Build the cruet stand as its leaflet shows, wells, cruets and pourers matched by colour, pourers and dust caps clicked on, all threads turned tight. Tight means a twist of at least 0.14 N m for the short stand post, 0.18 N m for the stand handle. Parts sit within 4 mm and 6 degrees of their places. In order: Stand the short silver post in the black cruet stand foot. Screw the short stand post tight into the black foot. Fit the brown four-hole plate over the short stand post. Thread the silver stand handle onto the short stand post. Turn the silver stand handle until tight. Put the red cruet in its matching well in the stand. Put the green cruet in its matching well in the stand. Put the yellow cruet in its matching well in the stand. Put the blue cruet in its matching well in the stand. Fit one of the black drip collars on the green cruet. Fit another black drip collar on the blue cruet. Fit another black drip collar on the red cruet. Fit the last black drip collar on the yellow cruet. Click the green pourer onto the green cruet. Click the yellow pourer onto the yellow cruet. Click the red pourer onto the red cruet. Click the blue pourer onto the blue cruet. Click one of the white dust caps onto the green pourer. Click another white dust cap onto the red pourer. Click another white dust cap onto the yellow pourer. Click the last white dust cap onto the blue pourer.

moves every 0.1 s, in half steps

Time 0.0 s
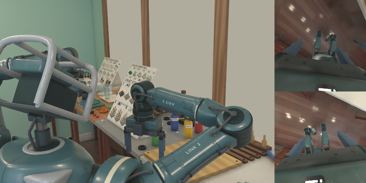C513 R503607467501600499588499452110e558564418 L439579498501600500588500452110e365541497

hold
R500496500 L500496500
R500488500e500488500 L500488500e500488500
R500476500e500474500 L500476500e500474500
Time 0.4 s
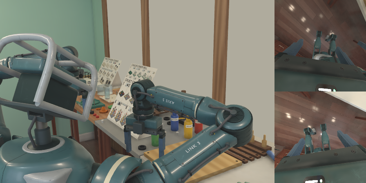C513 R503605467501600499588499452110e558563418 L439577498501600500588499452110e365540497

R500464500e500462500 L500464500e500462500
R500456500e500458500 L500456500e500458500
R500446500e498454501 L500446500e502454499
R500448500e498454501 L500448500e502454499
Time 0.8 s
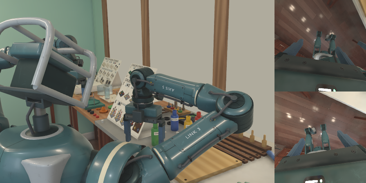C513 R502594467501600500588499452110e558554418 L439567498501600500588499452110e365531497

R500454500e500456500 L500454500e502456499
R500460500e500458500 L500458500e500458500
R500458500e500458500 L500458500e500458500
R500456500e500458500 L500458500e500458500
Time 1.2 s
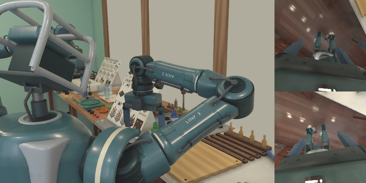C513 R502585467501600500588499452110e558544418 L439558498501600500588499452110e366522497

R500460500e500458500 L500460500e500458500
R500462500e500458500 L500460500e500458500
R500460500e500458500 L500460500e500458500
R500458500e500458500 L500460500e500458500
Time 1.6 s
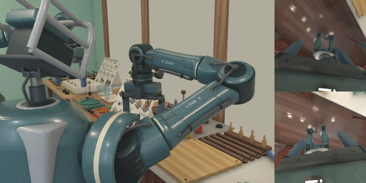C513 R502576467501600499588499452110e558535418 L439549498501600500588499452110e365513497

R500458500e500458500 L500458500e500458500
R500458500e500460500 L500458500e500458500
R500458500e500460500 L500458500e500460500
R500460500e500460500 L500460500e500460500
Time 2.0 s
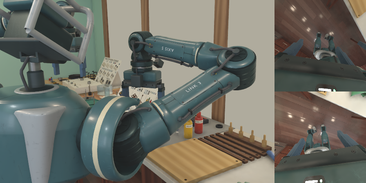C513 R502567467501600500588499452110e558527418 L439540498501600500588499452110e365504497

R500464500e500460500 L500464500e498460501
R500472500e503462501 L500472500e497462504
R500484500e502476499 L500482500e497474504
R500494500
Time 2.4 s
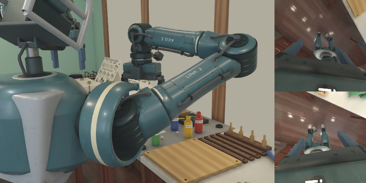C513 R502562467501600499588499452110e558519418 L439535498501600500588500452110e365496498

hold
hold
hold
hold
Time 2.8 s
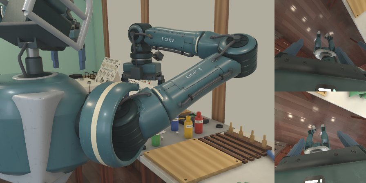C513 R502562467501600499588499452110e558519418 L439535498501600500588499452110e365496498

B501501500
B505503502
B513507505
B521512508
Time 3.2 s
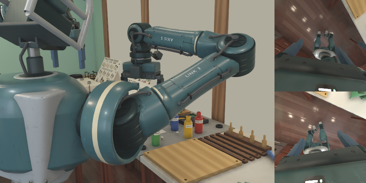C513 R502562471501600500588499453110e558519422 L438534502501600501588500453110e365496500

B528517511
B535521514
B541525516
B546528518
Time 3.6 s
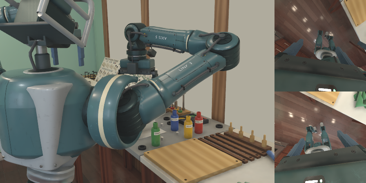C513 R498562492501600500590499457110e556519443 L433535520501600501590500457110e360496514

B550531519
B554533521
B557535522
B560537523
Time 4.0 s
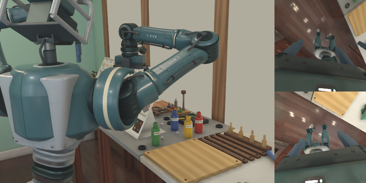C513 R491562524501600500593499463110e553519477 L424535548501600500593500463110e352496535

B561537524
B560537524
B559537523
B558536522
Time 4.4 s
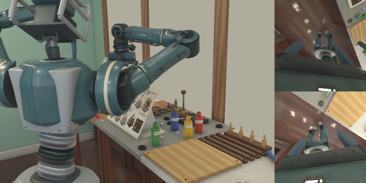C513 R481562558501600500595499469110e545519516 L413535577501600500595499469110e342496560

B555534522
B551531521
B547528518
B542525516
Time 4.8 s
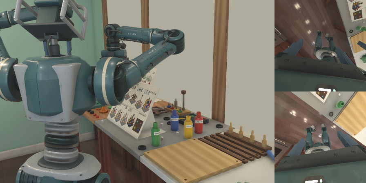C513 R471562586501600500597499475110e537519548 L401535601501600500597499475110e331496580

B536522514
B529518511
B522513508
B514508506
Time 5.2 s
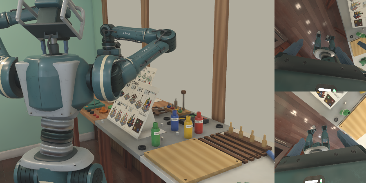C513 R464562600501600499598499478110e531519567 L394535613501600500598499478110e324496592

B507504503
hold
hold
hold
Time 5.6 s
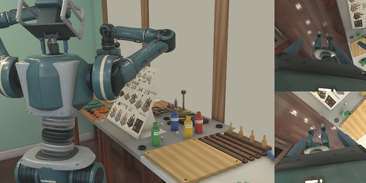C513 R464562601501600500598499478110e531519570 L394535614501600501598499478110e324496593

hold
hold
E496502
E476510
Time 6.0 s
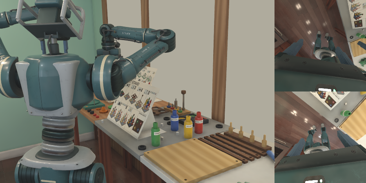C513 R464562601501600500598499478110e531519570 L394535614501600501598499478110e324496593

E446521
E418533
E405537
E415534
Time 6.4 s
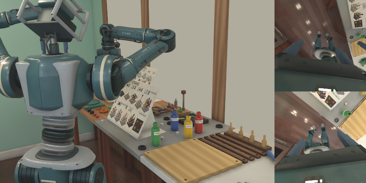C513 R464562601501600500598499478110e531519570 L394535614501600501598499478110e324496593

E444522
hold
hold
hold
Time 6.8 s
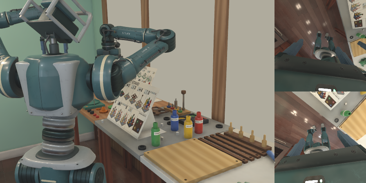C513 R464562601501600500598499478110e531519570 L394535614501600501598499478110e324496593

hold
hold
hold
hold
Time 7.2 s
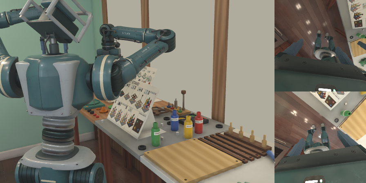C513 R464562601501600500598499478110e531519570 L394535614501600501598499478110e324496593

B505501503
B516503507
B528505512
B539507517
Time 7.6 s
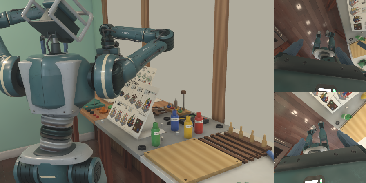C513 R462562610501600500598499481110e530519578 L392535621501600501598500481110e323496597

B548509522
B556511526
B561512528
B564513529
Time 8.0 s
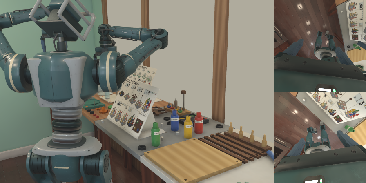C513 R456562639501600500599499489110e527519610 L385535644501600501599499489110e318496614

B566513529
B565513529
B561512528
B556511526
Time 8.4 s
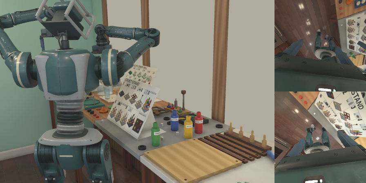C513 R447562670501600500600499497110e519519647 L376535670501600500600499497110e311496633

B549509523
B540508518
B530506514
B519503509
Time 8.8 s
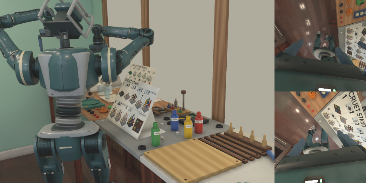C513 R440562688501600500600499502110e513519671 L369535684501600500600499502110e306496646

B508501504
hold
hold
hold
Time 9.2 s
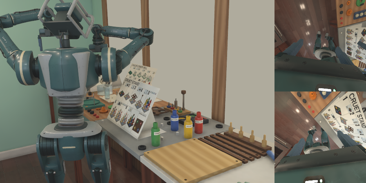C513 R440562688501600500600499503110e512519674 L369535684501600501600499503110e305496647

hold
hold
hold
hold
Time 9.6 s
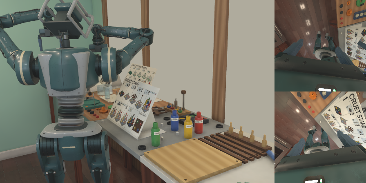C513 R440562689501600500600499503110e512519674 L369535684501600501600499503110e305496647

E491502
E468508
E435516
E404524
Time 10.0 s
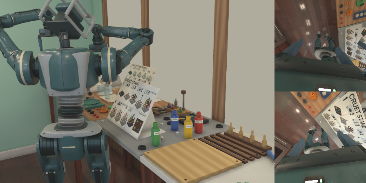C513 R440562689501600500600499503110e512519674 L369535684501600501600499503110e305496647

E387528
E389527
E410521
E444513
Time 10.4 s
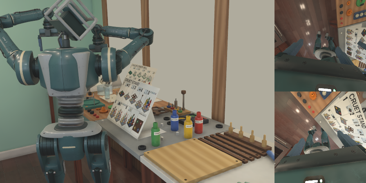C513 R440562689501600500600499503110e512519674 L369535684501600501600499503110e305496647

hold
hold
hold
hold
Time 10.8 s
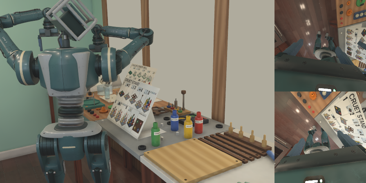C513 R440562689501600500600499503110e512519674 L369535684501600501600499503110e305496647

hold
hold
R525502508500508500460
R552502517500516500460
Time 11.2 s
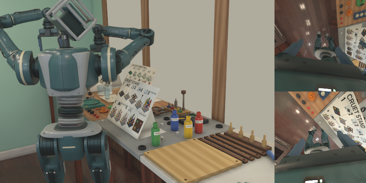C513 R443562690501600500600499499104e513520673 L368535684501600501600499503110e305496647

R579504526500524500460
R596506532500530500460
R605506537500534500460e562532444
R609506536500536500464e555532443
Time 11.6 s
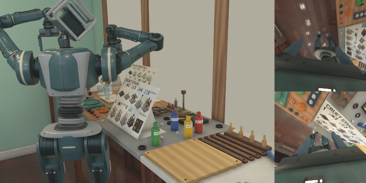C513 R463563697500600500597500476068e526526664 L369535684501600501600499503110e305496647

R611506537500536500500e547530445
R611506537500536500500
R611506537501536498500
R613506538501536498500
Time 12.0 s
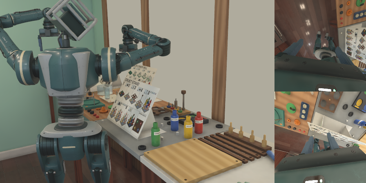C513 R487565705500600500587500451046e534533653 L369535684501600501600499503110e305496647

R610506539501534498500
R611506537501534498500
R611506537501536498500
R611506537500536500500e504504491
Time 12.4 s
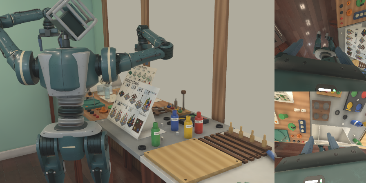C513 R511566712500600499572500430046e538537648 L369535684501600501600499503110e305496647

R606508537500536500500e501502498
R597510535501534498500e498498504
R575514529501528498500
R552514521501520498500
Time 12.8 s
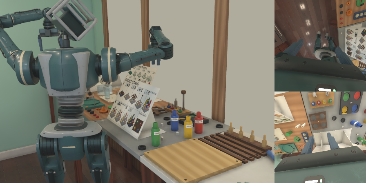C513 R529569718499600499554500416046e538538648 L369535684501600501600499503110e305496647

R526510511501510498500
R509504504
hold
hold
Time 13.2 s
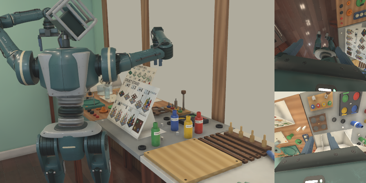C513 R532570719500600499552500414046e537538648 L369535684501600501600499503110e305496647

R511518510504500497500
R524542519504502496500
R540564527504502493500
R550578534505500489500
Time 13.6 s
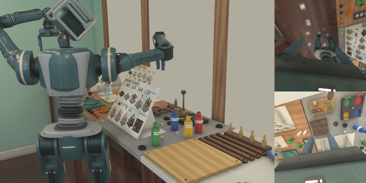C513 R538580724504600502551500414046e538540649 L369535684501600501600499503110e305496647

R555586538508500488500
R556590539508500488500
R556592539508500488500
R556592541508500488500
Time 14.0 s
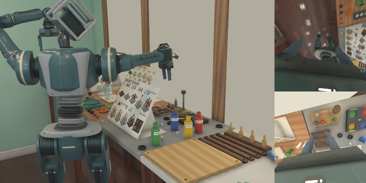C513 R550599732512599507551500414046e537544652 L369535684501600501600499503110e305496647

R556592541508500488500
R555592538508500488500
R550590534508500488500e480528539
R543586530507500490500e476526539
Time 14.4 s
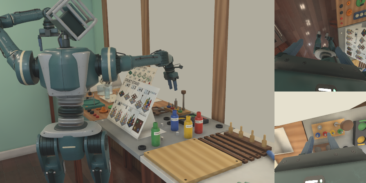C513 R561618739519597511551500414046e533550660 L369535684500600501600499503110e305496647

R529570523506500492500e479528532
R518552513
R506528505
R501510503
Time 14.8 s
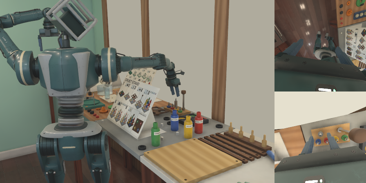C513 R564628742522597513551500414046e529555665 L369535684501600501600499503110e305496647

hold
hold
R499520502
R502540501501500498500
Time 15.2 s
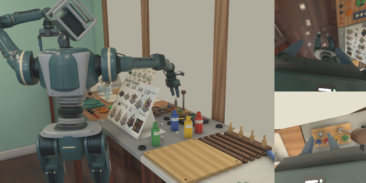C513 R564631742522597514551500414046e529556666 L369535684501600501600499503110e305496647

R500552500
R501552503
R499550502
R499544502
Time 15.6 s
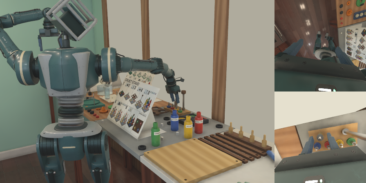C513 R564642742523596514551500414046e526562669 L369535684501600501600499503110e305496647

R500534500
R500522500
R500510500
hold
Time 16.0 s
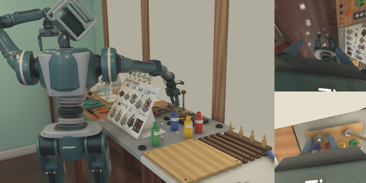C513 R564646742523596514551500414046e524565670 L369535684501600501600499503110e305496647

R500500500
R500500500500500500460
R500500500500500500460
R500500500500500500460
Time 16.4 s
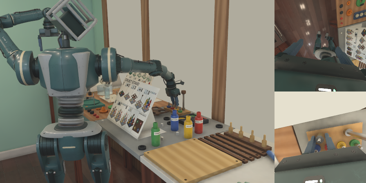C513 R564646742523596514551500414028e524565670 L369535684501600501600499503110e305496647

hold
hold
hold
hold
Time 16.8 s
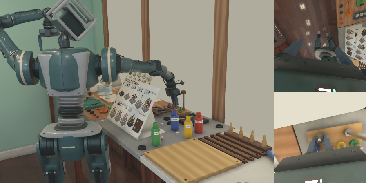C513 R564646742523596514551500414022e524565670 L369535684501600501600499503110e305496647

hold
R500476500
R500452500
R501436498
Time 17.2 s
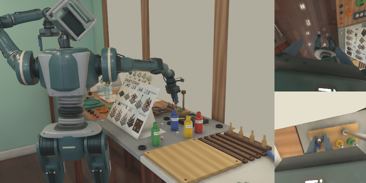C513 R564639742523596514551500414022e526562669 L369535684500600501600499503110e305496647

R498436490
R492456462499498502500
R484480429500496500500
R478494404500494500500
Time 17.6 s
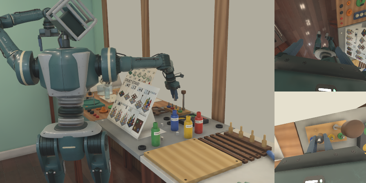C513 R562631732523596515553500415022e535555657 L369535684501600501600499503110e305496647

R476500392499492502500
R481504386499492502500
R493506385499492502500
R511506385497492501500
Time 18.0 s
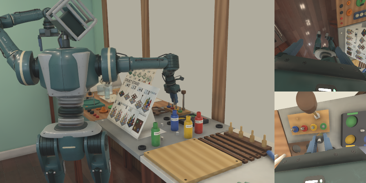C513 R559632708521596516558501419022e543553632 L369535684501600501600499503110e305496647

R528504386498492499500
R545502393500492500500e497500398
R559502400499492502500e491504406
R565504410499492502500
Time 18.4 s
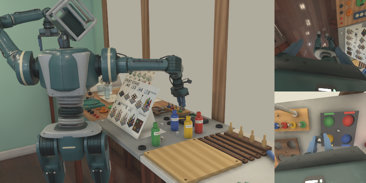C513 R569632686520597517563501422022e543553610 L369535684501600501600499503110e305497647

R567510415500494500500
R554516433499496497500
R536522455
R520518479500498500500
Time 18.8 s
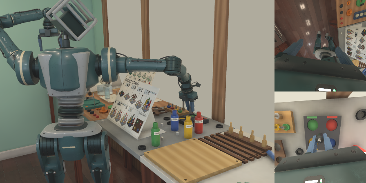C513 R579636673520596517565500424022e542552600 L369535684501600501600499503110e305496647

R509510491
hold
hold
hold
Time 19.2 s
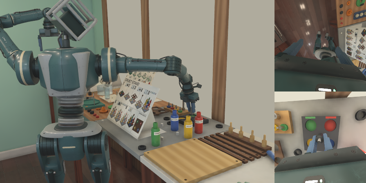C513 R580636673519597517566500424022e542552600 L369535684501600501600499503110e305496647

R497502501
R496508500
R496510500
R496510500
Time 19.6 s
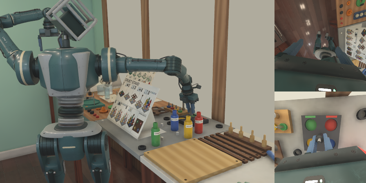C513 R579638673519597517566500424022e542552601 L369535684501600501600499503110e305496647

R497510501
R499510502
R500510500
R500510500
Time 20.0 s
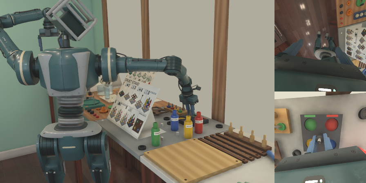C513 R579640673519597517566500424022e542552602 L369535684501600501600499503110e305496647

R500510500
R500510500
R500510500
R500508500
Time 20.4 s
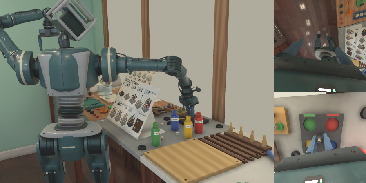C513 R578643673520597517566500424022e542552603 L369535684501600501600499503110e305496647

R500508500
R502512501
R502500501500500500500
hold
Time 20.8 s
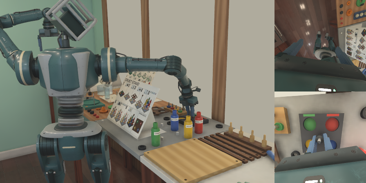C513 R578643673520597517566500424022e542552604 L369535684501600501600499503110e305496647

hold
hold
hold
hold
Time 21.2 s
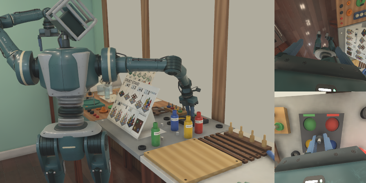C513 R578643673520597517566500425022e542552603 L369535684501600501600499503110e305496647

R502502501500500500512
hold
hold
R498500499
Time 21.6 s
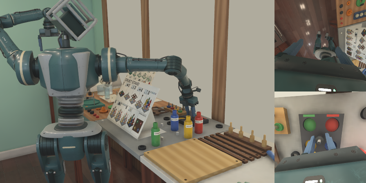C513 R579643673520597517566500424034e542552604 L369535684500600501600499503110e305496647

hold
R501500498496500504500
R501502498490500511500
R499504502485500517500
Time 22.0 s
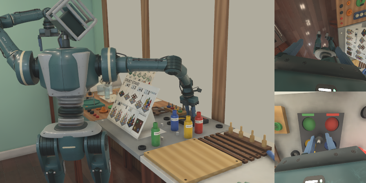C513 R579643672514598512566500424034e543552605 L369535684501600501600499503110e305496647

R499504502482500522500
R499502502483500521500
R500500500488500516500
R500500500493500510500
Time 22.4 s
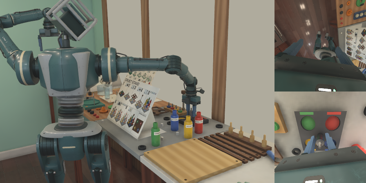C513 R579643673501600501566500424034e544553615 L369535684501600501600499503110e305496647

hold
hold
R500500500498500499466
hold
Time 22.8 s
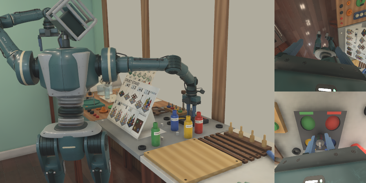C513 R579643673500600500565500424026e544553616 L369535684501600501600499503110e305496647

hold
hold
hold
hold
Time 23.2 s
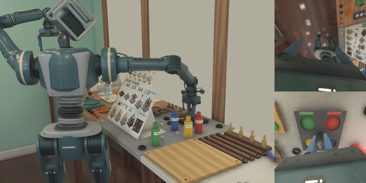C513 R579643673500600500565500424022e544553616 L369535684501600501600499503110e305496647

hold
R500502500502508501500
R500502500502548501500
R500502500501592503500
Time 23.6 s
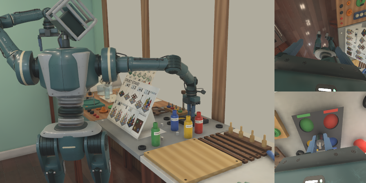C513 R579644673501600500546500411022e544553616 L369535684501600501600499503110e305496647

R500502500501612503500
R500502500501616503500
R500502500503618504500
R500502500503618504500
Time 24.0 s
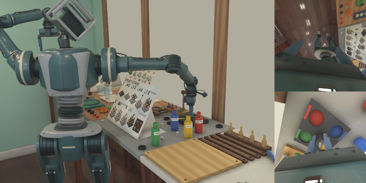C513 R579644673501600499463500407022e544552617 L369535684501600501600499503110e305496647

R500502500503618504500e499502497
R500502500504618502500
R500502500502618501500
R500502500502618501500
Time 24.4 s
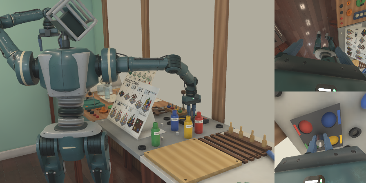C513 R579644673500600499405500469022e544552617 L369535684501600501600499503110e305497647

R500502500502618501500
R500502500504618502500e500504496 Le500498500
R500502500504618502500
R500502500502618501500
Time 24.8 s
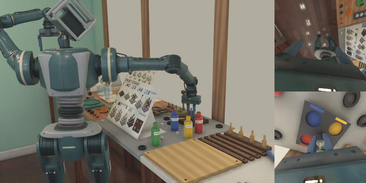C513 R579644673501600500415501552022e544552617 L369535684500600501600499503110e305496647

R500502500501616503500
R502502501501618503500
R502502501503618504500
R502502501503618504500
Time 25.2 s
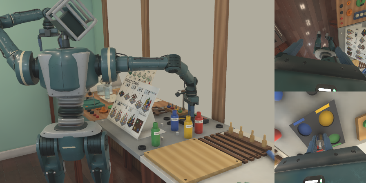C513 R579644673500600499484501599022e544552617 L368535684501600501600499503110e305496647

R500502500503618504500e500504496
R500502500502618501500
R500502500502618501500
R500502500504618502500
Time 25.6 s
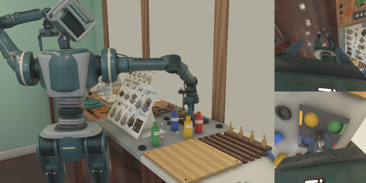C513 R579644673501600499565500576022e544552617 L369535684501600501600499503110e306497647

R500502500504618502500
R500502500504618502500
R500502500502616501500
R500502500502608501500
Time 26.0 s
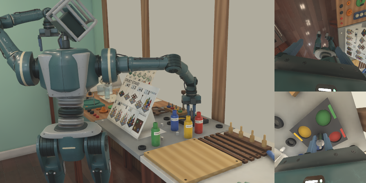C513 R579644673501600500600499500022e544552617 L369535684501600501600499503110e306497647

R500502500502570501500
hold
R500502500502504501500
hold
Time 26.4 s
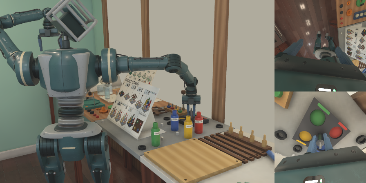C513 R579644673501600500598499479022e544551617 L369535684501600501600499503110e306497647

R500502500502500501510
hold
hold
hold
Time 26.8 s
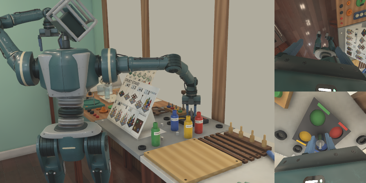C513 R579644673500600500598500479032e544551617 L369535684501600501600499503110e306497647

R500500500500490500500
R500500500500450500500
R500500500501408498500
R500500500501386498500
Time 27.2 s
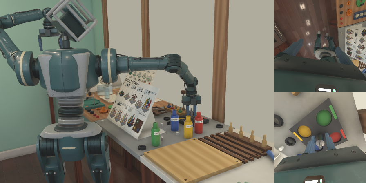C513 R579644673500600500597500524032e544551617 L369535684501600501600499503110e306497647

R500500500499382497500
R500500500499382497500
R500500500501382498500
R500500500500382500500
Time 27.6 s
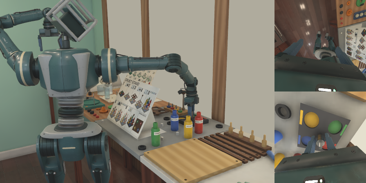C513 R579644673500600501544499590032e544551617 L369535684501600501600499503110e306497647

R500500500499382497500
R499500502499382497500
R502500501501382498500e501504498
R500500500500382500500
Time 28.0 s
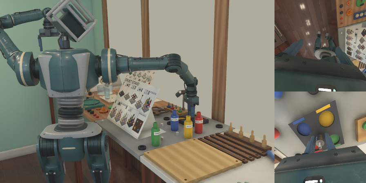C513 R579644673500600500460500591032e544551618 L369535684501600501600499503110e306497647

R501500498499382497500
R501500498499382497500
R500500500501382498500
R499500502500382500500
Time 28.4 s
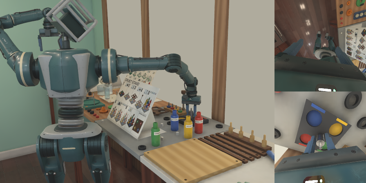C513 R579644673500600500404500528032e544551617 L369535684501600501600499503110e306497647

R500500500501382498500
R500500500501380498500e500506496 Le500498500
R500500500499382497500
R499500502499382497500
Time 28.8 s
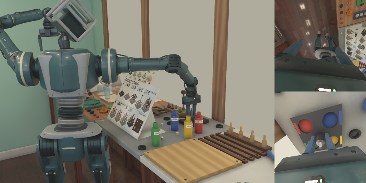C513 R579644673501600500417501444032e544552617 L369535684501600501600499503110e306497647

R498502499498382499500
R500500500500382500500
R500500500500382500500
R500500500501382498500
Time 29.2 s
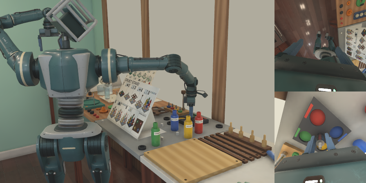C513 R579644673500600500489500401032e544552617 L369535684501600501600499503110e306497647

R500500500501382498500
R501500498499382497500
R502500501499390497468
R500500500500430500500
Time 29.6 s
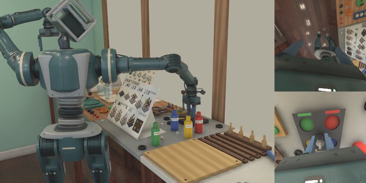C513 R579644673500600500564500424025e544551617 L369535684501600501600499503110e306497647

R500500500500474500500
R500500500500496500500
R500500500500508500500
R500500500500548500500e500506496 Le500498500
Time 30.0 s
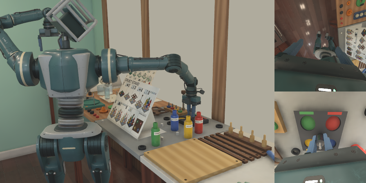C513 R579644673500600500564500423022e544551617 L369535684501600501600499503110e306497647

R500500500501592503500
R500500500501614503500
R500500500501618503500
R500500500501618503500
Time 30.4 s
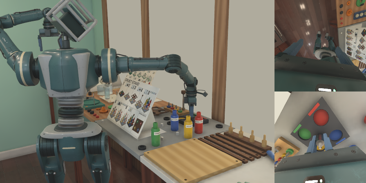C513 R579644673501600499486499401022e544552617 L369535684501600501600499503110e306497647

R500500500503618504500
R500500500503620504500
R500500500504620502500
R499500502502618501500
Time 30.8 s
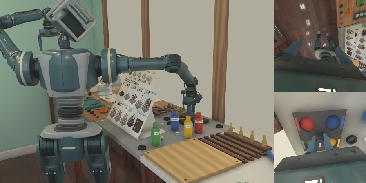C513 R579644672500600499415500447022e544551618 L369535684501600501600499503110e306497647

R499500502502618501500
R499500502502618501500e500504496 Le498500499
R500500500502618501500
R500500500504618502500
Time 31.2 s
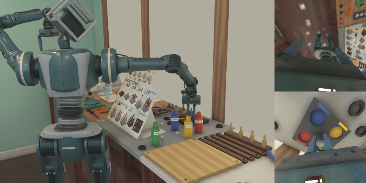C513 R579644672500600499405501531022e544552617 L369535684501600501600499503110e306497647

R502500501504618502500
R502500501502618501500
R502500501501620503500
R502500501503620504500
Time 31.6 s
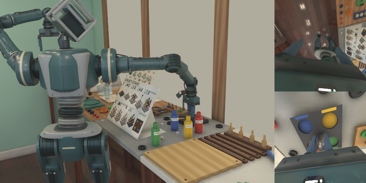C513 R579644673500600499462501593022e544551618 L369535684501600501600499503110e306497647

R502500501504618502500
R502500501502618501500
R502500501504618502500
R502500501504620502500e500504496
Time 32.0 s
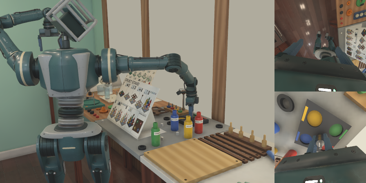C513 R579644673500600499547500588022e544551618 L369535684501600501600499503110e306497647

R502500501504620502500
R502500501504618502500
R500500500504618502500
R500500500502618501500
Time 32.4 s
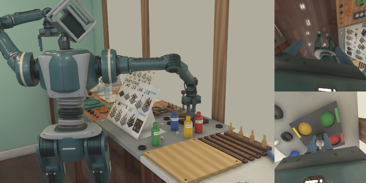C513 R579644673500600500598500521022e544551618 L369535684500600501600499503110e306498646

R500500500502610501500
R500500500502570501500
R500500500502526501500
hold
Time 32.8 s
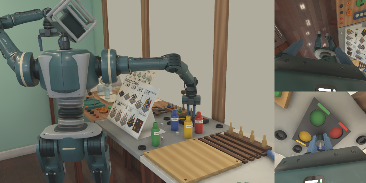C513 R579644673500600500598499479022e544551618 L369535684501600501600499503110e306498646

R500500500502500501500
R500500500502500501510
hold
hold
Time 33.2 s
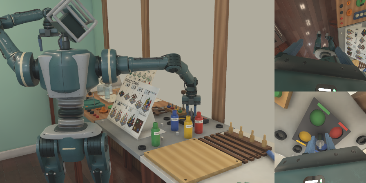C513 R579644673500600500598500479032e544551618 L369535684501600501600499503110e306498646

hold
R500500500500492500500
R500500500500452500500
R500500500500408500500
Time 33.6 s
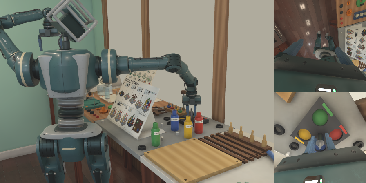C513 R579644673500600500600500503032e544551618 L369535684501600501600499503110e306498646

R500500500501386498500
R500500500501382498500
R500500500499382497500
R500500500499382497500
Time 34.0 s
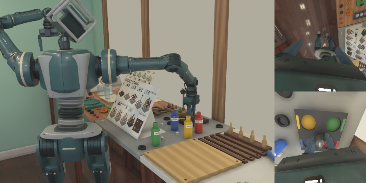C513 R579644673500600500563500578032e544551618 L369535684501600501600499503110e306498646

R500500500501382498500
R500500500501382498500
R500500500499382497500
R500500500499382497500
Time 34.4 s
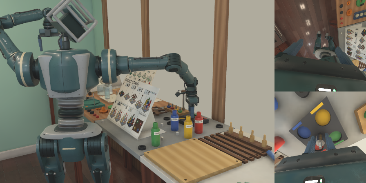C513 R579644673500600500481500598032e544551618 L369535684501600501600499503110e306498646

R500500500501382498500
R500500500501382498500e501504494
R500500500499382497500
R500500500498382499500
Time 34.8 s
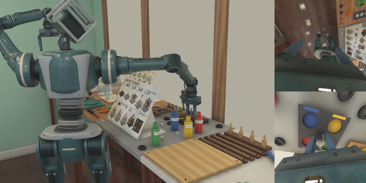C513 R579644673501600500413500549032e544551618 L369535684501600501600499503110e306498646

R500500500500382500500
R499500502501382498500
R500500500501382498500
R500500500499382497500
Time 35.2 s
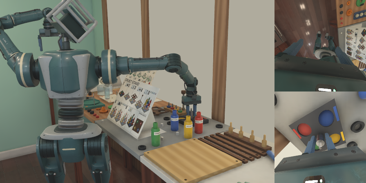C513 R579644673500600500407500464032e544551618 L369535684501600501600499503110e306498646

R500500500499382497500
R500500500500382500500
R500500500500382500500
R500502500501382498500
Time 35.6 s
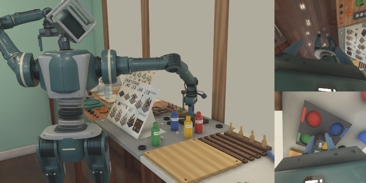C513 R579644673500600501467500406032e544551618 L369535684501600501600499503110e306498646

R500500500499382497500
R500500500499382497500e500506496 Le500498500
R500500500498382499500
R499500502500390500468
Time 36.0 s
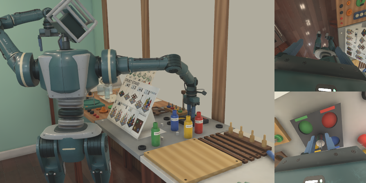C513 R579644673500600500550500414032e544552617 L369535684501600501600499503110e306498646

R501500498500430500500
R500500500
R500500500
R500500500500508500500
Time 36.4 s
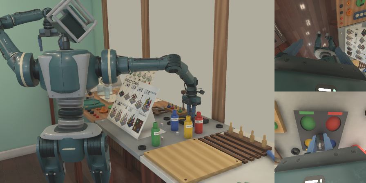C513 R579644673500600500567500426023e544552618 L369535684501600501600499503110e306498646

R500500500500548500500
R500500500500592500500
R500500500502614501500
R500500500501618503500
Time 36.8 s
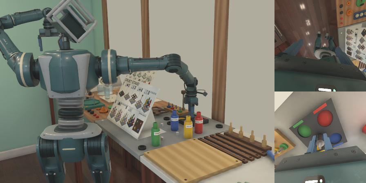C513 R579645673500600500507500400022e544551618 L369535684501600501600499503110e306498646

R500500500501618503500
R500500500501618503500
R500500500501618503500
R500500500504620502500
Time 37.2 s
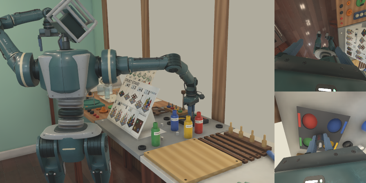C513 R579645672500600499428500430022e544551618 L369535684501600501600499503110e306498646

R500500500504620502500e500504496 Le500498500
R500500500502618501500
R499500502502618501500
R500500500502618501500
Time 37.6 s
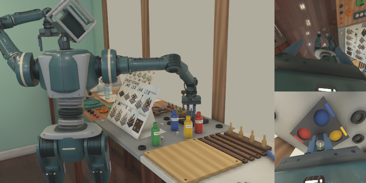C513 R579645672501600499401501511022e544551618 L369535684501600501600499503110e306498646

R500500500504618502500
R500500500504618502500
R502500501501618503500
R502500501501618503500
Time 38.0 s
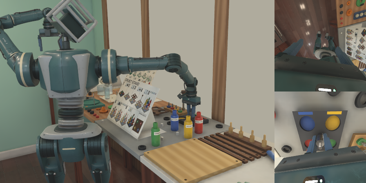C513 R579645673500600499444501583022e544551618 L369535684501600501600499503110e306498646

R502500501502620501500
R502500501504620502500
R502500501504618502500
R502500501504618502500e500504496 Le499500502
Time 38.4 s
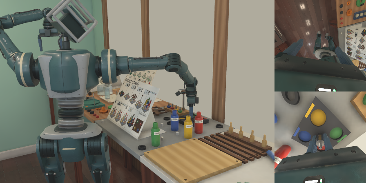C513 R579645673501600499528501596022e544551619 L369535684501600501600499503110e306498646

R502500501504618502500
R500500500504618502500
R500500500504618502500
R500500500504620502500
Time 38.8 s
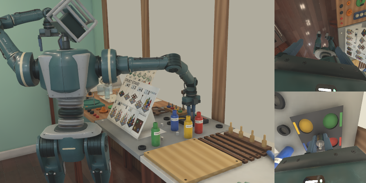C513 R579645673500600499591500541022e544551618 L369535684501600501600499503110e306498647

R500500500504618502500
R500500500502610501500
R500500500502570501500
R500500500502528501500
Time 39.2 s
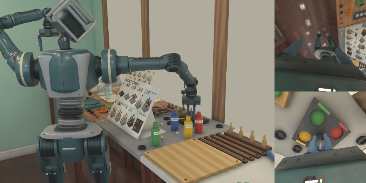C513 R579645673500600500598499478022e544551618 L369535684501600501600499503110e306498647

hold
hold
R500500500502498501510
hold
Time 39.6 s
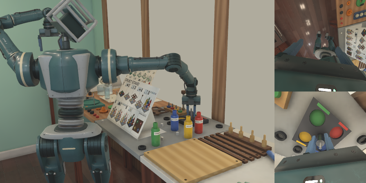C513 R579645673500600500598500478032e544551618 L369535684501600501600499503110e306498647

hold
hold
R500500500500494500500
R500500500500456500500
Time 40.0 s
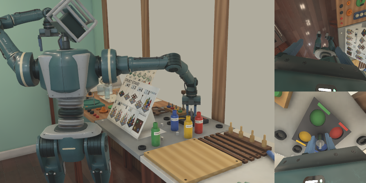C513 R579645673500600500599500483032e544551618 L369535684501600501600499503110e306498647

R500500500501416498500
R500500500501396498500
R500500500499392497500
R499500502499392497500
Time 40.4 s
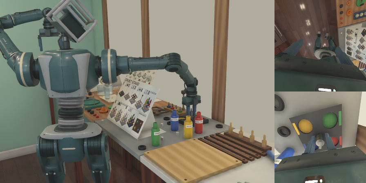C513 R579645673500600500583500555032e544550618 L369535684501600501600499503110e306498647

R499500502500392500500e502506496
R500500500500392500500
R500500500501390498500
R501500498499390497500
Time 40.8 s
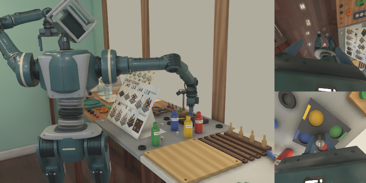C513 R579645673500600501518500598032e544551618 L369535684501600501600499503110e306498646

R500500500499392497500
R500500500501392498500
R500500500501392498500
R500500500501392498500
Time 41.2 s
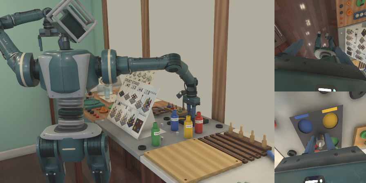C513 R579645673500600501442500581032e544551618 L369535684501600501600499503110e306498646

R500500500499392497500
R500500500498392499500
R500500500500400500468
R500500500500436500500
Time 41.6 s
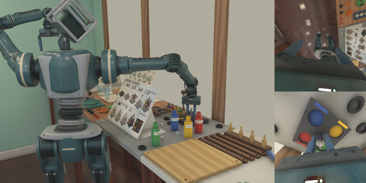C513 R579645673500600500402500521024e544551618 L369535684501600501600499503110e306498646

hold
R500500500500496500500
R500500500500508500500
R500500500500542500500
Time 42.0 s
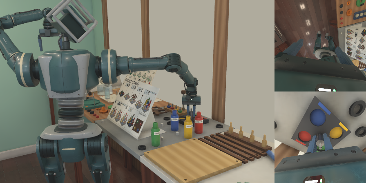C513 R579645673500600500402500522022e544551618 L369535684501600501600499503110e306498646

R500500500500578500500e500504496 Le500498500
R500500500499598502500
R500500500501602503500
R500500500501602503500
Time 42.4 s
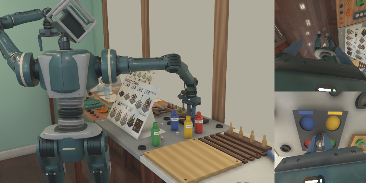C513 R579645673501600500440500580022e544551618 L369535684501600501600499503110e306498646

R500500500501600503500
R500500500501602503500
R500500500501598503500
R500500500503580504500
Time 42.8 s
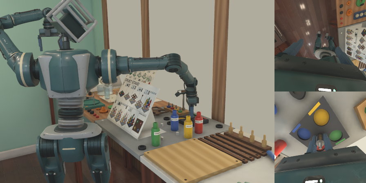C513 R579645673501600499508501600022e544551618 L369535684501600501600499503110e306498646

R500500500503562504500
R500500500504554502500
R500500500502550501500
R500500500500492500500
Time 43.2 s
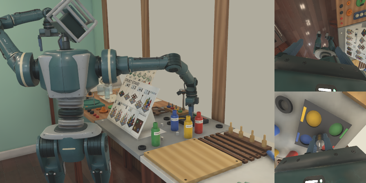C513 R579645673501600499541500591022e544551619 L369535684501600501600499503110e306498646

hold
hold
hold
hold
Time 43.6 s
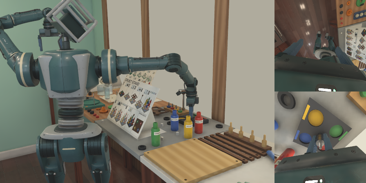C513 R579645673501600499530501595022e544551619 L369535684501600501600499503110e306498646

R500500500500518500500
R500500500500536500500
R500500500500530500500
hold
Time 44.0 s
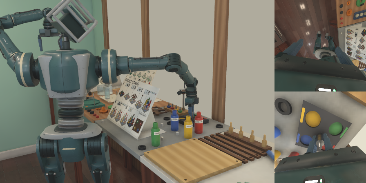C513 R579645673501600499545501589022e544551619 L369535684501600501600499503110e306498646

hold
R500500500500522500500
R500500500500540500500
R500500500500532500500
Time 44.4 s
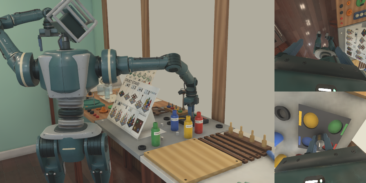C513 R579645673501600499560501580023e544551619 L369535684501600501600499503110e306498646

hold
hold
R500500500502502501512
hold
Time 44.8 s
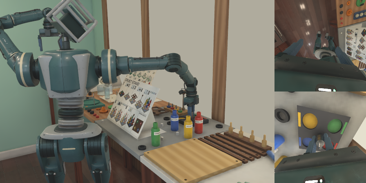C513 R579645673500600499562501579030e544551619 L369535684501600501600499503110e306498646

hold
hold
R500496500
R501476498501500498500
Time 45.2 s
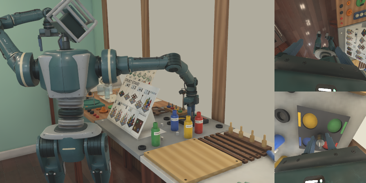C513 R579644672500600499562500578034e544551619 L369535684501600501600499503110e306498646

R500452500
R500438500
R496436503500498500540
R479448519500496500540
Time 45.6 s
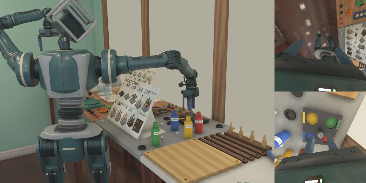C513 R578631673501600500561499579043e544546614 L369535684500600501600499503110e306498646

R457466537499490502540
R434488556499486502538
R418504571500482500500
R410512578500482500500
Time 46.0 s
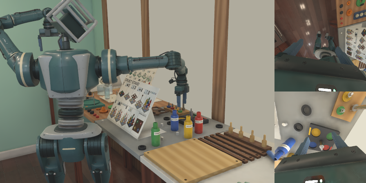C513 R563629686501600500552499585079e544548616 L369535684500600501600500503110e306498646

R410514578500482500500
R410514578499480502500
R410514578501480503500
R412516577502482501500
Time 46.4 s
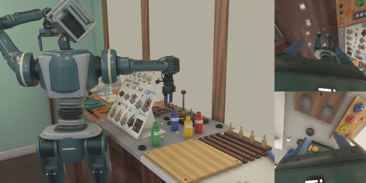C513 R544632702500600500540500592086e544556628 L369535684500600501600500503110e306498646

R412518577500482500500e486536569
R416522574500482500500
R424526567500482500500
R443534547500486500500
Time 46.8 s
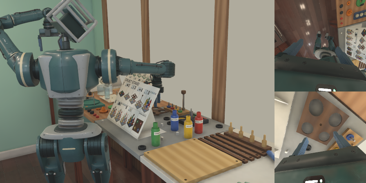C513 R527637717500600500527500596086e539564644 L369535684500600501600499503110e306498646

R465534530502492501500
R485524513
hold
hold
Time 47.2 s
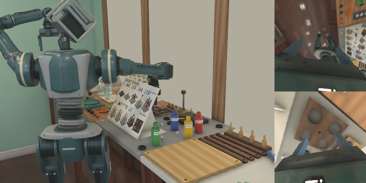C513 R524641720500600501526499597086e537567648 L369535684500600501600499503110e306498646

hold
R497516501e495496506 Le496488503
R495532502500498500500
R495538502
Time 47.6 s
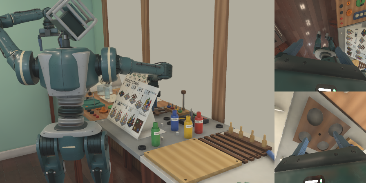C513 R523646720500600501525499597086e536567649 L369535684500600501600500503110e305496647

R495538502
R497528501
R500522500
R500512500
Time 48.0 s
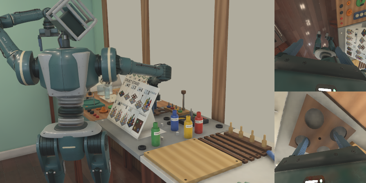C513 R523651720500600501525500597086e535569651 L369535684501600501600499503110e305496647

hold
hold
R500500500500500500460
R500500500500500500460
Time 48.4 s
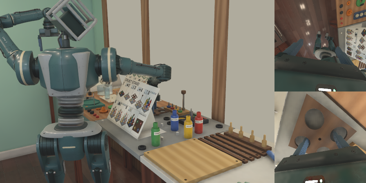C513 R523652720500600501525499597077e535570651 L369535684501600501600499503110e305496647

R500500500500500500460
R500500500500500500460
R500500500500500500460
R500500500500500500490
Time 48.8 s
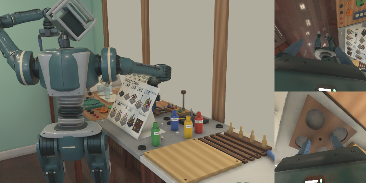C513 R523652720500600501525499597061e535570651 L369535684501600501600499503110e305496647

R500500500500500500490
R500500500500500500490
hold
hold
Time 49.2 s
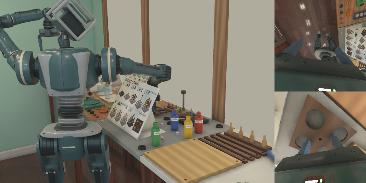C513 R523652720500600501525499597061e535570651 L369535684501600501600499503110e305496647

hold
hold
R500472500
R501446498
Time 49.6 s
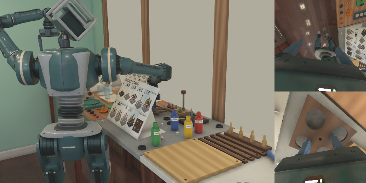C513 R523648720500600501525499597061e535569650 L369535684500600501600500503110e305496647

R505432494
R516434486
R546450461
R576468437498502499500
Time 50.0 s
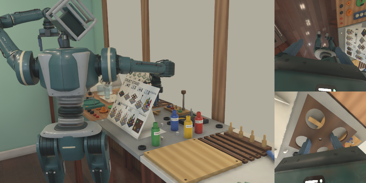C513 R530636715500600501525499597061e539563644 L369535684501600501600499503110e305496647

R593478421500504500500
R596482418
R596484418500502500500
R596484418498504499500
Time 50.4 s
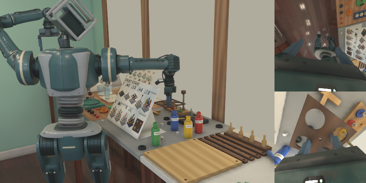C513 R550632697500600501527499596061e544554628 L369535684501600501600499503110e305496647

R596484418
R596486418500504500500
R593488421
R588494426498502499500e497482465
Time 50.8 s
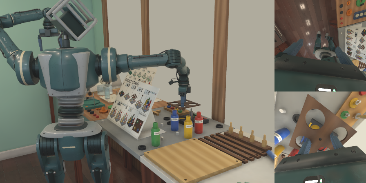C513 R570629680500600500529500596061e544545617 L369535684501600501600499503110e305496647

R571502442498502499500e497494479
R549510460
R524510478
R508504493
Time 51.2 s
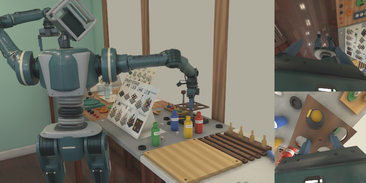C513 R579631673500600500530500595061e544545614 L369535684501600501600499503110e305497647

hold
hold
hold
R497502501
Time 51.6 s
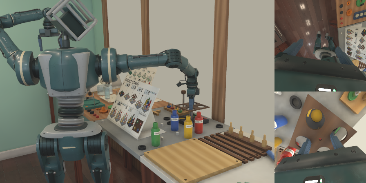C513 R579631672500600500530500595061e544545614 L369535684501600501600499503110e305497647

R496504500
R496506498
R498506499
R498506499
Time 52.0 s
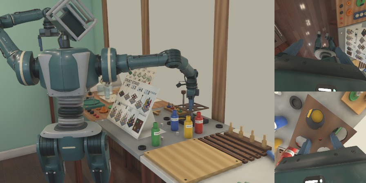C513 R579632672500600500530500595061e544545614 L369535684501600501600499503110e305497647

R500508500
R500510500
R500510500
R500510500
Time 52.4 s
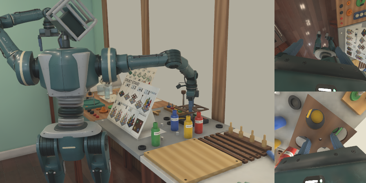C513 R579634672500600500530500595061e544545615 L369535684501600501600499503110e305497647

R500510500
R500510500
R500510500
R500510500
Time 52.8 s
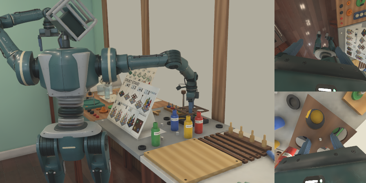C513 R579637672500600500530500595061e544546616 L369535684501600501600499503110e305497647

R500510500
R500510500
R500510500500498500523
hold
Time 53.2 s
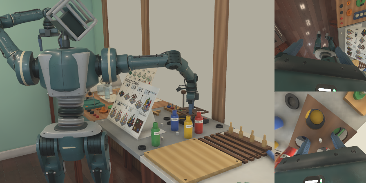C513 R579639672500600500529500596072e544547617 L369535684501600501600499503110e305497647

hold
hold
hold
hold
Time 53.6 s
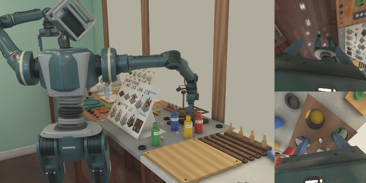C513 R579639672500600500529500596084e544547617 L369535684501600501600499503110e305497647

R500474500
R500448500500496500471
R499432502503478499500
R498432508503456499500
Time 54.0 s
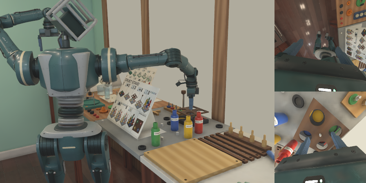C513 R579628673500600501518499598067e544544613 L369535684501600501600499503110e305497647

R498446521500436500500
R496464534498422499500
R497476541498416499500
R496480543500416500500
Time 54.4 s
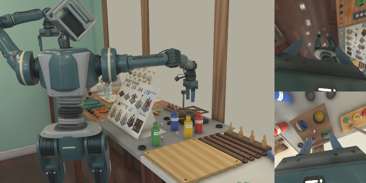C513 R578620680500600500462500593055e544545615 L369535684500600501600499503110e305497647

R496484543500416500500
R496486543501416498500
R497488546501414498500
R498488544501414498500
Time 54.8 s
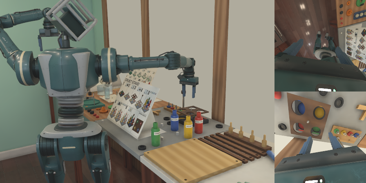C513 R577617689500600500415500553055e544549622 L369535684501600501600499503110e305497647

R496488543501416498500
R496486545501416498500
R496486545500416500500
R497486546500414500500e495516547
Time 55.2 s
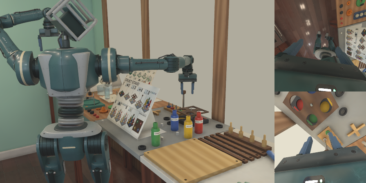C513 R577614699500600500400500493055e543554630 L369535684501600501600499503110e305497647

R498488544501414498500e491512545
R497486546501414498500e489508548
R496488543499416497500
R497486546501416498500
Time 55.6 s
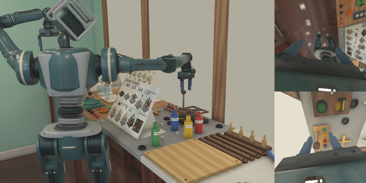C513 R576611708500600500423500436055e541556641 L369535684500600501600500503110e305496647

R496488543501414498500
R496490543501416498500
R496492543501418498500
R497496541501422498500
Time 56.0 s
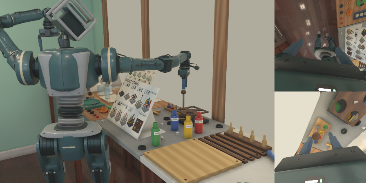C513 R575609718500600500474500403055e537557652 L369535684500600501600499503110e305496647

R497506532501438498500
R498514521501456498500
R501510512500478500500
hold
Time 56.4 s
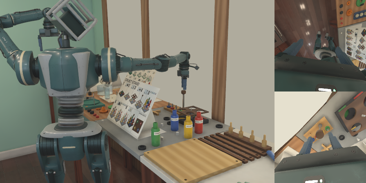C513 R575611722500600500501500400055e533557659 L369535684500600501600499503110e305496647

R500500500
hold
R500504500
R499518502
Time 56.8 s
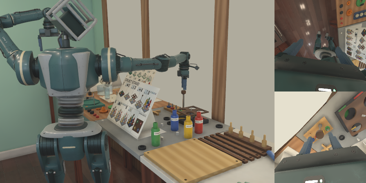C513 R575611722500600500501500400055e533557660 L369535684501600501600499503110e305496647

R499532502
R499536502
R499530502
R499522502
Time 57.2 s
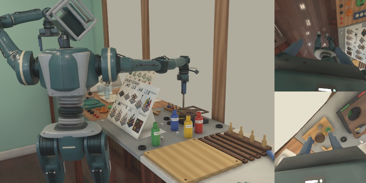C513 R575618722500600500501500400055e532560660 L369535684501600501600499503110e305496647

R500516500
hold
hold
hold
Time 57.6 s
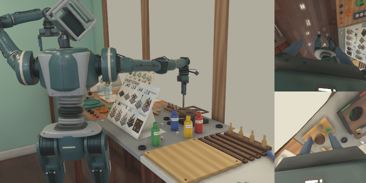C513 R575620722500600500501500400055e532561661 L369535684501600501600499503110e305496647

R500500500501500498460
R500500500501500498460
R500500500500500500460
R500500500500500500460
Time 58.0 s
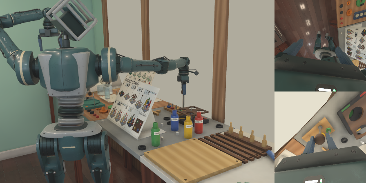C513 R575620722500600501501501400033e532561660 L369535684501600501600499503110e305496647

R499500502500500500463
hold
R500500500
hold
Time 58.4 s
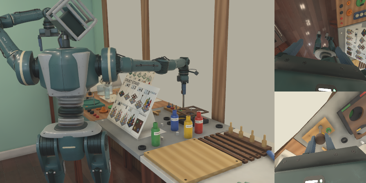C513 R575620722500600501501501400030e532561660 L369535684501600501600499503110e305496647

hold
hold
R500476500
R500452500
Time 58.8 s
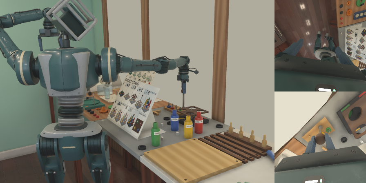C513 R575617722500600501501501400030e532560660 L369535684500600501600500503110e305496647

R500438500
R499436493500496500500
R504448460500482500500
R508460421500468500500
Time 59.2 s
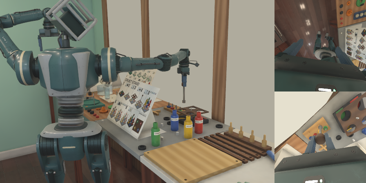C513 R575605717501600501510500400030e536556655 L369535685501600500600499503110e305496647

R509470397500460500500
R508474390499456502500
R507478387497454501500
R507480387498454499500
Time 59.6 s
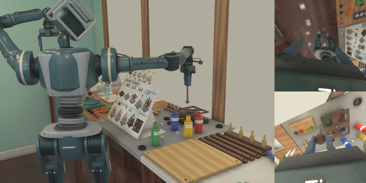C513 R577599694501600500541500409030e544551629 L369535684501600501600499503110e305496647

R508484390500456500500
R506490398499460502500e495470406
R505500422499468502500e494484432
R503510448499478502500
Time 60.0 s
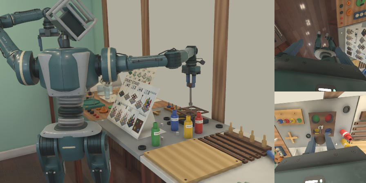C513 R578598674500600500563500423030e543545609 L369535684501600501600499503110e305496647

R502510474
hold
R501500498
hold
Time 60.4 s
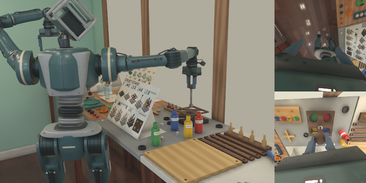C513 R579599672500600500565500424030e543544606 L369535684500600501600499503110e305496647

hold
R500502500
R503504499
R503504499
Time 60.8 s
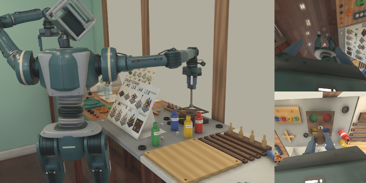C513 R579600672500600500565500424030e543544606 L369535684501600501600499503110e305496647

R503504499
R501508498501498498500
R500510500
R500510500500500500500
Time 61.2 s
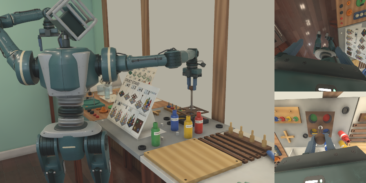C513 R579601672500600500566500425030e543544606 L369535684501600501600499503110e305496647

R500512500
R500512500
R500500500
hold
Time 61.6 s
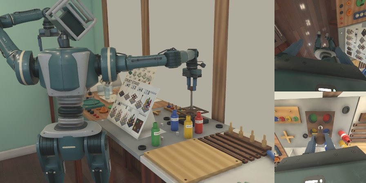C513 R579602672500600500566500424030e543544606 L369535684501600501600499503110e305496647

hold
hold
hold
hold
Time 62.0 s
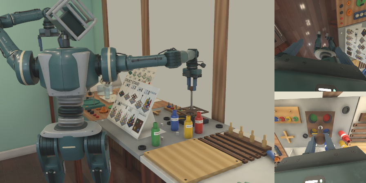C513 R579602672500600500566500424030e543544606 L369535684501600501600499503110e305496647

hold
R500502500
R500504500
hold
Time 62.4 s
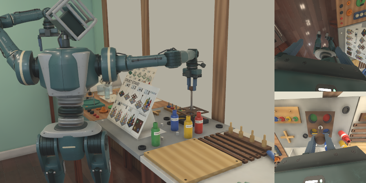C513 R579602672500600500565500424030e543544606 L369535684501600501600499503110e305496647

R500506500
hold
hold
R502508501
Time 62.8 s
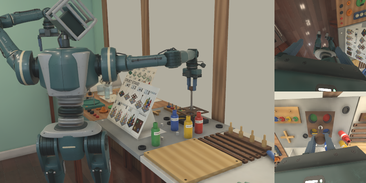C513 R579602672500600500565500424030e543544606 L369535684501600501600499503110e305496647

hold
R500506500
hold
R498508499
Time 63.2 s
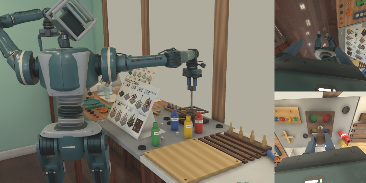C513 R579602672500600500565500424030e543544606 L369535684501600501600499503110e305496647

hold
R499506502
R500506504
R500508504
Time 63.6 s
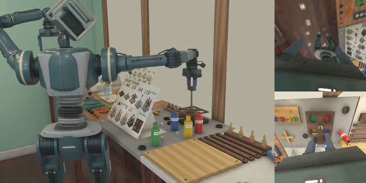C513 R579602672500600500565500424030e543544606 L369535684501600501600499503110e305496647

R503508504
hold
R504506502
hold
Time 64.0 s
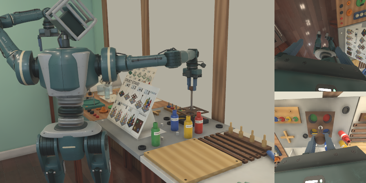C513 R579602672500600500565500424030e543544607 L368535684501600501600499503110e305496647

R503506499
R502506496
R500508496
R500506496
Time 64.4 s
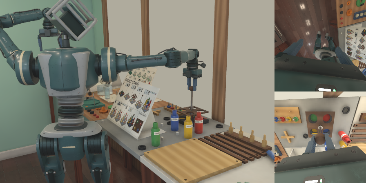C513 R579602672500600501565501424030e543544606 L368535684501600501600499503110e305496647

R500506496
R498508495
R497508496
R496508498
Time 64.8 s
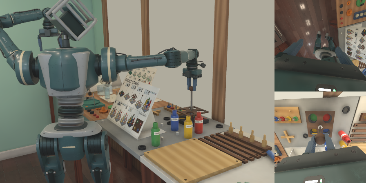C513 R579602671500600501565501424030e542544605 L368535684501600501600499503110e305496647

hold
R497506501
R498508504
hold
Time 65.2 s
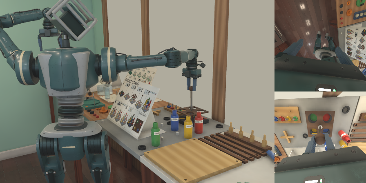C513 R579602672501600500565500424030e543544605 L369535684501600501600499503110e305496647

R497508505
R499506506
R501508507
R500508509
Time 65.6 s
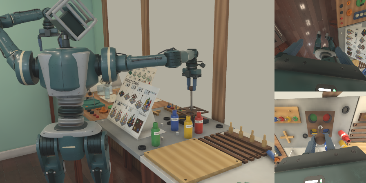C513 R579602672501600499565499424030e543544606 L368535684501600501600499503110e305496647

R501506507
hold
R502508505
R503506504
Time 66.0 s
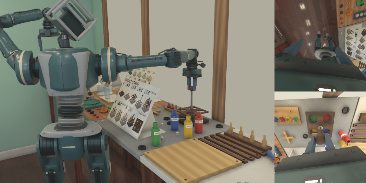C513 R579602673501600499565499424031e543544607 L368535684501600501600499503110e305496647

hold
R500506500
R503508499
hold
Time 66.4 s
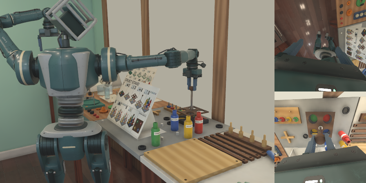C513 R580602672500600500565500424030e543544607 L368535684501600501600499503110e305496647

R502506496
R502506496
R504508496
R503508495
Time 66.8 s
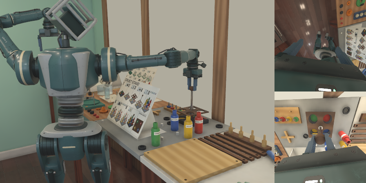C513 R580602672499600501566501425030e543544606 L368535684501600501600499503110e305496647

R502506492
hold
R501508494
R499508493
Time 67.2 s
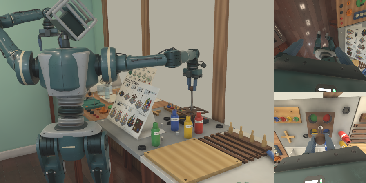C513 R580602672500600502566502425030e543544605 L368535684501600501600499503110e305496647

R499508493
R499508493
R500508496
R499508497
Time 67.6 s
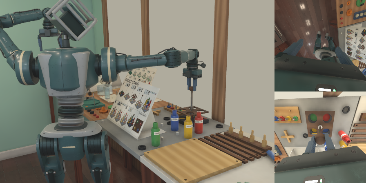C513 R579602671500600502566501424030e542544605 L368535684501600501600499503110e305496647

R498508499
hold
R497508501
hold
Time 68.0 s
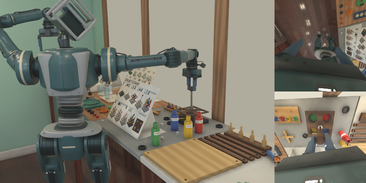C513 R579602671501600501565500424030e542544605 L369535684501600501600499503110e305496647

R496508503
R496508504
hold
R496508504
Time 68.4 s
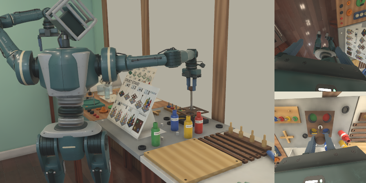C513 R579602671501600500565499424030e542544605 L369535684501600501600499503110e305496647

R496506507
R496508509
R497508510
R497506510
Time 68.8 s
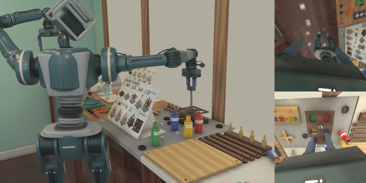C513 R578602672501600499565498424030e543544606 L368535684501600501600499503110e305496647

R497506510
R501506507
R499504502
R498502499
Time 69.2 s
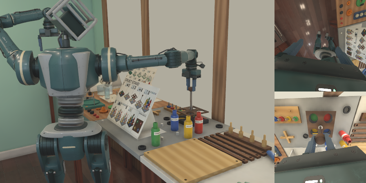C513 R578603673500600499566499424030e543544607 L369535684501600501600499503110e305496647

R498502499500500500500
R500504500498500499500
R500506500496500498500
R501506498
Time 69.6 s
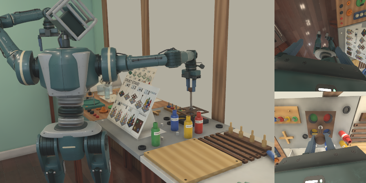C513 R578604673501600498566498425030e543544607 L369535684501600501600499503110e305496647

R501506498
R496506498
R498508499
hold
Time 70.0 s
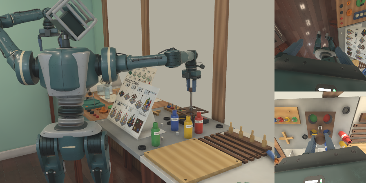C513 R579604673502600499565498424030e543544607 L369535684501600501600499503110e305496647

R500510500
R500510500500500500500
R500508500
hold
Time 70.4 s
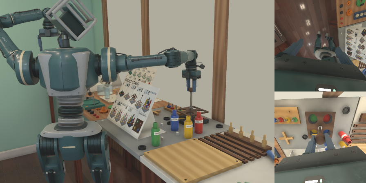C513 R579604673502600499565498424030e543544607 L368535684501600501600499503110e305496647

hold
R502500501
hold
hold
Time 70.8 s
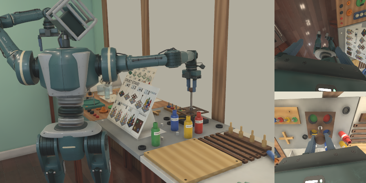C513 R579604673502600499565498424030e543544608 L369535684501600501600499503110e305496647

hold
hold
R500502500
R500502500500508500500
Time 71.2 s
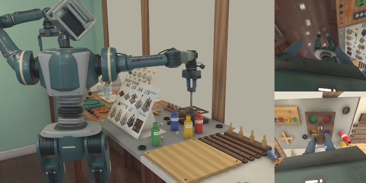C513 R579604673502600499565498424030e543544607 L369535684501600501600499503110e305496647

R500504500501548498500
R500504500503590499500
R502504501503612499500
R502504501502612501500
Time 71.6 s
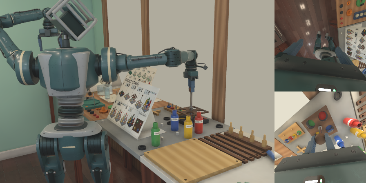C513 R579604673502600498506498400030e543543608 L369535684501600501600499503110e305496647

R499504502502586501500
R499504502503556499500e501506498
R501504503503542499500
R501504503503540499500
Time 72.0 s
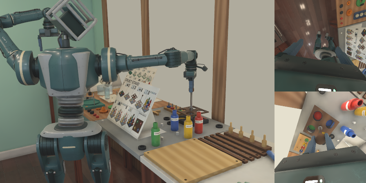C513 R579604673502600498464498407030e543544608 L369535684501600501600499503110e305496647

R501504503503540499500
R501504503503544499500
R501504503504570500500
R501504503505600498500
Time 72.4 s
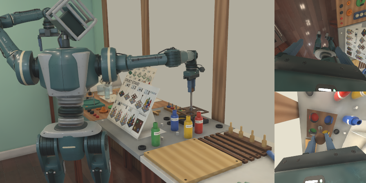C513 R579604673501600498428499431030e543543608 L369535684501600501600499503110e305496647

R501504503504614497500
R501504503504612497500e500502496
R501504503504586497500
R503504504502558496500
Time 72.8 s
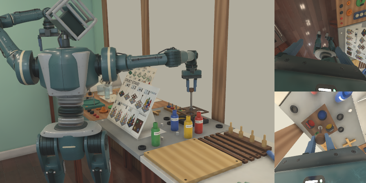C513 R579604673501600498400500493030e543543608 L369535684501600501600499503110e305496647

R504504502502542496500
R504504502502540496500
R502504501502540496500
R502504501501544498500
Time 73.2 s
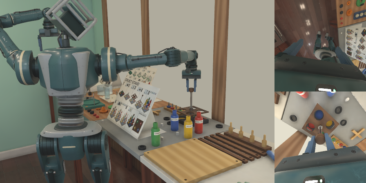C513 R579604673501600499403501523030e543543607 L369535684501600501600499503110e305496647

R504504502501570498500
R504504502501600498500
R502504501501614498500e500502500
R502504501501616498500
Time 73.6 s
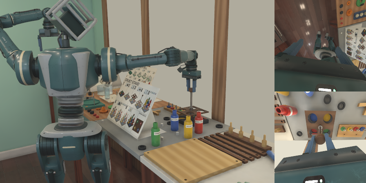C513 R579604673501600499442502581030e543542608 L368535684501600501600499503110e305496647

R502504501501618498500
R502504501501618498500
R504504502501616498500e500502500
R504504502503616499500
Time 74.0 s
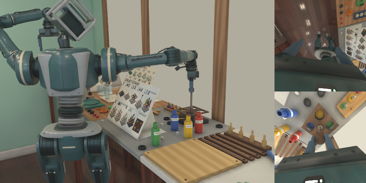C513 R579605673502600498523501597030e543542608 L369535684501600501600499503110e305496647

R502504501503618499500
R502504501503618499500
R504504502503618499500e499502497
R504504502504618497500
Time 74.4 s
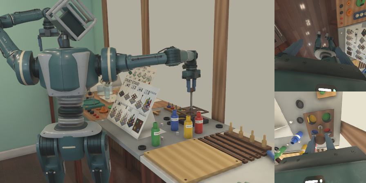C513 R579605673501600498589500546030e543542608 L369535684501600501600499503110e305496647

R502504501504618497500
R502504501504610497500
R503504499502570496500
R503504499501528498500
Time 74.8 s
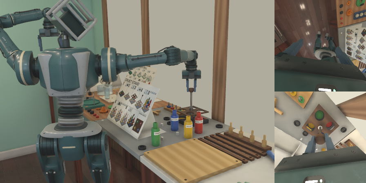C513 R579605673501600499599499485030e543541608 L369535684501600501600499503110e305496647

hold
hold
R500500500500500500500
hold
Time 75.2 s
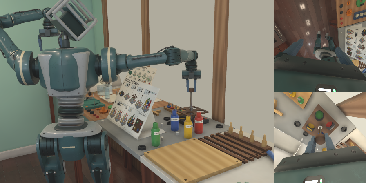C513 R579605673501600499599499484030e543541608 L369535684501600501600499503110e305496647

hold
hold
R500500500500500500510
hold
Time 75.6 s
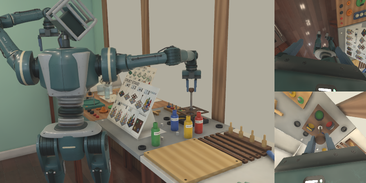C513 R579605673501600499599499484037e543541608 L369535684501600501600499503110e305496647

hold
hold
R500500500500496500500
R502502501499460497500
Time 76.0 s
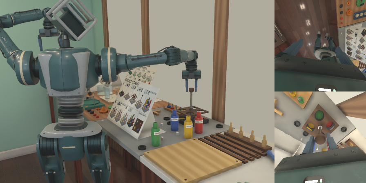C513 R579605673501600499599499488040e543541608 L369535684501600501600499503110e305496647

R502504501499414497500
R500502500498390499500
R500500500498384499500
R500500500498382499500e501508498
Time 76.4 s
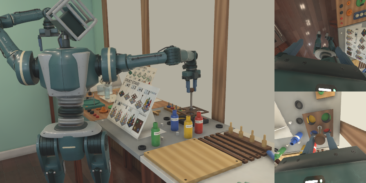C513 R579605673502600499578499563040e543541608 L369535684501600501600499503110e305496647

R500500500497382501500
R500500500497382501500
R500500500498382499500
R500500500498382499500
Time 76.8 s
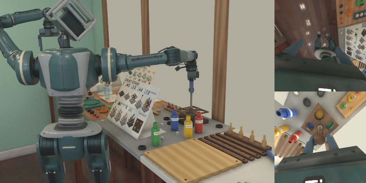C513 R579605673502600499502501600040e543542608 L369535684501600501600499503110e305496647

R501500498498382499500
R501500498498382499500e501506498
R500500500497382501500
R499500502499382502500
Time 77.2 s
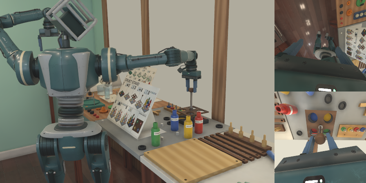C513 R579605673502600498425502566040e543542608 L369535684501600501600499503110e305496647

R500502500499382502500
R501500498498382499500
R500500500498382499500
R500500500498380499500e501506498
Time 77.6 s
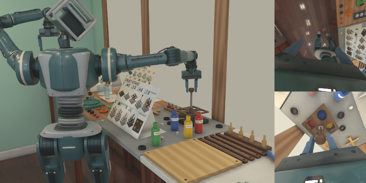C513 R579605673502600499401502485040e543542608 L369535684501600501600499503110e305496647

R500500500498380499500
R499500502499382502500
R500500500497382501500
R500500500497382501500
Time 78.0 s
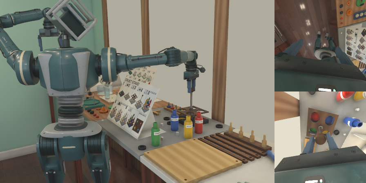C513 R579605673502600499448500414040e543543608 L369535684500600501600500503110e305496647

R500500500498382499500e501508498
R500500500498382499500
R500500500497382501500
R500500500497382501500
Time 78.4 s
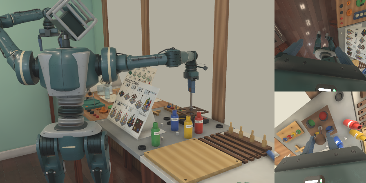C513 R579605673502600499532498405040e543543607 L369535684501600501600499503110e305496647

R500500500497384501460
R501500498500422500500
R500500500500468500500
R500500500
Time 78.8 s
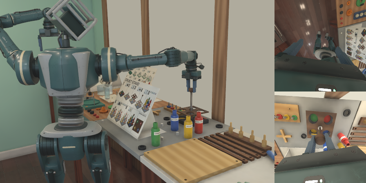C513 R579605673502600499571498430031e543543607 L369535684501600501600499503110e305496647

R500500500500502500500
R500500500500540500500
R500500500500586500500e500506500
R500500500502612501500
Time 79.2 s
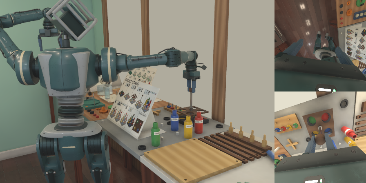C513 R579605673502600498537498407031e543543608 L369535684501600501600499503110e305496647

R500500500503618499500
R500500500503618499500
R501500503503618499500
R501500503504618500500
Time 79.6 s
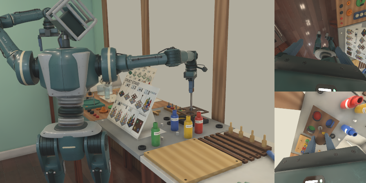C513 R579605673501600497453498412031e543543608 L369535684501600501600499503110e305496647

R501500503505618498500e500502496
R501500503504618497500
R501500503504618497500
R501500503504618497500
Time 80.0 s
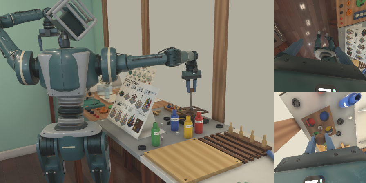C513 R579605673500600498405500468031e543543608 L369535684500600501600499503110e305496647

R501500503504618496500
R502500501502620496500e500504496
R504500502502618496500
R504500502502618496500
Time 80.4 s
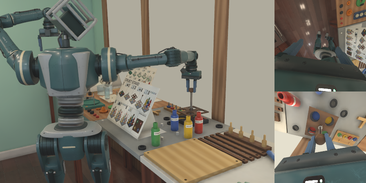C513 R579605673501600499421501561031e543543608 L369535684501600501600499503110e305496647

R504500502502618496500
R504500502501618498500
R504500502501620498500
R502500501501620498500e500502500
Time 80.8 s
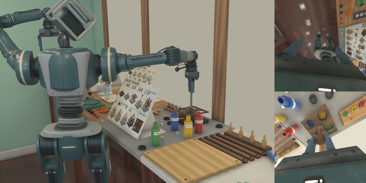C513 R579605673501600498497502600030e543542608 L369535684501600501600499503110e305496647

R504500502503618499500
R504500502503618499500
R502500501504618497500
R502500501504618497500
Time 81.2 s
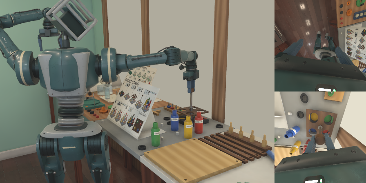C513 R579605673501600498574500567031e543541608 L369535684501600501600499503110e305496647

R504500502504618497500e501502498
R502500501503620499500
R503500499504616497500
R503500499502580496500
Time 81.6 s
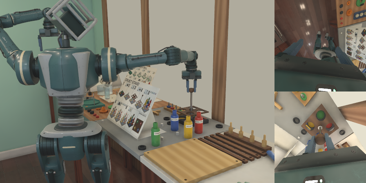C513 R579605673501600499600499490031e543541608 L369535684500600501600500503110e305496647

R503500499501534498500
hold
hold
R502500501499500497510
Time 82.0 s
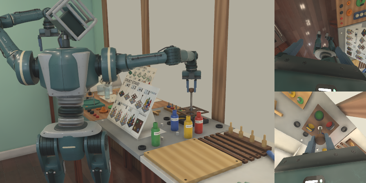C513 R579605673501600499599499483031e543541608 L369535684501600501600499503110e305496647

hold
hold
hold
R498500499500496500500
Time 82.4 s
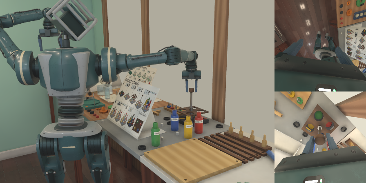C513 R579605673502600499599498483041e543541608 L369535684501600501600499503110e305496647

R498500499500460500500
R500500500498414499500
R500500500497388501500e500506500
R500502500497382501500
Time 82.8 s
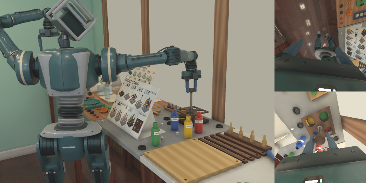C513 R579605673502600499590499544041e543541608 L369535684501600501600499503110e305496647

R500502500498382499500
R500500500498382499500
R500498500497382501500
R500500500497382501500e502510501
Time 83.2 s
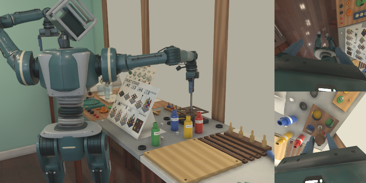C513 R579605673502600498524501597041e543541608 L369535684501600501600499503110e305496647

R500500500500382500500
R500500500500382500500
R501500498498382499500
R500500500498382499500
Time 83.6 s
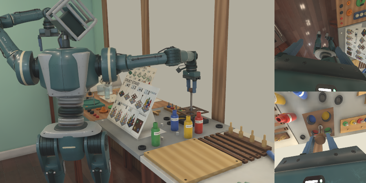C513 R579605673502600499441502581041e543542608 L369535684501600501600499503110e305496647

R500500500498380499500
R500500500497382501500e500504500
R500500500497382501500
R499500502498382499500
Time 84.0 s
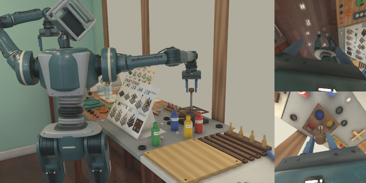C513 R579605673502600499400502507041e543542608 L369535684501600501600499503110e305496647

R500500500498382499500
R500500500497382501500e500506500
R500500500497382501500
R502500501499382502500
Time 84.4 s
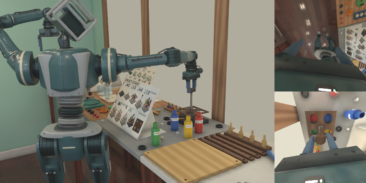C513 R579605673502600499431500428041e543543608 L369535684501600501600499503110e305497647

R500500500500382500500
R500500500498382499500
R500500500498382499500e501508498
R500500500497382501500
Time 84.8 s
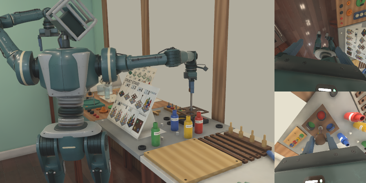C513 R579605673502600499511499401041e543543607 L369535684500600501600499503110e305496647

R500500500497382501500
R501500498498384499460
R500500500498420499500
hold
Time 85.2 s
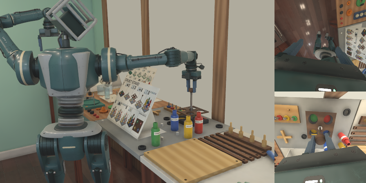C513 R579605673502600499571498429031e543543607 L369535684500600501600499503110e305496647

R500500500500494500500
R500500500500502500500
R500500500500540500500
R500500500502586501500
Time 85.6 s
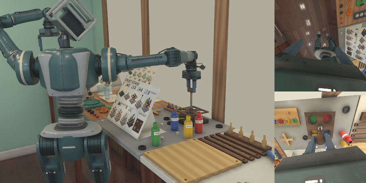C513 R579605673502600499556498417031e543543608 L369535684501600501600499503110e305496647

R500500500502612501500e500502500
R500500500503618499500
R500500500503618499500
R499502502504618500500
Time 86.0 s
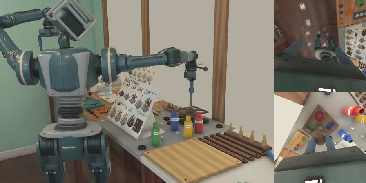C513 R579605673502600498474498404031e543543608 L369535684501600501600499503110e305496647

R499502502504618500500e501504498
R501502503505618498500
R501502503504618497500
R501502503504618497500
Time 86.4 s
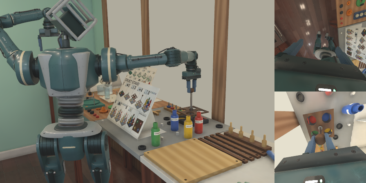C513 R579605673501600498409500458031e543543608 L369535684501600501600499503110e305496647

R501502503504618497500
R501502503504618497500e500502496
R503502504502618496500
R503502504502618496500
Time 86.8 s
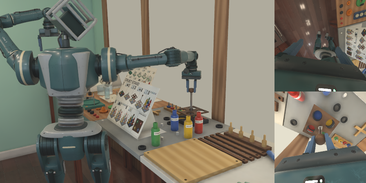C513 R579605673500600498410501543031e543543608 L369535684501600501600499503110e305496647

R504502502502620496500
R504502502502620496500
R504502502502618496500
R504502502501618498500e500502500
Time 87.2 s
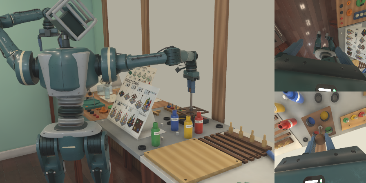C513 R579605673501600499475501597031e543541608 L368535684501600501600499503110e305496647

R504502502501618498500
R504502502501618498500
R504502502503618499500
R504502502503620499500e499500497
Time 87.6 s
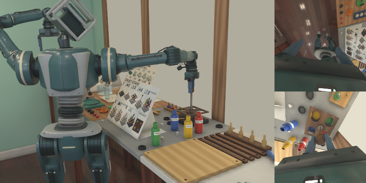C513 R579606673501600498558501582031e543541608 L369535684501600501600499503110e305496647

R504502500504620497500
R504502500504618497500
R503502499504618497500
R503502499502616496500e498498495
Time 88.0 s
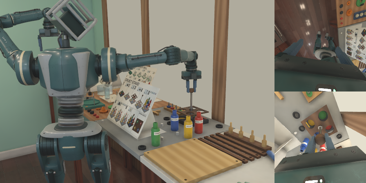C513 R579606673501600499600499508031e543541608 L369535684501600501600499503110e305496647

R503502499501578498500
R503502499501532498500
hold
hold
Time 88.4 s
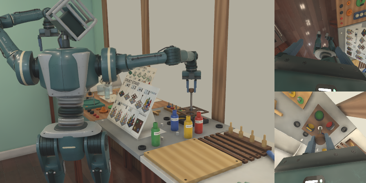C513 R579606673501600499599499484031e543541608 L369535684501600501600499503110e305496647

R503502499499500497510
hold
R500500500
hold
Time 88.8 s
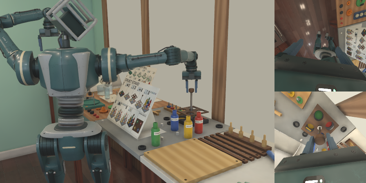C513 R579606673502600499599498484041e543541608 L369535684501600501600499503110e305496647

R499498502500498500500
R499500502500466500500
R500502500500424500500
R500500500498400499500
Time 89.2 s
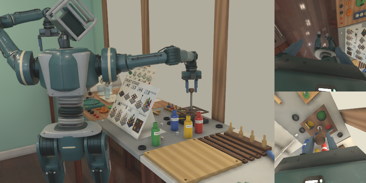C513 R579606673502600499598498519041e543541608 L369535684501600501600499503110e305496647

R500500500497396501500e500506500
R499500502497396501500
R500500500498394499500
R501500498498394499500
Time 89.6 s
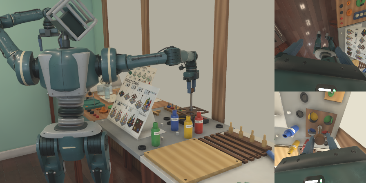C513 R579606673502600499556500583041e543541608 L369535684501600501600499503110e305497647

R501500498498396499500
R500500500497396501500e501510498
R500500500497396501500
R499500502500394500500
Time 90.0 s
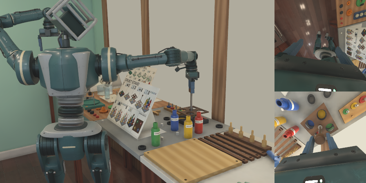C513 R579606673502600498483502599041e543542608 L369535684500600501600500503110e305496647

R500500500500396500500
R500500500498396499500
R500500500498398499460
R500500500497428501500
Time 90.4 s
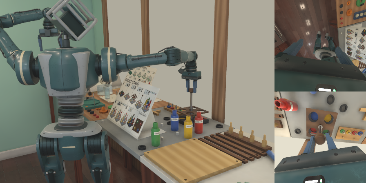C513 R579606673502600499421502561032e543542608 L369535684500600501600499503110e305496647

hold
R500500500500494500500
R500500500500502500500
R500500500502536501500
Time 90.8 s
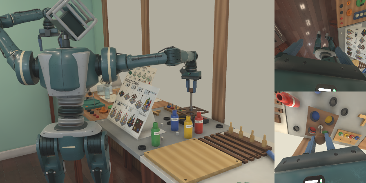C513 R579606673502600498419502559031e543542608 L369535684501600501600499503110e305496647

R500500500503578499500e500506496
R500500500503600499500
R500500500502604501500
R500500500502604501500
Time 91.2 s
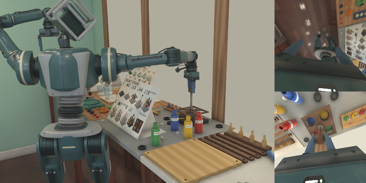C513 R579606673502600498478502597031e543542608 L369535684501600501600499503110e305496647

R499500502503604499500
R499500502504606500500
R499500502504604500500
R501500503504580500500
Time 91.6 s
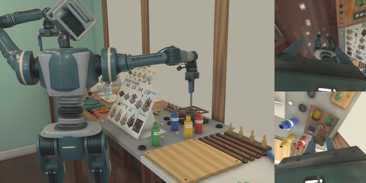C513 R579606673501600497550501586031e543541608 L369535684500600501600499503110e305496647

R501500503503548499500e498502495
R501500503503530499500
R501500503504526497500
R501500503504526497500
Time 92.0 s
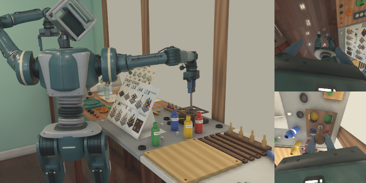C513 R579606673501600498569501572031e543542608 L369535684501600501600499503110e305496647

R501500503503526499500
R501500503503526499500
R501500503504526497500
R501500503504526497500
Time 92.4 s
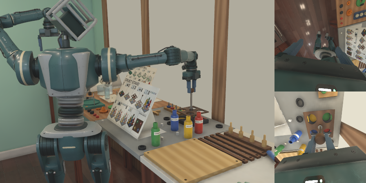C513 R579606673501600498582500557031e543541608 L369535684501600501600499503110e305496647

R501500503503526499500
R501500503503526499500
R501500503503524499500
R501500503501520498500
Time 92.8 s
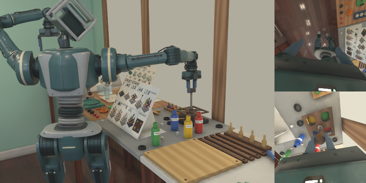C513 R579606673501600498591500541031e543541608 L369535684501600501600499503110e305496647

R501500503501514498500
R501500503501510498500
R500500500500498500500
hold
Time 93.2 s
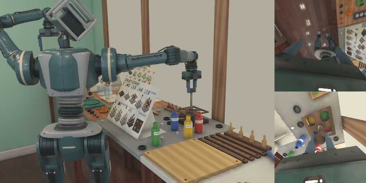C513 R579606673501600498593500537031e543541608 L369535684501600501600499503110e305496647

hold
hold
hold
R499500502500516500500
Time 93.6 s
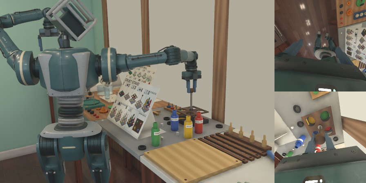C513 R579606673501600498593500537031e543541608 L369535684501600501600499503110e305496647

R499500502500530500500
R500500500500524500500
hold
R500500500500504500500
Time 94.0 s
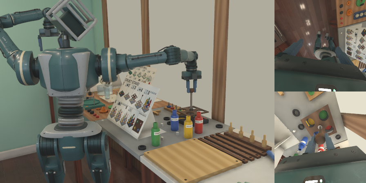C513 R579606673501600498597500525031e543541608 L369535684501600501600499503110e305496647

hold
R499500502500502500514
hold
hold
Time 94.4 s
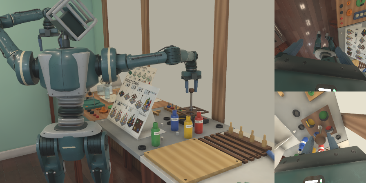C513 R579606673501600498597500524045e543541609 L369535684501600501600499503110e305496647

hold
R501496498
R501476498
R500450500
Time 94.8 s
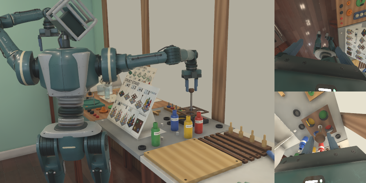C513 R579602673501600498597500524045e543540608 L369535684500600501600499503110e305496647

R500424500500498500500
R500408500500494500500
R500394500500492500500e501506507
R497384501500492500500e504508520
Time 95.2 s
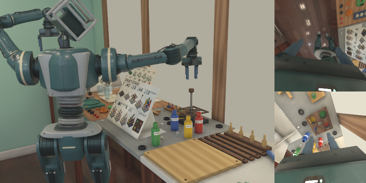C513 R579582673501600498596499528045e542540608 L369535684500600501600499503110e305496647

R486382502500492500500e502490523
R470386505499490502500e501480530
R443402512500488500500e496466516
R419424520500486500500e487446498
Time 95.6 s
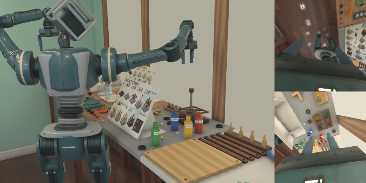C513 R570559675501600499594499535045e542536613 L369535684500600501600500503110e305496647

R398448525500486500500e479426485
R385468530502486501500e471416481
R379484532502486501500e463410484
R378494531501486503500e453404490
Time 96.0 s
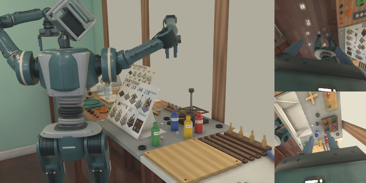C513 R547553681502600499590499544045e536519609 L369535684500600501600500503110e305496647

R378500531501486503500e445404502
R378502531501486503500e454426513
R378502531501488503500
R379504531501488503500
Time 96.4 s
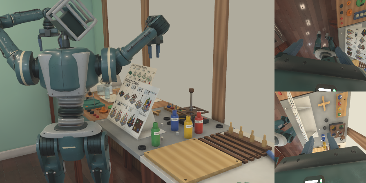C513 R521553687502600499585499553045e527503612 L369535684500600501600500503110e305496647

R379502531501486503500
R378502531501486503500e476470544
R378504529501486503500e475474550
R378508529501486503500e467470553
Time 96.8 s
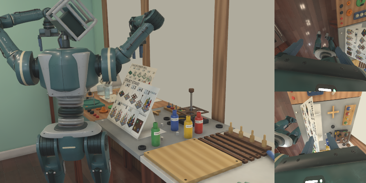C513 R496553693502600499579499561045e521496621 L369535684500600501600500503110e305496647

R383514529503488504500e459466556
R394524525501488503500e457470555
R422534517501490503500e471484546
R454540511501492503500e494502535
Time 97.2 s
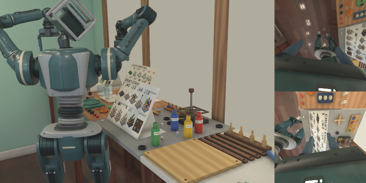C513 R476559698502600500574499567045e513490633 L368535684501600501600499503110e305496647

R479526505e506508519
hold
hold
hold
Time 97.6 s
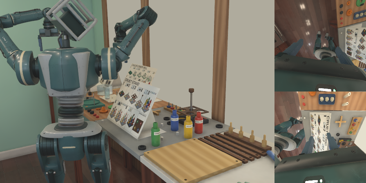C513 R475561698501600500573500568045e513491635 L369535684500600501600499503110e305496647

B500500499
B500500495
B500499490
B500498484
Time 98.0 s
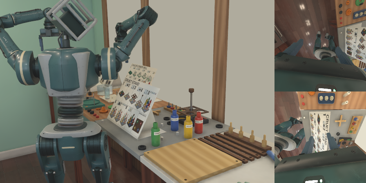C513 R477561697500600500574500567045e514491633 L370535685501600501600499501110e306496648

B500498479
B500498473
B500498468
B500497463
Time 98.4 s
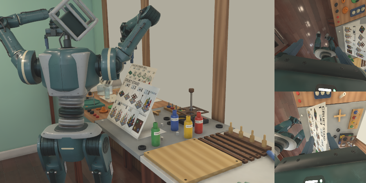C513 R485561691500600500580500560045e517491625 L378535688501600501600499492110e310496656

B500496458
B501496453
B501496449
B500495445
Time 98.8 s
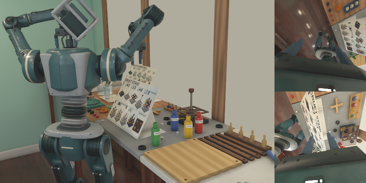C513 R499561679500600500588500548045e520491611 L392535692501600500598499478110e320496669

B500495441
B500494436
B500494432
B500494429
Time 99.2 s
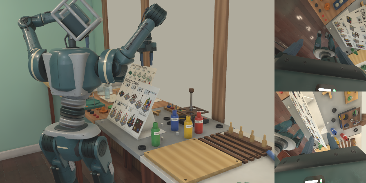C513 R514561660500600500595500530045e521491590 L412535694501600500591500459110e336496685

B500494426
R500500500 B500493423
B500493421
B500493419
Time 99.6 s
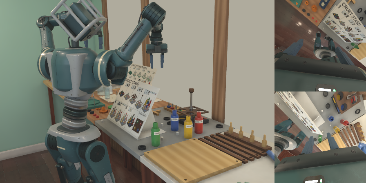C513 R526561635500600500600500508045e518491565 L435535691501600500580500440110e358496699

B500493417
B500493415
B500493414
B500493413
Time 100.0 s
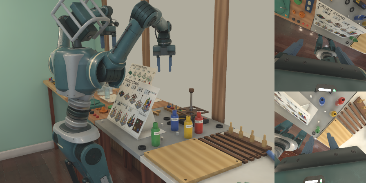C513 R533561604500600500598500482045e507491539 L458535682501600500562500421110e387496709

B500493413
B500492412
B500492412
B500493413
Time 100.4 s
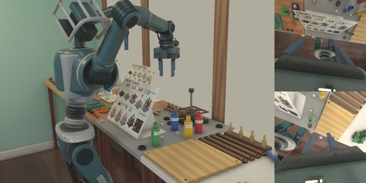C513 R532561572500600500590500457045e490491516 L480535666501600500539500408110e418496711

B500493414
B500493415
B500493417
B500493419
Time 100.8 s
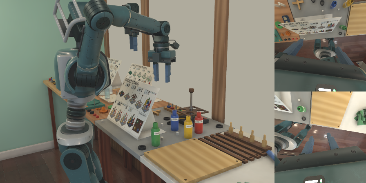C513 R522561543500600500577500436045e467491499 L495535647501600500515500401110e447496706

B501493420
B501493423
B500494426
B500494429
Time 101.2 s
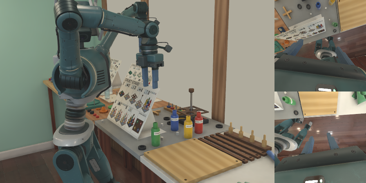C513 R508561519500600500560500420045e444491488 L505535626500600500492500400110e472496695

B500494432
B500494437
B500495441
B500496444
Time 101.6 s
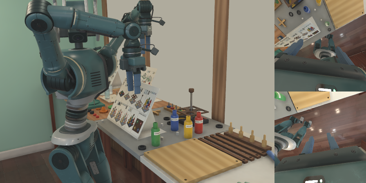C513 R492561502500600500544500410045e423491484 L510535608500600499474500403110e490496681

B500496448
B500496453
B500496458
B500497463
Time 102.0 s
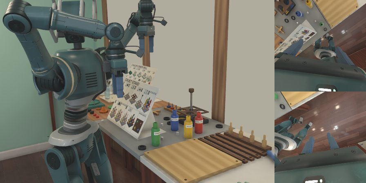C513 R479561492500600500532500405045e407491483 L511535594500600499461500408110e502496669

B501497468
B501498473
B500498478
B500499484
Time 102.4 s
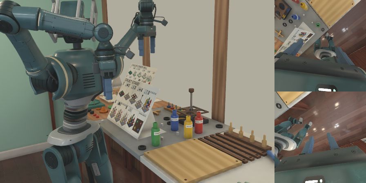C513 R471561487500600500524500403045e398491484 L511535587500600499454500411110e508496661

B500499490
B500499495
hold
hold
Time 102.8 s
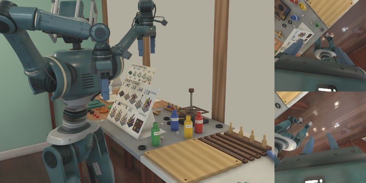C513 R470561486500600500523500403045e396491484 L510535585500600499453500412110e509496659

hold
hold
E508500
E524500
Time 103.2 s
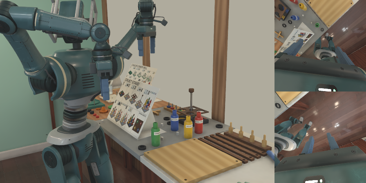C513 R470561486500600500523500403045e396491484 L510535585500600499453499412110e509496659

E548501
E575501
E601501
E625501
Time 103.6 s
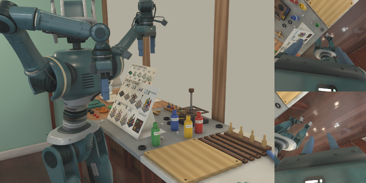C513 R470561486500600500523500403045e396491484 L510535585500600499453499412110e509496659

E645501
E660502
E671502
E676502
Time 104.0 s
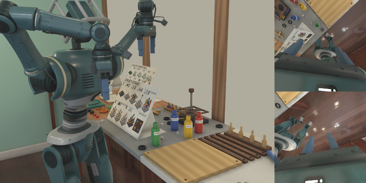C513 R470561486500600500523500403045e396491484 L510535585500600499453499412110e509496659

E677502
E671502
E661501
E645501
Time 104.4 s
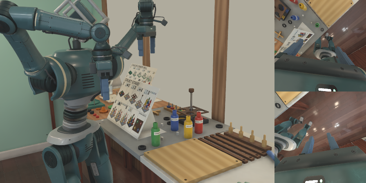C513 R470561486500600500523500403045e396491484 L510535585500600499453499412110e509496659

E625501
E601501
E574501
E545501
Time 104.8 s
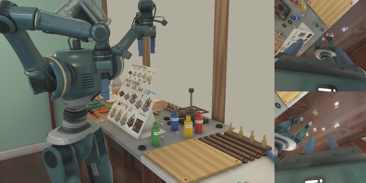C513 R470561486500600500523500403045e396491484 L510535585500600499453499412110e509496659

hold
hold
hold
hold
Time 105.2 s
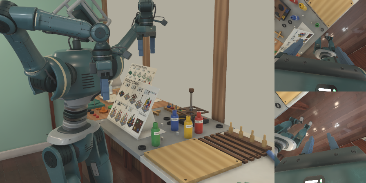C513 R470561486500600500523500403045e396491484 L510535585500600499453499412110e509496659

hold
hold
L518520510502496501460
L538542522502492501460
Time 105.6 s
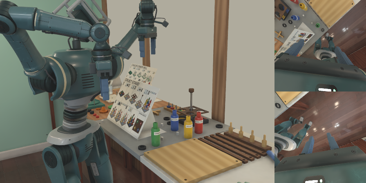C513 R470561486500600500523500403045e396491484 L513537587500600500455500411100e510497660

L558562533502488504460
L569574541502486504460
L576582545502486504461e520550538
L576584545502486504500e516550536
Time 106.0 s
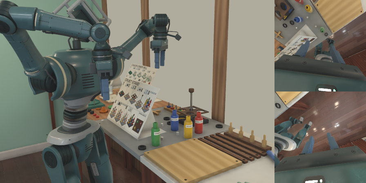C513 R470561486500600500523500403045e396491484 L528554595497600501464500407064e515507667

L576584545502484504500e518550530
L578584545501484506500e517548524
L578584545501484506500e515548520
L577584544502484504500e520558516
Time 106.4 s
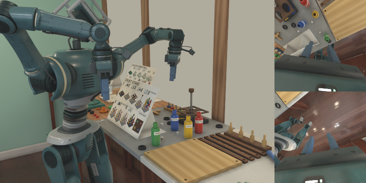C513 R470561486500600500523500403045e396491484 L544572605492600502475499403048e518518673

L577584544502484504500e521558512
L578584545502484504500e520560509
L578584545502484504500
L577584544499484504500
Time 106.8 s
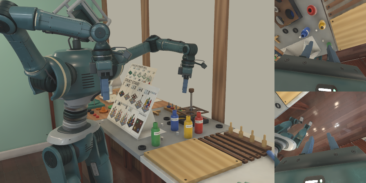C513 R470561486500600500523500403045e396491484 L561590615487599502487500401048e523530674

L578586542499484504500e520546489
L576586541501486503500e524544480
L571588537501486503500e525536471
L565584533501486503500e523532467
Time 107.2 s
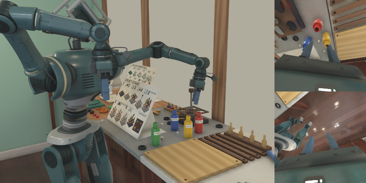C513 R470561486500600500523500403045e396491484 L577609624483599500498500400048e527538670

L546572522501490503500e519528469
L526556511499494502500
L512532504498496499500
hold
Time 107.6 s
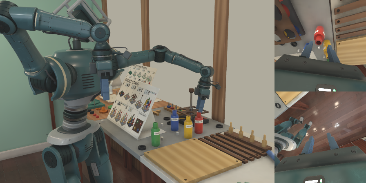C513 R470561486500600500523500403045e396491484 L582619627482598499502500400048e531544665

hold
L501498498
L502502501
L504512505
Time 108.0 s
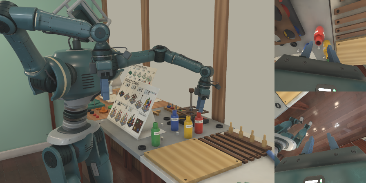C513 R470561486500600500523500403045e396491484 L582619627483599499502500400048e530544666

L505524511
L502534508
L501536503
L500528500
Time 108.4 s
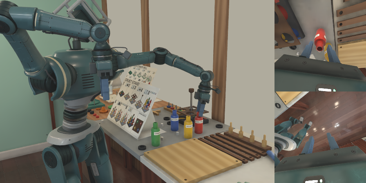C513 R470561486500600500523500403045e396491484 L582626628483598499502500400048e531547665

L500520500
L500510500
hold
hold
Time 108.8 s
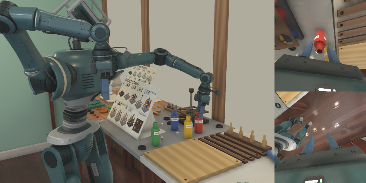C513 R470561486500600500523500403045e396491484 L582628628483599499502500400048e531548664

L500500500502500501460
L500500500502500501460
L500500500500500500460
L500500500500500500465
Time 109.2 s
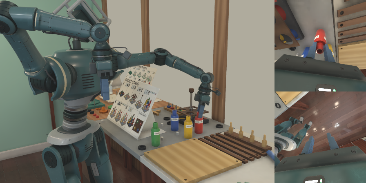C513 R470561486500600500523500403045e396491484 L582628628483598500502500400024e531548664

hold
hold
hold
hold
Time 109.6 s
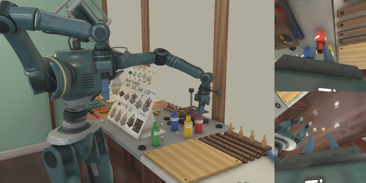C513 R470561486500600500523500403045e396491484 L582628628482598500502500400023e531548664

L500474500
L500448500
L501428498498500499500e490468515
L501424506e491466513
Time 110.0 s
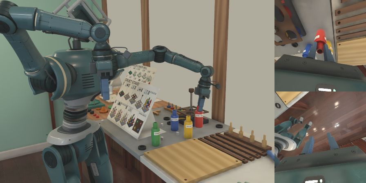C513 R470561486500600500523500403045e396491484 L582617628483599499502500400023e530544666

L511430540
L521444578
L527460604
L529474615
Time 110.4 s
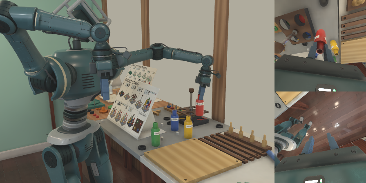C513 R470561486500600500523500403045e396491484 L587606645483598499502499400023e527541671

L531484617e493500510
L530492611
L523504586
L515516559
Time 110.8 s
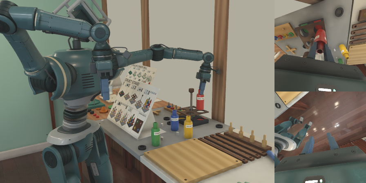C513 R470561486500600500523500403045e396491484 L592605666482598499502499400023e527543672

L509512528
hold
hold
hold
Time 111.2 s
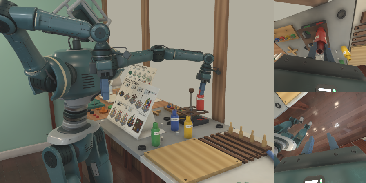C513 R470561486500600500523500403045e396491484 L593606668483598499502500400023e528544671

hold
L503500499
L504502498
L503506500
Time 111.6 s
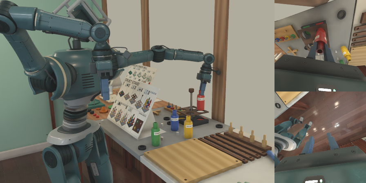C513 R470561486500600500523500403045e396491484 L593607668483598499502500400023e528544670

L501510498
L500510500
L500510500
L500510500
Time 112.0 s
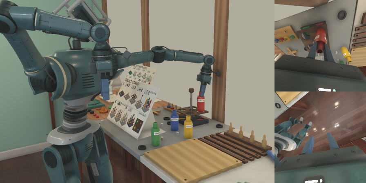C513 R470561486500600500523500403045e396491484 L593609669483598499502500400023e528545670

L500510500
L500510500
L500510500
L498510499
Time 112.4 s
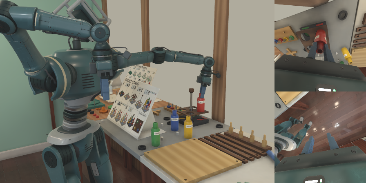C513 R470561486500600500523500403045e396491484 L593612669483598499502500400023e529546670

L498510499
L500510500
L500510500
L500510500
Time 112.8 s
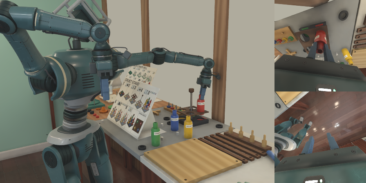C513 R470561486500600500523500403045e396491484 L593614668483598499502500400023e529547670

L500510500
L500510500
L500510500
L500510500
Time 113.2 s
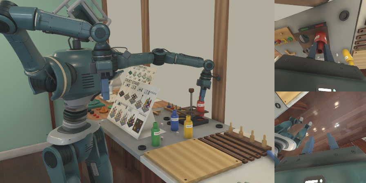C513 R470561486500600500523500403045e396491484 L593617669483598499502500400023e529549669

L500510500
L500510500
L500510500
L500510500
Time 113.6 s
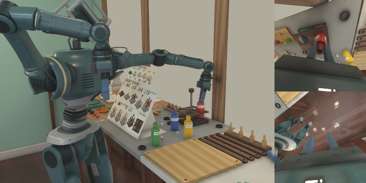C513 R470561486500600500523500403045e396491484 L593619668483598499502500400023e529550669

L500510500
L500510500
L500510500
L500510500
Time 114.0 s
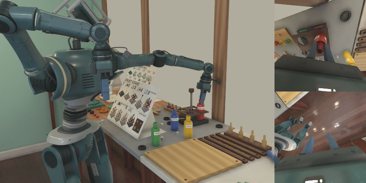C513 R470561486500600500523500403045e396491484 L593621668483598500502500400023e530551668

L498510499
L498510499
L499510502
hold
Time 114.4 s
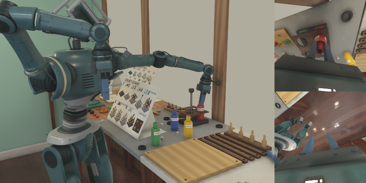C513 R470561486500600500523500403045e396491484 L593624669483599500502500400023e530552668

hold
hold
L499500497500500500517
hold
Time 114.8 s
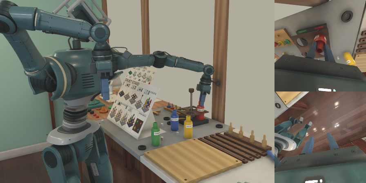C513 R470561486500600500523500403045e396491484 L593624668483598500502500400031e530552668

hold
hold
L500496500
L500474500
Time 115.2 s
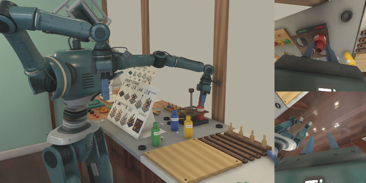C513 R470561486500600500523500403045e396491484 L593623668483598500502500400040e530552668

L498450499500502500508e493470510
L491436489498512499500e486460524
L481436472499522497500e478458536
L463454445499536497500
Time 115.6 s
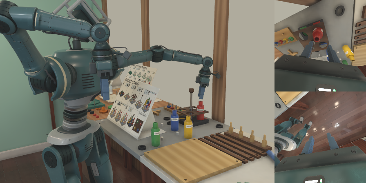C513 R470561486500600500523500403045e396491484 L590610664484599501491500400048e527545673

L447476422499544497500
L440490407498550496500
L438496401498552496500
L434500398498552496500e490492510
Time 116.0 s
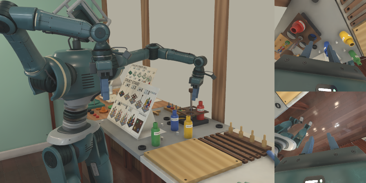C513 R470561486500600500523500403045e396491484 L578608644489599506455500411048e521542680

L434500398496552495500e497486501
L433500400495554497500
L430500400496554499500
L426502403496554499500
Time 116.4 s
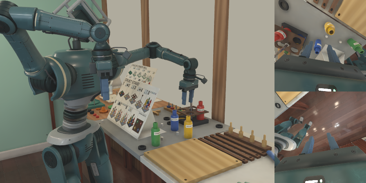C513 R470561486500600500523500403045e396491484 L563608623495600507424501435048e522540679

L421502406494554498500
L415500412494554498500e515486474
L411500418494554498500e517484468
L404500428493554500500e515488471
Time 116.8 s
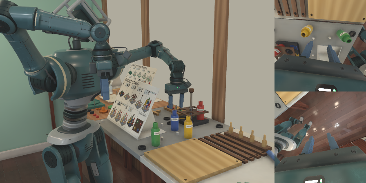C513 R470561486500600500523500403045e396491484 L545608604500600505405501470048e525537673

L398504436494554501500e516492470
L400514445494552501500e519496462
L405530454494550501500e521502463
L432542468494538501500e518510467
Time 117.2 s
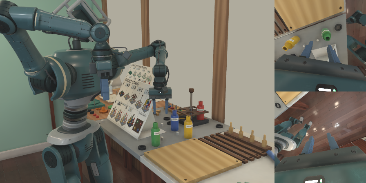C513 R470561486500600500523500403045e396491484 L524612593501600501400501507048e529536666

L465548483496524502500e514516473
L487536494498512503500
hold
L500502500
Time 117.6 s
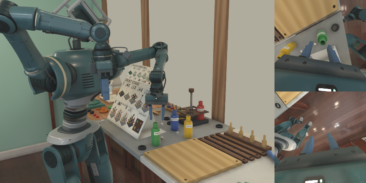C513 R470561486500600500523500403045e396491484 L522618592500600500401500515048e531539662

hold
hold
L495510497
L487522491
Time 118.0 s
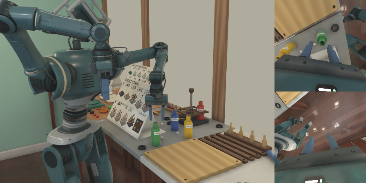C513 R470561486500600500523500403045e396491484 L521620591500600500401500515048e531539662

L488534489
L495540494
L498536499
L497526501
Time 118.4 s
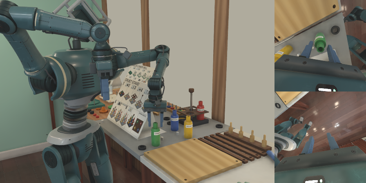C513 R470561486500600500523500403045e396491484 L519627590500600500401500515048e533543658

L500512500
L500504500
hold
L500500500500500500460
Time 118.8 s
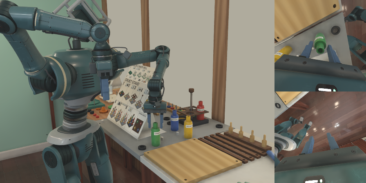C513 R470561486500600500523500403045e396491484 L519628590500600500401500515048e534544658

L500500500500500500460
L500500500500500500460
L500500500500500500466
hold
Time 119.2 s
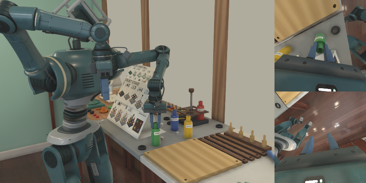C513 R470561486500600500523500403045e396491484 L519628590500600500401500515023e534544658

hold
hold
hold
L500474500
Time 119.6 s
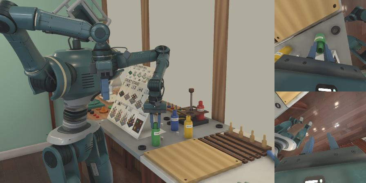C513 R470561486500600500523500403045e396491484 L519628590500600500401500515023e534544658

L500446500
L500428500501496498500e490462518
L500420500501490498500e488460514
L503404499500480500500e483456517
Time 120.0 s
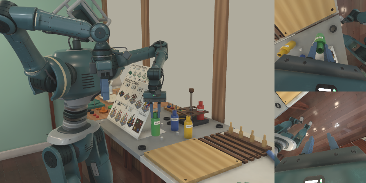C513 R470561486500600500523500403045e396491484 L519612590500600500400500510023e531537661

L503390499500472500500e481454521
L500380500500466500500e479452517
L500376500500464500500e478452514
L503374502500462500500e476452510
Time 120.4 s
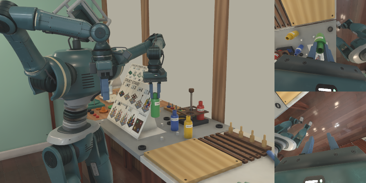C513 R470561486500600500523500403045e396491484 L519586590500600499401500485023e527527665

L507374507501460498500e475452512
L515378520501454498500e472460519
L526386535500446500500e469472530
L541406560500438500500e469494544
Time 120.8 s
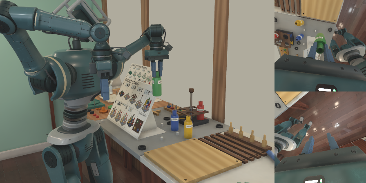C513 R470561486500600500523500403045e396491484 L523561596500600499413500450023e521519669

L554428579500432500500e468508553
L566456595500430500500e469524559
L571476601503432499500e473536557
L572492604503434500500e475540551
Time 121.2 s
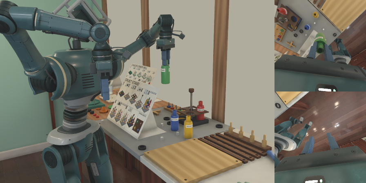C513 R470561486500600500523500403045e396491484 L537552617500600500448500415023e514523681

L572500606501436498500
L572502606501438498500
L574502607501438498500e477522530
L573502605503436499500e474504523
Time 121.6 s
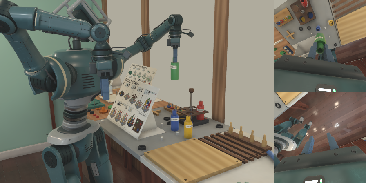C513 R470561486500600500523500403045e396491484 L552552639500600499492499400023e509531690

L573500605501436498500e480496515
L575500606501436498500e487494508
L575502606503438499500
L574510607503436499500
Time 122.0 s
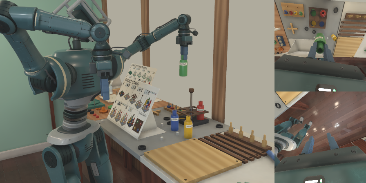C513 R470561486500600500523500403045e396491484 L567552661499600499538499407023e507530692

L573520605503434499500e518510488
L568540598504432498500e517512490
L560566588504430498500e515514493
L547590569504434498500e510528500
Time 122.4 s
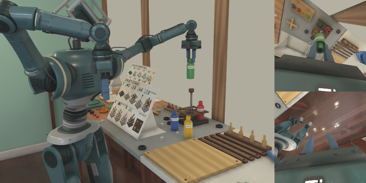C513 R470561486500600500523500403045e396491484 L580562681500600499578499437023e510532690

L535610548503442499500
L521622529503452499500
L510626514501458498500
L504624505501464498500
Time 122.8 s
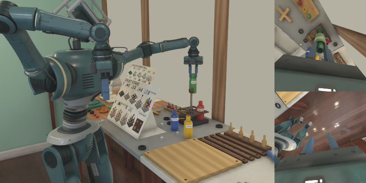C513 R470561486500600500523500403045e396491484 L584588686500600499595500468023e510541692

L502616501501468498500
L500594500501476498500
L498570499500482500500
L498536499500490500500
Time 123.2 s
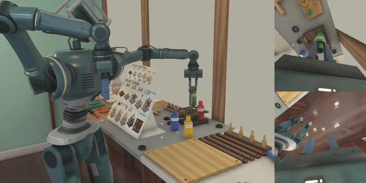C513 R470561486500600500523500403045e396491484 L584606686500600500599500485023e509546693

L500512500
hold
hold
hold
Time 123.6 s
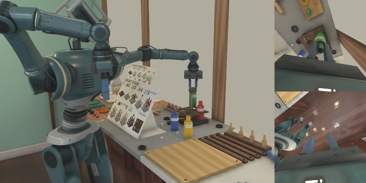C513 R470561486500600500523500403045e396491484 L584606686500600500599500485023e509546693

L501500503
L501502506
L501504506e501510503
L501506506
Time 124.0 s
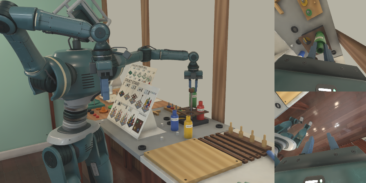C513 R470561486500600500523500403045e396491484 L584607687500600500599500485023e509547693

L499508504
L500508500
L500510500
L500510500
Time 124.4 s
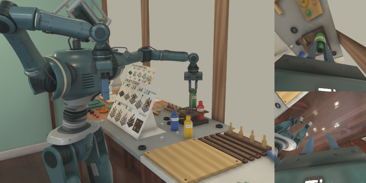C513 R470561486500600500523500403045e396491484 L584609688500600500599500485023e510547693

L500510500
L500510500
L500510500
L500510500
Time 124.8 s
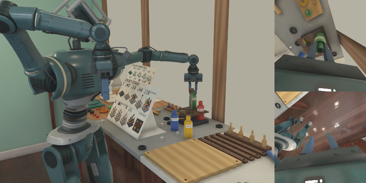C513 R470561486500600500523500403045e396491484 L584612688500600500599500485023e510548693

L500510500
L500510500
L500510500
L500510500
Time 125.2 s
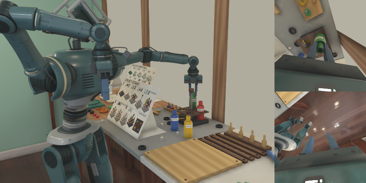C513 R470561486500600500523500403045e396491484 L584614688500600500599500485023e510548693

L500510500
L500510500
L498510499
L498510499
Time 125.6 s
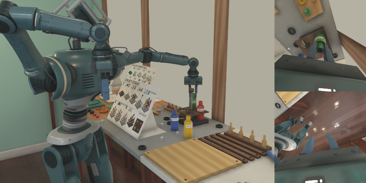C513 R470561486500600500523500403045e396491484 L584616687500600500599500485023e510548692

L500510500
L500510500
L500510500
L500510500
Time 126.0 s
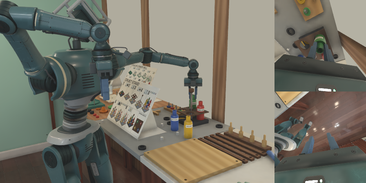C513 R470561486500600500523500403045e396491484 L584619688500600500599500485023e511549692

L500510500
L500510500
L500510500
L500510500
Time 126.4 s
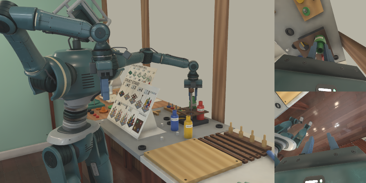C513 R470561486500600500523500403045e396491484 L584621688500600500599500485023e511549692

L500510500
L500510500
L500510500
L498510499
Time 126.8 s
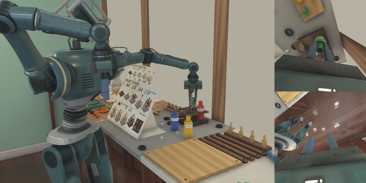C513 R470561486500600500523500403045e396491484 L584623688500600500599500485023e512549691

L500508500
hold
hold
hold
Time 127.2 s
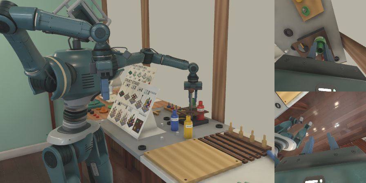C513 R470561486500600500523500403045e396491484 L584624688500600500599500485023e512550691

L500500500500500500517
hold
hold
L500500500
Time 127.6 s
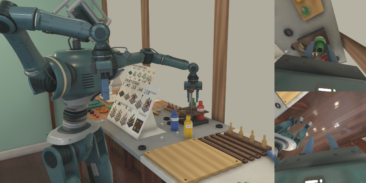C513 R470561486500600500523500403045e396491484 L584624688500600500599500485040e512550691

hold
hold
L500486500
L500460500
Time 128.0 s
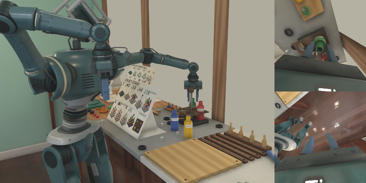C513 R470561486500600500523500403045e396491484 L584622688500600500599500485040e512550691

L500430500500504500508
L501406498497508501500
L497396486497514501500
L492392465496520502500
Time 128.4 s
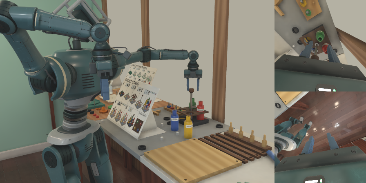C513 R470561486500600500523500403045e396491484 L584602686500600498597499477048e509548693

L484408435496528502500
L475438402495532504500
L470466382495532504500e508486491
L469486373493532503500e514482488
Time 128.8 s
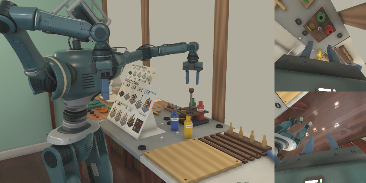C513 R470561486500600500523500403045e396491484 L579590665498600495590500456048e509545693

L468496371492532504500
L467500370494532505500
L467506370494532505500
L467512372494532505500
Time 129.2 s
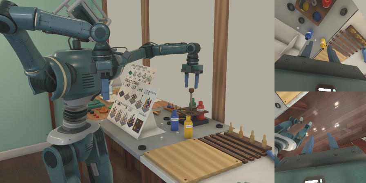C513 R470561486500600500523500403045e396491484 L572590637494599492577500436048e515542688

L468530378494532505500e539484454
L470552386494532505500e540488450
L475576407494532505500e539504451
L481598436494528505500e530516460
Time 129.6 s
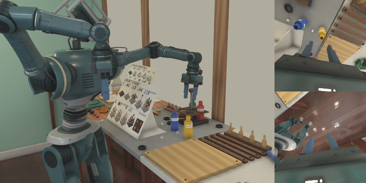C513 R470561486500600500523500403045e396491484 L566602615488599491560500420048e523540678

L487602462495520504500
L494586484498514503500
L498556496499508502500
hold
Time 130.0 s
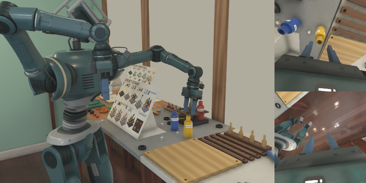C513 R470561486500600500523500403045e396492484 L565618612485598491552501415048e527544672

L502506501
L500500500
hold
L500510500
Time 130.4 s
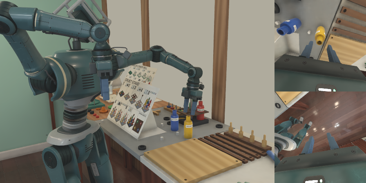C513 R470561486500600500523500403045e396492484 L565618612485598491552500415048e527545673

L500526500
L499536502
L499536502
L499530502
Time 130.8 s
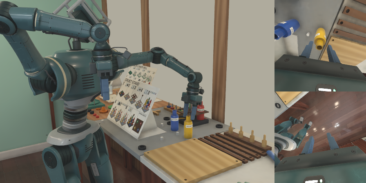C513 R470561486500600500523500403045e396492484 L565625612485598491552500415048e527547672

L500522500
L500512500
L500504500
hold
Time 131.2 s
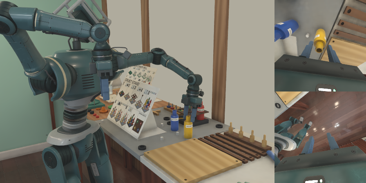C513 R470561486500600500523500403045e396492484 L565628612485598491552500415048e528548671

L500500500498500499460
L500500500498500499460
L500500500500500500460
L500500500500500500465
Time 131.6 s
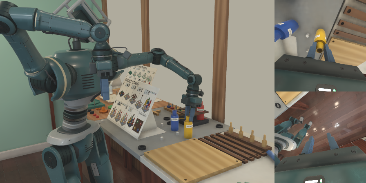C513 R470561486500600500523500403045e396492484 L565628612485599491552500415024e528548672

hold
hold
hold
hold
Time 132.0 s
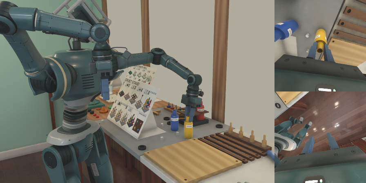C513 R470561486500600500523500403045e396492484 L565628612486598491552499415023e528548672

L500474500
L500448500e495478507
L501432498500498500500
L501430506502490501500
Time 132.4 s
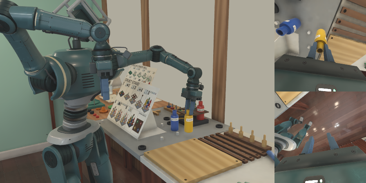C513 R470561486500600500523500403045e396491484 L565617612486599490553499416023e527544673

L502436536502468501500
L503444570500444500500
L501462600500428500500
L502476613500422500500
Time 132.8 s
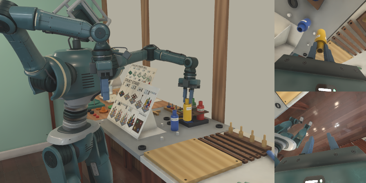C513 R470561486500600500523500403045e396491484 L565607629491598485584500446023e517544685

L504486617500420500500
L504488617500420500500
L504490620502420501500
L504490620502422501500
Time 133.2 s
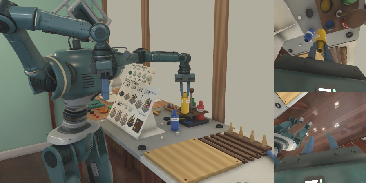C513 R470561486500600500523500403045e396491484 L566604654500598482600500502023e502551699

L504494617500424500500e437534531
L502498609501428498500e450536523
L501508586500444500500e465524515
L501514559502462501500
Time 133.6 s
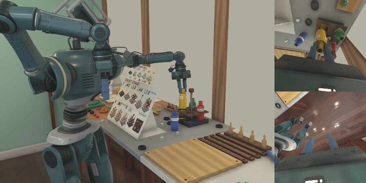C513 R470561486500600500523500403045e396491484 L566605675508598484588501547023e490557704

L501512530502480501500
hold
hold
hold
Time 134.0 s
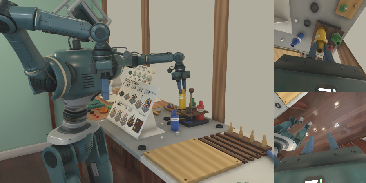C513 R470561486500600500523500403045e396491484 L566606678509598485585500552023e489557705

hold
hold
L500502500
L500506500
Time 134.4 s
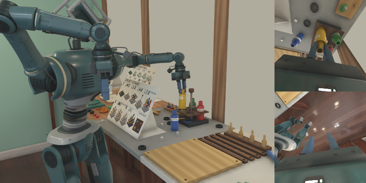C513 R470561486500600500523500403045e396491484 L566606678509598485585500552023e489557705

L500508500
L500510500
L500510500
L500510500
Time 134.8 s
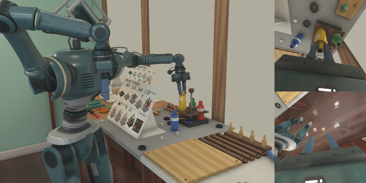C513 R470561486500600500523500403045e396491484 L567609678509598485585500552023e489557705

L500510500
L500510500
L500510500
L500510500
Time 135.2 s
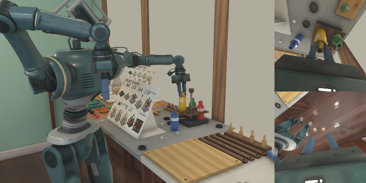C513 R470561486500600500523500403045e396491484 L567611678509598485585500552023e489557705

L500510500
L500510500
L500510500
L500510500
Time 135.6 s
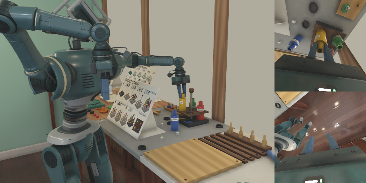C513 R470561486500600500523500403045e396491484 L567614678509599485585500552023e489557705

L500510500
L498510499
L498510499
L500510500
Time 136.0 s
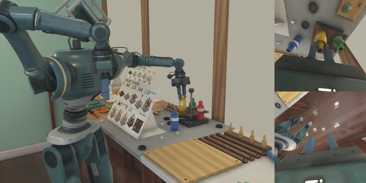C513 R470561486500600500523500403045e396491484 L566616678509598485585500552023e489557705

L500510500
L500510500
L500510500
L500510500
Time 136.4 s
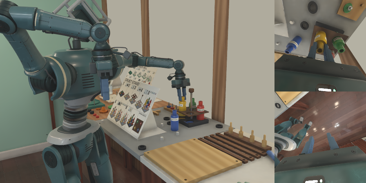C513 R470561486500600500523500403045e396491484 L567618678509599485585500552023e489557705

L500510500
L500510500
L500510500
L500510500
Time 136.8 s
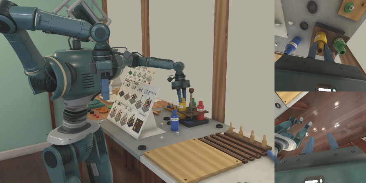C513 R470561486500600500523500403045e396491484 L567621677509598485585500552023e490557705

L500510500
L500510500
L500510500
L500508500
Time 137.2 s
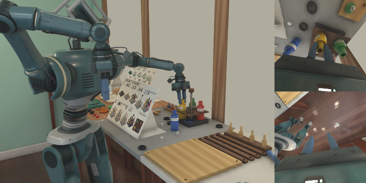C513 R470561486500600500523500403045e396491484 L567623678508599485585500552023e490556705

L501506498
hold
hold
hold
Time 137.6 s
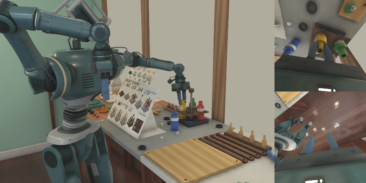C513 R470561486500600500523500403045e396491484 L567624678508599486585500552023e490556704

L501500498498500499517
hold
hold
hold
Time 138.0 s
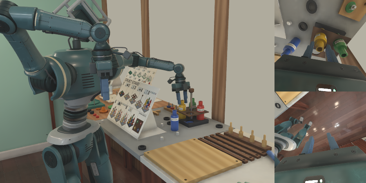C513 R470561486500600500523500403045e396491484 L567624677509598485585500552040e490556704

hold
hold
L499486502
L499464502
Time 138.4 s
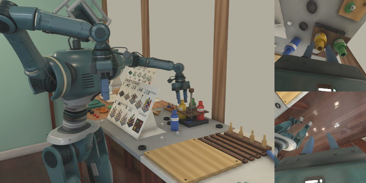C513 R470561486500600500523500403045e396491484 L567622678509598485585500552040e490556705

L494444498503502499508e491510503
L483432493508508503500e491508503
L459440479513516506500e488510504
L425464465519522511500
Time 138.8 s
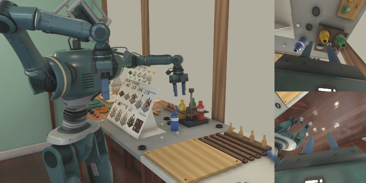C513 R470561486500600500523500403045e396491484 L560609675505599491589499545048e488558705

L410486447524528512500
L414498431528532512500
L442500416529534511500
L479502400530534509500
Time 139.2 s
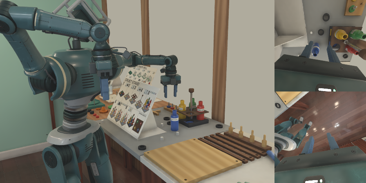C513 R470561486500600500523500403045e396491484 L546608659499599511597499523048e489556705

L509512399529532508500
L521528407525528505500
L521542432519522504500
L511548464512514501500
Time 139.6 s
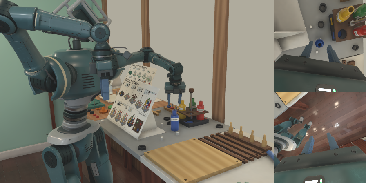C513 R470561486500600500523500403045e396491484 L550614642499596529600500504048e512548691

L504540488504508501500
L501520498
hold
hold
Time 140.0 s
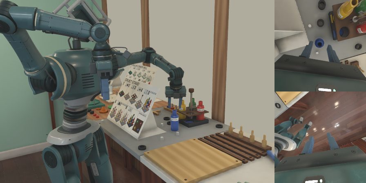C513 R470561486500600500523500403045e396491484 L550618641499595530600500502048e515548688

hold
L500516500
L502534501e506496492
L501538503e508498491
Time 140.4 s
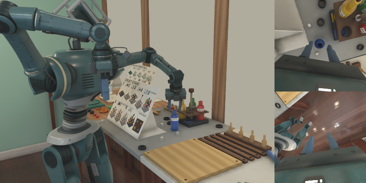C513 R470561486500600500523500403045e396491484 L550623641499595530600500502048e516548688

L502530501501500498500
L500524500
L500518500500500500500
hold
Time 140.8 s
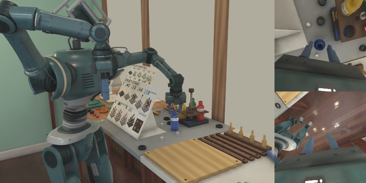C513 R470561486500600500523500403045e396491484 L550627641500595531600500502048e517549686

hold
L500500500
L500500500500500500460
L500502500500500500460
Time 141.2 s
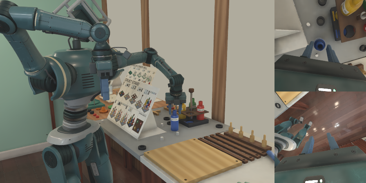C513 R470561486500600500523500403045e396491484 L550627641500595531600500502039e517549686

L500500500500500500460
L500500500500500500465
hold
hold
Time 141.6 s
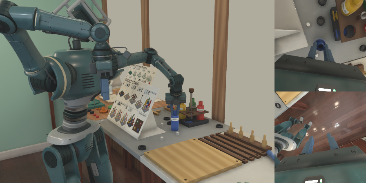C513 R470561486500600500523500403045e396491484 L550627641500595531600500502023e517549686

hold
hold
L500478500
L500454500
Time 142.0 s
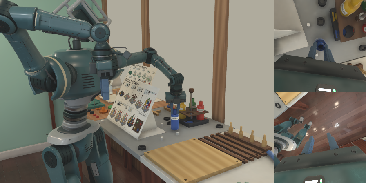C513 R470561486500600500523500403045e396491484 L550624641500595531600500502023e516548687

L500438500
L502434501
L516432511502496501500
L538436526502490501500
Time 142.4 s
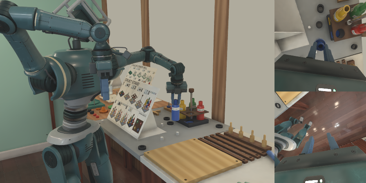C513 R470561486500600500523500403045e396491484 L552610643499595531600500504023e514547689

L562450543500486500500
L579466555500486500500
L584480558501486498500
L577490554501486498500e518490481
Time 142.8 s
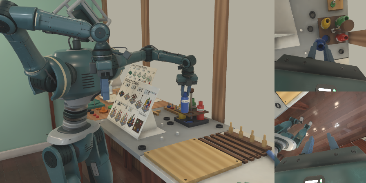C513 R470561486500600500523500403045e396491484 L568604654495595530599500515023e515546688

L561504542501490498500e513490485
L541512529501494498500
L519512515
hold
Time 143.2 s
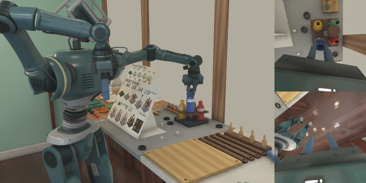C513 R470561486500600500523500403045e396491484 L576606660494595530598500519023e517545685

hold
hold
L501500498
L504502498
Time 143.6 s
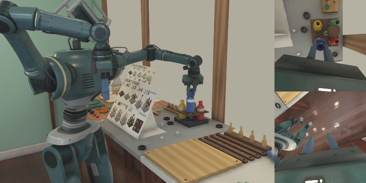C513 R470561486500600500523500403045e396491484 L576606660494595530598500519023e517545685

L504506498
L502508497
L499510497
L500510500
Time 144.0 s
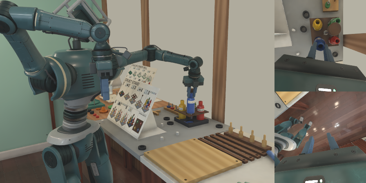C513 R470561486500600500523500403045e396491484 L576608659494595530598500519023e518545685

L500510500
L500510500
L500510500
L500512500
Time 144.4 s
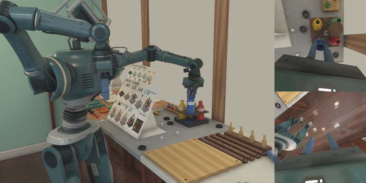C513 R470561486500600500523500403045e396491484 L576610659494595531598500519023e518545684

L501512498
L500510497
L500510497
L501510498
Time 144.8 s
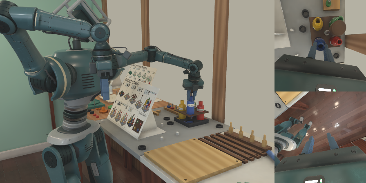C513 R470561486500600500523500403045e396491484 L576612659494595531598500519023e519546684

L501510498
L501510498
L501510498
L501510498
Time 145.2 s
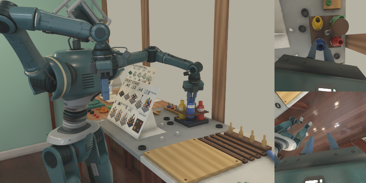C513 R470561486500600500523500403045e396491484 L576615659494595531598500519023e519546684

L501510498
L501510498
L501510498
L500512497
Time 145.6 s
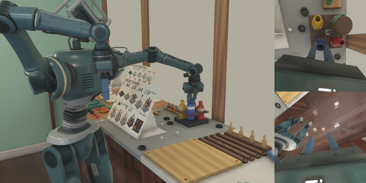C513 R470561486500600500523500403045e396491484 L576617659494595531598500519023e519547684

L500512497
L501510498
L501510498
L501510498
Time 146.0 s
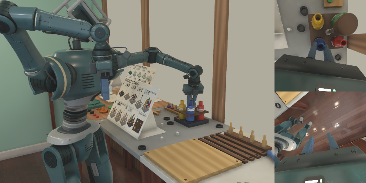C513 R470561486500600500523500403045e396491484 L576620659494595531598500519023e519548683

L501510498
L501510498
L499510497
L500510497
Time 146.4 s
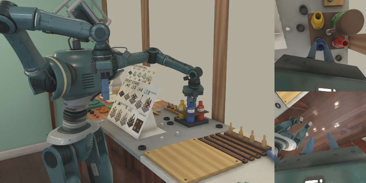C513 R470561486500600500523500403045e396491484 L576622659494595531598500519023e520548683

L501510498
L501498498498500499500
hold
hold
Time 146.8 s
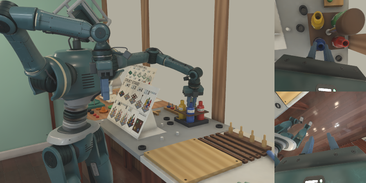C513 R470561486500600500523500403045e396491484 L576622659494595532598500519023e520548683

hold
hold
hold
L501500498
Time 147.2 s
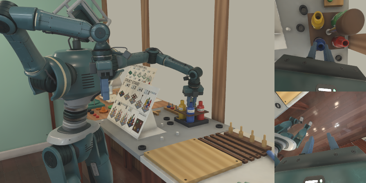C513 R470561486500600500523500403045e396491484 L576622659494595531598500519023e520548683

hold
L501502498
hold
hold
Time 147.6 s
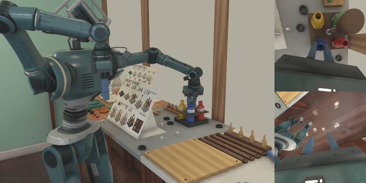C513 R470561486500600500523500403045e396491484 L576622659494595531598500519023e520548683

hold
L500500500500500500500
L500500500498500499500
L498498499
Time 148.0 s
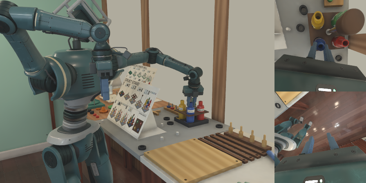C513 R470561486500600500523500403045e396491484 L576622659494595531598500519023e520548683

L497498501
L497498501
L499502502
L500508500
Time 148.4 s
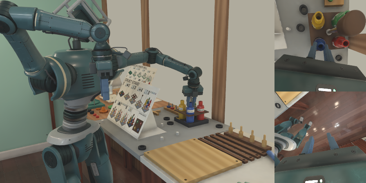C513 R470561486500600500523500403045e396491484 L576622659495595531598499519023e519548684

L500512500
L501510498
L500504500497500500500
hold
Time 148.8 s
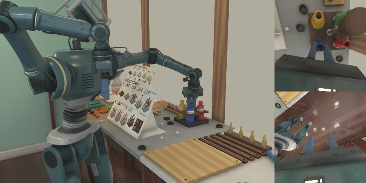C513 R470561486500600500523500403045e396491484 L576623660494595531598500519023e520549683

hold
L500502497
L500502497500500500517
hold
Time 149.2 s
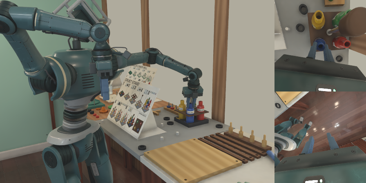C513 R470561486500600500523500403045e396491484 L576623659495595531598499519028e520549683

hold
hold
hold
hold
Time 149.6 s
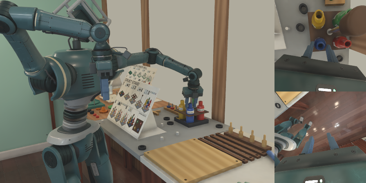C513 R470561486500600500523500403045e396491484 L576624659494595530598500519040e520549683

L500492500
L500470500
L492452502497502501522
L468450504493508500500
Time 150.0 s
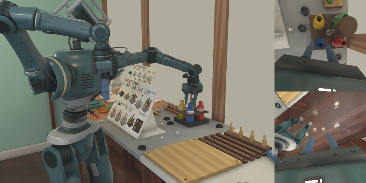C513 R470561486500600500523500403045e396491484 L574617659495596529598500518046e518548685

L439462507488518499500
L410480510481526499500
L395494522477532498500
L399500547474536502500
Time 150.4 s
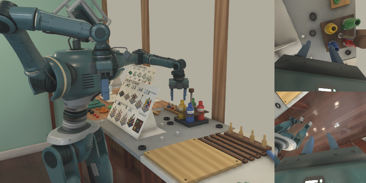C513 R470561486500600500523500403045e396491484 L555613663501599516600500498062e500552700

L419504571473538503500e365550557
L447512590472538505500e382548537
L468530595474536506500e414536518
L483562581478532507500e451520507
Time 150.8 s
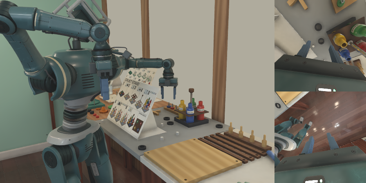C513 R470561486500600500523500403045e396491484 L545617682499600496596499471062e475561709

L487592557480530508500
L492606533484526509500
L496602517488520506500
L499582504492514504500
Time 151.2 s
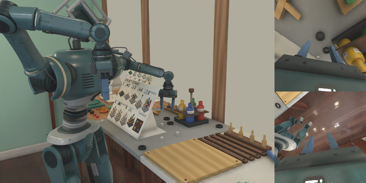C513 R470561486500600500523500403045e396491484 L543639688492599486589500455062e476561708

L500558500494510501500
L498528499
hold
hold
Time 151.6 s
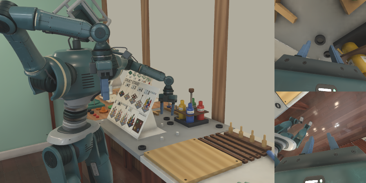C513 R470561486500600500523500403045e396491484 L543644688492598484588500452062e479561708

hold
L502522501
L501540503e528482495
L500538503e529482493
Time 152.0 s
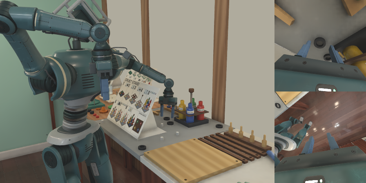C513 R470561486500600500523500403045e396491484 L543650688492598484588500452062e482559707

L499526502e521488495
L502512501
hold
L500500500
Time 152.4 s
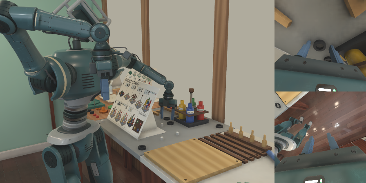C513 R470561486500600500523500403045e396491484 L543652688492598484588500452062e485558706

L497502501502500501460
L497500501502500501460
L500500500500500500460
L500500500500500500460
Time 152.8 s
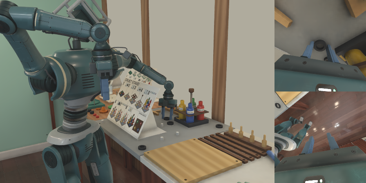C513 R470561486500600500523500403045e396491484 L543652688492598485588500452041e485558707

L500500500500500500460
L500500500500500500490
L500500500500500500490
L500500500500500500490
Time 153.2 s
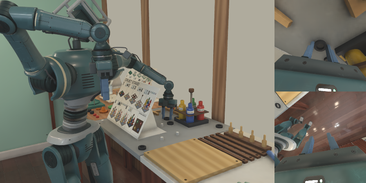C513 R470561486500600500523500403045e396491484 L543652688492599485588500452040e485558707

hold
hold
hold
hold
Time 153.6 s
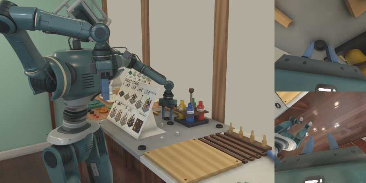C513 R470561486500600500523500403045e396491484 L543652688492599485588500452040e485558707

L500474500e489494505
L500446500e474492509
L500430500
L501420498500498500500
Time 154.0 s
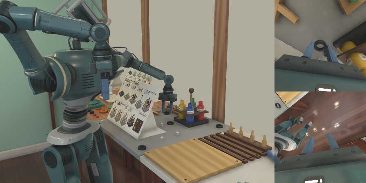C513 R470561486500600500523500403045e396491484 L543641688492599485588500452040e480557708

L503404499499496502500
L510390500499494502500
L537394499502492501500e514498497
L571410496502490501500e556498486
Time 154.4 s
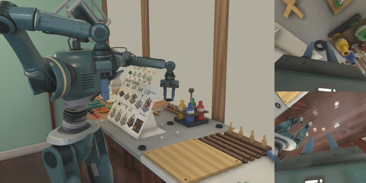C513 R469561486500600500523500403045e396491484 L548619688493599485590500457040e477556709

L602440493499488502500
L621466494500488500500
L624488494500488500500
L618498492501490498500
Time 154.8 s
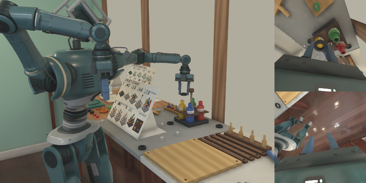C513 R470561486500600500523500403045e396491484 L573612687493598483594501465040e499552701

L592512493501492498500
L564520496501494498500
L533516501
L512506501
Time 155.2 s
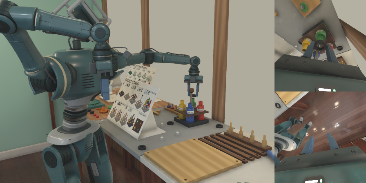C513 R470561486500600500523500403045e396491484 L584614686494598483595500468040e513550690

L502500501501500498500
L500500500
hold
L500504500
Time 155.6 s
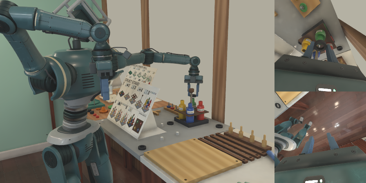C513 R470561486500600500523500403045e396491484 L584614686495598483595500468040e513550690

L499506502
L497506501
L497506501
L499508502
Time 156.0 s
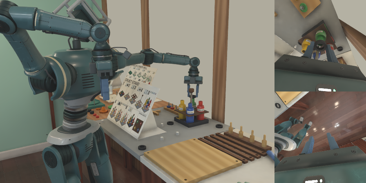C513 R470561486500600500523500403045e396491484 L584616686495598484595500468040e513551690

L500510500
L501510498
L500508500
hold
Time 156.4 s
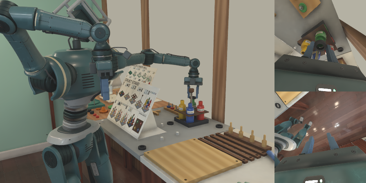C513 R470561486500600500523500403045e396491484 L584618686494598484595500468040e513551690

L500504500
L500506500
L500506500
L500506500
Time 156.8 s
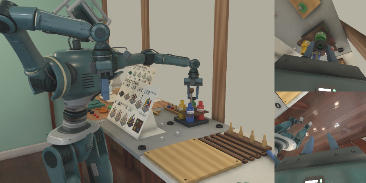C513 R470561486500600500523500403045e396491484 L584619686495598483595500468040e513551690

L500508500
L500510500
L500512500
L500512500
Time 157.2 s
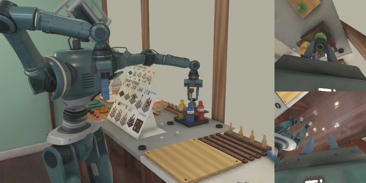C513 R470561486500600500523500403045e396491484 L584621686494598484595500468040e514552690

L500510500
L500510500
L500512500
L500512500
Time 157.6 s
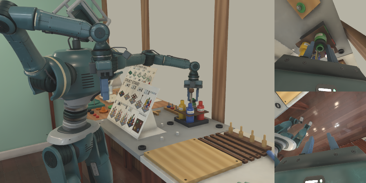C513 R469561486500600500523500403045e396491484 L584622686495599484595500468040e514552689

L500500500
hold
hold
hold
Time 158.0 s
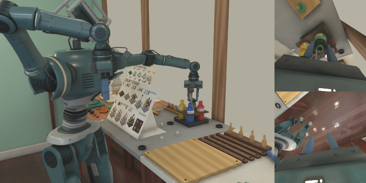C513 R470561486500600500523500403045e396491484 L584622686495598483595500468040e514552689

hold
hold
L500502500
L500504500
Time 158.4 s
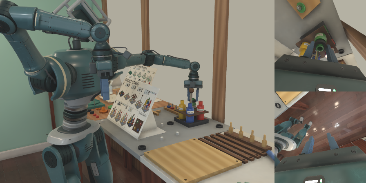C513 R470561486500600500523500403045e396491484 L584622686495598484595500468040e514552689

L500506500
hold
hold
hold
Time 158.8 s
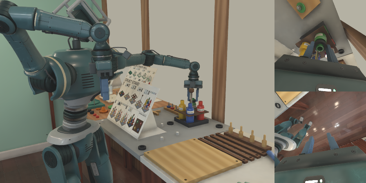C513 R470561486500600500523500403045e396491484 L584622686495599484595500468040e514552689

hold
hold
L500508500
hold
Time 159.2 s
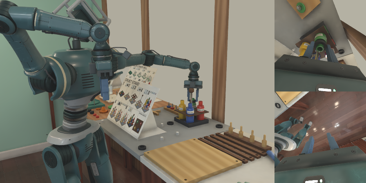C513 R470561486500600500523500403045e396491484 L584623686495599484595500468040e514552689

L500504500
hold
hold
hold
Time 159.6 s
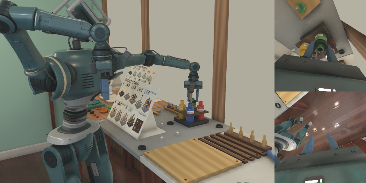C513 R470561486500600500523500403045e396491484 L584623686495598484595500468040e514553689

hold
L500482500
L500466500
L500458500
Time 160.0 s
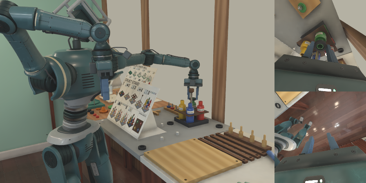C513 R470561486500600500523500403045e396491484 L584619686495598483595500468040e513552690

L500460500
L500476500
hold
L500500500
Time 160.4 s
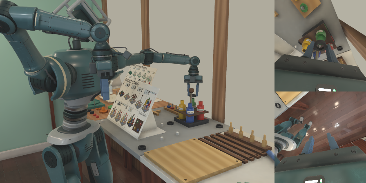C513 R470561486500600500523500403045e396491484 L584614687495598483595500468040e512551691

hold
hold
L500504500
L501506498
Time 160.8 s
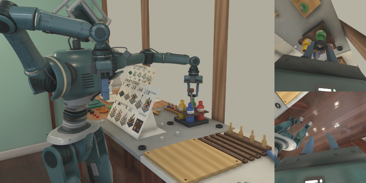C513 R470561486500600500523500403045e396491484 L584615686495598483595500468040e513551691

L501508498
L500508500
L500508500
L500510500
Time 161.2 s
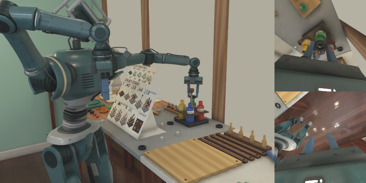C513 R470561486500600500523500403045e396491484 L584616686495598483595500468040e513551690

L500508500
L500506500
L500506500
hold
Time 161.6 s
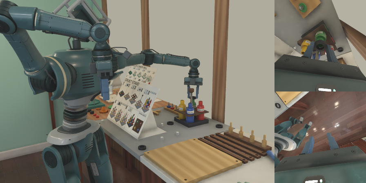C513 R470561486500600500523500403045e396491484 L584618686494598484595500468040e513551690

L500504500
L500504500
L500508500
L501510498
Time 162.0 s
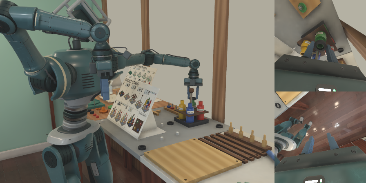C513 R470561486500600500523500403045e396491484 L584619686495598483595500468040e513552690

L501510498
L500512500
L499512502
L500510500
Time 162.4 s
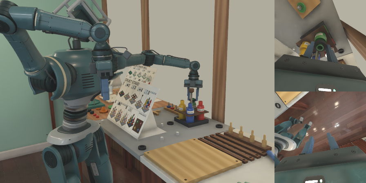C513 R470561486500600500523500403045e396491484 L584622686494598484595500468040e514552689

L500510500
L500512500
L498512499
L498512499500500500512
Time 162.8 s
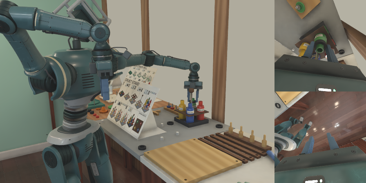C513 R470561486500600500523500403045e396491484 L584624686495598483595500468040e514553689

hold
hold
hold
hold
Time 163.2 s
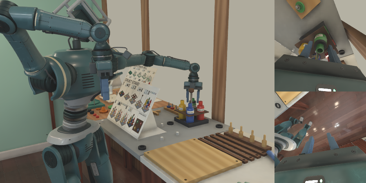C513 R470561486500600500523500403045e396491484 L584625686495598484595500468052e514553689

hold
L502476501
L497450501500500500510
L479442502502508501500
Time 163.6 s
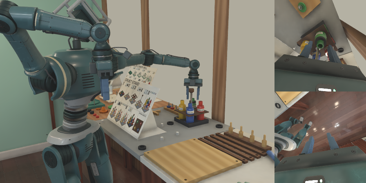C513 R470561486500600500523500403045e396491484 L583618686495599484595500467056e513552690

L454450510503520499500
L422468514504534498500
L393488513507546497500
L386498492508556496500
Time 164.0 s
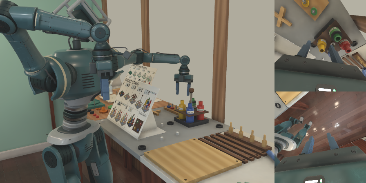C513 R470561486500600500523500403045e396491484 L565612689493599490582500443062e498552701

L395500461506560495500e410516538
L417506427506560495500e441516522
L439522409503558495500
L461556417503554495500
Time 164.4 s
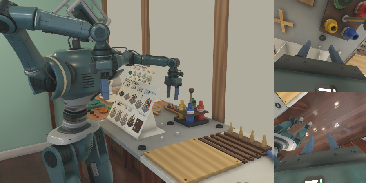C513 R470561486500600500523500403045e396491484 L549616673496600497550500414062e484554707

L475588438503548495500
L485606463501540496500
L492608480499532497500
L496590492499522497500
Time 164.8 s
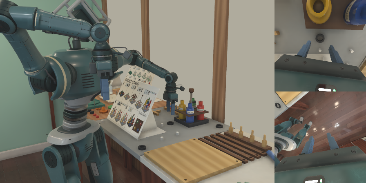C513 R470561486500600500523500403045e396491484 L547637666498600500525501403062e489553705

L499566497499516497500
L500534500
L500512500
hold
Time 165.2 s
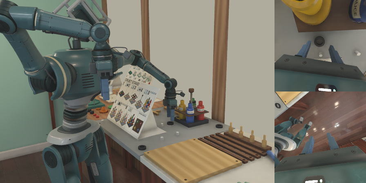C513 R470561486500600500523500403045e396491484 L547644666499600500520500402062e493553704

hold
L499516502
L499532502
L499534502
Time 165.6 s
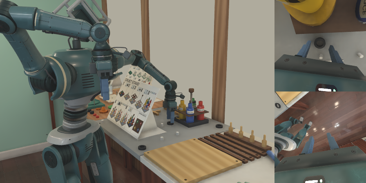C513 R470561486500600500523500403045e396491484 L546648666499600500520500402062e494553703

L500528500
L499522502
L499516502
hold
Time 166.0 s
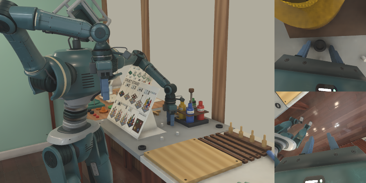C513 R470561486500600500523500403045e396491484 L546652667499600500520500402062e497553702

hold
L500500500500500500460
L500500500500500500460
L500500500500500500460
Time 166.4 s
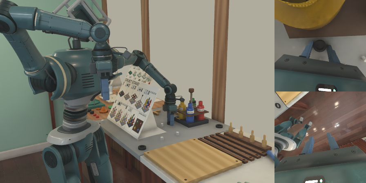C513 R470561486500600500523500403045e396491484 L546652667499600500520500402043e497553701

L500500500500500500460
L500500500500500500460
hold
hold
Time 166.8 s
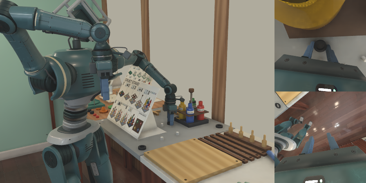C513 R470561486500600500523500403045e396491484 L546652667499600500520500402040e497553702

hold
L500476500
L500450500500502500500
L501434498498508499500e463502515
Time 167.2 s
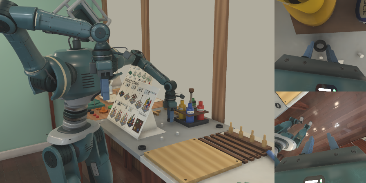C513 R470561486500600500523500403045e396491484 L546645667500600500519500402040e494553703

L501430498500516500500e463506515
L503418499500538500500
L506408499500560500500
L517416497500574500500
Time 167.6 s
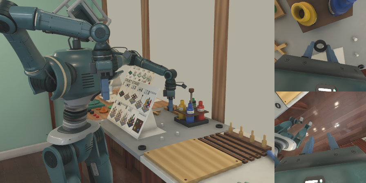C513 R470561486500600500523500403045e396491484 L547627666500600500486500401040e487553706

L529434493502580501500
L540452491502582501500
L547462489500580500500
L552472488500580500500
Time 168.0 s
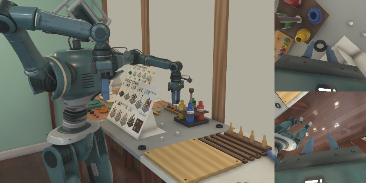C513 R470561486500600500523500403045e396491484 L556617664500600500433500426040e492552704

L555478487500582500500
L557482488500582500500
L555484487498580499500
L554488486498578499500
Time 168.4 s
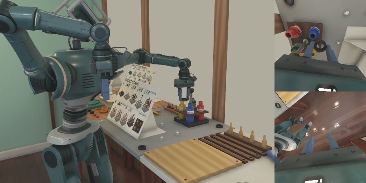C513 R470561486500600500523500403045e396491484 L568613662500600499403500476040e501551699

L550494488500572500500
L540504491501558498500
L529512493501540498500
L514510497500522500500
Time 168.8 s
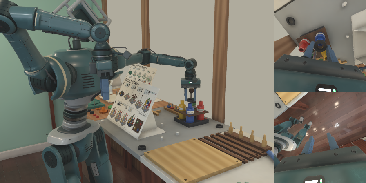C513 R470561486500600500523500403045e396491484 L576614660500600500401500514040e509551694

hold
hold
L500500500
hold
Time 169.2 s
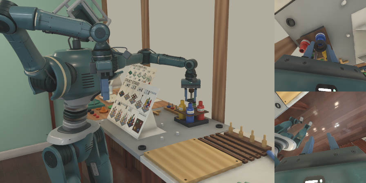C513 R470561486500600500523500403045e396491484 L576615660500600500401500515040e509551693

L500502500
L498506499
L499508497
L499506497
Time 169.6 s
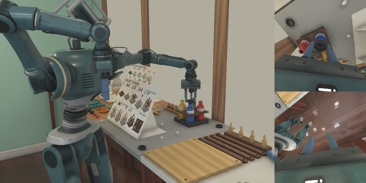C513 R470561486500600500523500403045e396491484 L576616660500600500401500515040e509551693

L498508499
L498510499
L500510500
L500506500
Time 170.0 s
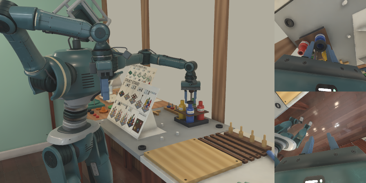C513 R470561486500600500523500403045e396491484 L575618659500600500401500515040e509551693

L500504500
L500504500
L500506500
L500508500
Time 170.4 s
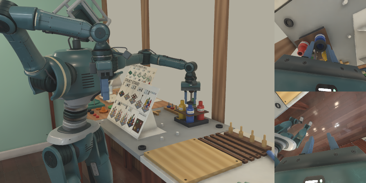C513 R470561486500600500523500403045e396491484 L575619659500600500401500515040e510551693

L500508500
L500508500
L500510500
L500510500
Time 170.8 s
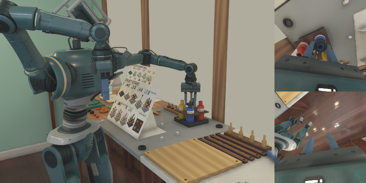C513 R470561486500600500523500403045e396491484 L575621660500600500401500515040e510552693

L500512500
L500512500
L500512500
L500510500
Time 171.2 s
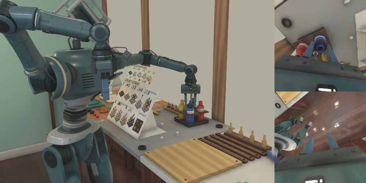C513 R470561486500600500523500403045e396491484 L575623660500600500401500515040e510552693

L500510500
L500510500498500499512
L500508500
hold
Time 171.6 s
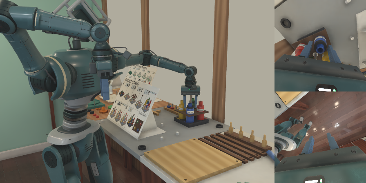C513 R470561486500600500523500403045e396491484 L575625659500600499401500515052e510552693

hold
L500500500
hold
hold
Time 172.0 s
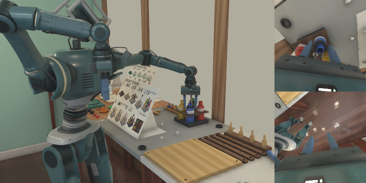C513 R470561486500600500523500403045e396491484 L575625660500600499401500515052e510552693

hold
hold
Le505490496
Re500500500 Le505484496
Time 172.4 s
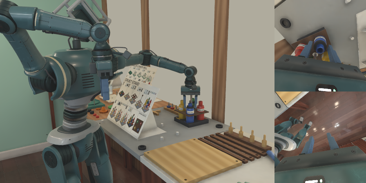C513 R470561486500600500523500403045e396491484 L575625660500600499401500515052e510552693

hold
Re500500500 Le505482496
hold
Re500500500 Le505482496
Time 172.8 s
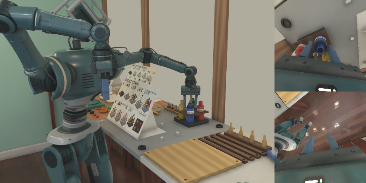C513 R470561486500600500523500403045e396491484 L575625659500600499401500515052e511549692

Le505480493
Le505478493
Le505478493
hold
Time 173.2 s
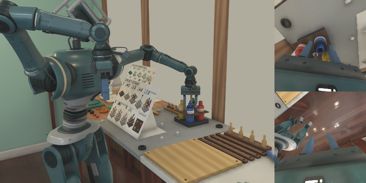C513 R470561486500600500523500403045e396491484 L575625659500600499401500515052e512544691

hold
hold
hold
L498476499502500501500
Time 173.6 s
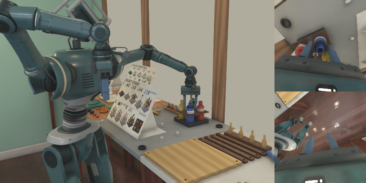C513 R470561486500600500523500403045e396491484 L575624660500600500401500515052e512544691

L498454496503500499510
L488458479503504499500e489514512
L474480457503510499500e495518507
L458514434504514501500e506518499
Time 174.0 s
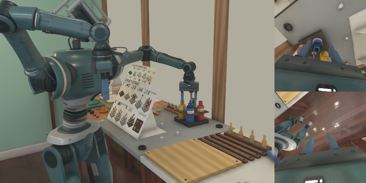C513 R470561486500600500523500403045e396491484 L572618653501600502402500520062e510546692

L450538414506518499500e515510489
L443550407506520499500e528510478
L441550406503522499500e533510470
L436548407503522499500
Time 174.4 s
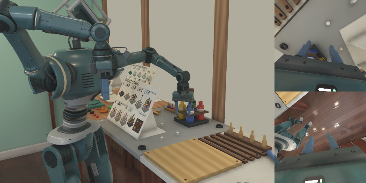C513 R470561486500600500523500403045e396490484 L560628633502600506406500535062e515548688

L433544407504522498500
L426538410504522498500
L423530415503520499500
L417522416503520499500e543500435
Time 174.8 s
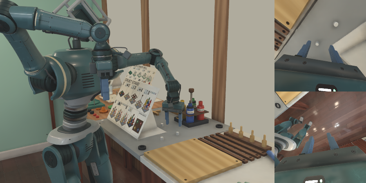C513 R470561486500600500523500403045e396491484 L544636614504600508413500549062e524550677

L413516418504522498500
L410510423505522496500
L406506425504522498500
L405504427504520498500
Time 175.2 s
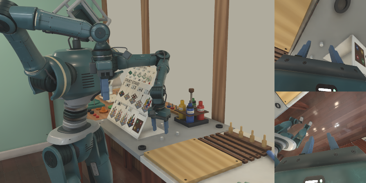C513 R470561486500600500523500403045e396491484 L524638597508599511422500562062e533551660

L404504428504520498500e530514390
L409510432504520498500e521516378
L415516436502520497500
L435524453501514498500
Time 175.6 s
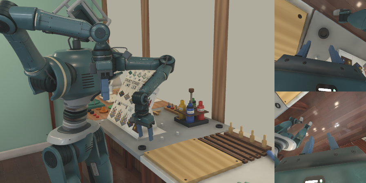C513 R470561486500600500523500403045e396491484 L505641583512598512432500573062e538555635

L459530471500510500500
L483522486
hold
hold
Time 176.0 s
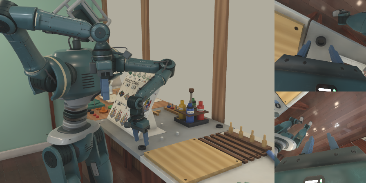C513 R470561486500600500523500403045e396491484 L502644580513598512434499575062e537559627

hold
L500520503
L501540506
L499540504
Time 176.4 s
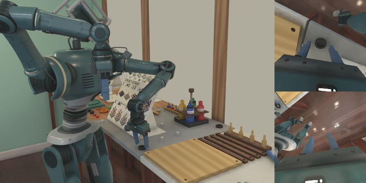C513 R470561486500600500523500403045e396491484 L502649581513598512434499575062e537562627

L500528500
L500514500
hold
hold
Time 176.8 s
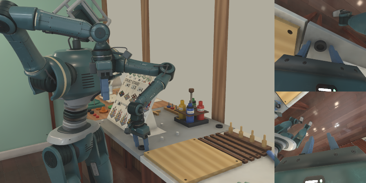C513 R470561486500600500523500403045e396491484 L502652581513598512434500575062e536564627

L500500500500500500460
L500500500500500500460
L500500500500500500460
L500500500500500500460
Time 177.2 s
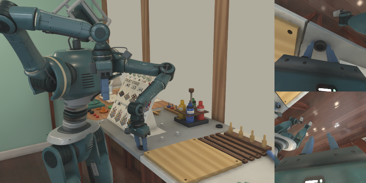C513 R470561486500600500523500403045e396491484 L502652581513598512434500575040e536564627

L500500500500500500460
hold
hold
hold
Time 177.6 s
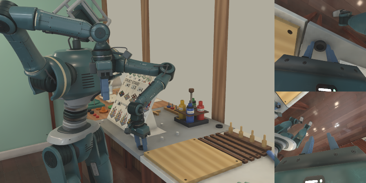C513 R470561486500600500523500403045e396491484 L502652581513598512434500575039e536564627

L500472500
L502444501
L501428498500496500500
L502422501501490498500e506450512
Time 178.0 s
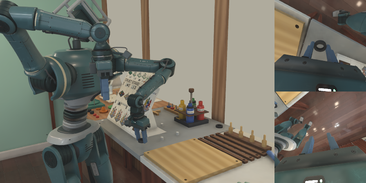C513 R470561486500600500523500403045e396491484 L502640581512599512432500573039e537559629

L513406506501476498500e504440522
L529400515500462500500e500438549
L560420532500448500500e497450585
L591450548502438501500e489466604
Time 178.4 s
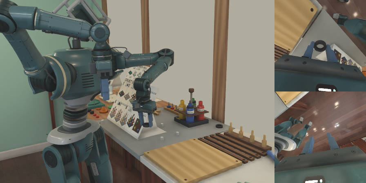C513 R470561486500600500523500403045e396490484 L511622586509599515413500549039e538546639

L608476558502434501500
L613488559501434498500
L610496562501434498500
L609498564501436498500
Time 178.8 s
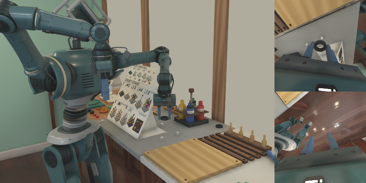C513 R470561486500600500523500403045e396491484 L534619599500599517400500502039e533545660

L606498571501436498500
L601496575501436498500
L597494582501436498500e476500544
L590490587501436498500e478498538
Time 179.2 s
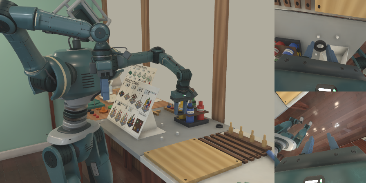C513 R470561486500600500523500403045e396491484 L556618616492598515410500456039e528546671

L584488593501436498500e479498534
L579488596501436498500
L576486601501438498500
L572484603501438498500
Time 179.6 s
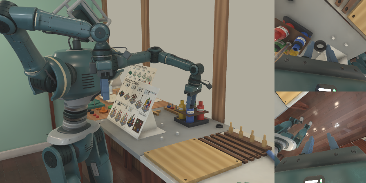C513 R470561486500600500523500403045e396491484 L572615637486598510441500420039e524547678

L569486604500438500500
L569486604500438500500
L568488601503440499500e513500482
L565494596503442499500e523500467
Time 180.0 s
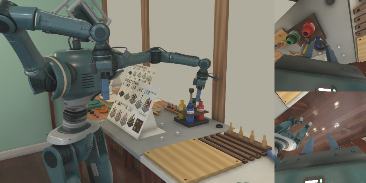C513 R470561486500600500523500403045e396491484 L587612659482598503483499402039e524548678

L552504575503454499500
L537514552501470498500
L519512525501486498500
hold
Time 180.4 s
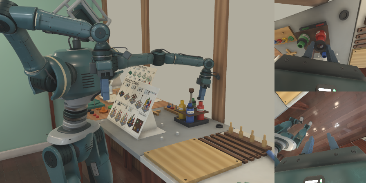C513 R470561486500600500523500403045e396491484 L593614669482598499503500400039e528550671

L501500498
hold
hold
L500504500
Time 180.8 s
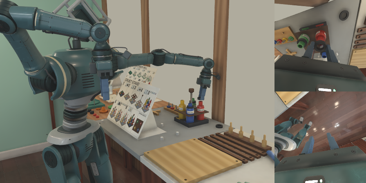C513 R470561486500600500523500403045e396491484 L593614669483598500502500400039e528550670

L501506498
L501506498
L501506498
L500510500
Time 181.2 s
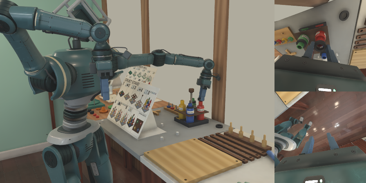C513 R470561486500600500523500403045e396491484 L593616669483598500502500400039e529550670

L498512499
L500510500
L500506500
L500504500
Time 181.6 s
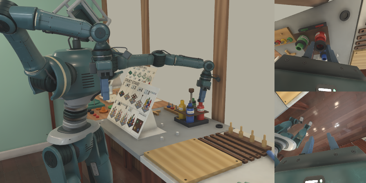C513 R470561486500600500523500403045e396491484 L593617669482598500502500400039e529551670

L500504500
L500506500
L500506500
L500506500
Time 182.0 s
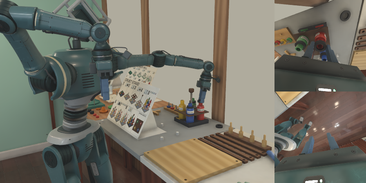C513 R470561486500600500523500403045e396491484 L593619669483598500502500400039e529552670

L500508500
L500512500
L500512500
L501510498
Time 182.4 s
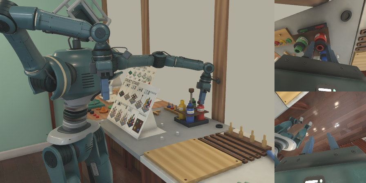C513 R470561486500600500523500403045e396491484 L593621669482598500502500400039e529553669

L501510498
L500512500
L500512500
L500510500
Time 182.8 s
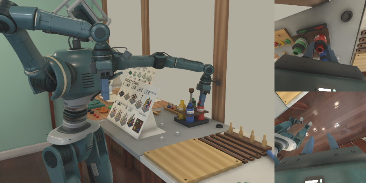C513 R470561486500600500523500403045e396491484 L593623669483598499502500400039e529554669

L500510500500500500513
L499508502
hold
hold
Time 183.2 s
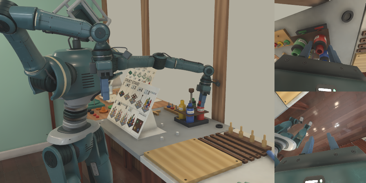C513 R470561486500600500523500403045e396491484 L593625669482598499502500400052e529555668

L500500500
hold
hold
L500474500
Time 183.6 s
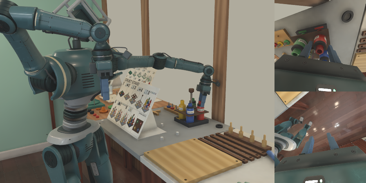C513 R470561486500600500523500403045e396491484 L593624669482598500502500400052e529555668

L502448497501500498510
L519442479501500491500
L541456458501500481500e505474489
L567480432501500471500e511480474
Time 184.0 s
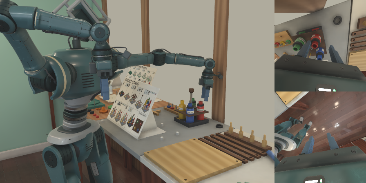C513 R470561486500600500523500403045e396490484 L599613663492600500502500400062e529550669

L583506416500500461500
L578546423500500458500
L564582440500500458500
L542606464500500466500
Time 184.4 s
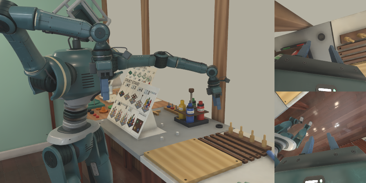C513 R470561486500600500523500403045e396491484 L614625648521598501502500400062e532552664

L525612481501500471500
L512596494500500478500
L504572498499500484500
L500540500
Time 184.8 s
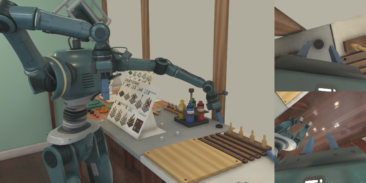C513 R470561486500600500523500403045e396491484 L617643646534594501503500400062e531561663

hold
hold
hold
L501520503
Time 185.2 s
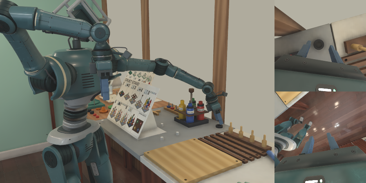C513 R470561486500600500523500403045e396491484 L617644646534594501503500400062e531562663

L501538506e504516481
L499538504e503516482
L502522501
L500512500
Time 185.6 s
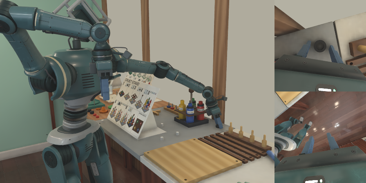C513 R470561486500600500523500403045e396491484 L617651647534594501503500400062e532566659

L500504500
hold
L500500500500500500460
L500500500500500500460
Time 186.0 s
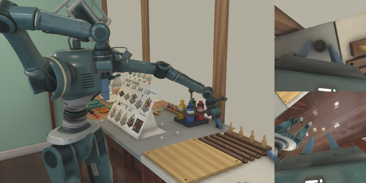C513 R470561486500600500523500403045e396491484 L617651647534594501503500400055e532566659

L500500500500500500460
L500500500500500500460
L500500500500500500460
L500500500500500500490
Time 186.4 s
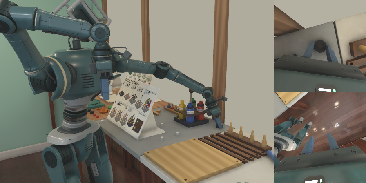C513 R470561486500600500523500403045e396491484 L617651647534594501503500400040e532566659

L500500500500500500490
L500500500500500500490
hold
hold
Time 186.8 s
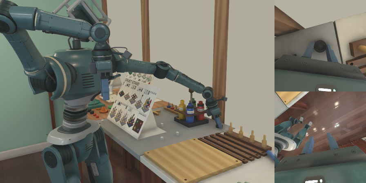C513 R470561486500600500523500403045e396491484 L617651647534594501503500400040e532566659

hold
hold
L500474500
L500446500
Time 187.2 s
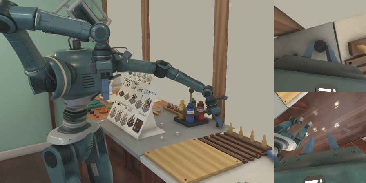C513 R470561486500600500523500403045e396491484 L617647647534594501502500400040e532565660

L500428500
L498422499
L498404499500502500500
L494392498500504500500e487446537
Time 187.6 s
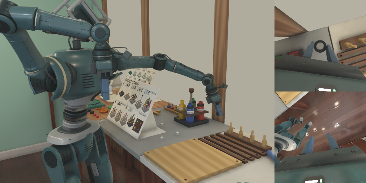C513 R470561486500600500523500403045e396491484 L617629647535594500502500400040e530556667

L466396489500504500500e473444549
L433412478502506501500
L404444467502506501500
L387470463499506502500
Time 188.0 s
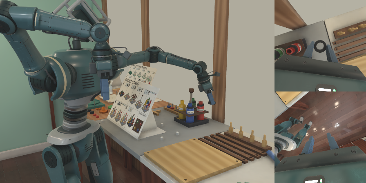C513 R470561486500600500523500403045e396491484 L601613642535594500498501400040e522547680

L379490472499506502500
L380494487499508502500
L389492523499508502500
L405488563499508502500
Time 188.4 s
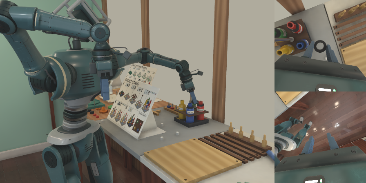C513 R470561486500600500523500403045e396491484 L577610643535594497492500400040e507550695

L434486595499508502500
L460486614502508501500
L475488619502506501500e412530536
L482492614502506501500e428532523
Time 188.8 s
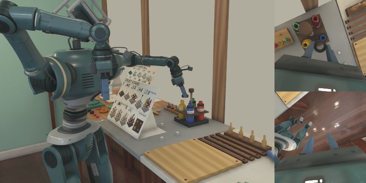C513 R470561486500600500523500403045e396491484 L568607666534594496487500401040e486556706

L486504590
L489512561500502500500
L496510531
hold
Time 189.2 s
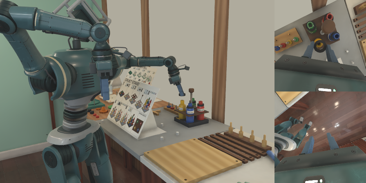C513 R470561486500600500523500403045e396491484 L566609677534594495485500401040e478560708

hold
L500500500
L500502500
L500506500
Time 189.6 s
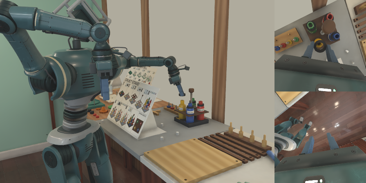C513 R470561486500600500523500403045e396491484 L566609677534594495485500401040e478559708

L500508500
L500510500
L500510500
L500510500
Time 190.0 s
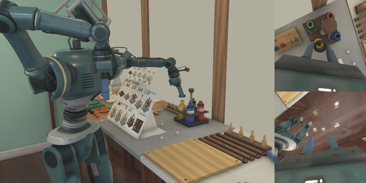C513 R470561486500600500523500403045e396491484 L566611677534594495485500401040e478559708

L498512499
L498512499
L500510500
L499510502
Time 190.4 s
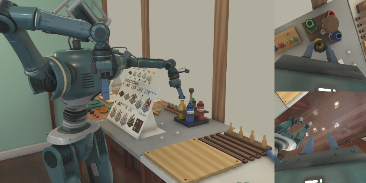C513 R470561486500600500523500403045e396491484 L566614677534594495485500401040e478559708

L500510500
L500510500
L500508500
L500506500
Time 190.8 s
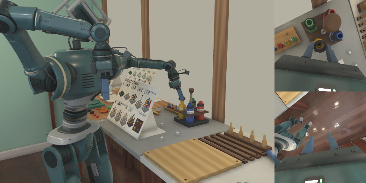C513 R470561486500600500523500403045e396491484 L566616677534594495485500401040e478559708

L500506500
L500506500
L500504500
L500504500
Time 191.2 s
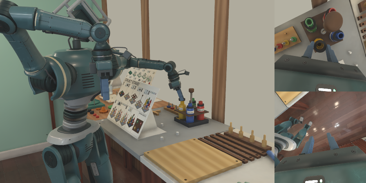C513 R470561486500600500523500403045e396491484 L566617677534594495485500401040e478559708

L500504500
L500504500
L500508500
L500512500
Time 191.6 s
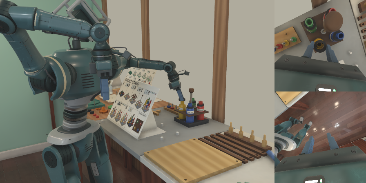C513 R470561486500600500523500403045e396491484 L566617677535594495485501401040e478559708

L500500500
hold
hold
hold
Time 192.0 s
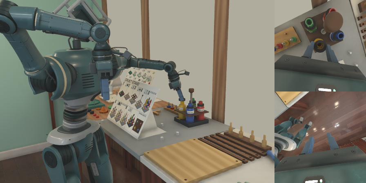C513 R470561486500600500523500403045e396491484 L566617677534594495485500401040e478559708

hold
hold
L500502500
hold
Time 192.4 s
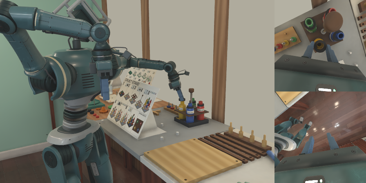C513 R470561486500600500523500403045e396491484 L566617677534594495485500401040e478559708

hold
L500504500
hold
hold
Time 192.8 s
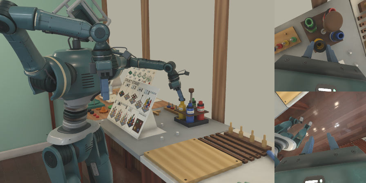C513 R470561486500600500523500403045e396491484 L566617677535594495485501401040e478559708

L500500500
L497500501
L497500501
L496498502
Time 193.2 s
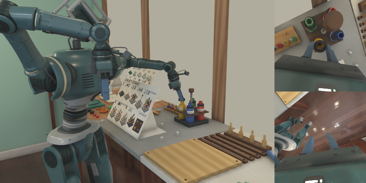C513 R470561486500600500523500403045e396491484 L566617677534594495485500401040e478559708

hold
L500500500
L501504498
L500504500
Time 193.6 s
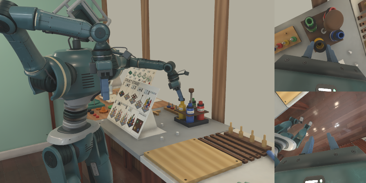C513 R470561486500600500523500403045e396491484 L566617677534594495485500401040e477559708

L498504499
L500506500
L500508500
hold
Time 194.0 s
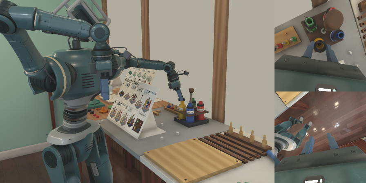C513 R470561486500600500523500403045e396491484 L566617677535594495485501401040e477559708

L500500500
hold
hold
hold
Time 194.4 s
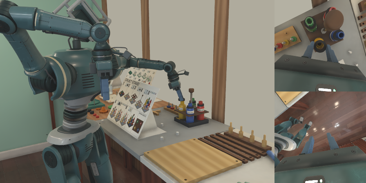C513 R470561486500600500523500403045e396491484 L566617677534594495485500401040e477559708

hold
hold
L500486500
L500470500
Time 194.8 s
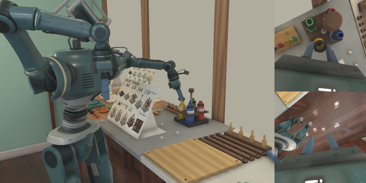C513 R470561486500600500523500403045e396491484 L566615677534594495485500401040e477559708

L500462500
L500464500
L500478500
L500492500
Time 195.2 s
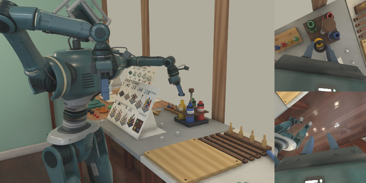C513 R470561486500600500523500403045e396491484 L565609677534594495485500401040e477558709

hold
hold
L500502500
L502508501
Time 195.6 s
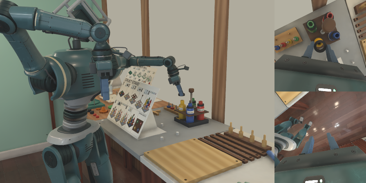C513 R470561486500600500523500403045e396491484 L566609677534594495485500401040e477558709

L502512501
L502512501
L501510498
L501510498
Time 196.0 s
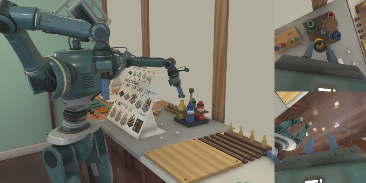C513 R470561486500600500523500403045e396491484 L566612677534594495485500401040e477558709

L503510499
L502510501
L500510500
L500512500
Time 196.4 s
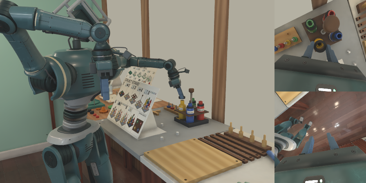C513 R470561486500600500523500403045e396491484 L566614677534594495485500401040e478558708

L502510501
L502508501
L500506500
L500506500
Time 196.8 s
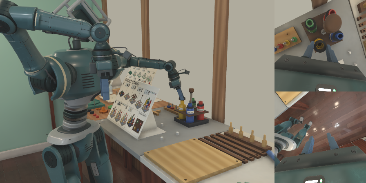C513 R470561486500600500523500403045e396491484 L566616678534594495485500401040e478558708

L500506500
L500506500
L500506500
L500504500
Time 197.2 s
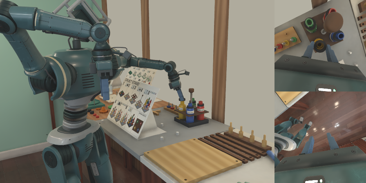C513 R470561486500600500523500403045e396491484 L566617678534594495485500401040e478558708

L500504500
L500504500
L500506500
L500508500
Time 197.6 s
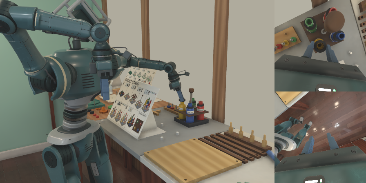C513 R470561486500600500523500403045e396491484 L566618678534594495485500401040e478557708

L500512500
L500512500
L500512500e497506501
L500510500
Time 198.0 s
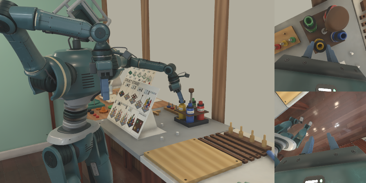C513 R470561486500600500523500403045e396491484 L566621678534594495485500401040e479558708

L500510500
L498510499
L498512499
L498512499
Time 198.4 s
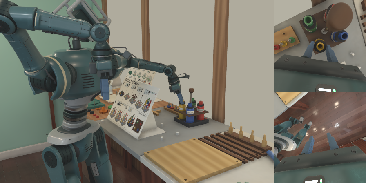C513 R470561486500600500523500403045e396491484 L567622678535594495485501401040e479558708

L500500500500500500512
hold
hold
hold
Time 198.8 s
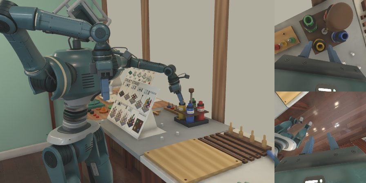C513 R470561486500600500523500403045e396491484 L567622678535594495485501401052e479558708

hold
hold
L500476500
L501452503500502500494
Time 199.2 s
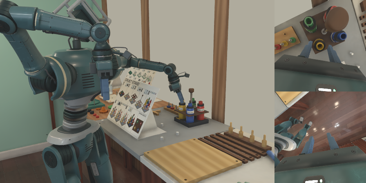C513 R470561486500600500523500403045e396491484 L567619678535594495485501401052e479558708

L501448520501512506500
L502462543502526511500
L505486574505544518500
L505510601508560523500e533498491
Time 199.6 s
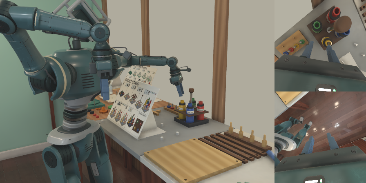C513 R470561486500600500523500403045e396491484 L567613689524597490462500408046e479557708

L504530610513568526500
L504546603516570523500
L503570583518564520500
L501584559517554514500
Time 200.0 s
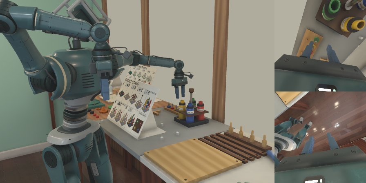C513 R470561486500600500523500403045e396491484 L568624709504600494423499436046e491554704

L499578533513538509500
L500562514509524504500
L499534504506512502500
hold
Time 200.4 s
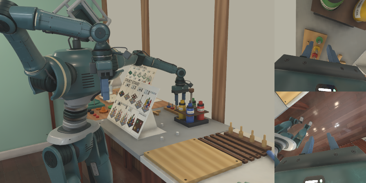C513 R470561486500600500523500403045e396491484 L568635712500600500414500448046e498553701

hold
L500500500
L500504500
L502522501
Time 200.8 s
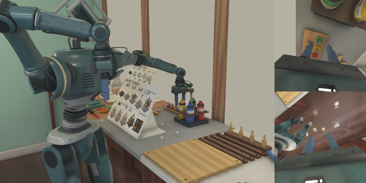C513 R470561486500600500523500403045e396491484 L568636712500600500414500448046e498553701

L502542501
L503550502
L503548502
L502538501
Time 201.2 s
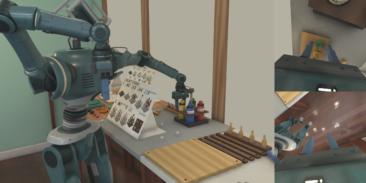C513 R470561486500600500523500403045e396491484 L568645712500600500414500448046e504554697

L500524500
L500512500
hold
hold
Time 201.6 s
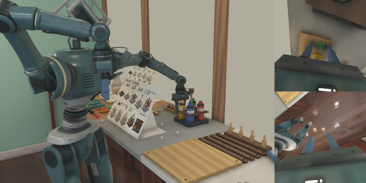C513 R470561486500600500523500403045e396491484 L568648712500600500414500448046e506554696

L498498499500500500460
L498498499500500500460
L500500500500500500460
L500500500500500500467
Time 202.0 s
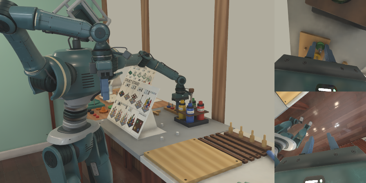C513 R470561486500600500523500403045e396491484 L568648712500600500414500448029e506554696

hold
hold
hold
hold
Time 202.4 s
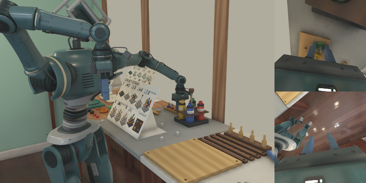C513 R470561486500600500523500403045e396491484 L568648712500600500414500448028e506554696

L502476501
L502452501
L500436500
L502432494500502500500
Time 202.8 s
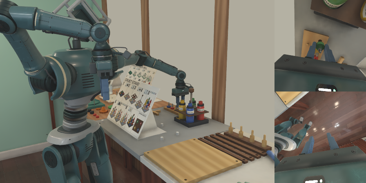C513 R470561486500600500523500403045e396491484 L568637712500600500414500448028e501553699

L517426473500514500500
L533422450500528500500
L541418434500538500500
L543420428502542501500
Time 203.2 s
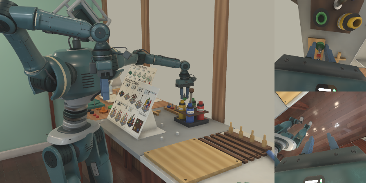C513 R470561486500600500523500403045e396491484 L575620701501600500405501468028e500552700

L543424428502542501500
L541432434499540502500
L533456445499532502500
L526478459500522500500
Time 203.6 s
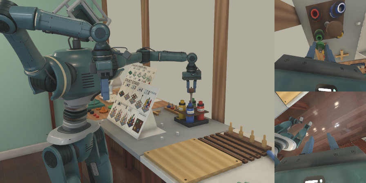C513 R470561486500600500523500403045e396491484 L583608688500600500400500494028e507549695

L512494479500512500500
hold
L500500500
hold
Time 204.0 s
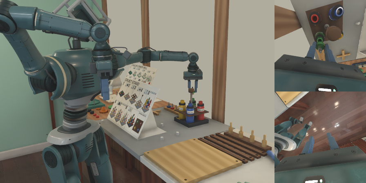C513 R470561486500600500523500403045e396491484 L584608687500600500400500497028e509549693

hold
L500506500
L500510500
L501510498
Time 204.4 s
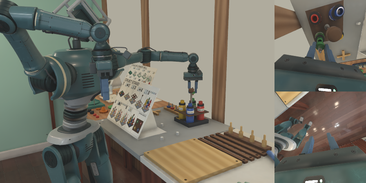C513 R470561486500600500523500403045e396491484 L584609687500600500400500497028e509549693

L503510499
L500510500
L500512500
L500512500
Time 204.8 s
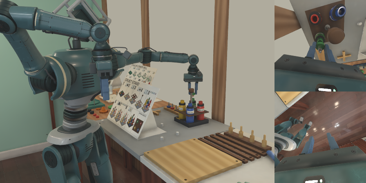C513 R470561486500600500523500403045e396491484 L584611686500600500400500497028e510549693

L500510500
L500510500
L500512500
L500512500
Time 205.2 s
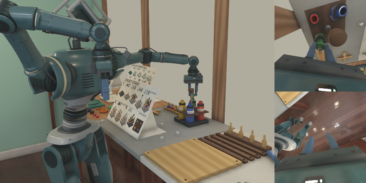C513 R470561486500600500523500403045e396491484 L584614686500600500400500497028e510550693

L500512500
L500512500
L500512500
L500512500
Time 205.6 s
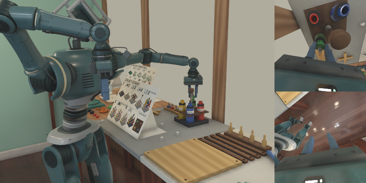C513 R470561486500600500523500403045e396491484 L584616686500600500400500497028e510550693

L500512500
L500510500
L500514500
L500520500
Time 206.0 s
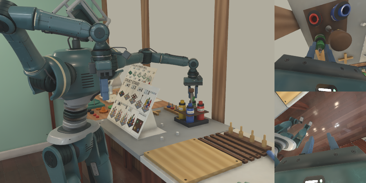C513 R469561486500600500523500403045e396491484 L584617686500600500400500497028e510550692

L500524500
L502502501
hold
hold
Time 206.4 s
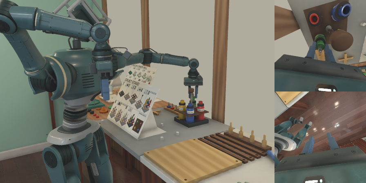C513 R470561486500600500523500403045e396491484 L584617686500600500400500497028e510550692

hold
hold
hold
L500502500500500500512
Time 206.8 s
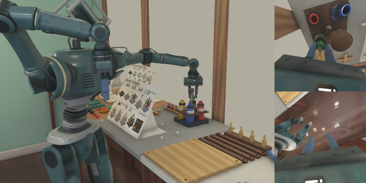C513 R470561486500600500523500403045e396491484 L584617686500600500400500497028e510550692

hold
hold
hold
L500490500
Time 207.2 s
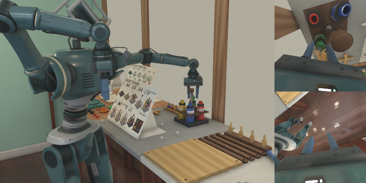C513 R470561486500600500523500403045e396491484 L584617686500600500400500497040e510550692

L500466500
L497448505500498500506
L490452518500494500500
L478474538500486500500
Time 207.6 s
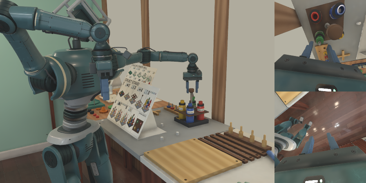C513 R470561486500600500523500403045e396491484 L583608689500600500400500494046e508549694

L462516566500474500500
L448550588500464500500
L443566597500462500500
L445568593500462500500
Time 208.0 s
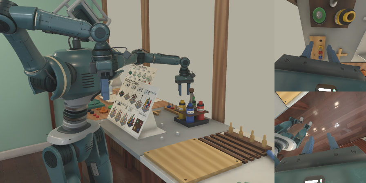C513 R470561486500600500523500403045e396491484 L572619707500600500405500469046e499552700

L447572587500464500500
L454572577500468500500
L467564555500476500500
L483550532500484500500
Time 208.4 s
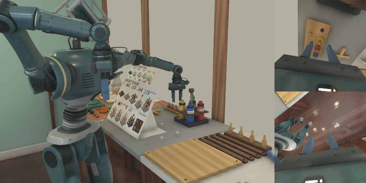C513 R470561486500600500523500403045e396491484 L563633722500600500414500449046e495552703

L494526513
hold
hold
hold
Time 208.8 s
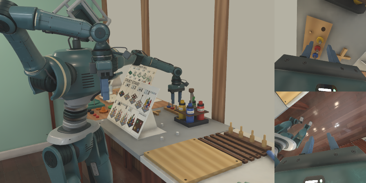C513 R470561486500600500523500403045e396491484 L563635722500600500415500448046e496553702

L501522498
L500544497
L500552500
L499546502
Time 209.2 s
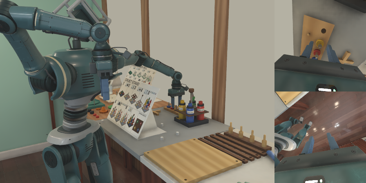C513 R470561486500600500523500403045e396491484 L563644722500600500415500448046e500553700

L499536502
L500524500
L500512500
hold
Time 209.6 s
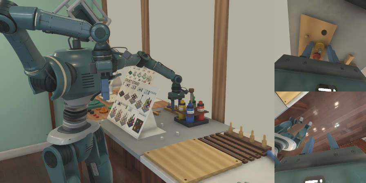C513 R470561486500600500523500403045e396491484 L563648722500600500414500448046e503555698

hold
L500498500500500500460
L500498500500500500460
L500500500500500500460
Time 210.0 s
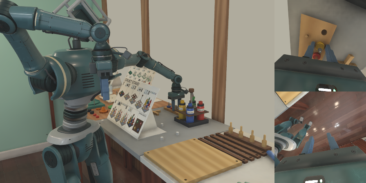C513 R470561486500600500523500403045e396491484 L563648722500600500414500448032e503555698

L500500500500500500463
hold
hold
hold
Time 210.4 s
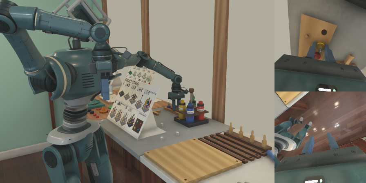C513 R470561486500600500523500403045e396491484 L563648722500600500414500448028e503555698

hold
L500476500
L500452500
L500438500
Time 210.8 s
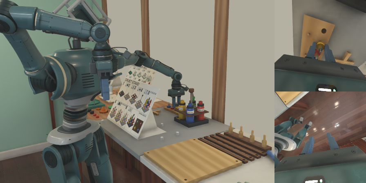C513 R470561486500600500523500403045e396491484 L563641722500600500414500448028e500553700

L501434491500498500500
L503434463500492500500
L505434433500486500500
L507434412500480500500
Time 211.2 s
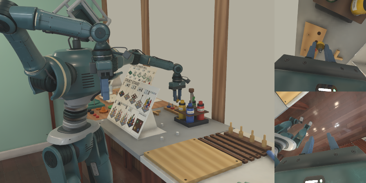C513 R470561486500600500523500403045e396491484 L564627713501600500419501442028e492552704

L507436402500478500500
L505440401499478502500
L507442402499478502500
L509444404499478502500
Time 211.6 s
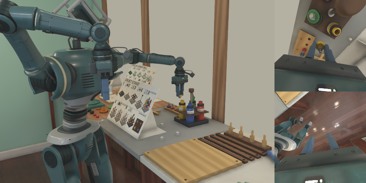C513 R470561486500600500523500403045e396491484 L565614692500600500429501429028e491551705

L507452410500480500500
L504470427500484500500
L504488449497488501500
L502498472
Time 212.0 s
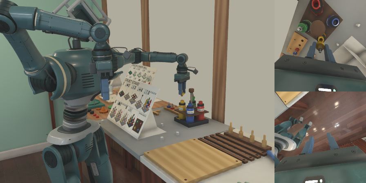C513 R470561486500600500523500403045e396491484 L566608678500600500437500422028e495551703

hold
L501502498500500500500
L500502500
hold
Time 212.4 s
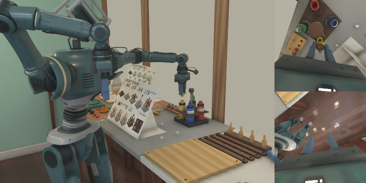C513 R470561486500600500523500403045e396491484 L566608677500600500438500422028e495551702

hold
L500504500
L500506500
L500508500
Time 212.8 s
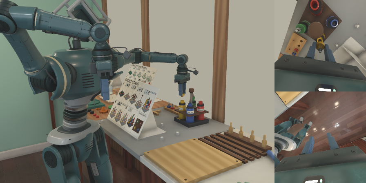C513 R470561486500600500523500403045e396491484 L566609678500600500438500422028e495551703

L500510500
L500510500
L500508500
L500508500
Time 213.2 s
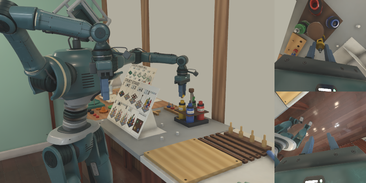C513 R470561486500600500523500403045e396491484 L566611678500600500438500422028e495551702

L500510500
L500510500
L500512500
L500512500
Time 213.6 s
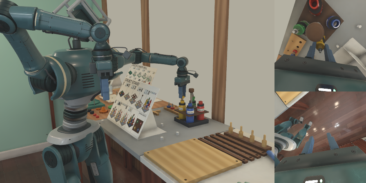C513 R470561486500600500523500403045e396491484 L566614678500600500438500422028e495551702

L500512500
L500510500
L500512500
L500512500
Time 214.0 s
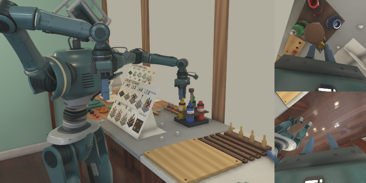C513 R470561486500600500523500403045e396491484 L566616677500600500438500422028e496551702

L500512500
L500512500
L500512500
L500516500
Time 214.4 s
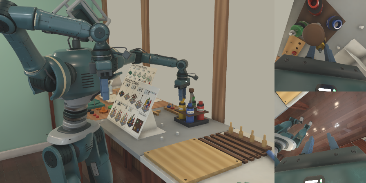C513 R469561486500600500523500403045e396491484 L566617677501600500438500422028e496551702

L500522500
L497526500
L500500500
hold
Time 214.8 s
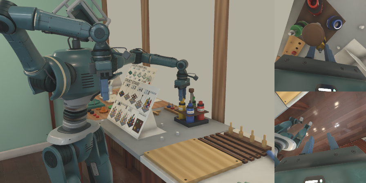C513 R470561486500600500523500403045e396491484 L566617677500600500438500422028e496551702

hold
hold
hold
L500500500
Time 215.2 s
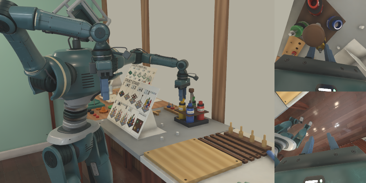C513 R470561486500600500523500403045e396491484 L566617677500600500438500422028e496551702

L497500501500500500512
hold
hold
hold
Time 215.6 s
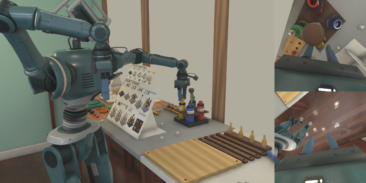C513 R470561486500600500523500403045e396491484 L566617677500600500438500422040e496551702

L500490500
L500466500
L498450503500500500506
L492450509
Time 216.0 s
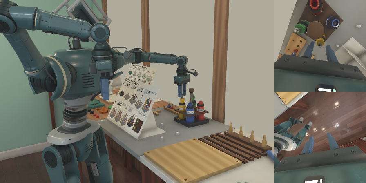C513 R470561486500600500523500403045e396491484 L566610678500600500438500422044e495551703

L477476526
L457520551
L442556569499500502500
L439568574
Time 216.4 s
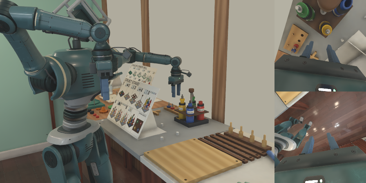C513 R470561486500600500523500403045e396491484 L556616689500600500438500422046e486550707

L446566582e446500518
L460560592e460504511
L481548601e485502504
L506532611e512504501
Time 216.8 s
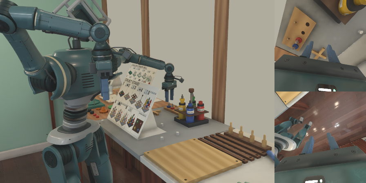C513 R470561486500600500523500403045e396491484 L549627710500600499438499422046e477550709

L526520610e537506489
L537518604e560508481
L537522587e569508475
L526530557e560508476
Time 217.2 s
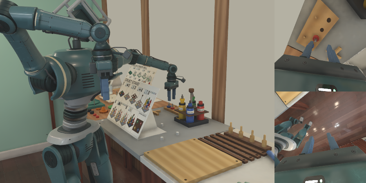C513 R470561486500600500523500403045e396491484 L556632730500600499438499422046e488551705

L515530530e541508480
hold
hold
L500500500
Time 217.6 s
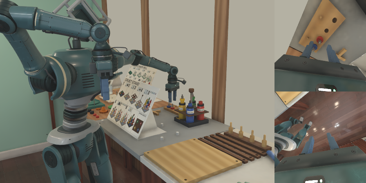C513 R470561486500600500523500403045e396491484 L557635732500600500437500422046e494552703

hold
hold
L501522498
L501544498
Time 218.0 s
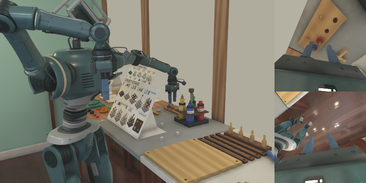C513 R470561486500600500523500403045e396491484 L557637732500600500438500422046e495553703

L501552498
L499548502
L499536502
L499522502
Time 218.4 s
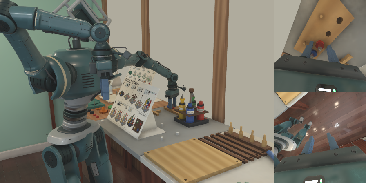C513 R470561486500600500523500403045e396491484 L557647732500600500437500422046e501554699

L500510500
hold
hold
L500500500500500500460
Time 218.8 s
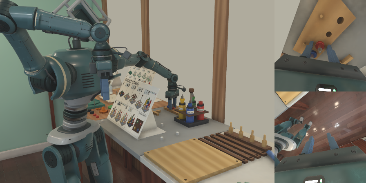C513 R470561486500600500523500403045e396491484 L557648732500600500437500422046e502555698

L500500500500500500460
L500500500502500501460
L500500500500500500465
L500500500500500500500
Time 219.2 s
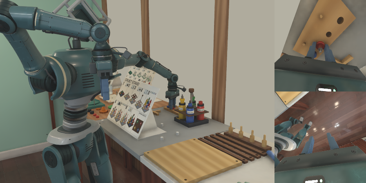C513 R470561486500600500523500403045e396491484 L557648732500600500437500422028e502555698

hold
hold
hold
L501474498
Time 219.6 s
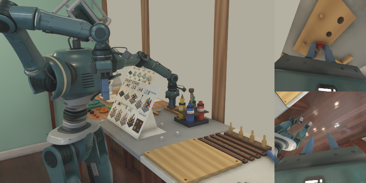C513 R470561486500600500523500403045e396491484 L557647732500600500437500422028e502555698

L501448498
L500430500
L500424500
L503406499
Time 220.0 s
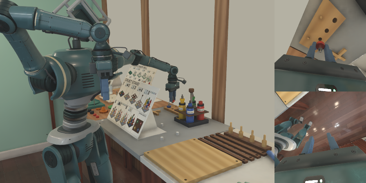C513 R470561486500600500523500403045e396491484 L557632732500600500438500422028e494552703

L503390499500498500500
L500380500500496500500
L502378497
L509378484499496502500
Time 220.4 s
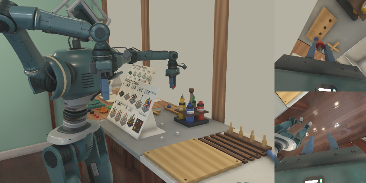C513 R470561486500600500523500403045e396491484 L558606732500600500439500421028e487550706

L517384468499494502500
L532402444
L545422422500496500500
L555450404502494501500
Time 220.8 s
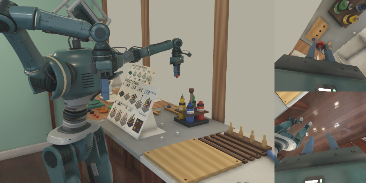C513 R470561486500600500523500403045e396491484 L565586719501600500443501418028e492549704

L560472393499494502500
L563488388499494502500
L563498388500494500500
L562506390500496500500
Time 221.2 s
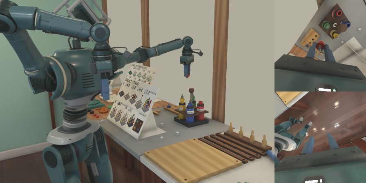C513 R470561486500600500523500403045e396490484 L578584696500600501447500415028e504549697

L559512390498496499500
L558528396498494499500
L553548403498494499500
L544574423500494500500
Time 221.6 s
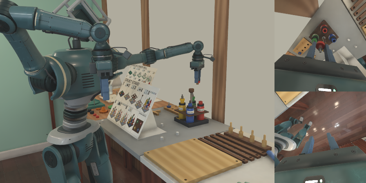C513 R470561486500600500523500403045e396491484 L590592674500600500450500413028e516550687

L529590447500496500500
L514584473
L504564491498498499500e500508500
L501534498e496502502
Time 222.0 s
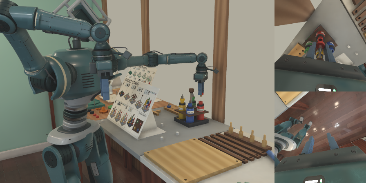C513 R470561486500600500523500403045e396491484 L593608669499600500452500412028e519554683

hold
hold
L499500502
hold
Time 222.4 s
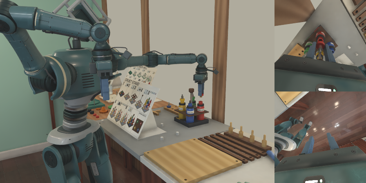C513 R470561486500600500523500403045e396490484 L593608669500600500452500412028e519554683

hold
L500502500
L500506500
L501510498
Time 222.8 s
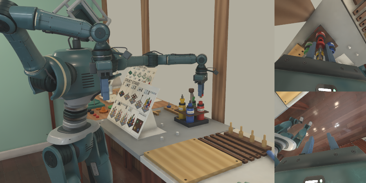C513 R470561486500600500523500403045e396490484 L593609669500600500452500412028e519555683

L499512497
L498512499
L498510499
L498510499
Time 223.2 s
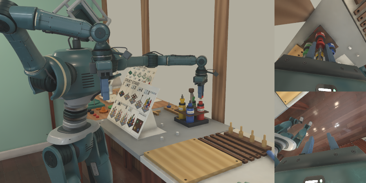C513 R470561486500600500523500403045e396490484 L593611669500600500452500412028e519555683

L498510499
L500510500
L500512500
L500512500
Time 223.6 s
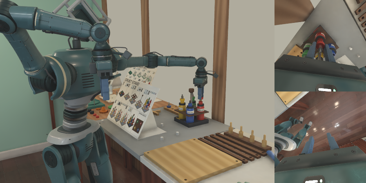C513 R470561486500600500523500403045e396490484 L593614669500600500452500412028e519556683

L500512500
L500512500
L500512500
L500512500
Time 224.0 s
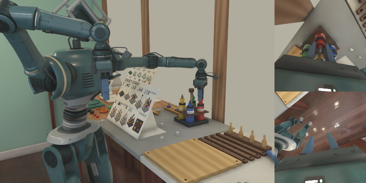C513 R470561486500600500523500403045e396490484 L593616669500600500452500412028e519557683

L500512500
L500512500
L500514500
L500520500
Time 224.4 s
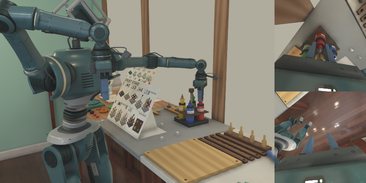C513 R469561486500600500523500403045e396490484 L593617669500600500452500412028e519557683

L500524500
L502502501500500500500
hold
hold
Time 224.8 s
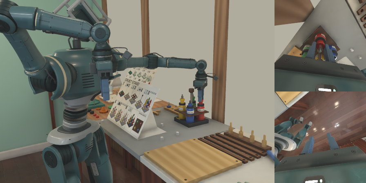C513 R470561486500600500523500403045e396491484 L593617669500600500452500412028e519557684

hold
hold
hold
L500502500499500502512
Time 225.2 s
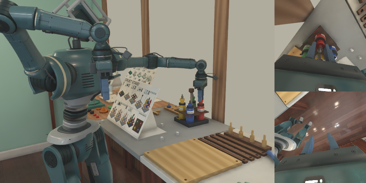C513 R470561486500600500523500403045e396491484 L593617669500600500452500412028e519557684

L498502499
L498500499502500501500
L500500500
L501496498
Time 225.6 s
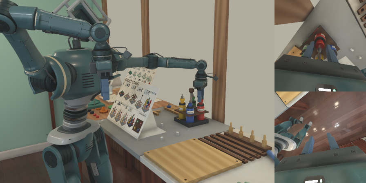C513 R470561486500600500523500403045e396490484 L593617669500600500452500412040e519557683

L500476500
L502450501498500499505
L502430501498498499500
L499420502500496500500
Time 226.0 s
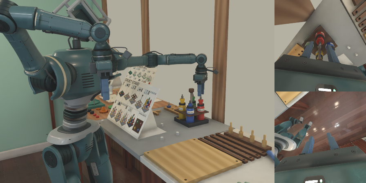C513 R470561486500600500523500403045e396490484 L593606669500600499453500412045e519555684

L479416517501488498500
L453420536499480497500
L427444559498476496500
L411472572498474496500
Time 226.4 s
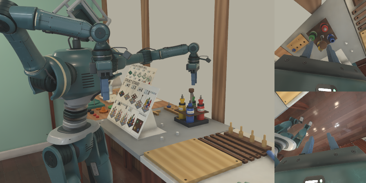C513 R470561486500600500523500403045e396490484 L581592678503600499466500406045e510551693

L405490580498472496500
L407498584498472496500
L418500594498472496500e396486547
L428500603498472496500e408492534
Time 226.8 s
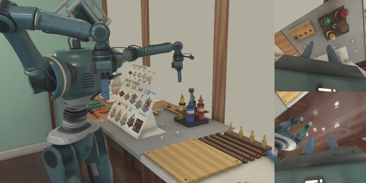C513 R470561486500600500523500403045e396491484 L563591697507600499486500401045e488547706

L444500612499472494500e428496523
L458500620501474496500
L472506624501474496500
L482516624501472496500
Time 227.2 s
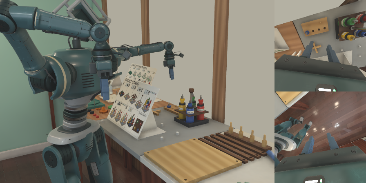C513 R470561486500600500523500403045e396490484 L554592722511599500506500400045e475546709

L487544610501472496500
L489574592503472495500
L493600566503476495500
L498616542503480495500
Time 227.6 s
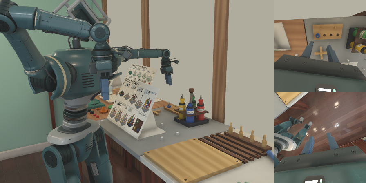C513 R470561486500600500523500403045e396490484 L552609740514599504525500403045e475547709

L500620522502482497500e516522499
L499616509502484497500
L500596500502490497500
L498572499501492498500
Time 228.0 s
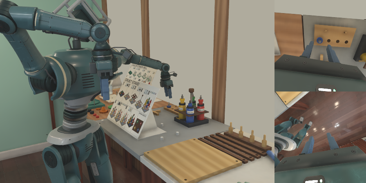C513 R470561486500600500523500403045e396491484 L552631742515599506535501406045e479551708

L500538500
L500512500
hold
hold
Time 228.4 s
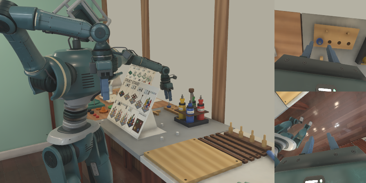C513 R470561486500600500523500403045e396491484 L552634742515599507536501407045e481552708

L500522500
L500544500498500499500
L501550498
L501546498
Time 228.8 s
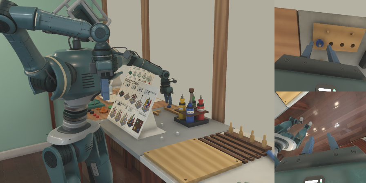C513 R470561486500600500523500403045e396491484 L552643742516599506536500407045e485553707

L500534500
L500522500
L500512500
hold
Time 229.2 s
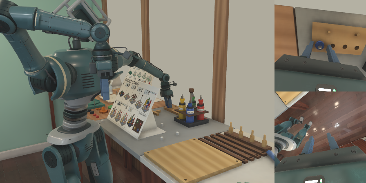C513 R470561486500600500523500403045e396491484 L552647742516599506536500407045e488554705

hold
L500498500500500500460
L500500500500500500460
L500500500500500500460
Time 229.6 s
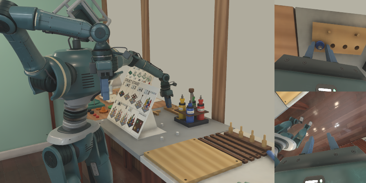C513 R470561486500600500523500403045e396491484 L552647742516599506536500407030e488554705

L500500500500500500465
hold
hold
hold
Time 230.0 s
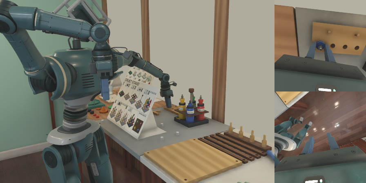C513 R470561486500600500523500403045e396491484 L552647742516599506536500407028e488554705

hold
L500476500
L500450500
L500432500
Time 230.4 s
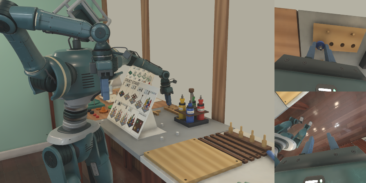C513 R470561486500600500523500403045e396491484 L552640742516599506536500407028e485553707

L500426500
L500410500500498500500
L498398496
L488398472500496500500
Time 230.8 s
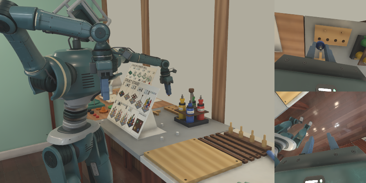C513 R470561486500600500523500403045e396491484 L552623742516599506537500407028e477549709

L477412442500494500500
L463438416
L454464398500496500500e433486505
L454486388497494501500
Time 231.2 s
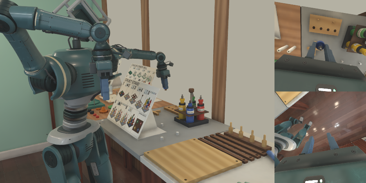C513 R470561486500600500523500403045e396490484 L544608723516598508541501409028e462544711

L456496384497494501500
L466502381499494502500
L482500378497494501500
L508500379497494500500e533504501
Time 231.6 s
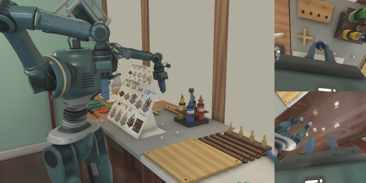C513 R470561486500600500523500403045e396490484 L538608698516598509545500411028e457541710

L531498382497494501500e566510500
L557496393499496502500e596514496
L574494408499496502500e614522487
L589494418498494499500e615524478
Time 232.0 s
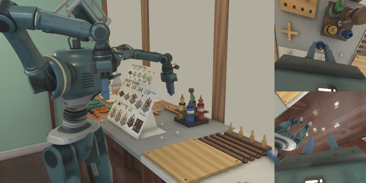C513 R470561486500600500523500403045e396490484 L552606677515598509548500412028e475545709

L595494427498494499500
L594498431500496500500
L589500438500496500500
L570510451
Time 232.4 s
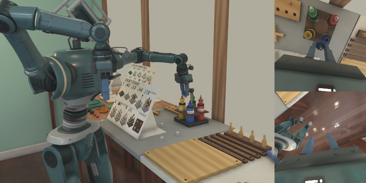C513 R470561486500600500523500403045e396491484 L571606663514599509552500414028e498550701

L547516467
L521512483
L506504495
hold
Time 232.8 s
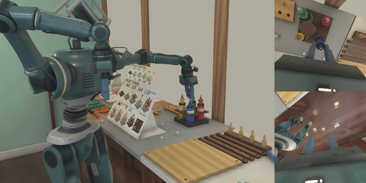C513 R470561486500600500523500403045e396491484 L575608660515599509552500414028e505552697

hold
L500500500500498500500
L500504500
L500508500
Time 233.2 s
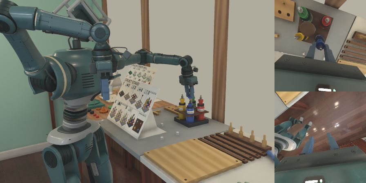C513 R470561486500600500523500403045e396491484 L575609660515599509552500415028e505552697

L500510500
L502510501
L500510500
L500510500
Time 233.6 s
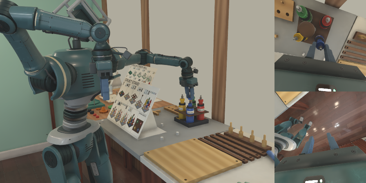C513 R470561486500600500523500403045e396491484 L576611660515599509552500415028e505552696

L500510500
L500512500
L500512500
L500510500
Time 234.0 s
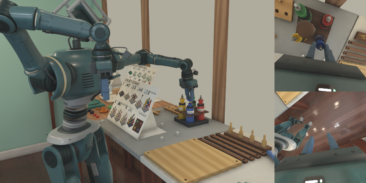C513 R470561486500600500523500403045e396491484 L576613660515599509552500415028e505552696

L500510500
L500512500
L500512500
L500514500
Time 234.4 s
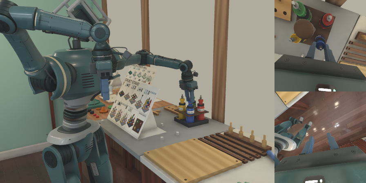C513 R470561486500600500523500403045e396491484 L576616660515599509552500415028e505553696

L500512500
L500512500
L500514500
L502518501
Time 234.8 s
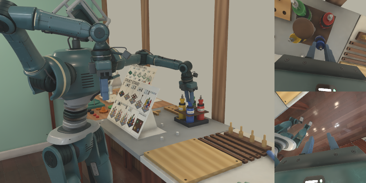C513 R469561486500600500523500403045e396491484 L575616660515598509553500415028e506553696

L502524501
L502502501500500500500
hold
hold
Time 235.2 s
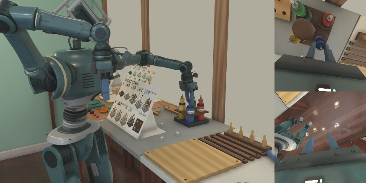C513 R470561486500600500523500403045e396491484 L576617660515598509553500415028e505553696

hold
hold
hold
L500500500500500500512
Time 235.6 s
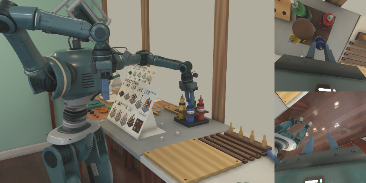C513 R470561486500600500523500403045e396491484 L576617660515598509553500415029e505553696

hold
hold
hold
hold
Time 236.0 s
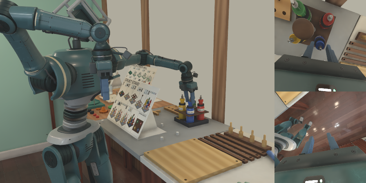C513 R470561486500600500523500403045e396491484 L576617660515598509553500415040e505553696

L500484500
L500458500502502501494
L496446492501500503500
L490452483498498503500
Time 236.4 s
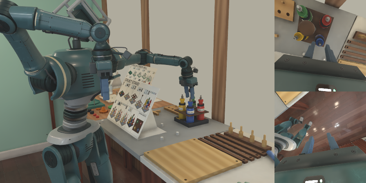C513 R470561486500600500523500403045e396491484 L575608659514599509553500415034e505552696

L473488459494496508500
L455530432491492516500
L443556414489490519500
L441564410487488518500
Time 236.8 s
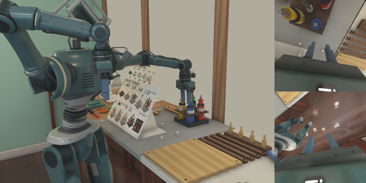C513 R470561486500600500523500403045e396491484 L565615644503600503557501418034e508554694

L441570413485488519500
L443574417485490519500
L449578426487492518500
L457582436490492515500e522526476
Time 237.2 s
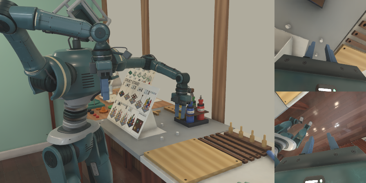C513 R470561486500600500523500403045e396491484 L554631627490599493563501422034e513559689

L471578458490492510500e518522478
L483566479493494507500
L493540493
L498516499
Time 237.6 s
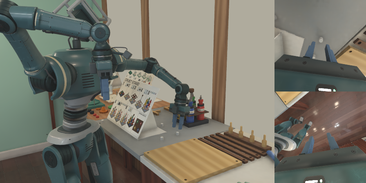C513 R470561486500600500523500403045e396491484 L551643622486598489566501425034e516563685

hold
hold
hold
hold
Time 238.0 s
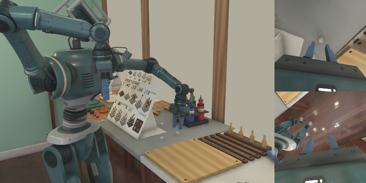C513 R470561486500600500523500403045e396491484 L551643623486598489566501425034e516563685

L501514498
L503530499
L503536499
L503528499
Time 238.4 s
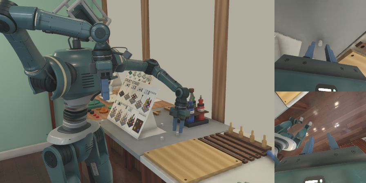C513 R470561486500600500523500403045e396491484 L551649622486598489566501425034e517565684

L502520501498500499500
L500516500
hold
hold
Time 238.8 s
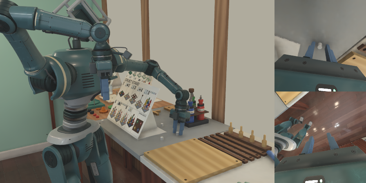C513 R470561486500600500523500403045e396491484 L552651622487598488566500425034e517566683

hold
L500500500500500500466
hold
hold
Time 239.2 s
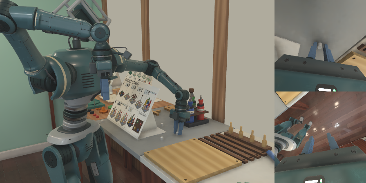C513 R470561486500600500523500403045e396491484 L552651622487598488566500425018e517566683

hold
hold
hold
hold
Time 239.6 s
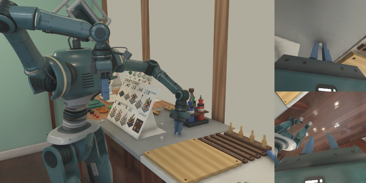C513 R470561486500600500523500403045e396491484 L552651622487598488566500425014e517566683

hold
L500472500
L500444500
L500426500500498500500
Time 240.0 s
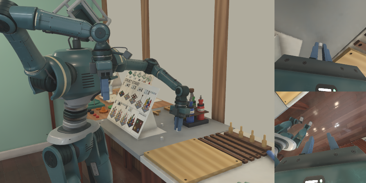C513 R470561486500600500523500403045e396491484 L552643622487598488566500425014e516564685

L500420500500496500500
L502402501500490500500
L503386499502486501500
L502376501502484501500
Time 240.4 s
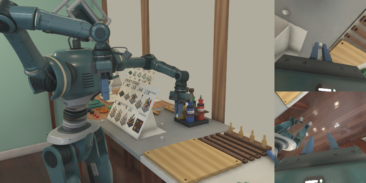C513 R470561486500600500523500403045e396491484 L552621622488599488572500430014e514559689

L504374505501482503500
L511378520499478502500
L521384539500474500500
L535406566502470501500
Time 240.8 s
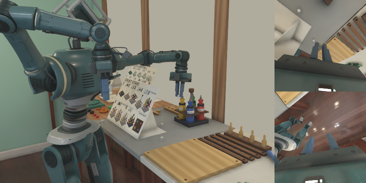C513 R470561486500600500523500403045e396491484 L555596628491598485583499444014e511553692

L546430588502468501500
L555458604500466500500
L559478612500468500500
L560492617501468498500
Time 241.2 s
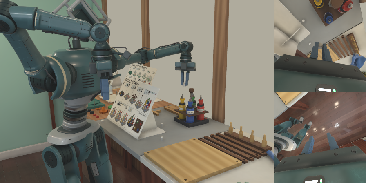C513 R470561486500600500523500403045e396491484 L566587651493598483594500465014e506551696

L558500616503470499500
L558508616503470499500
L560518613503468499500
L556534605501468498500
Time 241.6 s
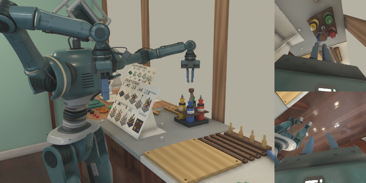C513 R470561486500600500523500403045e396491484 L578589675497598482599501488014e507551695

Re500500500 L548550592501472498500e516502487
L533560562503478499500
L517556531503486499500
L506538509
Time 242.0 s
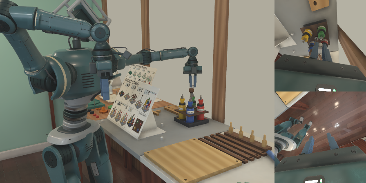C513 R470561486500600500523500403045e396491484 L584601687499598482600501502014e509552693

L502514501
hold
hold
hold
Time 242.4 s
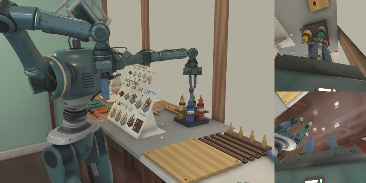C513 R470561486500600500523500403045e396491484 L584602687500598483600501502014e509552693

L502504501
L502508501
L500510500
L500510500
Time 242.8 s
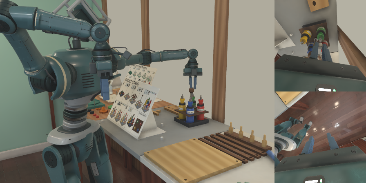C513 R470561486500600500523500403045e396491484 L584603687500598482600501502014e509552693

L500510500
L500510500
L500510500
L500508500
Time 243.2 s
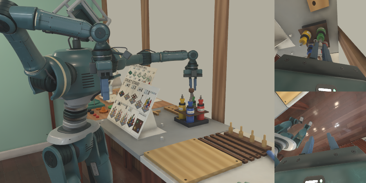C513 R470561486500600500523500403045e396491484 L584605687500598483600501502014e509553693

L500508500
L500510500
L500512500
L500512500
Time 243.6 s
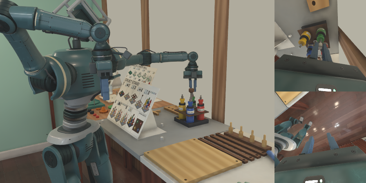C513 R470561486500600500523500403045e396491484 L584607687500598483600501502014e509553693

L500510500
L500512500
L500512500
L500510500
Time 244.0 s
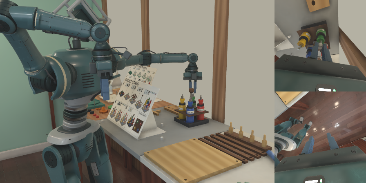C513 R470561486500600500523500403045e396491484 L584610687500598483600501502014e509553693

L500510500
L500512500
L500516500500500500500
L502520501
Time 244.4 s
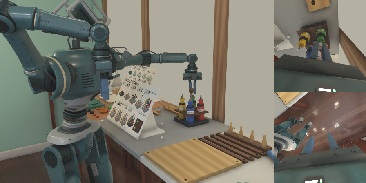C513 R469561486500600500523500403045e396490484 L584610687501598482600500502014e509554694

L502502501
hold
hold
hold
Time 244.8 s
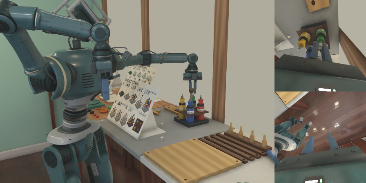C513 R470561486500600500523500403045e396491484 L584610687500598482600500502014e509554693

hold
hold
L500502500500500500514
hold
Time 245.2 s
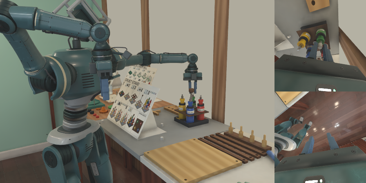C513 R470561486500600500523500403045e396491484 L584610687500598482600500502023e509554693

hold
hold
L500484500
L497460501
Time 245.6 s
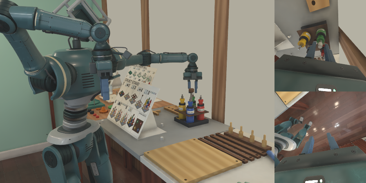C513 R470561486500600500523500403045e396491484 L584608687500598482600500502028e509553694

L470460501501506498506
L424490504501514498500
L388516503500520500500
L376528496499522502500
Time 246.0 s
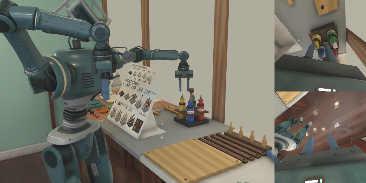C513 R470561486500600500523500403045e396491484 L567607687499599483600499491034e496548702

L377530478499524502500
L383526455499526502500e416472527
L397520428499526502500
L414516406499526502500
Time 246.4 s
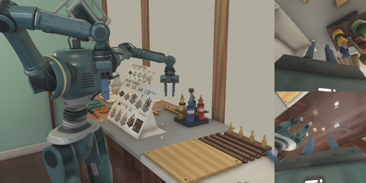C513 R470561486500600500523500403045e396490484 L544612676496599484596499473034e478542708

L431536406499524502500
L448568417499524502500
L465596439499522502500
L479610464497518501500
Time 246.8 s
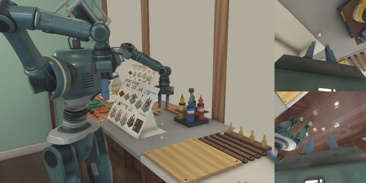C513 R470561486500600500523500403045e396490484 L534627660493599485590500457034e481542707

L488604482497512501500
L495584494500508500500
L498552499500506500500
L500522500
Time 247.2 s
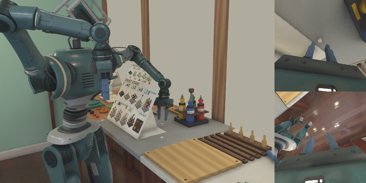C513 R470561486500600500523500403045e396490484 L533643659491598485588500452034e489545705

L500504500
hold
hold
L499522502
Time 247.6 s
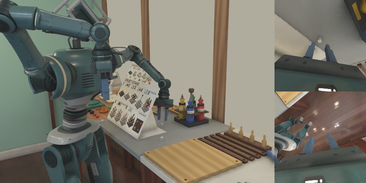C513 R470561486500600500523500403045e396490484 L534643659492598485588500452034e490546705

L496542502
L497542500
L500528500
L500514500
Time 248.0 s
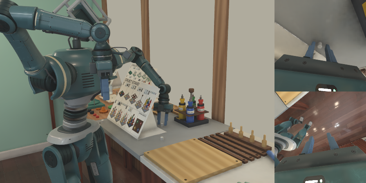C513 R470561486500600500523500403045e396490484 L533651659492598485588500452034e493548703

hold
hold
L499500502500500500466
hold
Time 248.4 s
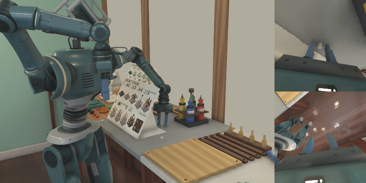C513 R470561486500600500523500403045e396490484 L533651659492598485588500452029e493548703

hold
hold
hold
hold
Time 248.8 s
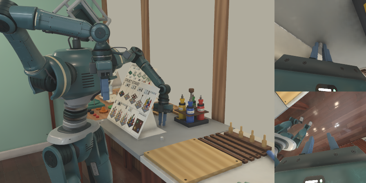C513 R470561486500600500523500403045e396490484 L533651659492598485588500452014e493548703

hold
hold
L501476498
L501450498
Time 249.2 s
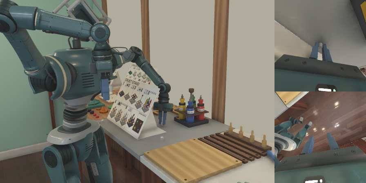C513 R470561486500600500523500403045e396490484 L533648659492599485588500452014e493547704

L500434500500498500500e463484515
L505432496500494500500
L528438478500482500500
L554450454500470500500
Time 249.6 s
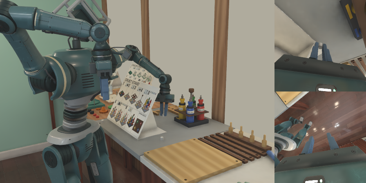C513 R470561486500600500523500403045e396491484 L537634656494599484592500460014e487545706

L576470436500460500500
L589488428500454500500
L598492429500450500500
L603486440500446500500
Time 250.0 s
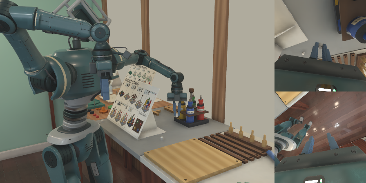C513 R470561486500600500523500403045e396491484 L556630641499598482600500494014e501552699

L607468469501442498500
L604452501501436498500
L590438536501438498500
L575434560501444498500
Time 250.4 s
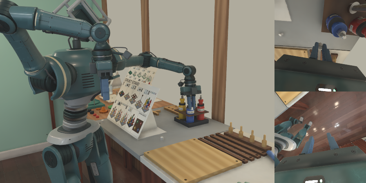C513 R470561486500600500523500403045e396491484 L577619644506599484592500538014e510555692

L564430576501450498500
L555430582501452498500
L552434583501454498500e502486501
L548442578501458498500e509486494
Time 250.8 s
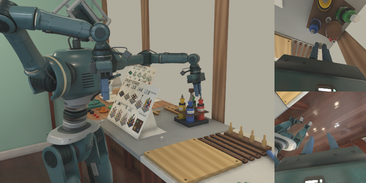C513 R470561486500600500523500403045e396491484 L588605661512598487573500568014e510553692

L539462563500466500500
L527484545500476500500
L514496525503488499500
L506500509503496499500
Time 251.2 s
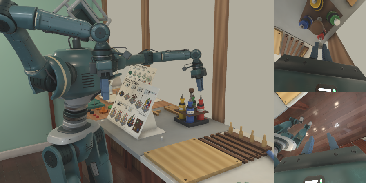C513 R470561486500600500523500403045e396490484 L593601669514599490562500578014e512552691

hold
hold
hold
L501504498
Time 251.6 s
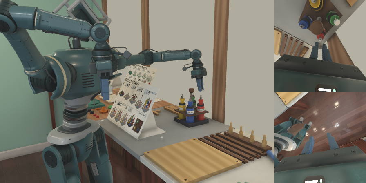C513 R470561486500600500523500403045e396490484 L593601669514599490562500578014e512552691

L501508498
L498510499
L498510499
L500508500
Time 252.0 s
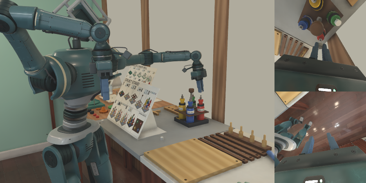C513 R470561486500600500523500403045e396490484 L593603669514599490562500578014e512552691

L500508500
L501508498
L501510498
L500510500
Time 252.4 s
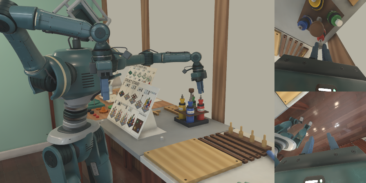C513 R470561486500600500523500403045e396490484 L593605669514599490562500578014e513553690

L500510500
L498510499
L498512499
L499510502
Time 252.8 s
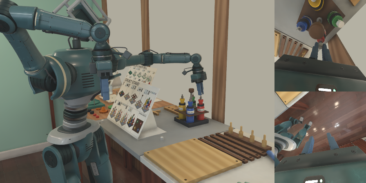C513 R470561486500600500523500403045e396490484 L593607669514599490562500578014e512553691

L502510501
L502512501
L500512500
L498510499
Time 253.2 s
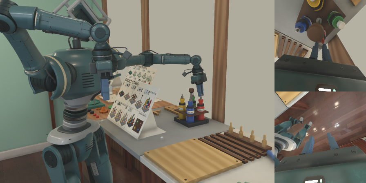C513 R470561486500600500523500403045e396490484 L593610669514599490562500578014e512554691

L500510500
L500514500
L500520500
L502502501500500500500
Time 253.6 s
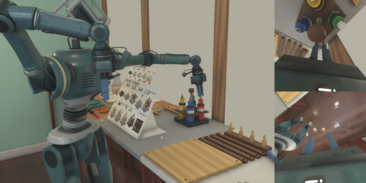C513 R469561486500600500523500403045e396490484 L593610669514598489562499578014e512554691

hold
hold
hold
hold
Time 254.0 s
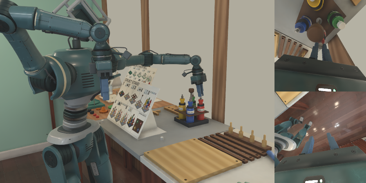C513 R470561486500600500523500403045e396490484 L593610669514598489562499578014e512554691

hold
L500502500500500500514
hold
hold
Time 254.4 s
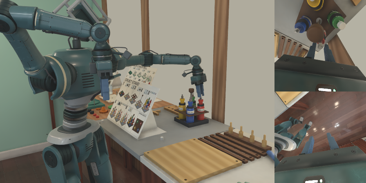C513 R470561486500600500523500403045e396490484 L593610669514598489562500578028e512554691

hold
L500494500
L500476500499500502500
L501456498
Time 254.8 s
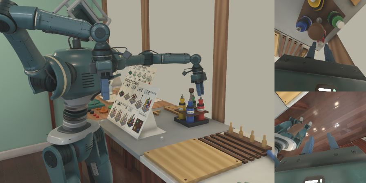C513 R470561486500600500523500403045e396490484 L593607669514598489562500578028e512553691

L501436498
L500426500
L500434500
L500450500
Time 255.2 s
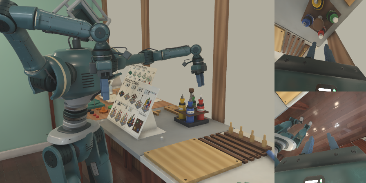C513 R470561486500600500523500403045e396490484 L593593669513598489562500578028e513551690

L500472500
hold
hold
hold
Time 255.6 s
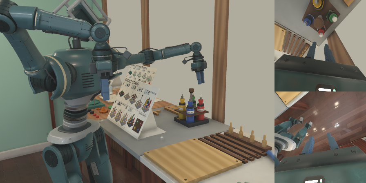C513 R470561486500600500523500403045e396490484 L593590669513598489562500578028e514551690

hold
B500500501
B501497511
B502491529
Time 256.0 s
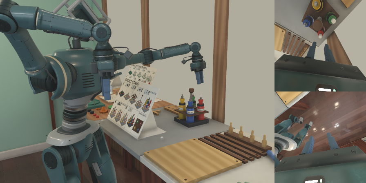C513 R472561487500600500525500403045e397490483 L591591672514598489561501580028e512551690

B503486545
B503484552
B503486547
B502490534
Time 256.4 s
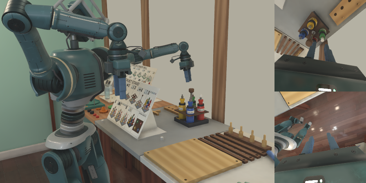C513 R484561488500600500538500408045e410490475 L576590688515598491549500587028e496551696

B501495516
B502495514
B504491528
B506485545
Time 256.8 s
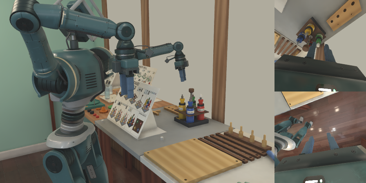C513 R490561490500600500545500411045e417490471 L569591696516598492543500590028e488551697

B506483551
B505484545
B503489529
B502495514
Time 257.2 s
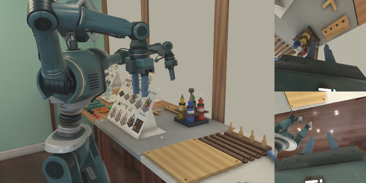C513 R500561492500600500555500416045e432490465 L555590705517598494532500595028e473551698

B502494516
B505488532
B508481547
B508480550
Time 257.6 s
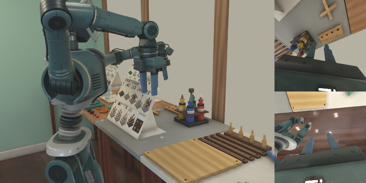C513 R510561494500600500563500422045e442490461 L542591713517598496522500598028e463551697

B506483541
B504490523
B502494513
B503491519
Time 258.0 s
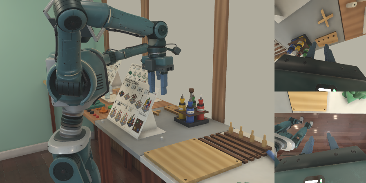C513 R516561497500600499568500427045e453490458 L533591716517598497515501599028e454551695

B506483535
B508477548
B508476549
B507480540
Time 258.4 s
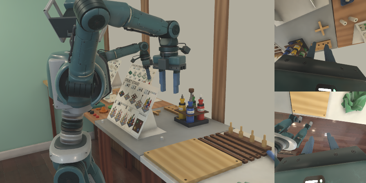C513 R528561500500600500577500437045e469490454 L515590720517598499502500600028e440551689

B504489522
hold
hold
hold
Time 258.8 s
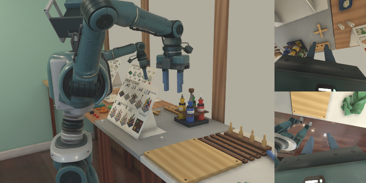C513 R530561501500600499579500439045e474490453 L512591721518598500500501600028e437551687

hold
hold
hold
hold
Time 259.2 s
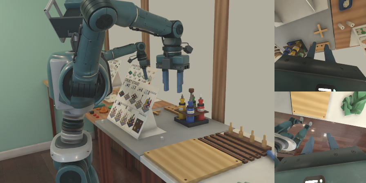C513 R530561501500600500579500439045e474490453 L512591721517598500500500600028e437551687

E497499
E479495
E449489
E421484
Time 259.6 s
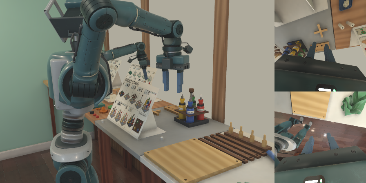C513 R530561501500600500579500439045e474490453 L512591721517598500500500600028e437551687

E409482
E419484
E447490
hold
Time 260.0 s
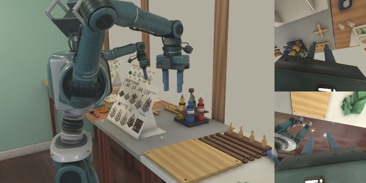C513 R530561501500600500579500439045e474490453 L512591721517598500500500600028e437551687

hold
hold
hold
hold
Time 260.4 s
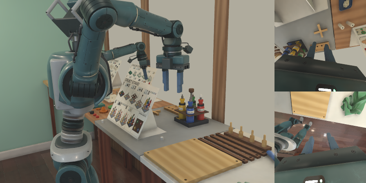C513 R530561501500600500579500439045e474490453 L512591721517598500500500600028e437551687

hold
L489476494500502500506
L470452484500506500500
L436450469500512500500
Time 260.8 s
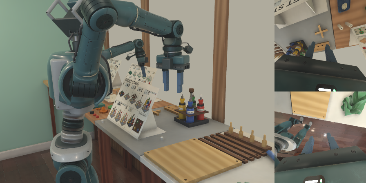C513 R530561501500600500579500439045e474490453 L507584718518598499503500600034e434550687

L409462453500514500500
L391478446500516500500
L385488442500516500500
L384496441499516501500e380492466
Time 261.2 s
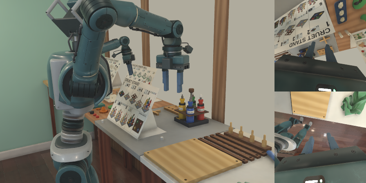C513 R530561501500600500579500439045e474490453 L484580707518598499514499599034e410547685

L384500438499516501500e383496455
L385502440497516500500e388500445
L384506441497516500500e392506436
L385520442497518503500e398514428
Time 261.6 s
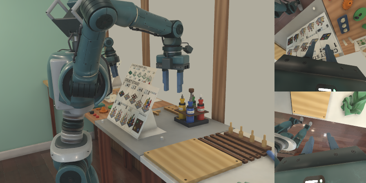C513 R530561501500600500579500439045e474490453 L460581694518598496525499597034e386548673

L392540444499518501500e403518418
Re499500501 L409568453499518501500e419520417
Re500500500 L427592461499518501500e435522423
L452610474497514500500e459522443
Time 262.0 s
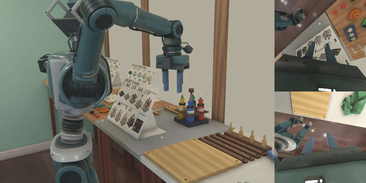C513 R530561501500600500579500439045e474490453 L442597685516598494538499593034e368552656

L472620485497512500500e476522465
L487624495500510500500e495522488
L496624498500510500500e503520503
L500622500500508500500e512502519
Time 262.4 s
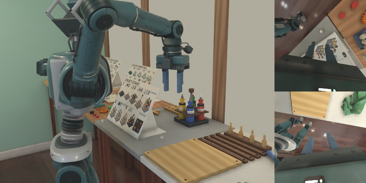C513 R530561501500600500579500439045e474491453 L440624684516598492545500589034e366557652

L500614500500508500500e521498529
L499594499500506500500e520496528
L499568499500504500500e520488528
L497534500e516486521
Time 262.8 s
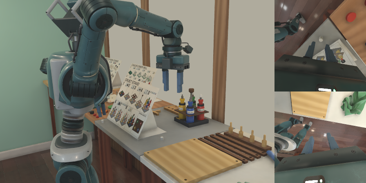C513 R530561501500600500579500439045e474490453 L439642684515598491549501587034e370555658

L500510500
hold
hold
hold
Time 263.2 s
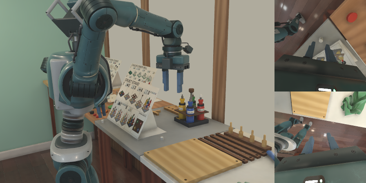C513 R530561501500600500579500439045e474490453 L439643684515598491548500587034e371554659

hold
L499516501
L500530503
L500534503
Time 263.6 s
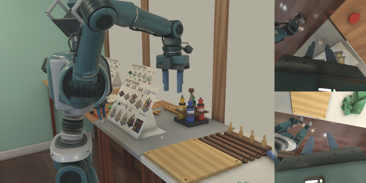C513 R530561501500600500579500439045e474490453 L439647684515598491548500587034e372555660

L499528501
L500520500
L500514500
L500508500
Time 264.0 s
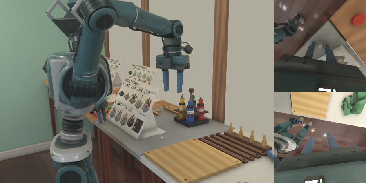C513 R530561501500600500579500439045e474490453 L439651684515598491548500587034e373556662

hold
hold
L500500500501500499466
hold
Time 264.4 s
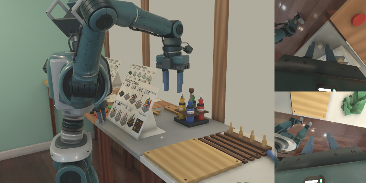C513 R530561501500600500579500439045e474490453 L439651684516598492548500587030e373557662

hold
hold
hold
hold
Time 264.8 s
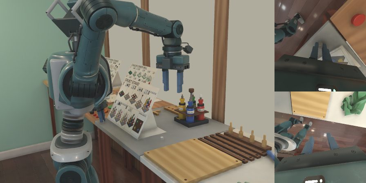C513 R530561501500600500579500439045e474490453 L439651684516598492548499587014e373557662

hold
hold
L500474500
L500446500e484486482
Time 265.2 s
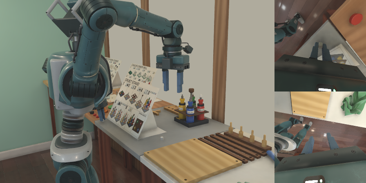C513 R530561501500600500579500439045e474490453 L439647684516598492548499587014e373556661

L499432499e481480479
L501424499e487480482
L501408499499502501500e481476479
Re501504499 L500390500e483474478
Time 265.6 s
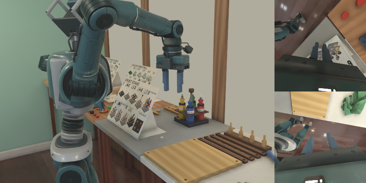C513 R530561501500600499579500439045e474490453 L439629684515598492549500587014e368551656

Re500504497 L500380500499502501500e485476478
L501376499e489478483
L503378500500502500500e498478491
L508378500500504500500e506478503
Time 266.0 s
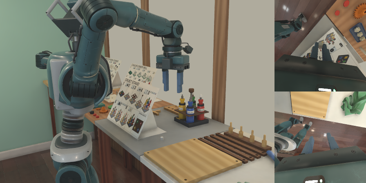C513 R530561501500600500579500439045e474491453 L440603684515599492550499586014e366546652

L524380500e516480521
L544388498499502501500e533478543
L572406496499504501500e555480566
L596426496e577484581
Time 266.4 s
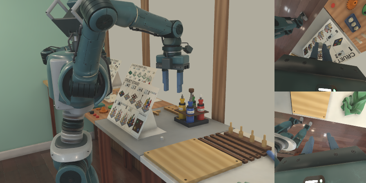C513 R530561501500600500579500439045e474491453 L451580683514599491552500585014e372542660

L612452495500504500500e591492585
L622474494500504500500e607502584
L628490494499504499500e617514577
L629498493500504497500
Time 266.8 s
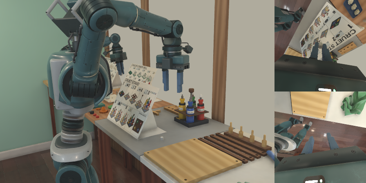C513 R530561501500600500579500439045e474491453 L477575682514599490555501584014e394542678

L626502493501504499500
L626500493
L628502494500502500500
L628502494500504497500
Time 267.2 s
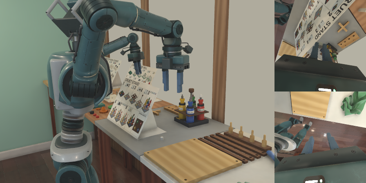C513 R530561501500600500579500439045e474491453 L503575681513599490557501582014e423549687

L628502494501504499500
L626500493501504499500e631516486
L626500493e627508473
L628500494503504497500e623496463
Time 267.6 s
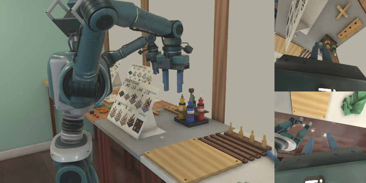C513 R530561501500600500579500439045e474491453 L530575679513599489559501581014e452554684

L628506494
L625514494501504499500
L618534495501504499500
L608556496503504497500
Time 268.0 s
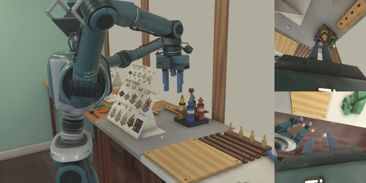C513 R530561501500600500579500439045e474490453 L556580678512599488562502579014e477551672

L584580499
L555594501503502497500
L528588504501502499500
L510568505
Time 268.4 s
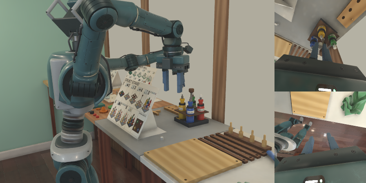C513 R530561501500600500579500439045e474490453 L566598677512599489563501578014e488555662

L503536503
hold
hold
hold
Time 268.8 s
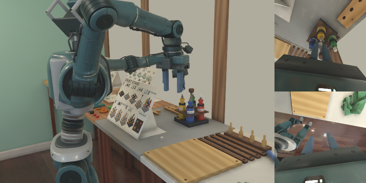C513 R530561501500600500579500439045e474490453 L566601677513599489563500578014e488557662

L500502503
L500506503
L500510500
L500510500
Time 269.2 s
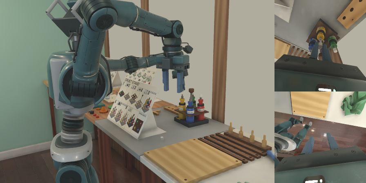C513 R530561501500600500579500439045e474490453 L566603678513599489563500578014e488558661

L500510500
L500510500
L500510500
L500510500
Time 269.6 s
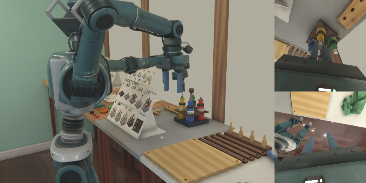C513 R530561501500600500579500439045e474490453 L566605678513599489563500578014e488559661

L500510500
L500510500
L499510501
L500510500
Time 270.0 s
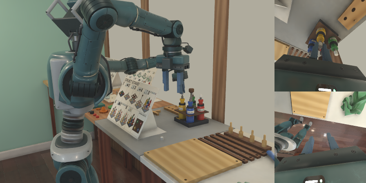C513 R530561501500600500579500439045e474490453 L566607678513599489563500578014e487560661

L500510500
L500512500
L499514501
L500510500
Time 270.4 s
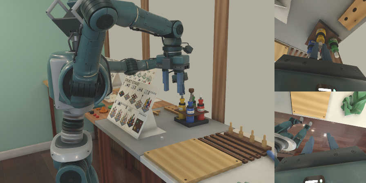C513 R530561501500600500579500439045e474490453 L566609678513599489563500578014e487561661

L500510500
L500512500
L499516501500500500500
L500520503
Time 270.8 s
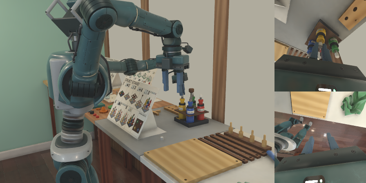C513 R529561501500600500579500439045e474490453 L566610678514598489563500578014e487561662

L501502501
hold
hold
hold
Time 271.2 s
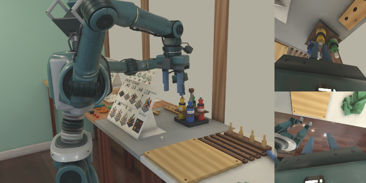C513 R530561501500600500579500439045e474490453 L566610678513599489563500578014e487561661

hold
hold
L499502501500500500514
hold
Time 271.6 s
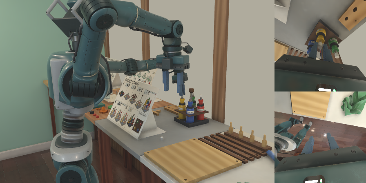C513 R530561501500600500579500439045e474490453 L566610678513599489563500578023e487561661

hold
hold
L500496500
L500478500
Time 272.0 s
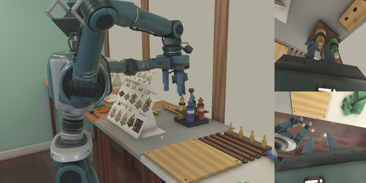C513 R530561501500600500579500439045e474490453 L566609678513599489563500578028e487562662

L500456494501504501506
L492466459504518504500
L483494416508536509500
L474518391512546510500
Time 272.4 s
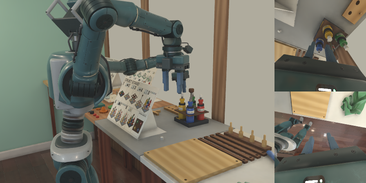C513 R530561501500600500579500439045e474490453 L564605666508599492576500565034e486561663

L474526383512550510500
L474530380512552510500e506518489
L476530379514552509500
L476528381514552506500
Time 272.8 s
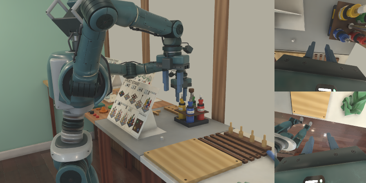C513 R530561501500600500579500439045e474490453 L559611641500600502594499533034e486566661

L471530383515552505500
L467528387517554504500
L458526389518556502500
L439520404518558499500
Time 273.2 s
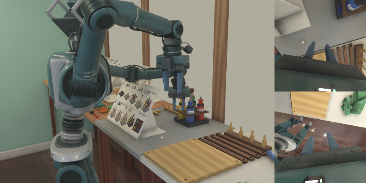C513 R530561501500600500579500439045e474490453 L551616617502599515600500492034e490571655

L420518421517560498500e494510503
L407530452519558497500e481510520
L405546476517554495500
L425574492512546495500
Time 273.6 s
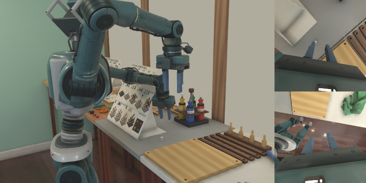C513 R530561501500600500579500439045e474490453 L532624608514596525588500452034e487574657

L458596498509538495500
L482594501507526496500
L494574500504518499500
L499542499501510499500
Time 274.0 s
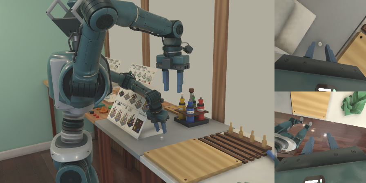C513 R530561501500600500579500439045e474490453 L528642608521594527578501437034e481581659

L500516500
hold
hold
L500522497e502502496
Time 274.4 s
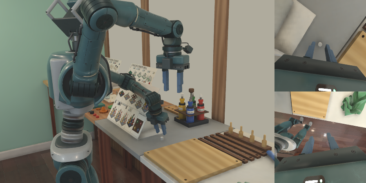C513 R530561501500600500579500439045e474490453 L528643608522594526577500437034e481582659

L502540496
L500540497
L501528499
L500514500
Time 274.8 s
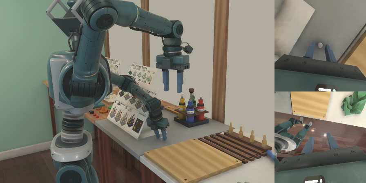C513 R530561501500600500579500439045e474490453 L528651607521594527577500437034e481585657

L500504500
hold
L500500500500500500466
hold
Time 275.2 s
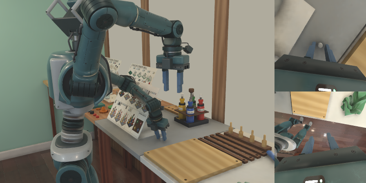C513 R530561501500600500579500439045e474490453 L528651607522594527577500437027e481585657

hold
hold
hold
hold
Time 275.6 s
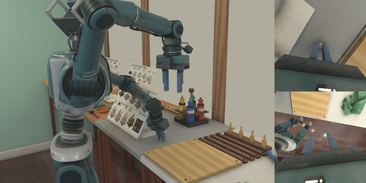C513 R530561501500600500579500439045e474490453 L528651607522594527577500437014e481585657

hold
hold
L500476500
L500450500
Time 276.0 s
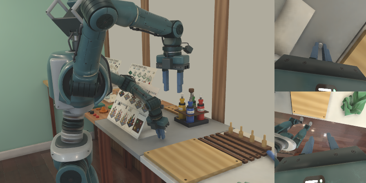C513 R530561501500600500579500439045e474490453 L528647607522594526577500437014e481584657

L500436500500498500500
L500432500e511470509
L501416501500494500500e515462508
L508404506500488500500
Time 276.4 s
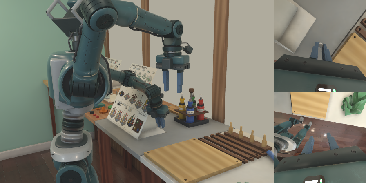C513 R530561501500600500579500439045e474490453 L528631607521594527579499439014e483578660

L533412518501480501500
L562430533501476501500
L583456546500474500500
L592476559500472500500
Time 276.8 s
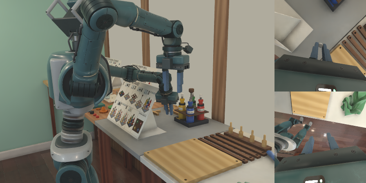C513 R530561501500600500579500439045e474490453 L542618615515594530589500455014e487571658

L587478572501472499500e517474489
L580470581501472499500e516466494
L571464587501474499500
L565460589501474499500
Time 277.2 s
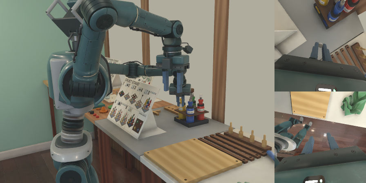C513 R530561501500600500579500439045e474490453 L558611632508594533597501474014e491565656

L560458592501474499500
L558456593501474499500
L554460592501474499500
L551466586501476499500
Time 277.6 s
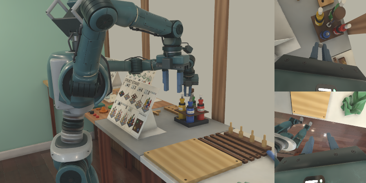C513 R530561501500600500579500439045e474490453 L570602652501594533600501493014e495558651

L542482570501480499500
L530496548503486497500
L516502526503494497500
hold
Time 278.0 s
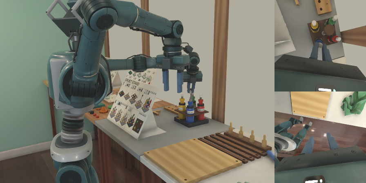C513 R530561501500600500579500439045e474490453 L575601660499594534600500502014e500554643

hold
L500502500
hold
hold
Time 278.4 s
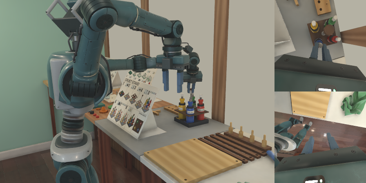C513 R530561501500600500579500439045e474490453 L575601660500594534600500502014e500554643

L500502500
L500506500
L500510500
L500510500
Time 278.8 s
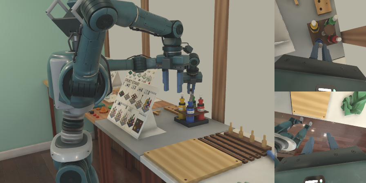C513 R530561501500600500579500439045e474490453 L575602660500594534600500502014e500555643

L501510499
L501510499
L501510499
L501510499
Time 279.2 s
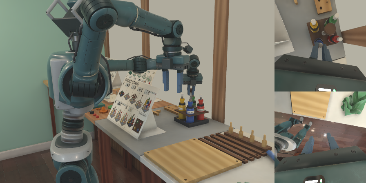C513 R530561501500600500579500439045e474490453 L575604660500594534600500502014e500556643

L500510500
L499510499
L500510500
L500510500
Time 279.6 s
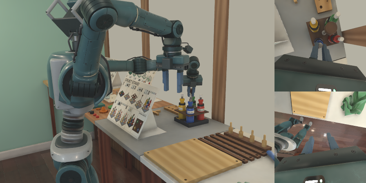C513 R530561501500600500579500439045e474490453 L575606660500594534600500502014e500557643

L500510500
L500510500
L500512500
L500512500
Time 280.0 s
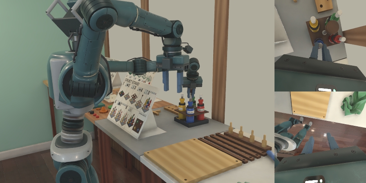C513 R530561501500600500579500439045e474490453 L575609660499594534600500502014e500558642

L500510500
L500510500
L500514500
L500518500
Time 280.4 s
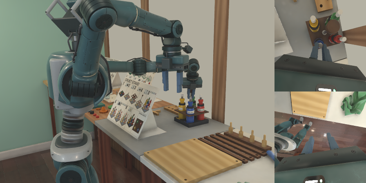C513 R529561501500600500579500439045e474490453 L575609660500594535600499502014e500559642

L501502501500500500500
hold
hold
hold
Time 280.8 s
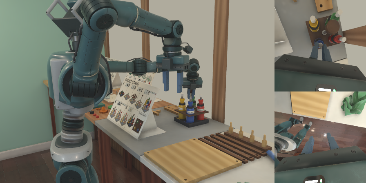C513 R530561501500600500579500439045e474490453 L575609660500594535600500502014e500559642

L500502500500500500500
hold
L500502500500500500514
L500502500499500501500
hold
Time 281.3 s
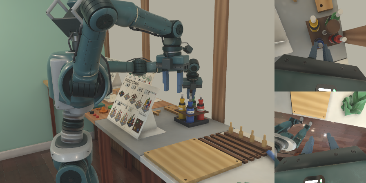C513 R530561501500600500579500439045e474490453 L575610660499594534600500502023e500559642

hold
L500498500
L500482500
L500458500500500500540
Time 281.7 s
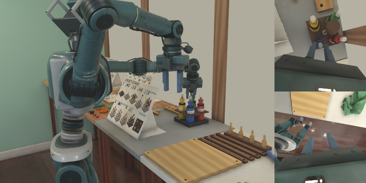C513 R530561501500600500579500439045e474490453 L575609660499594534600500502028e501558642

L486434497500500500540
L462420488501500501540
L444412483500500500540
Re501500501 L433408480500500500532e462470562
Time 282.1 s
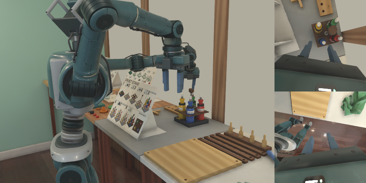C513 R530561501500600500579500439045e474490453 L569592658500594534600500501057e496554651

Re501500501 L432408479e462452554
L434410479e464440544
L443426482e473446530
L455444487e478456520
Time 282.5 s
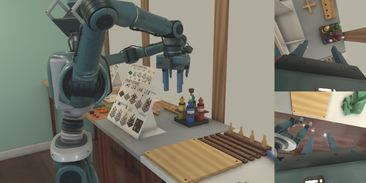C513 R530561501500600500579500439045e474490453 L555574653500594535600499501080e488543661

L473466492e484470512
L489486497
hold
hold
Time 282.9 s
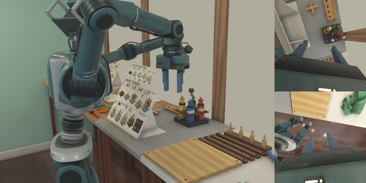C513 R530561501500600500579500439045e474490453 L552570652499594534600500501080e486540663

hold
hold
hold
L500500500
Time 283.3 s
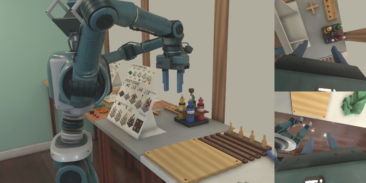C513 R530561501500600500579500439045e474490453 L552570652499594534600500501080e486540663

hold
hold
hold
hold
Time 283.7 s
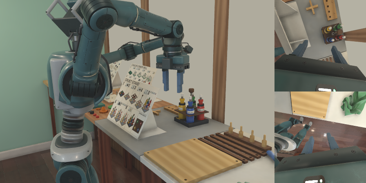C513 R530561501500600500579500439045e474490453 L552570652499594534600500501080e486540663

done
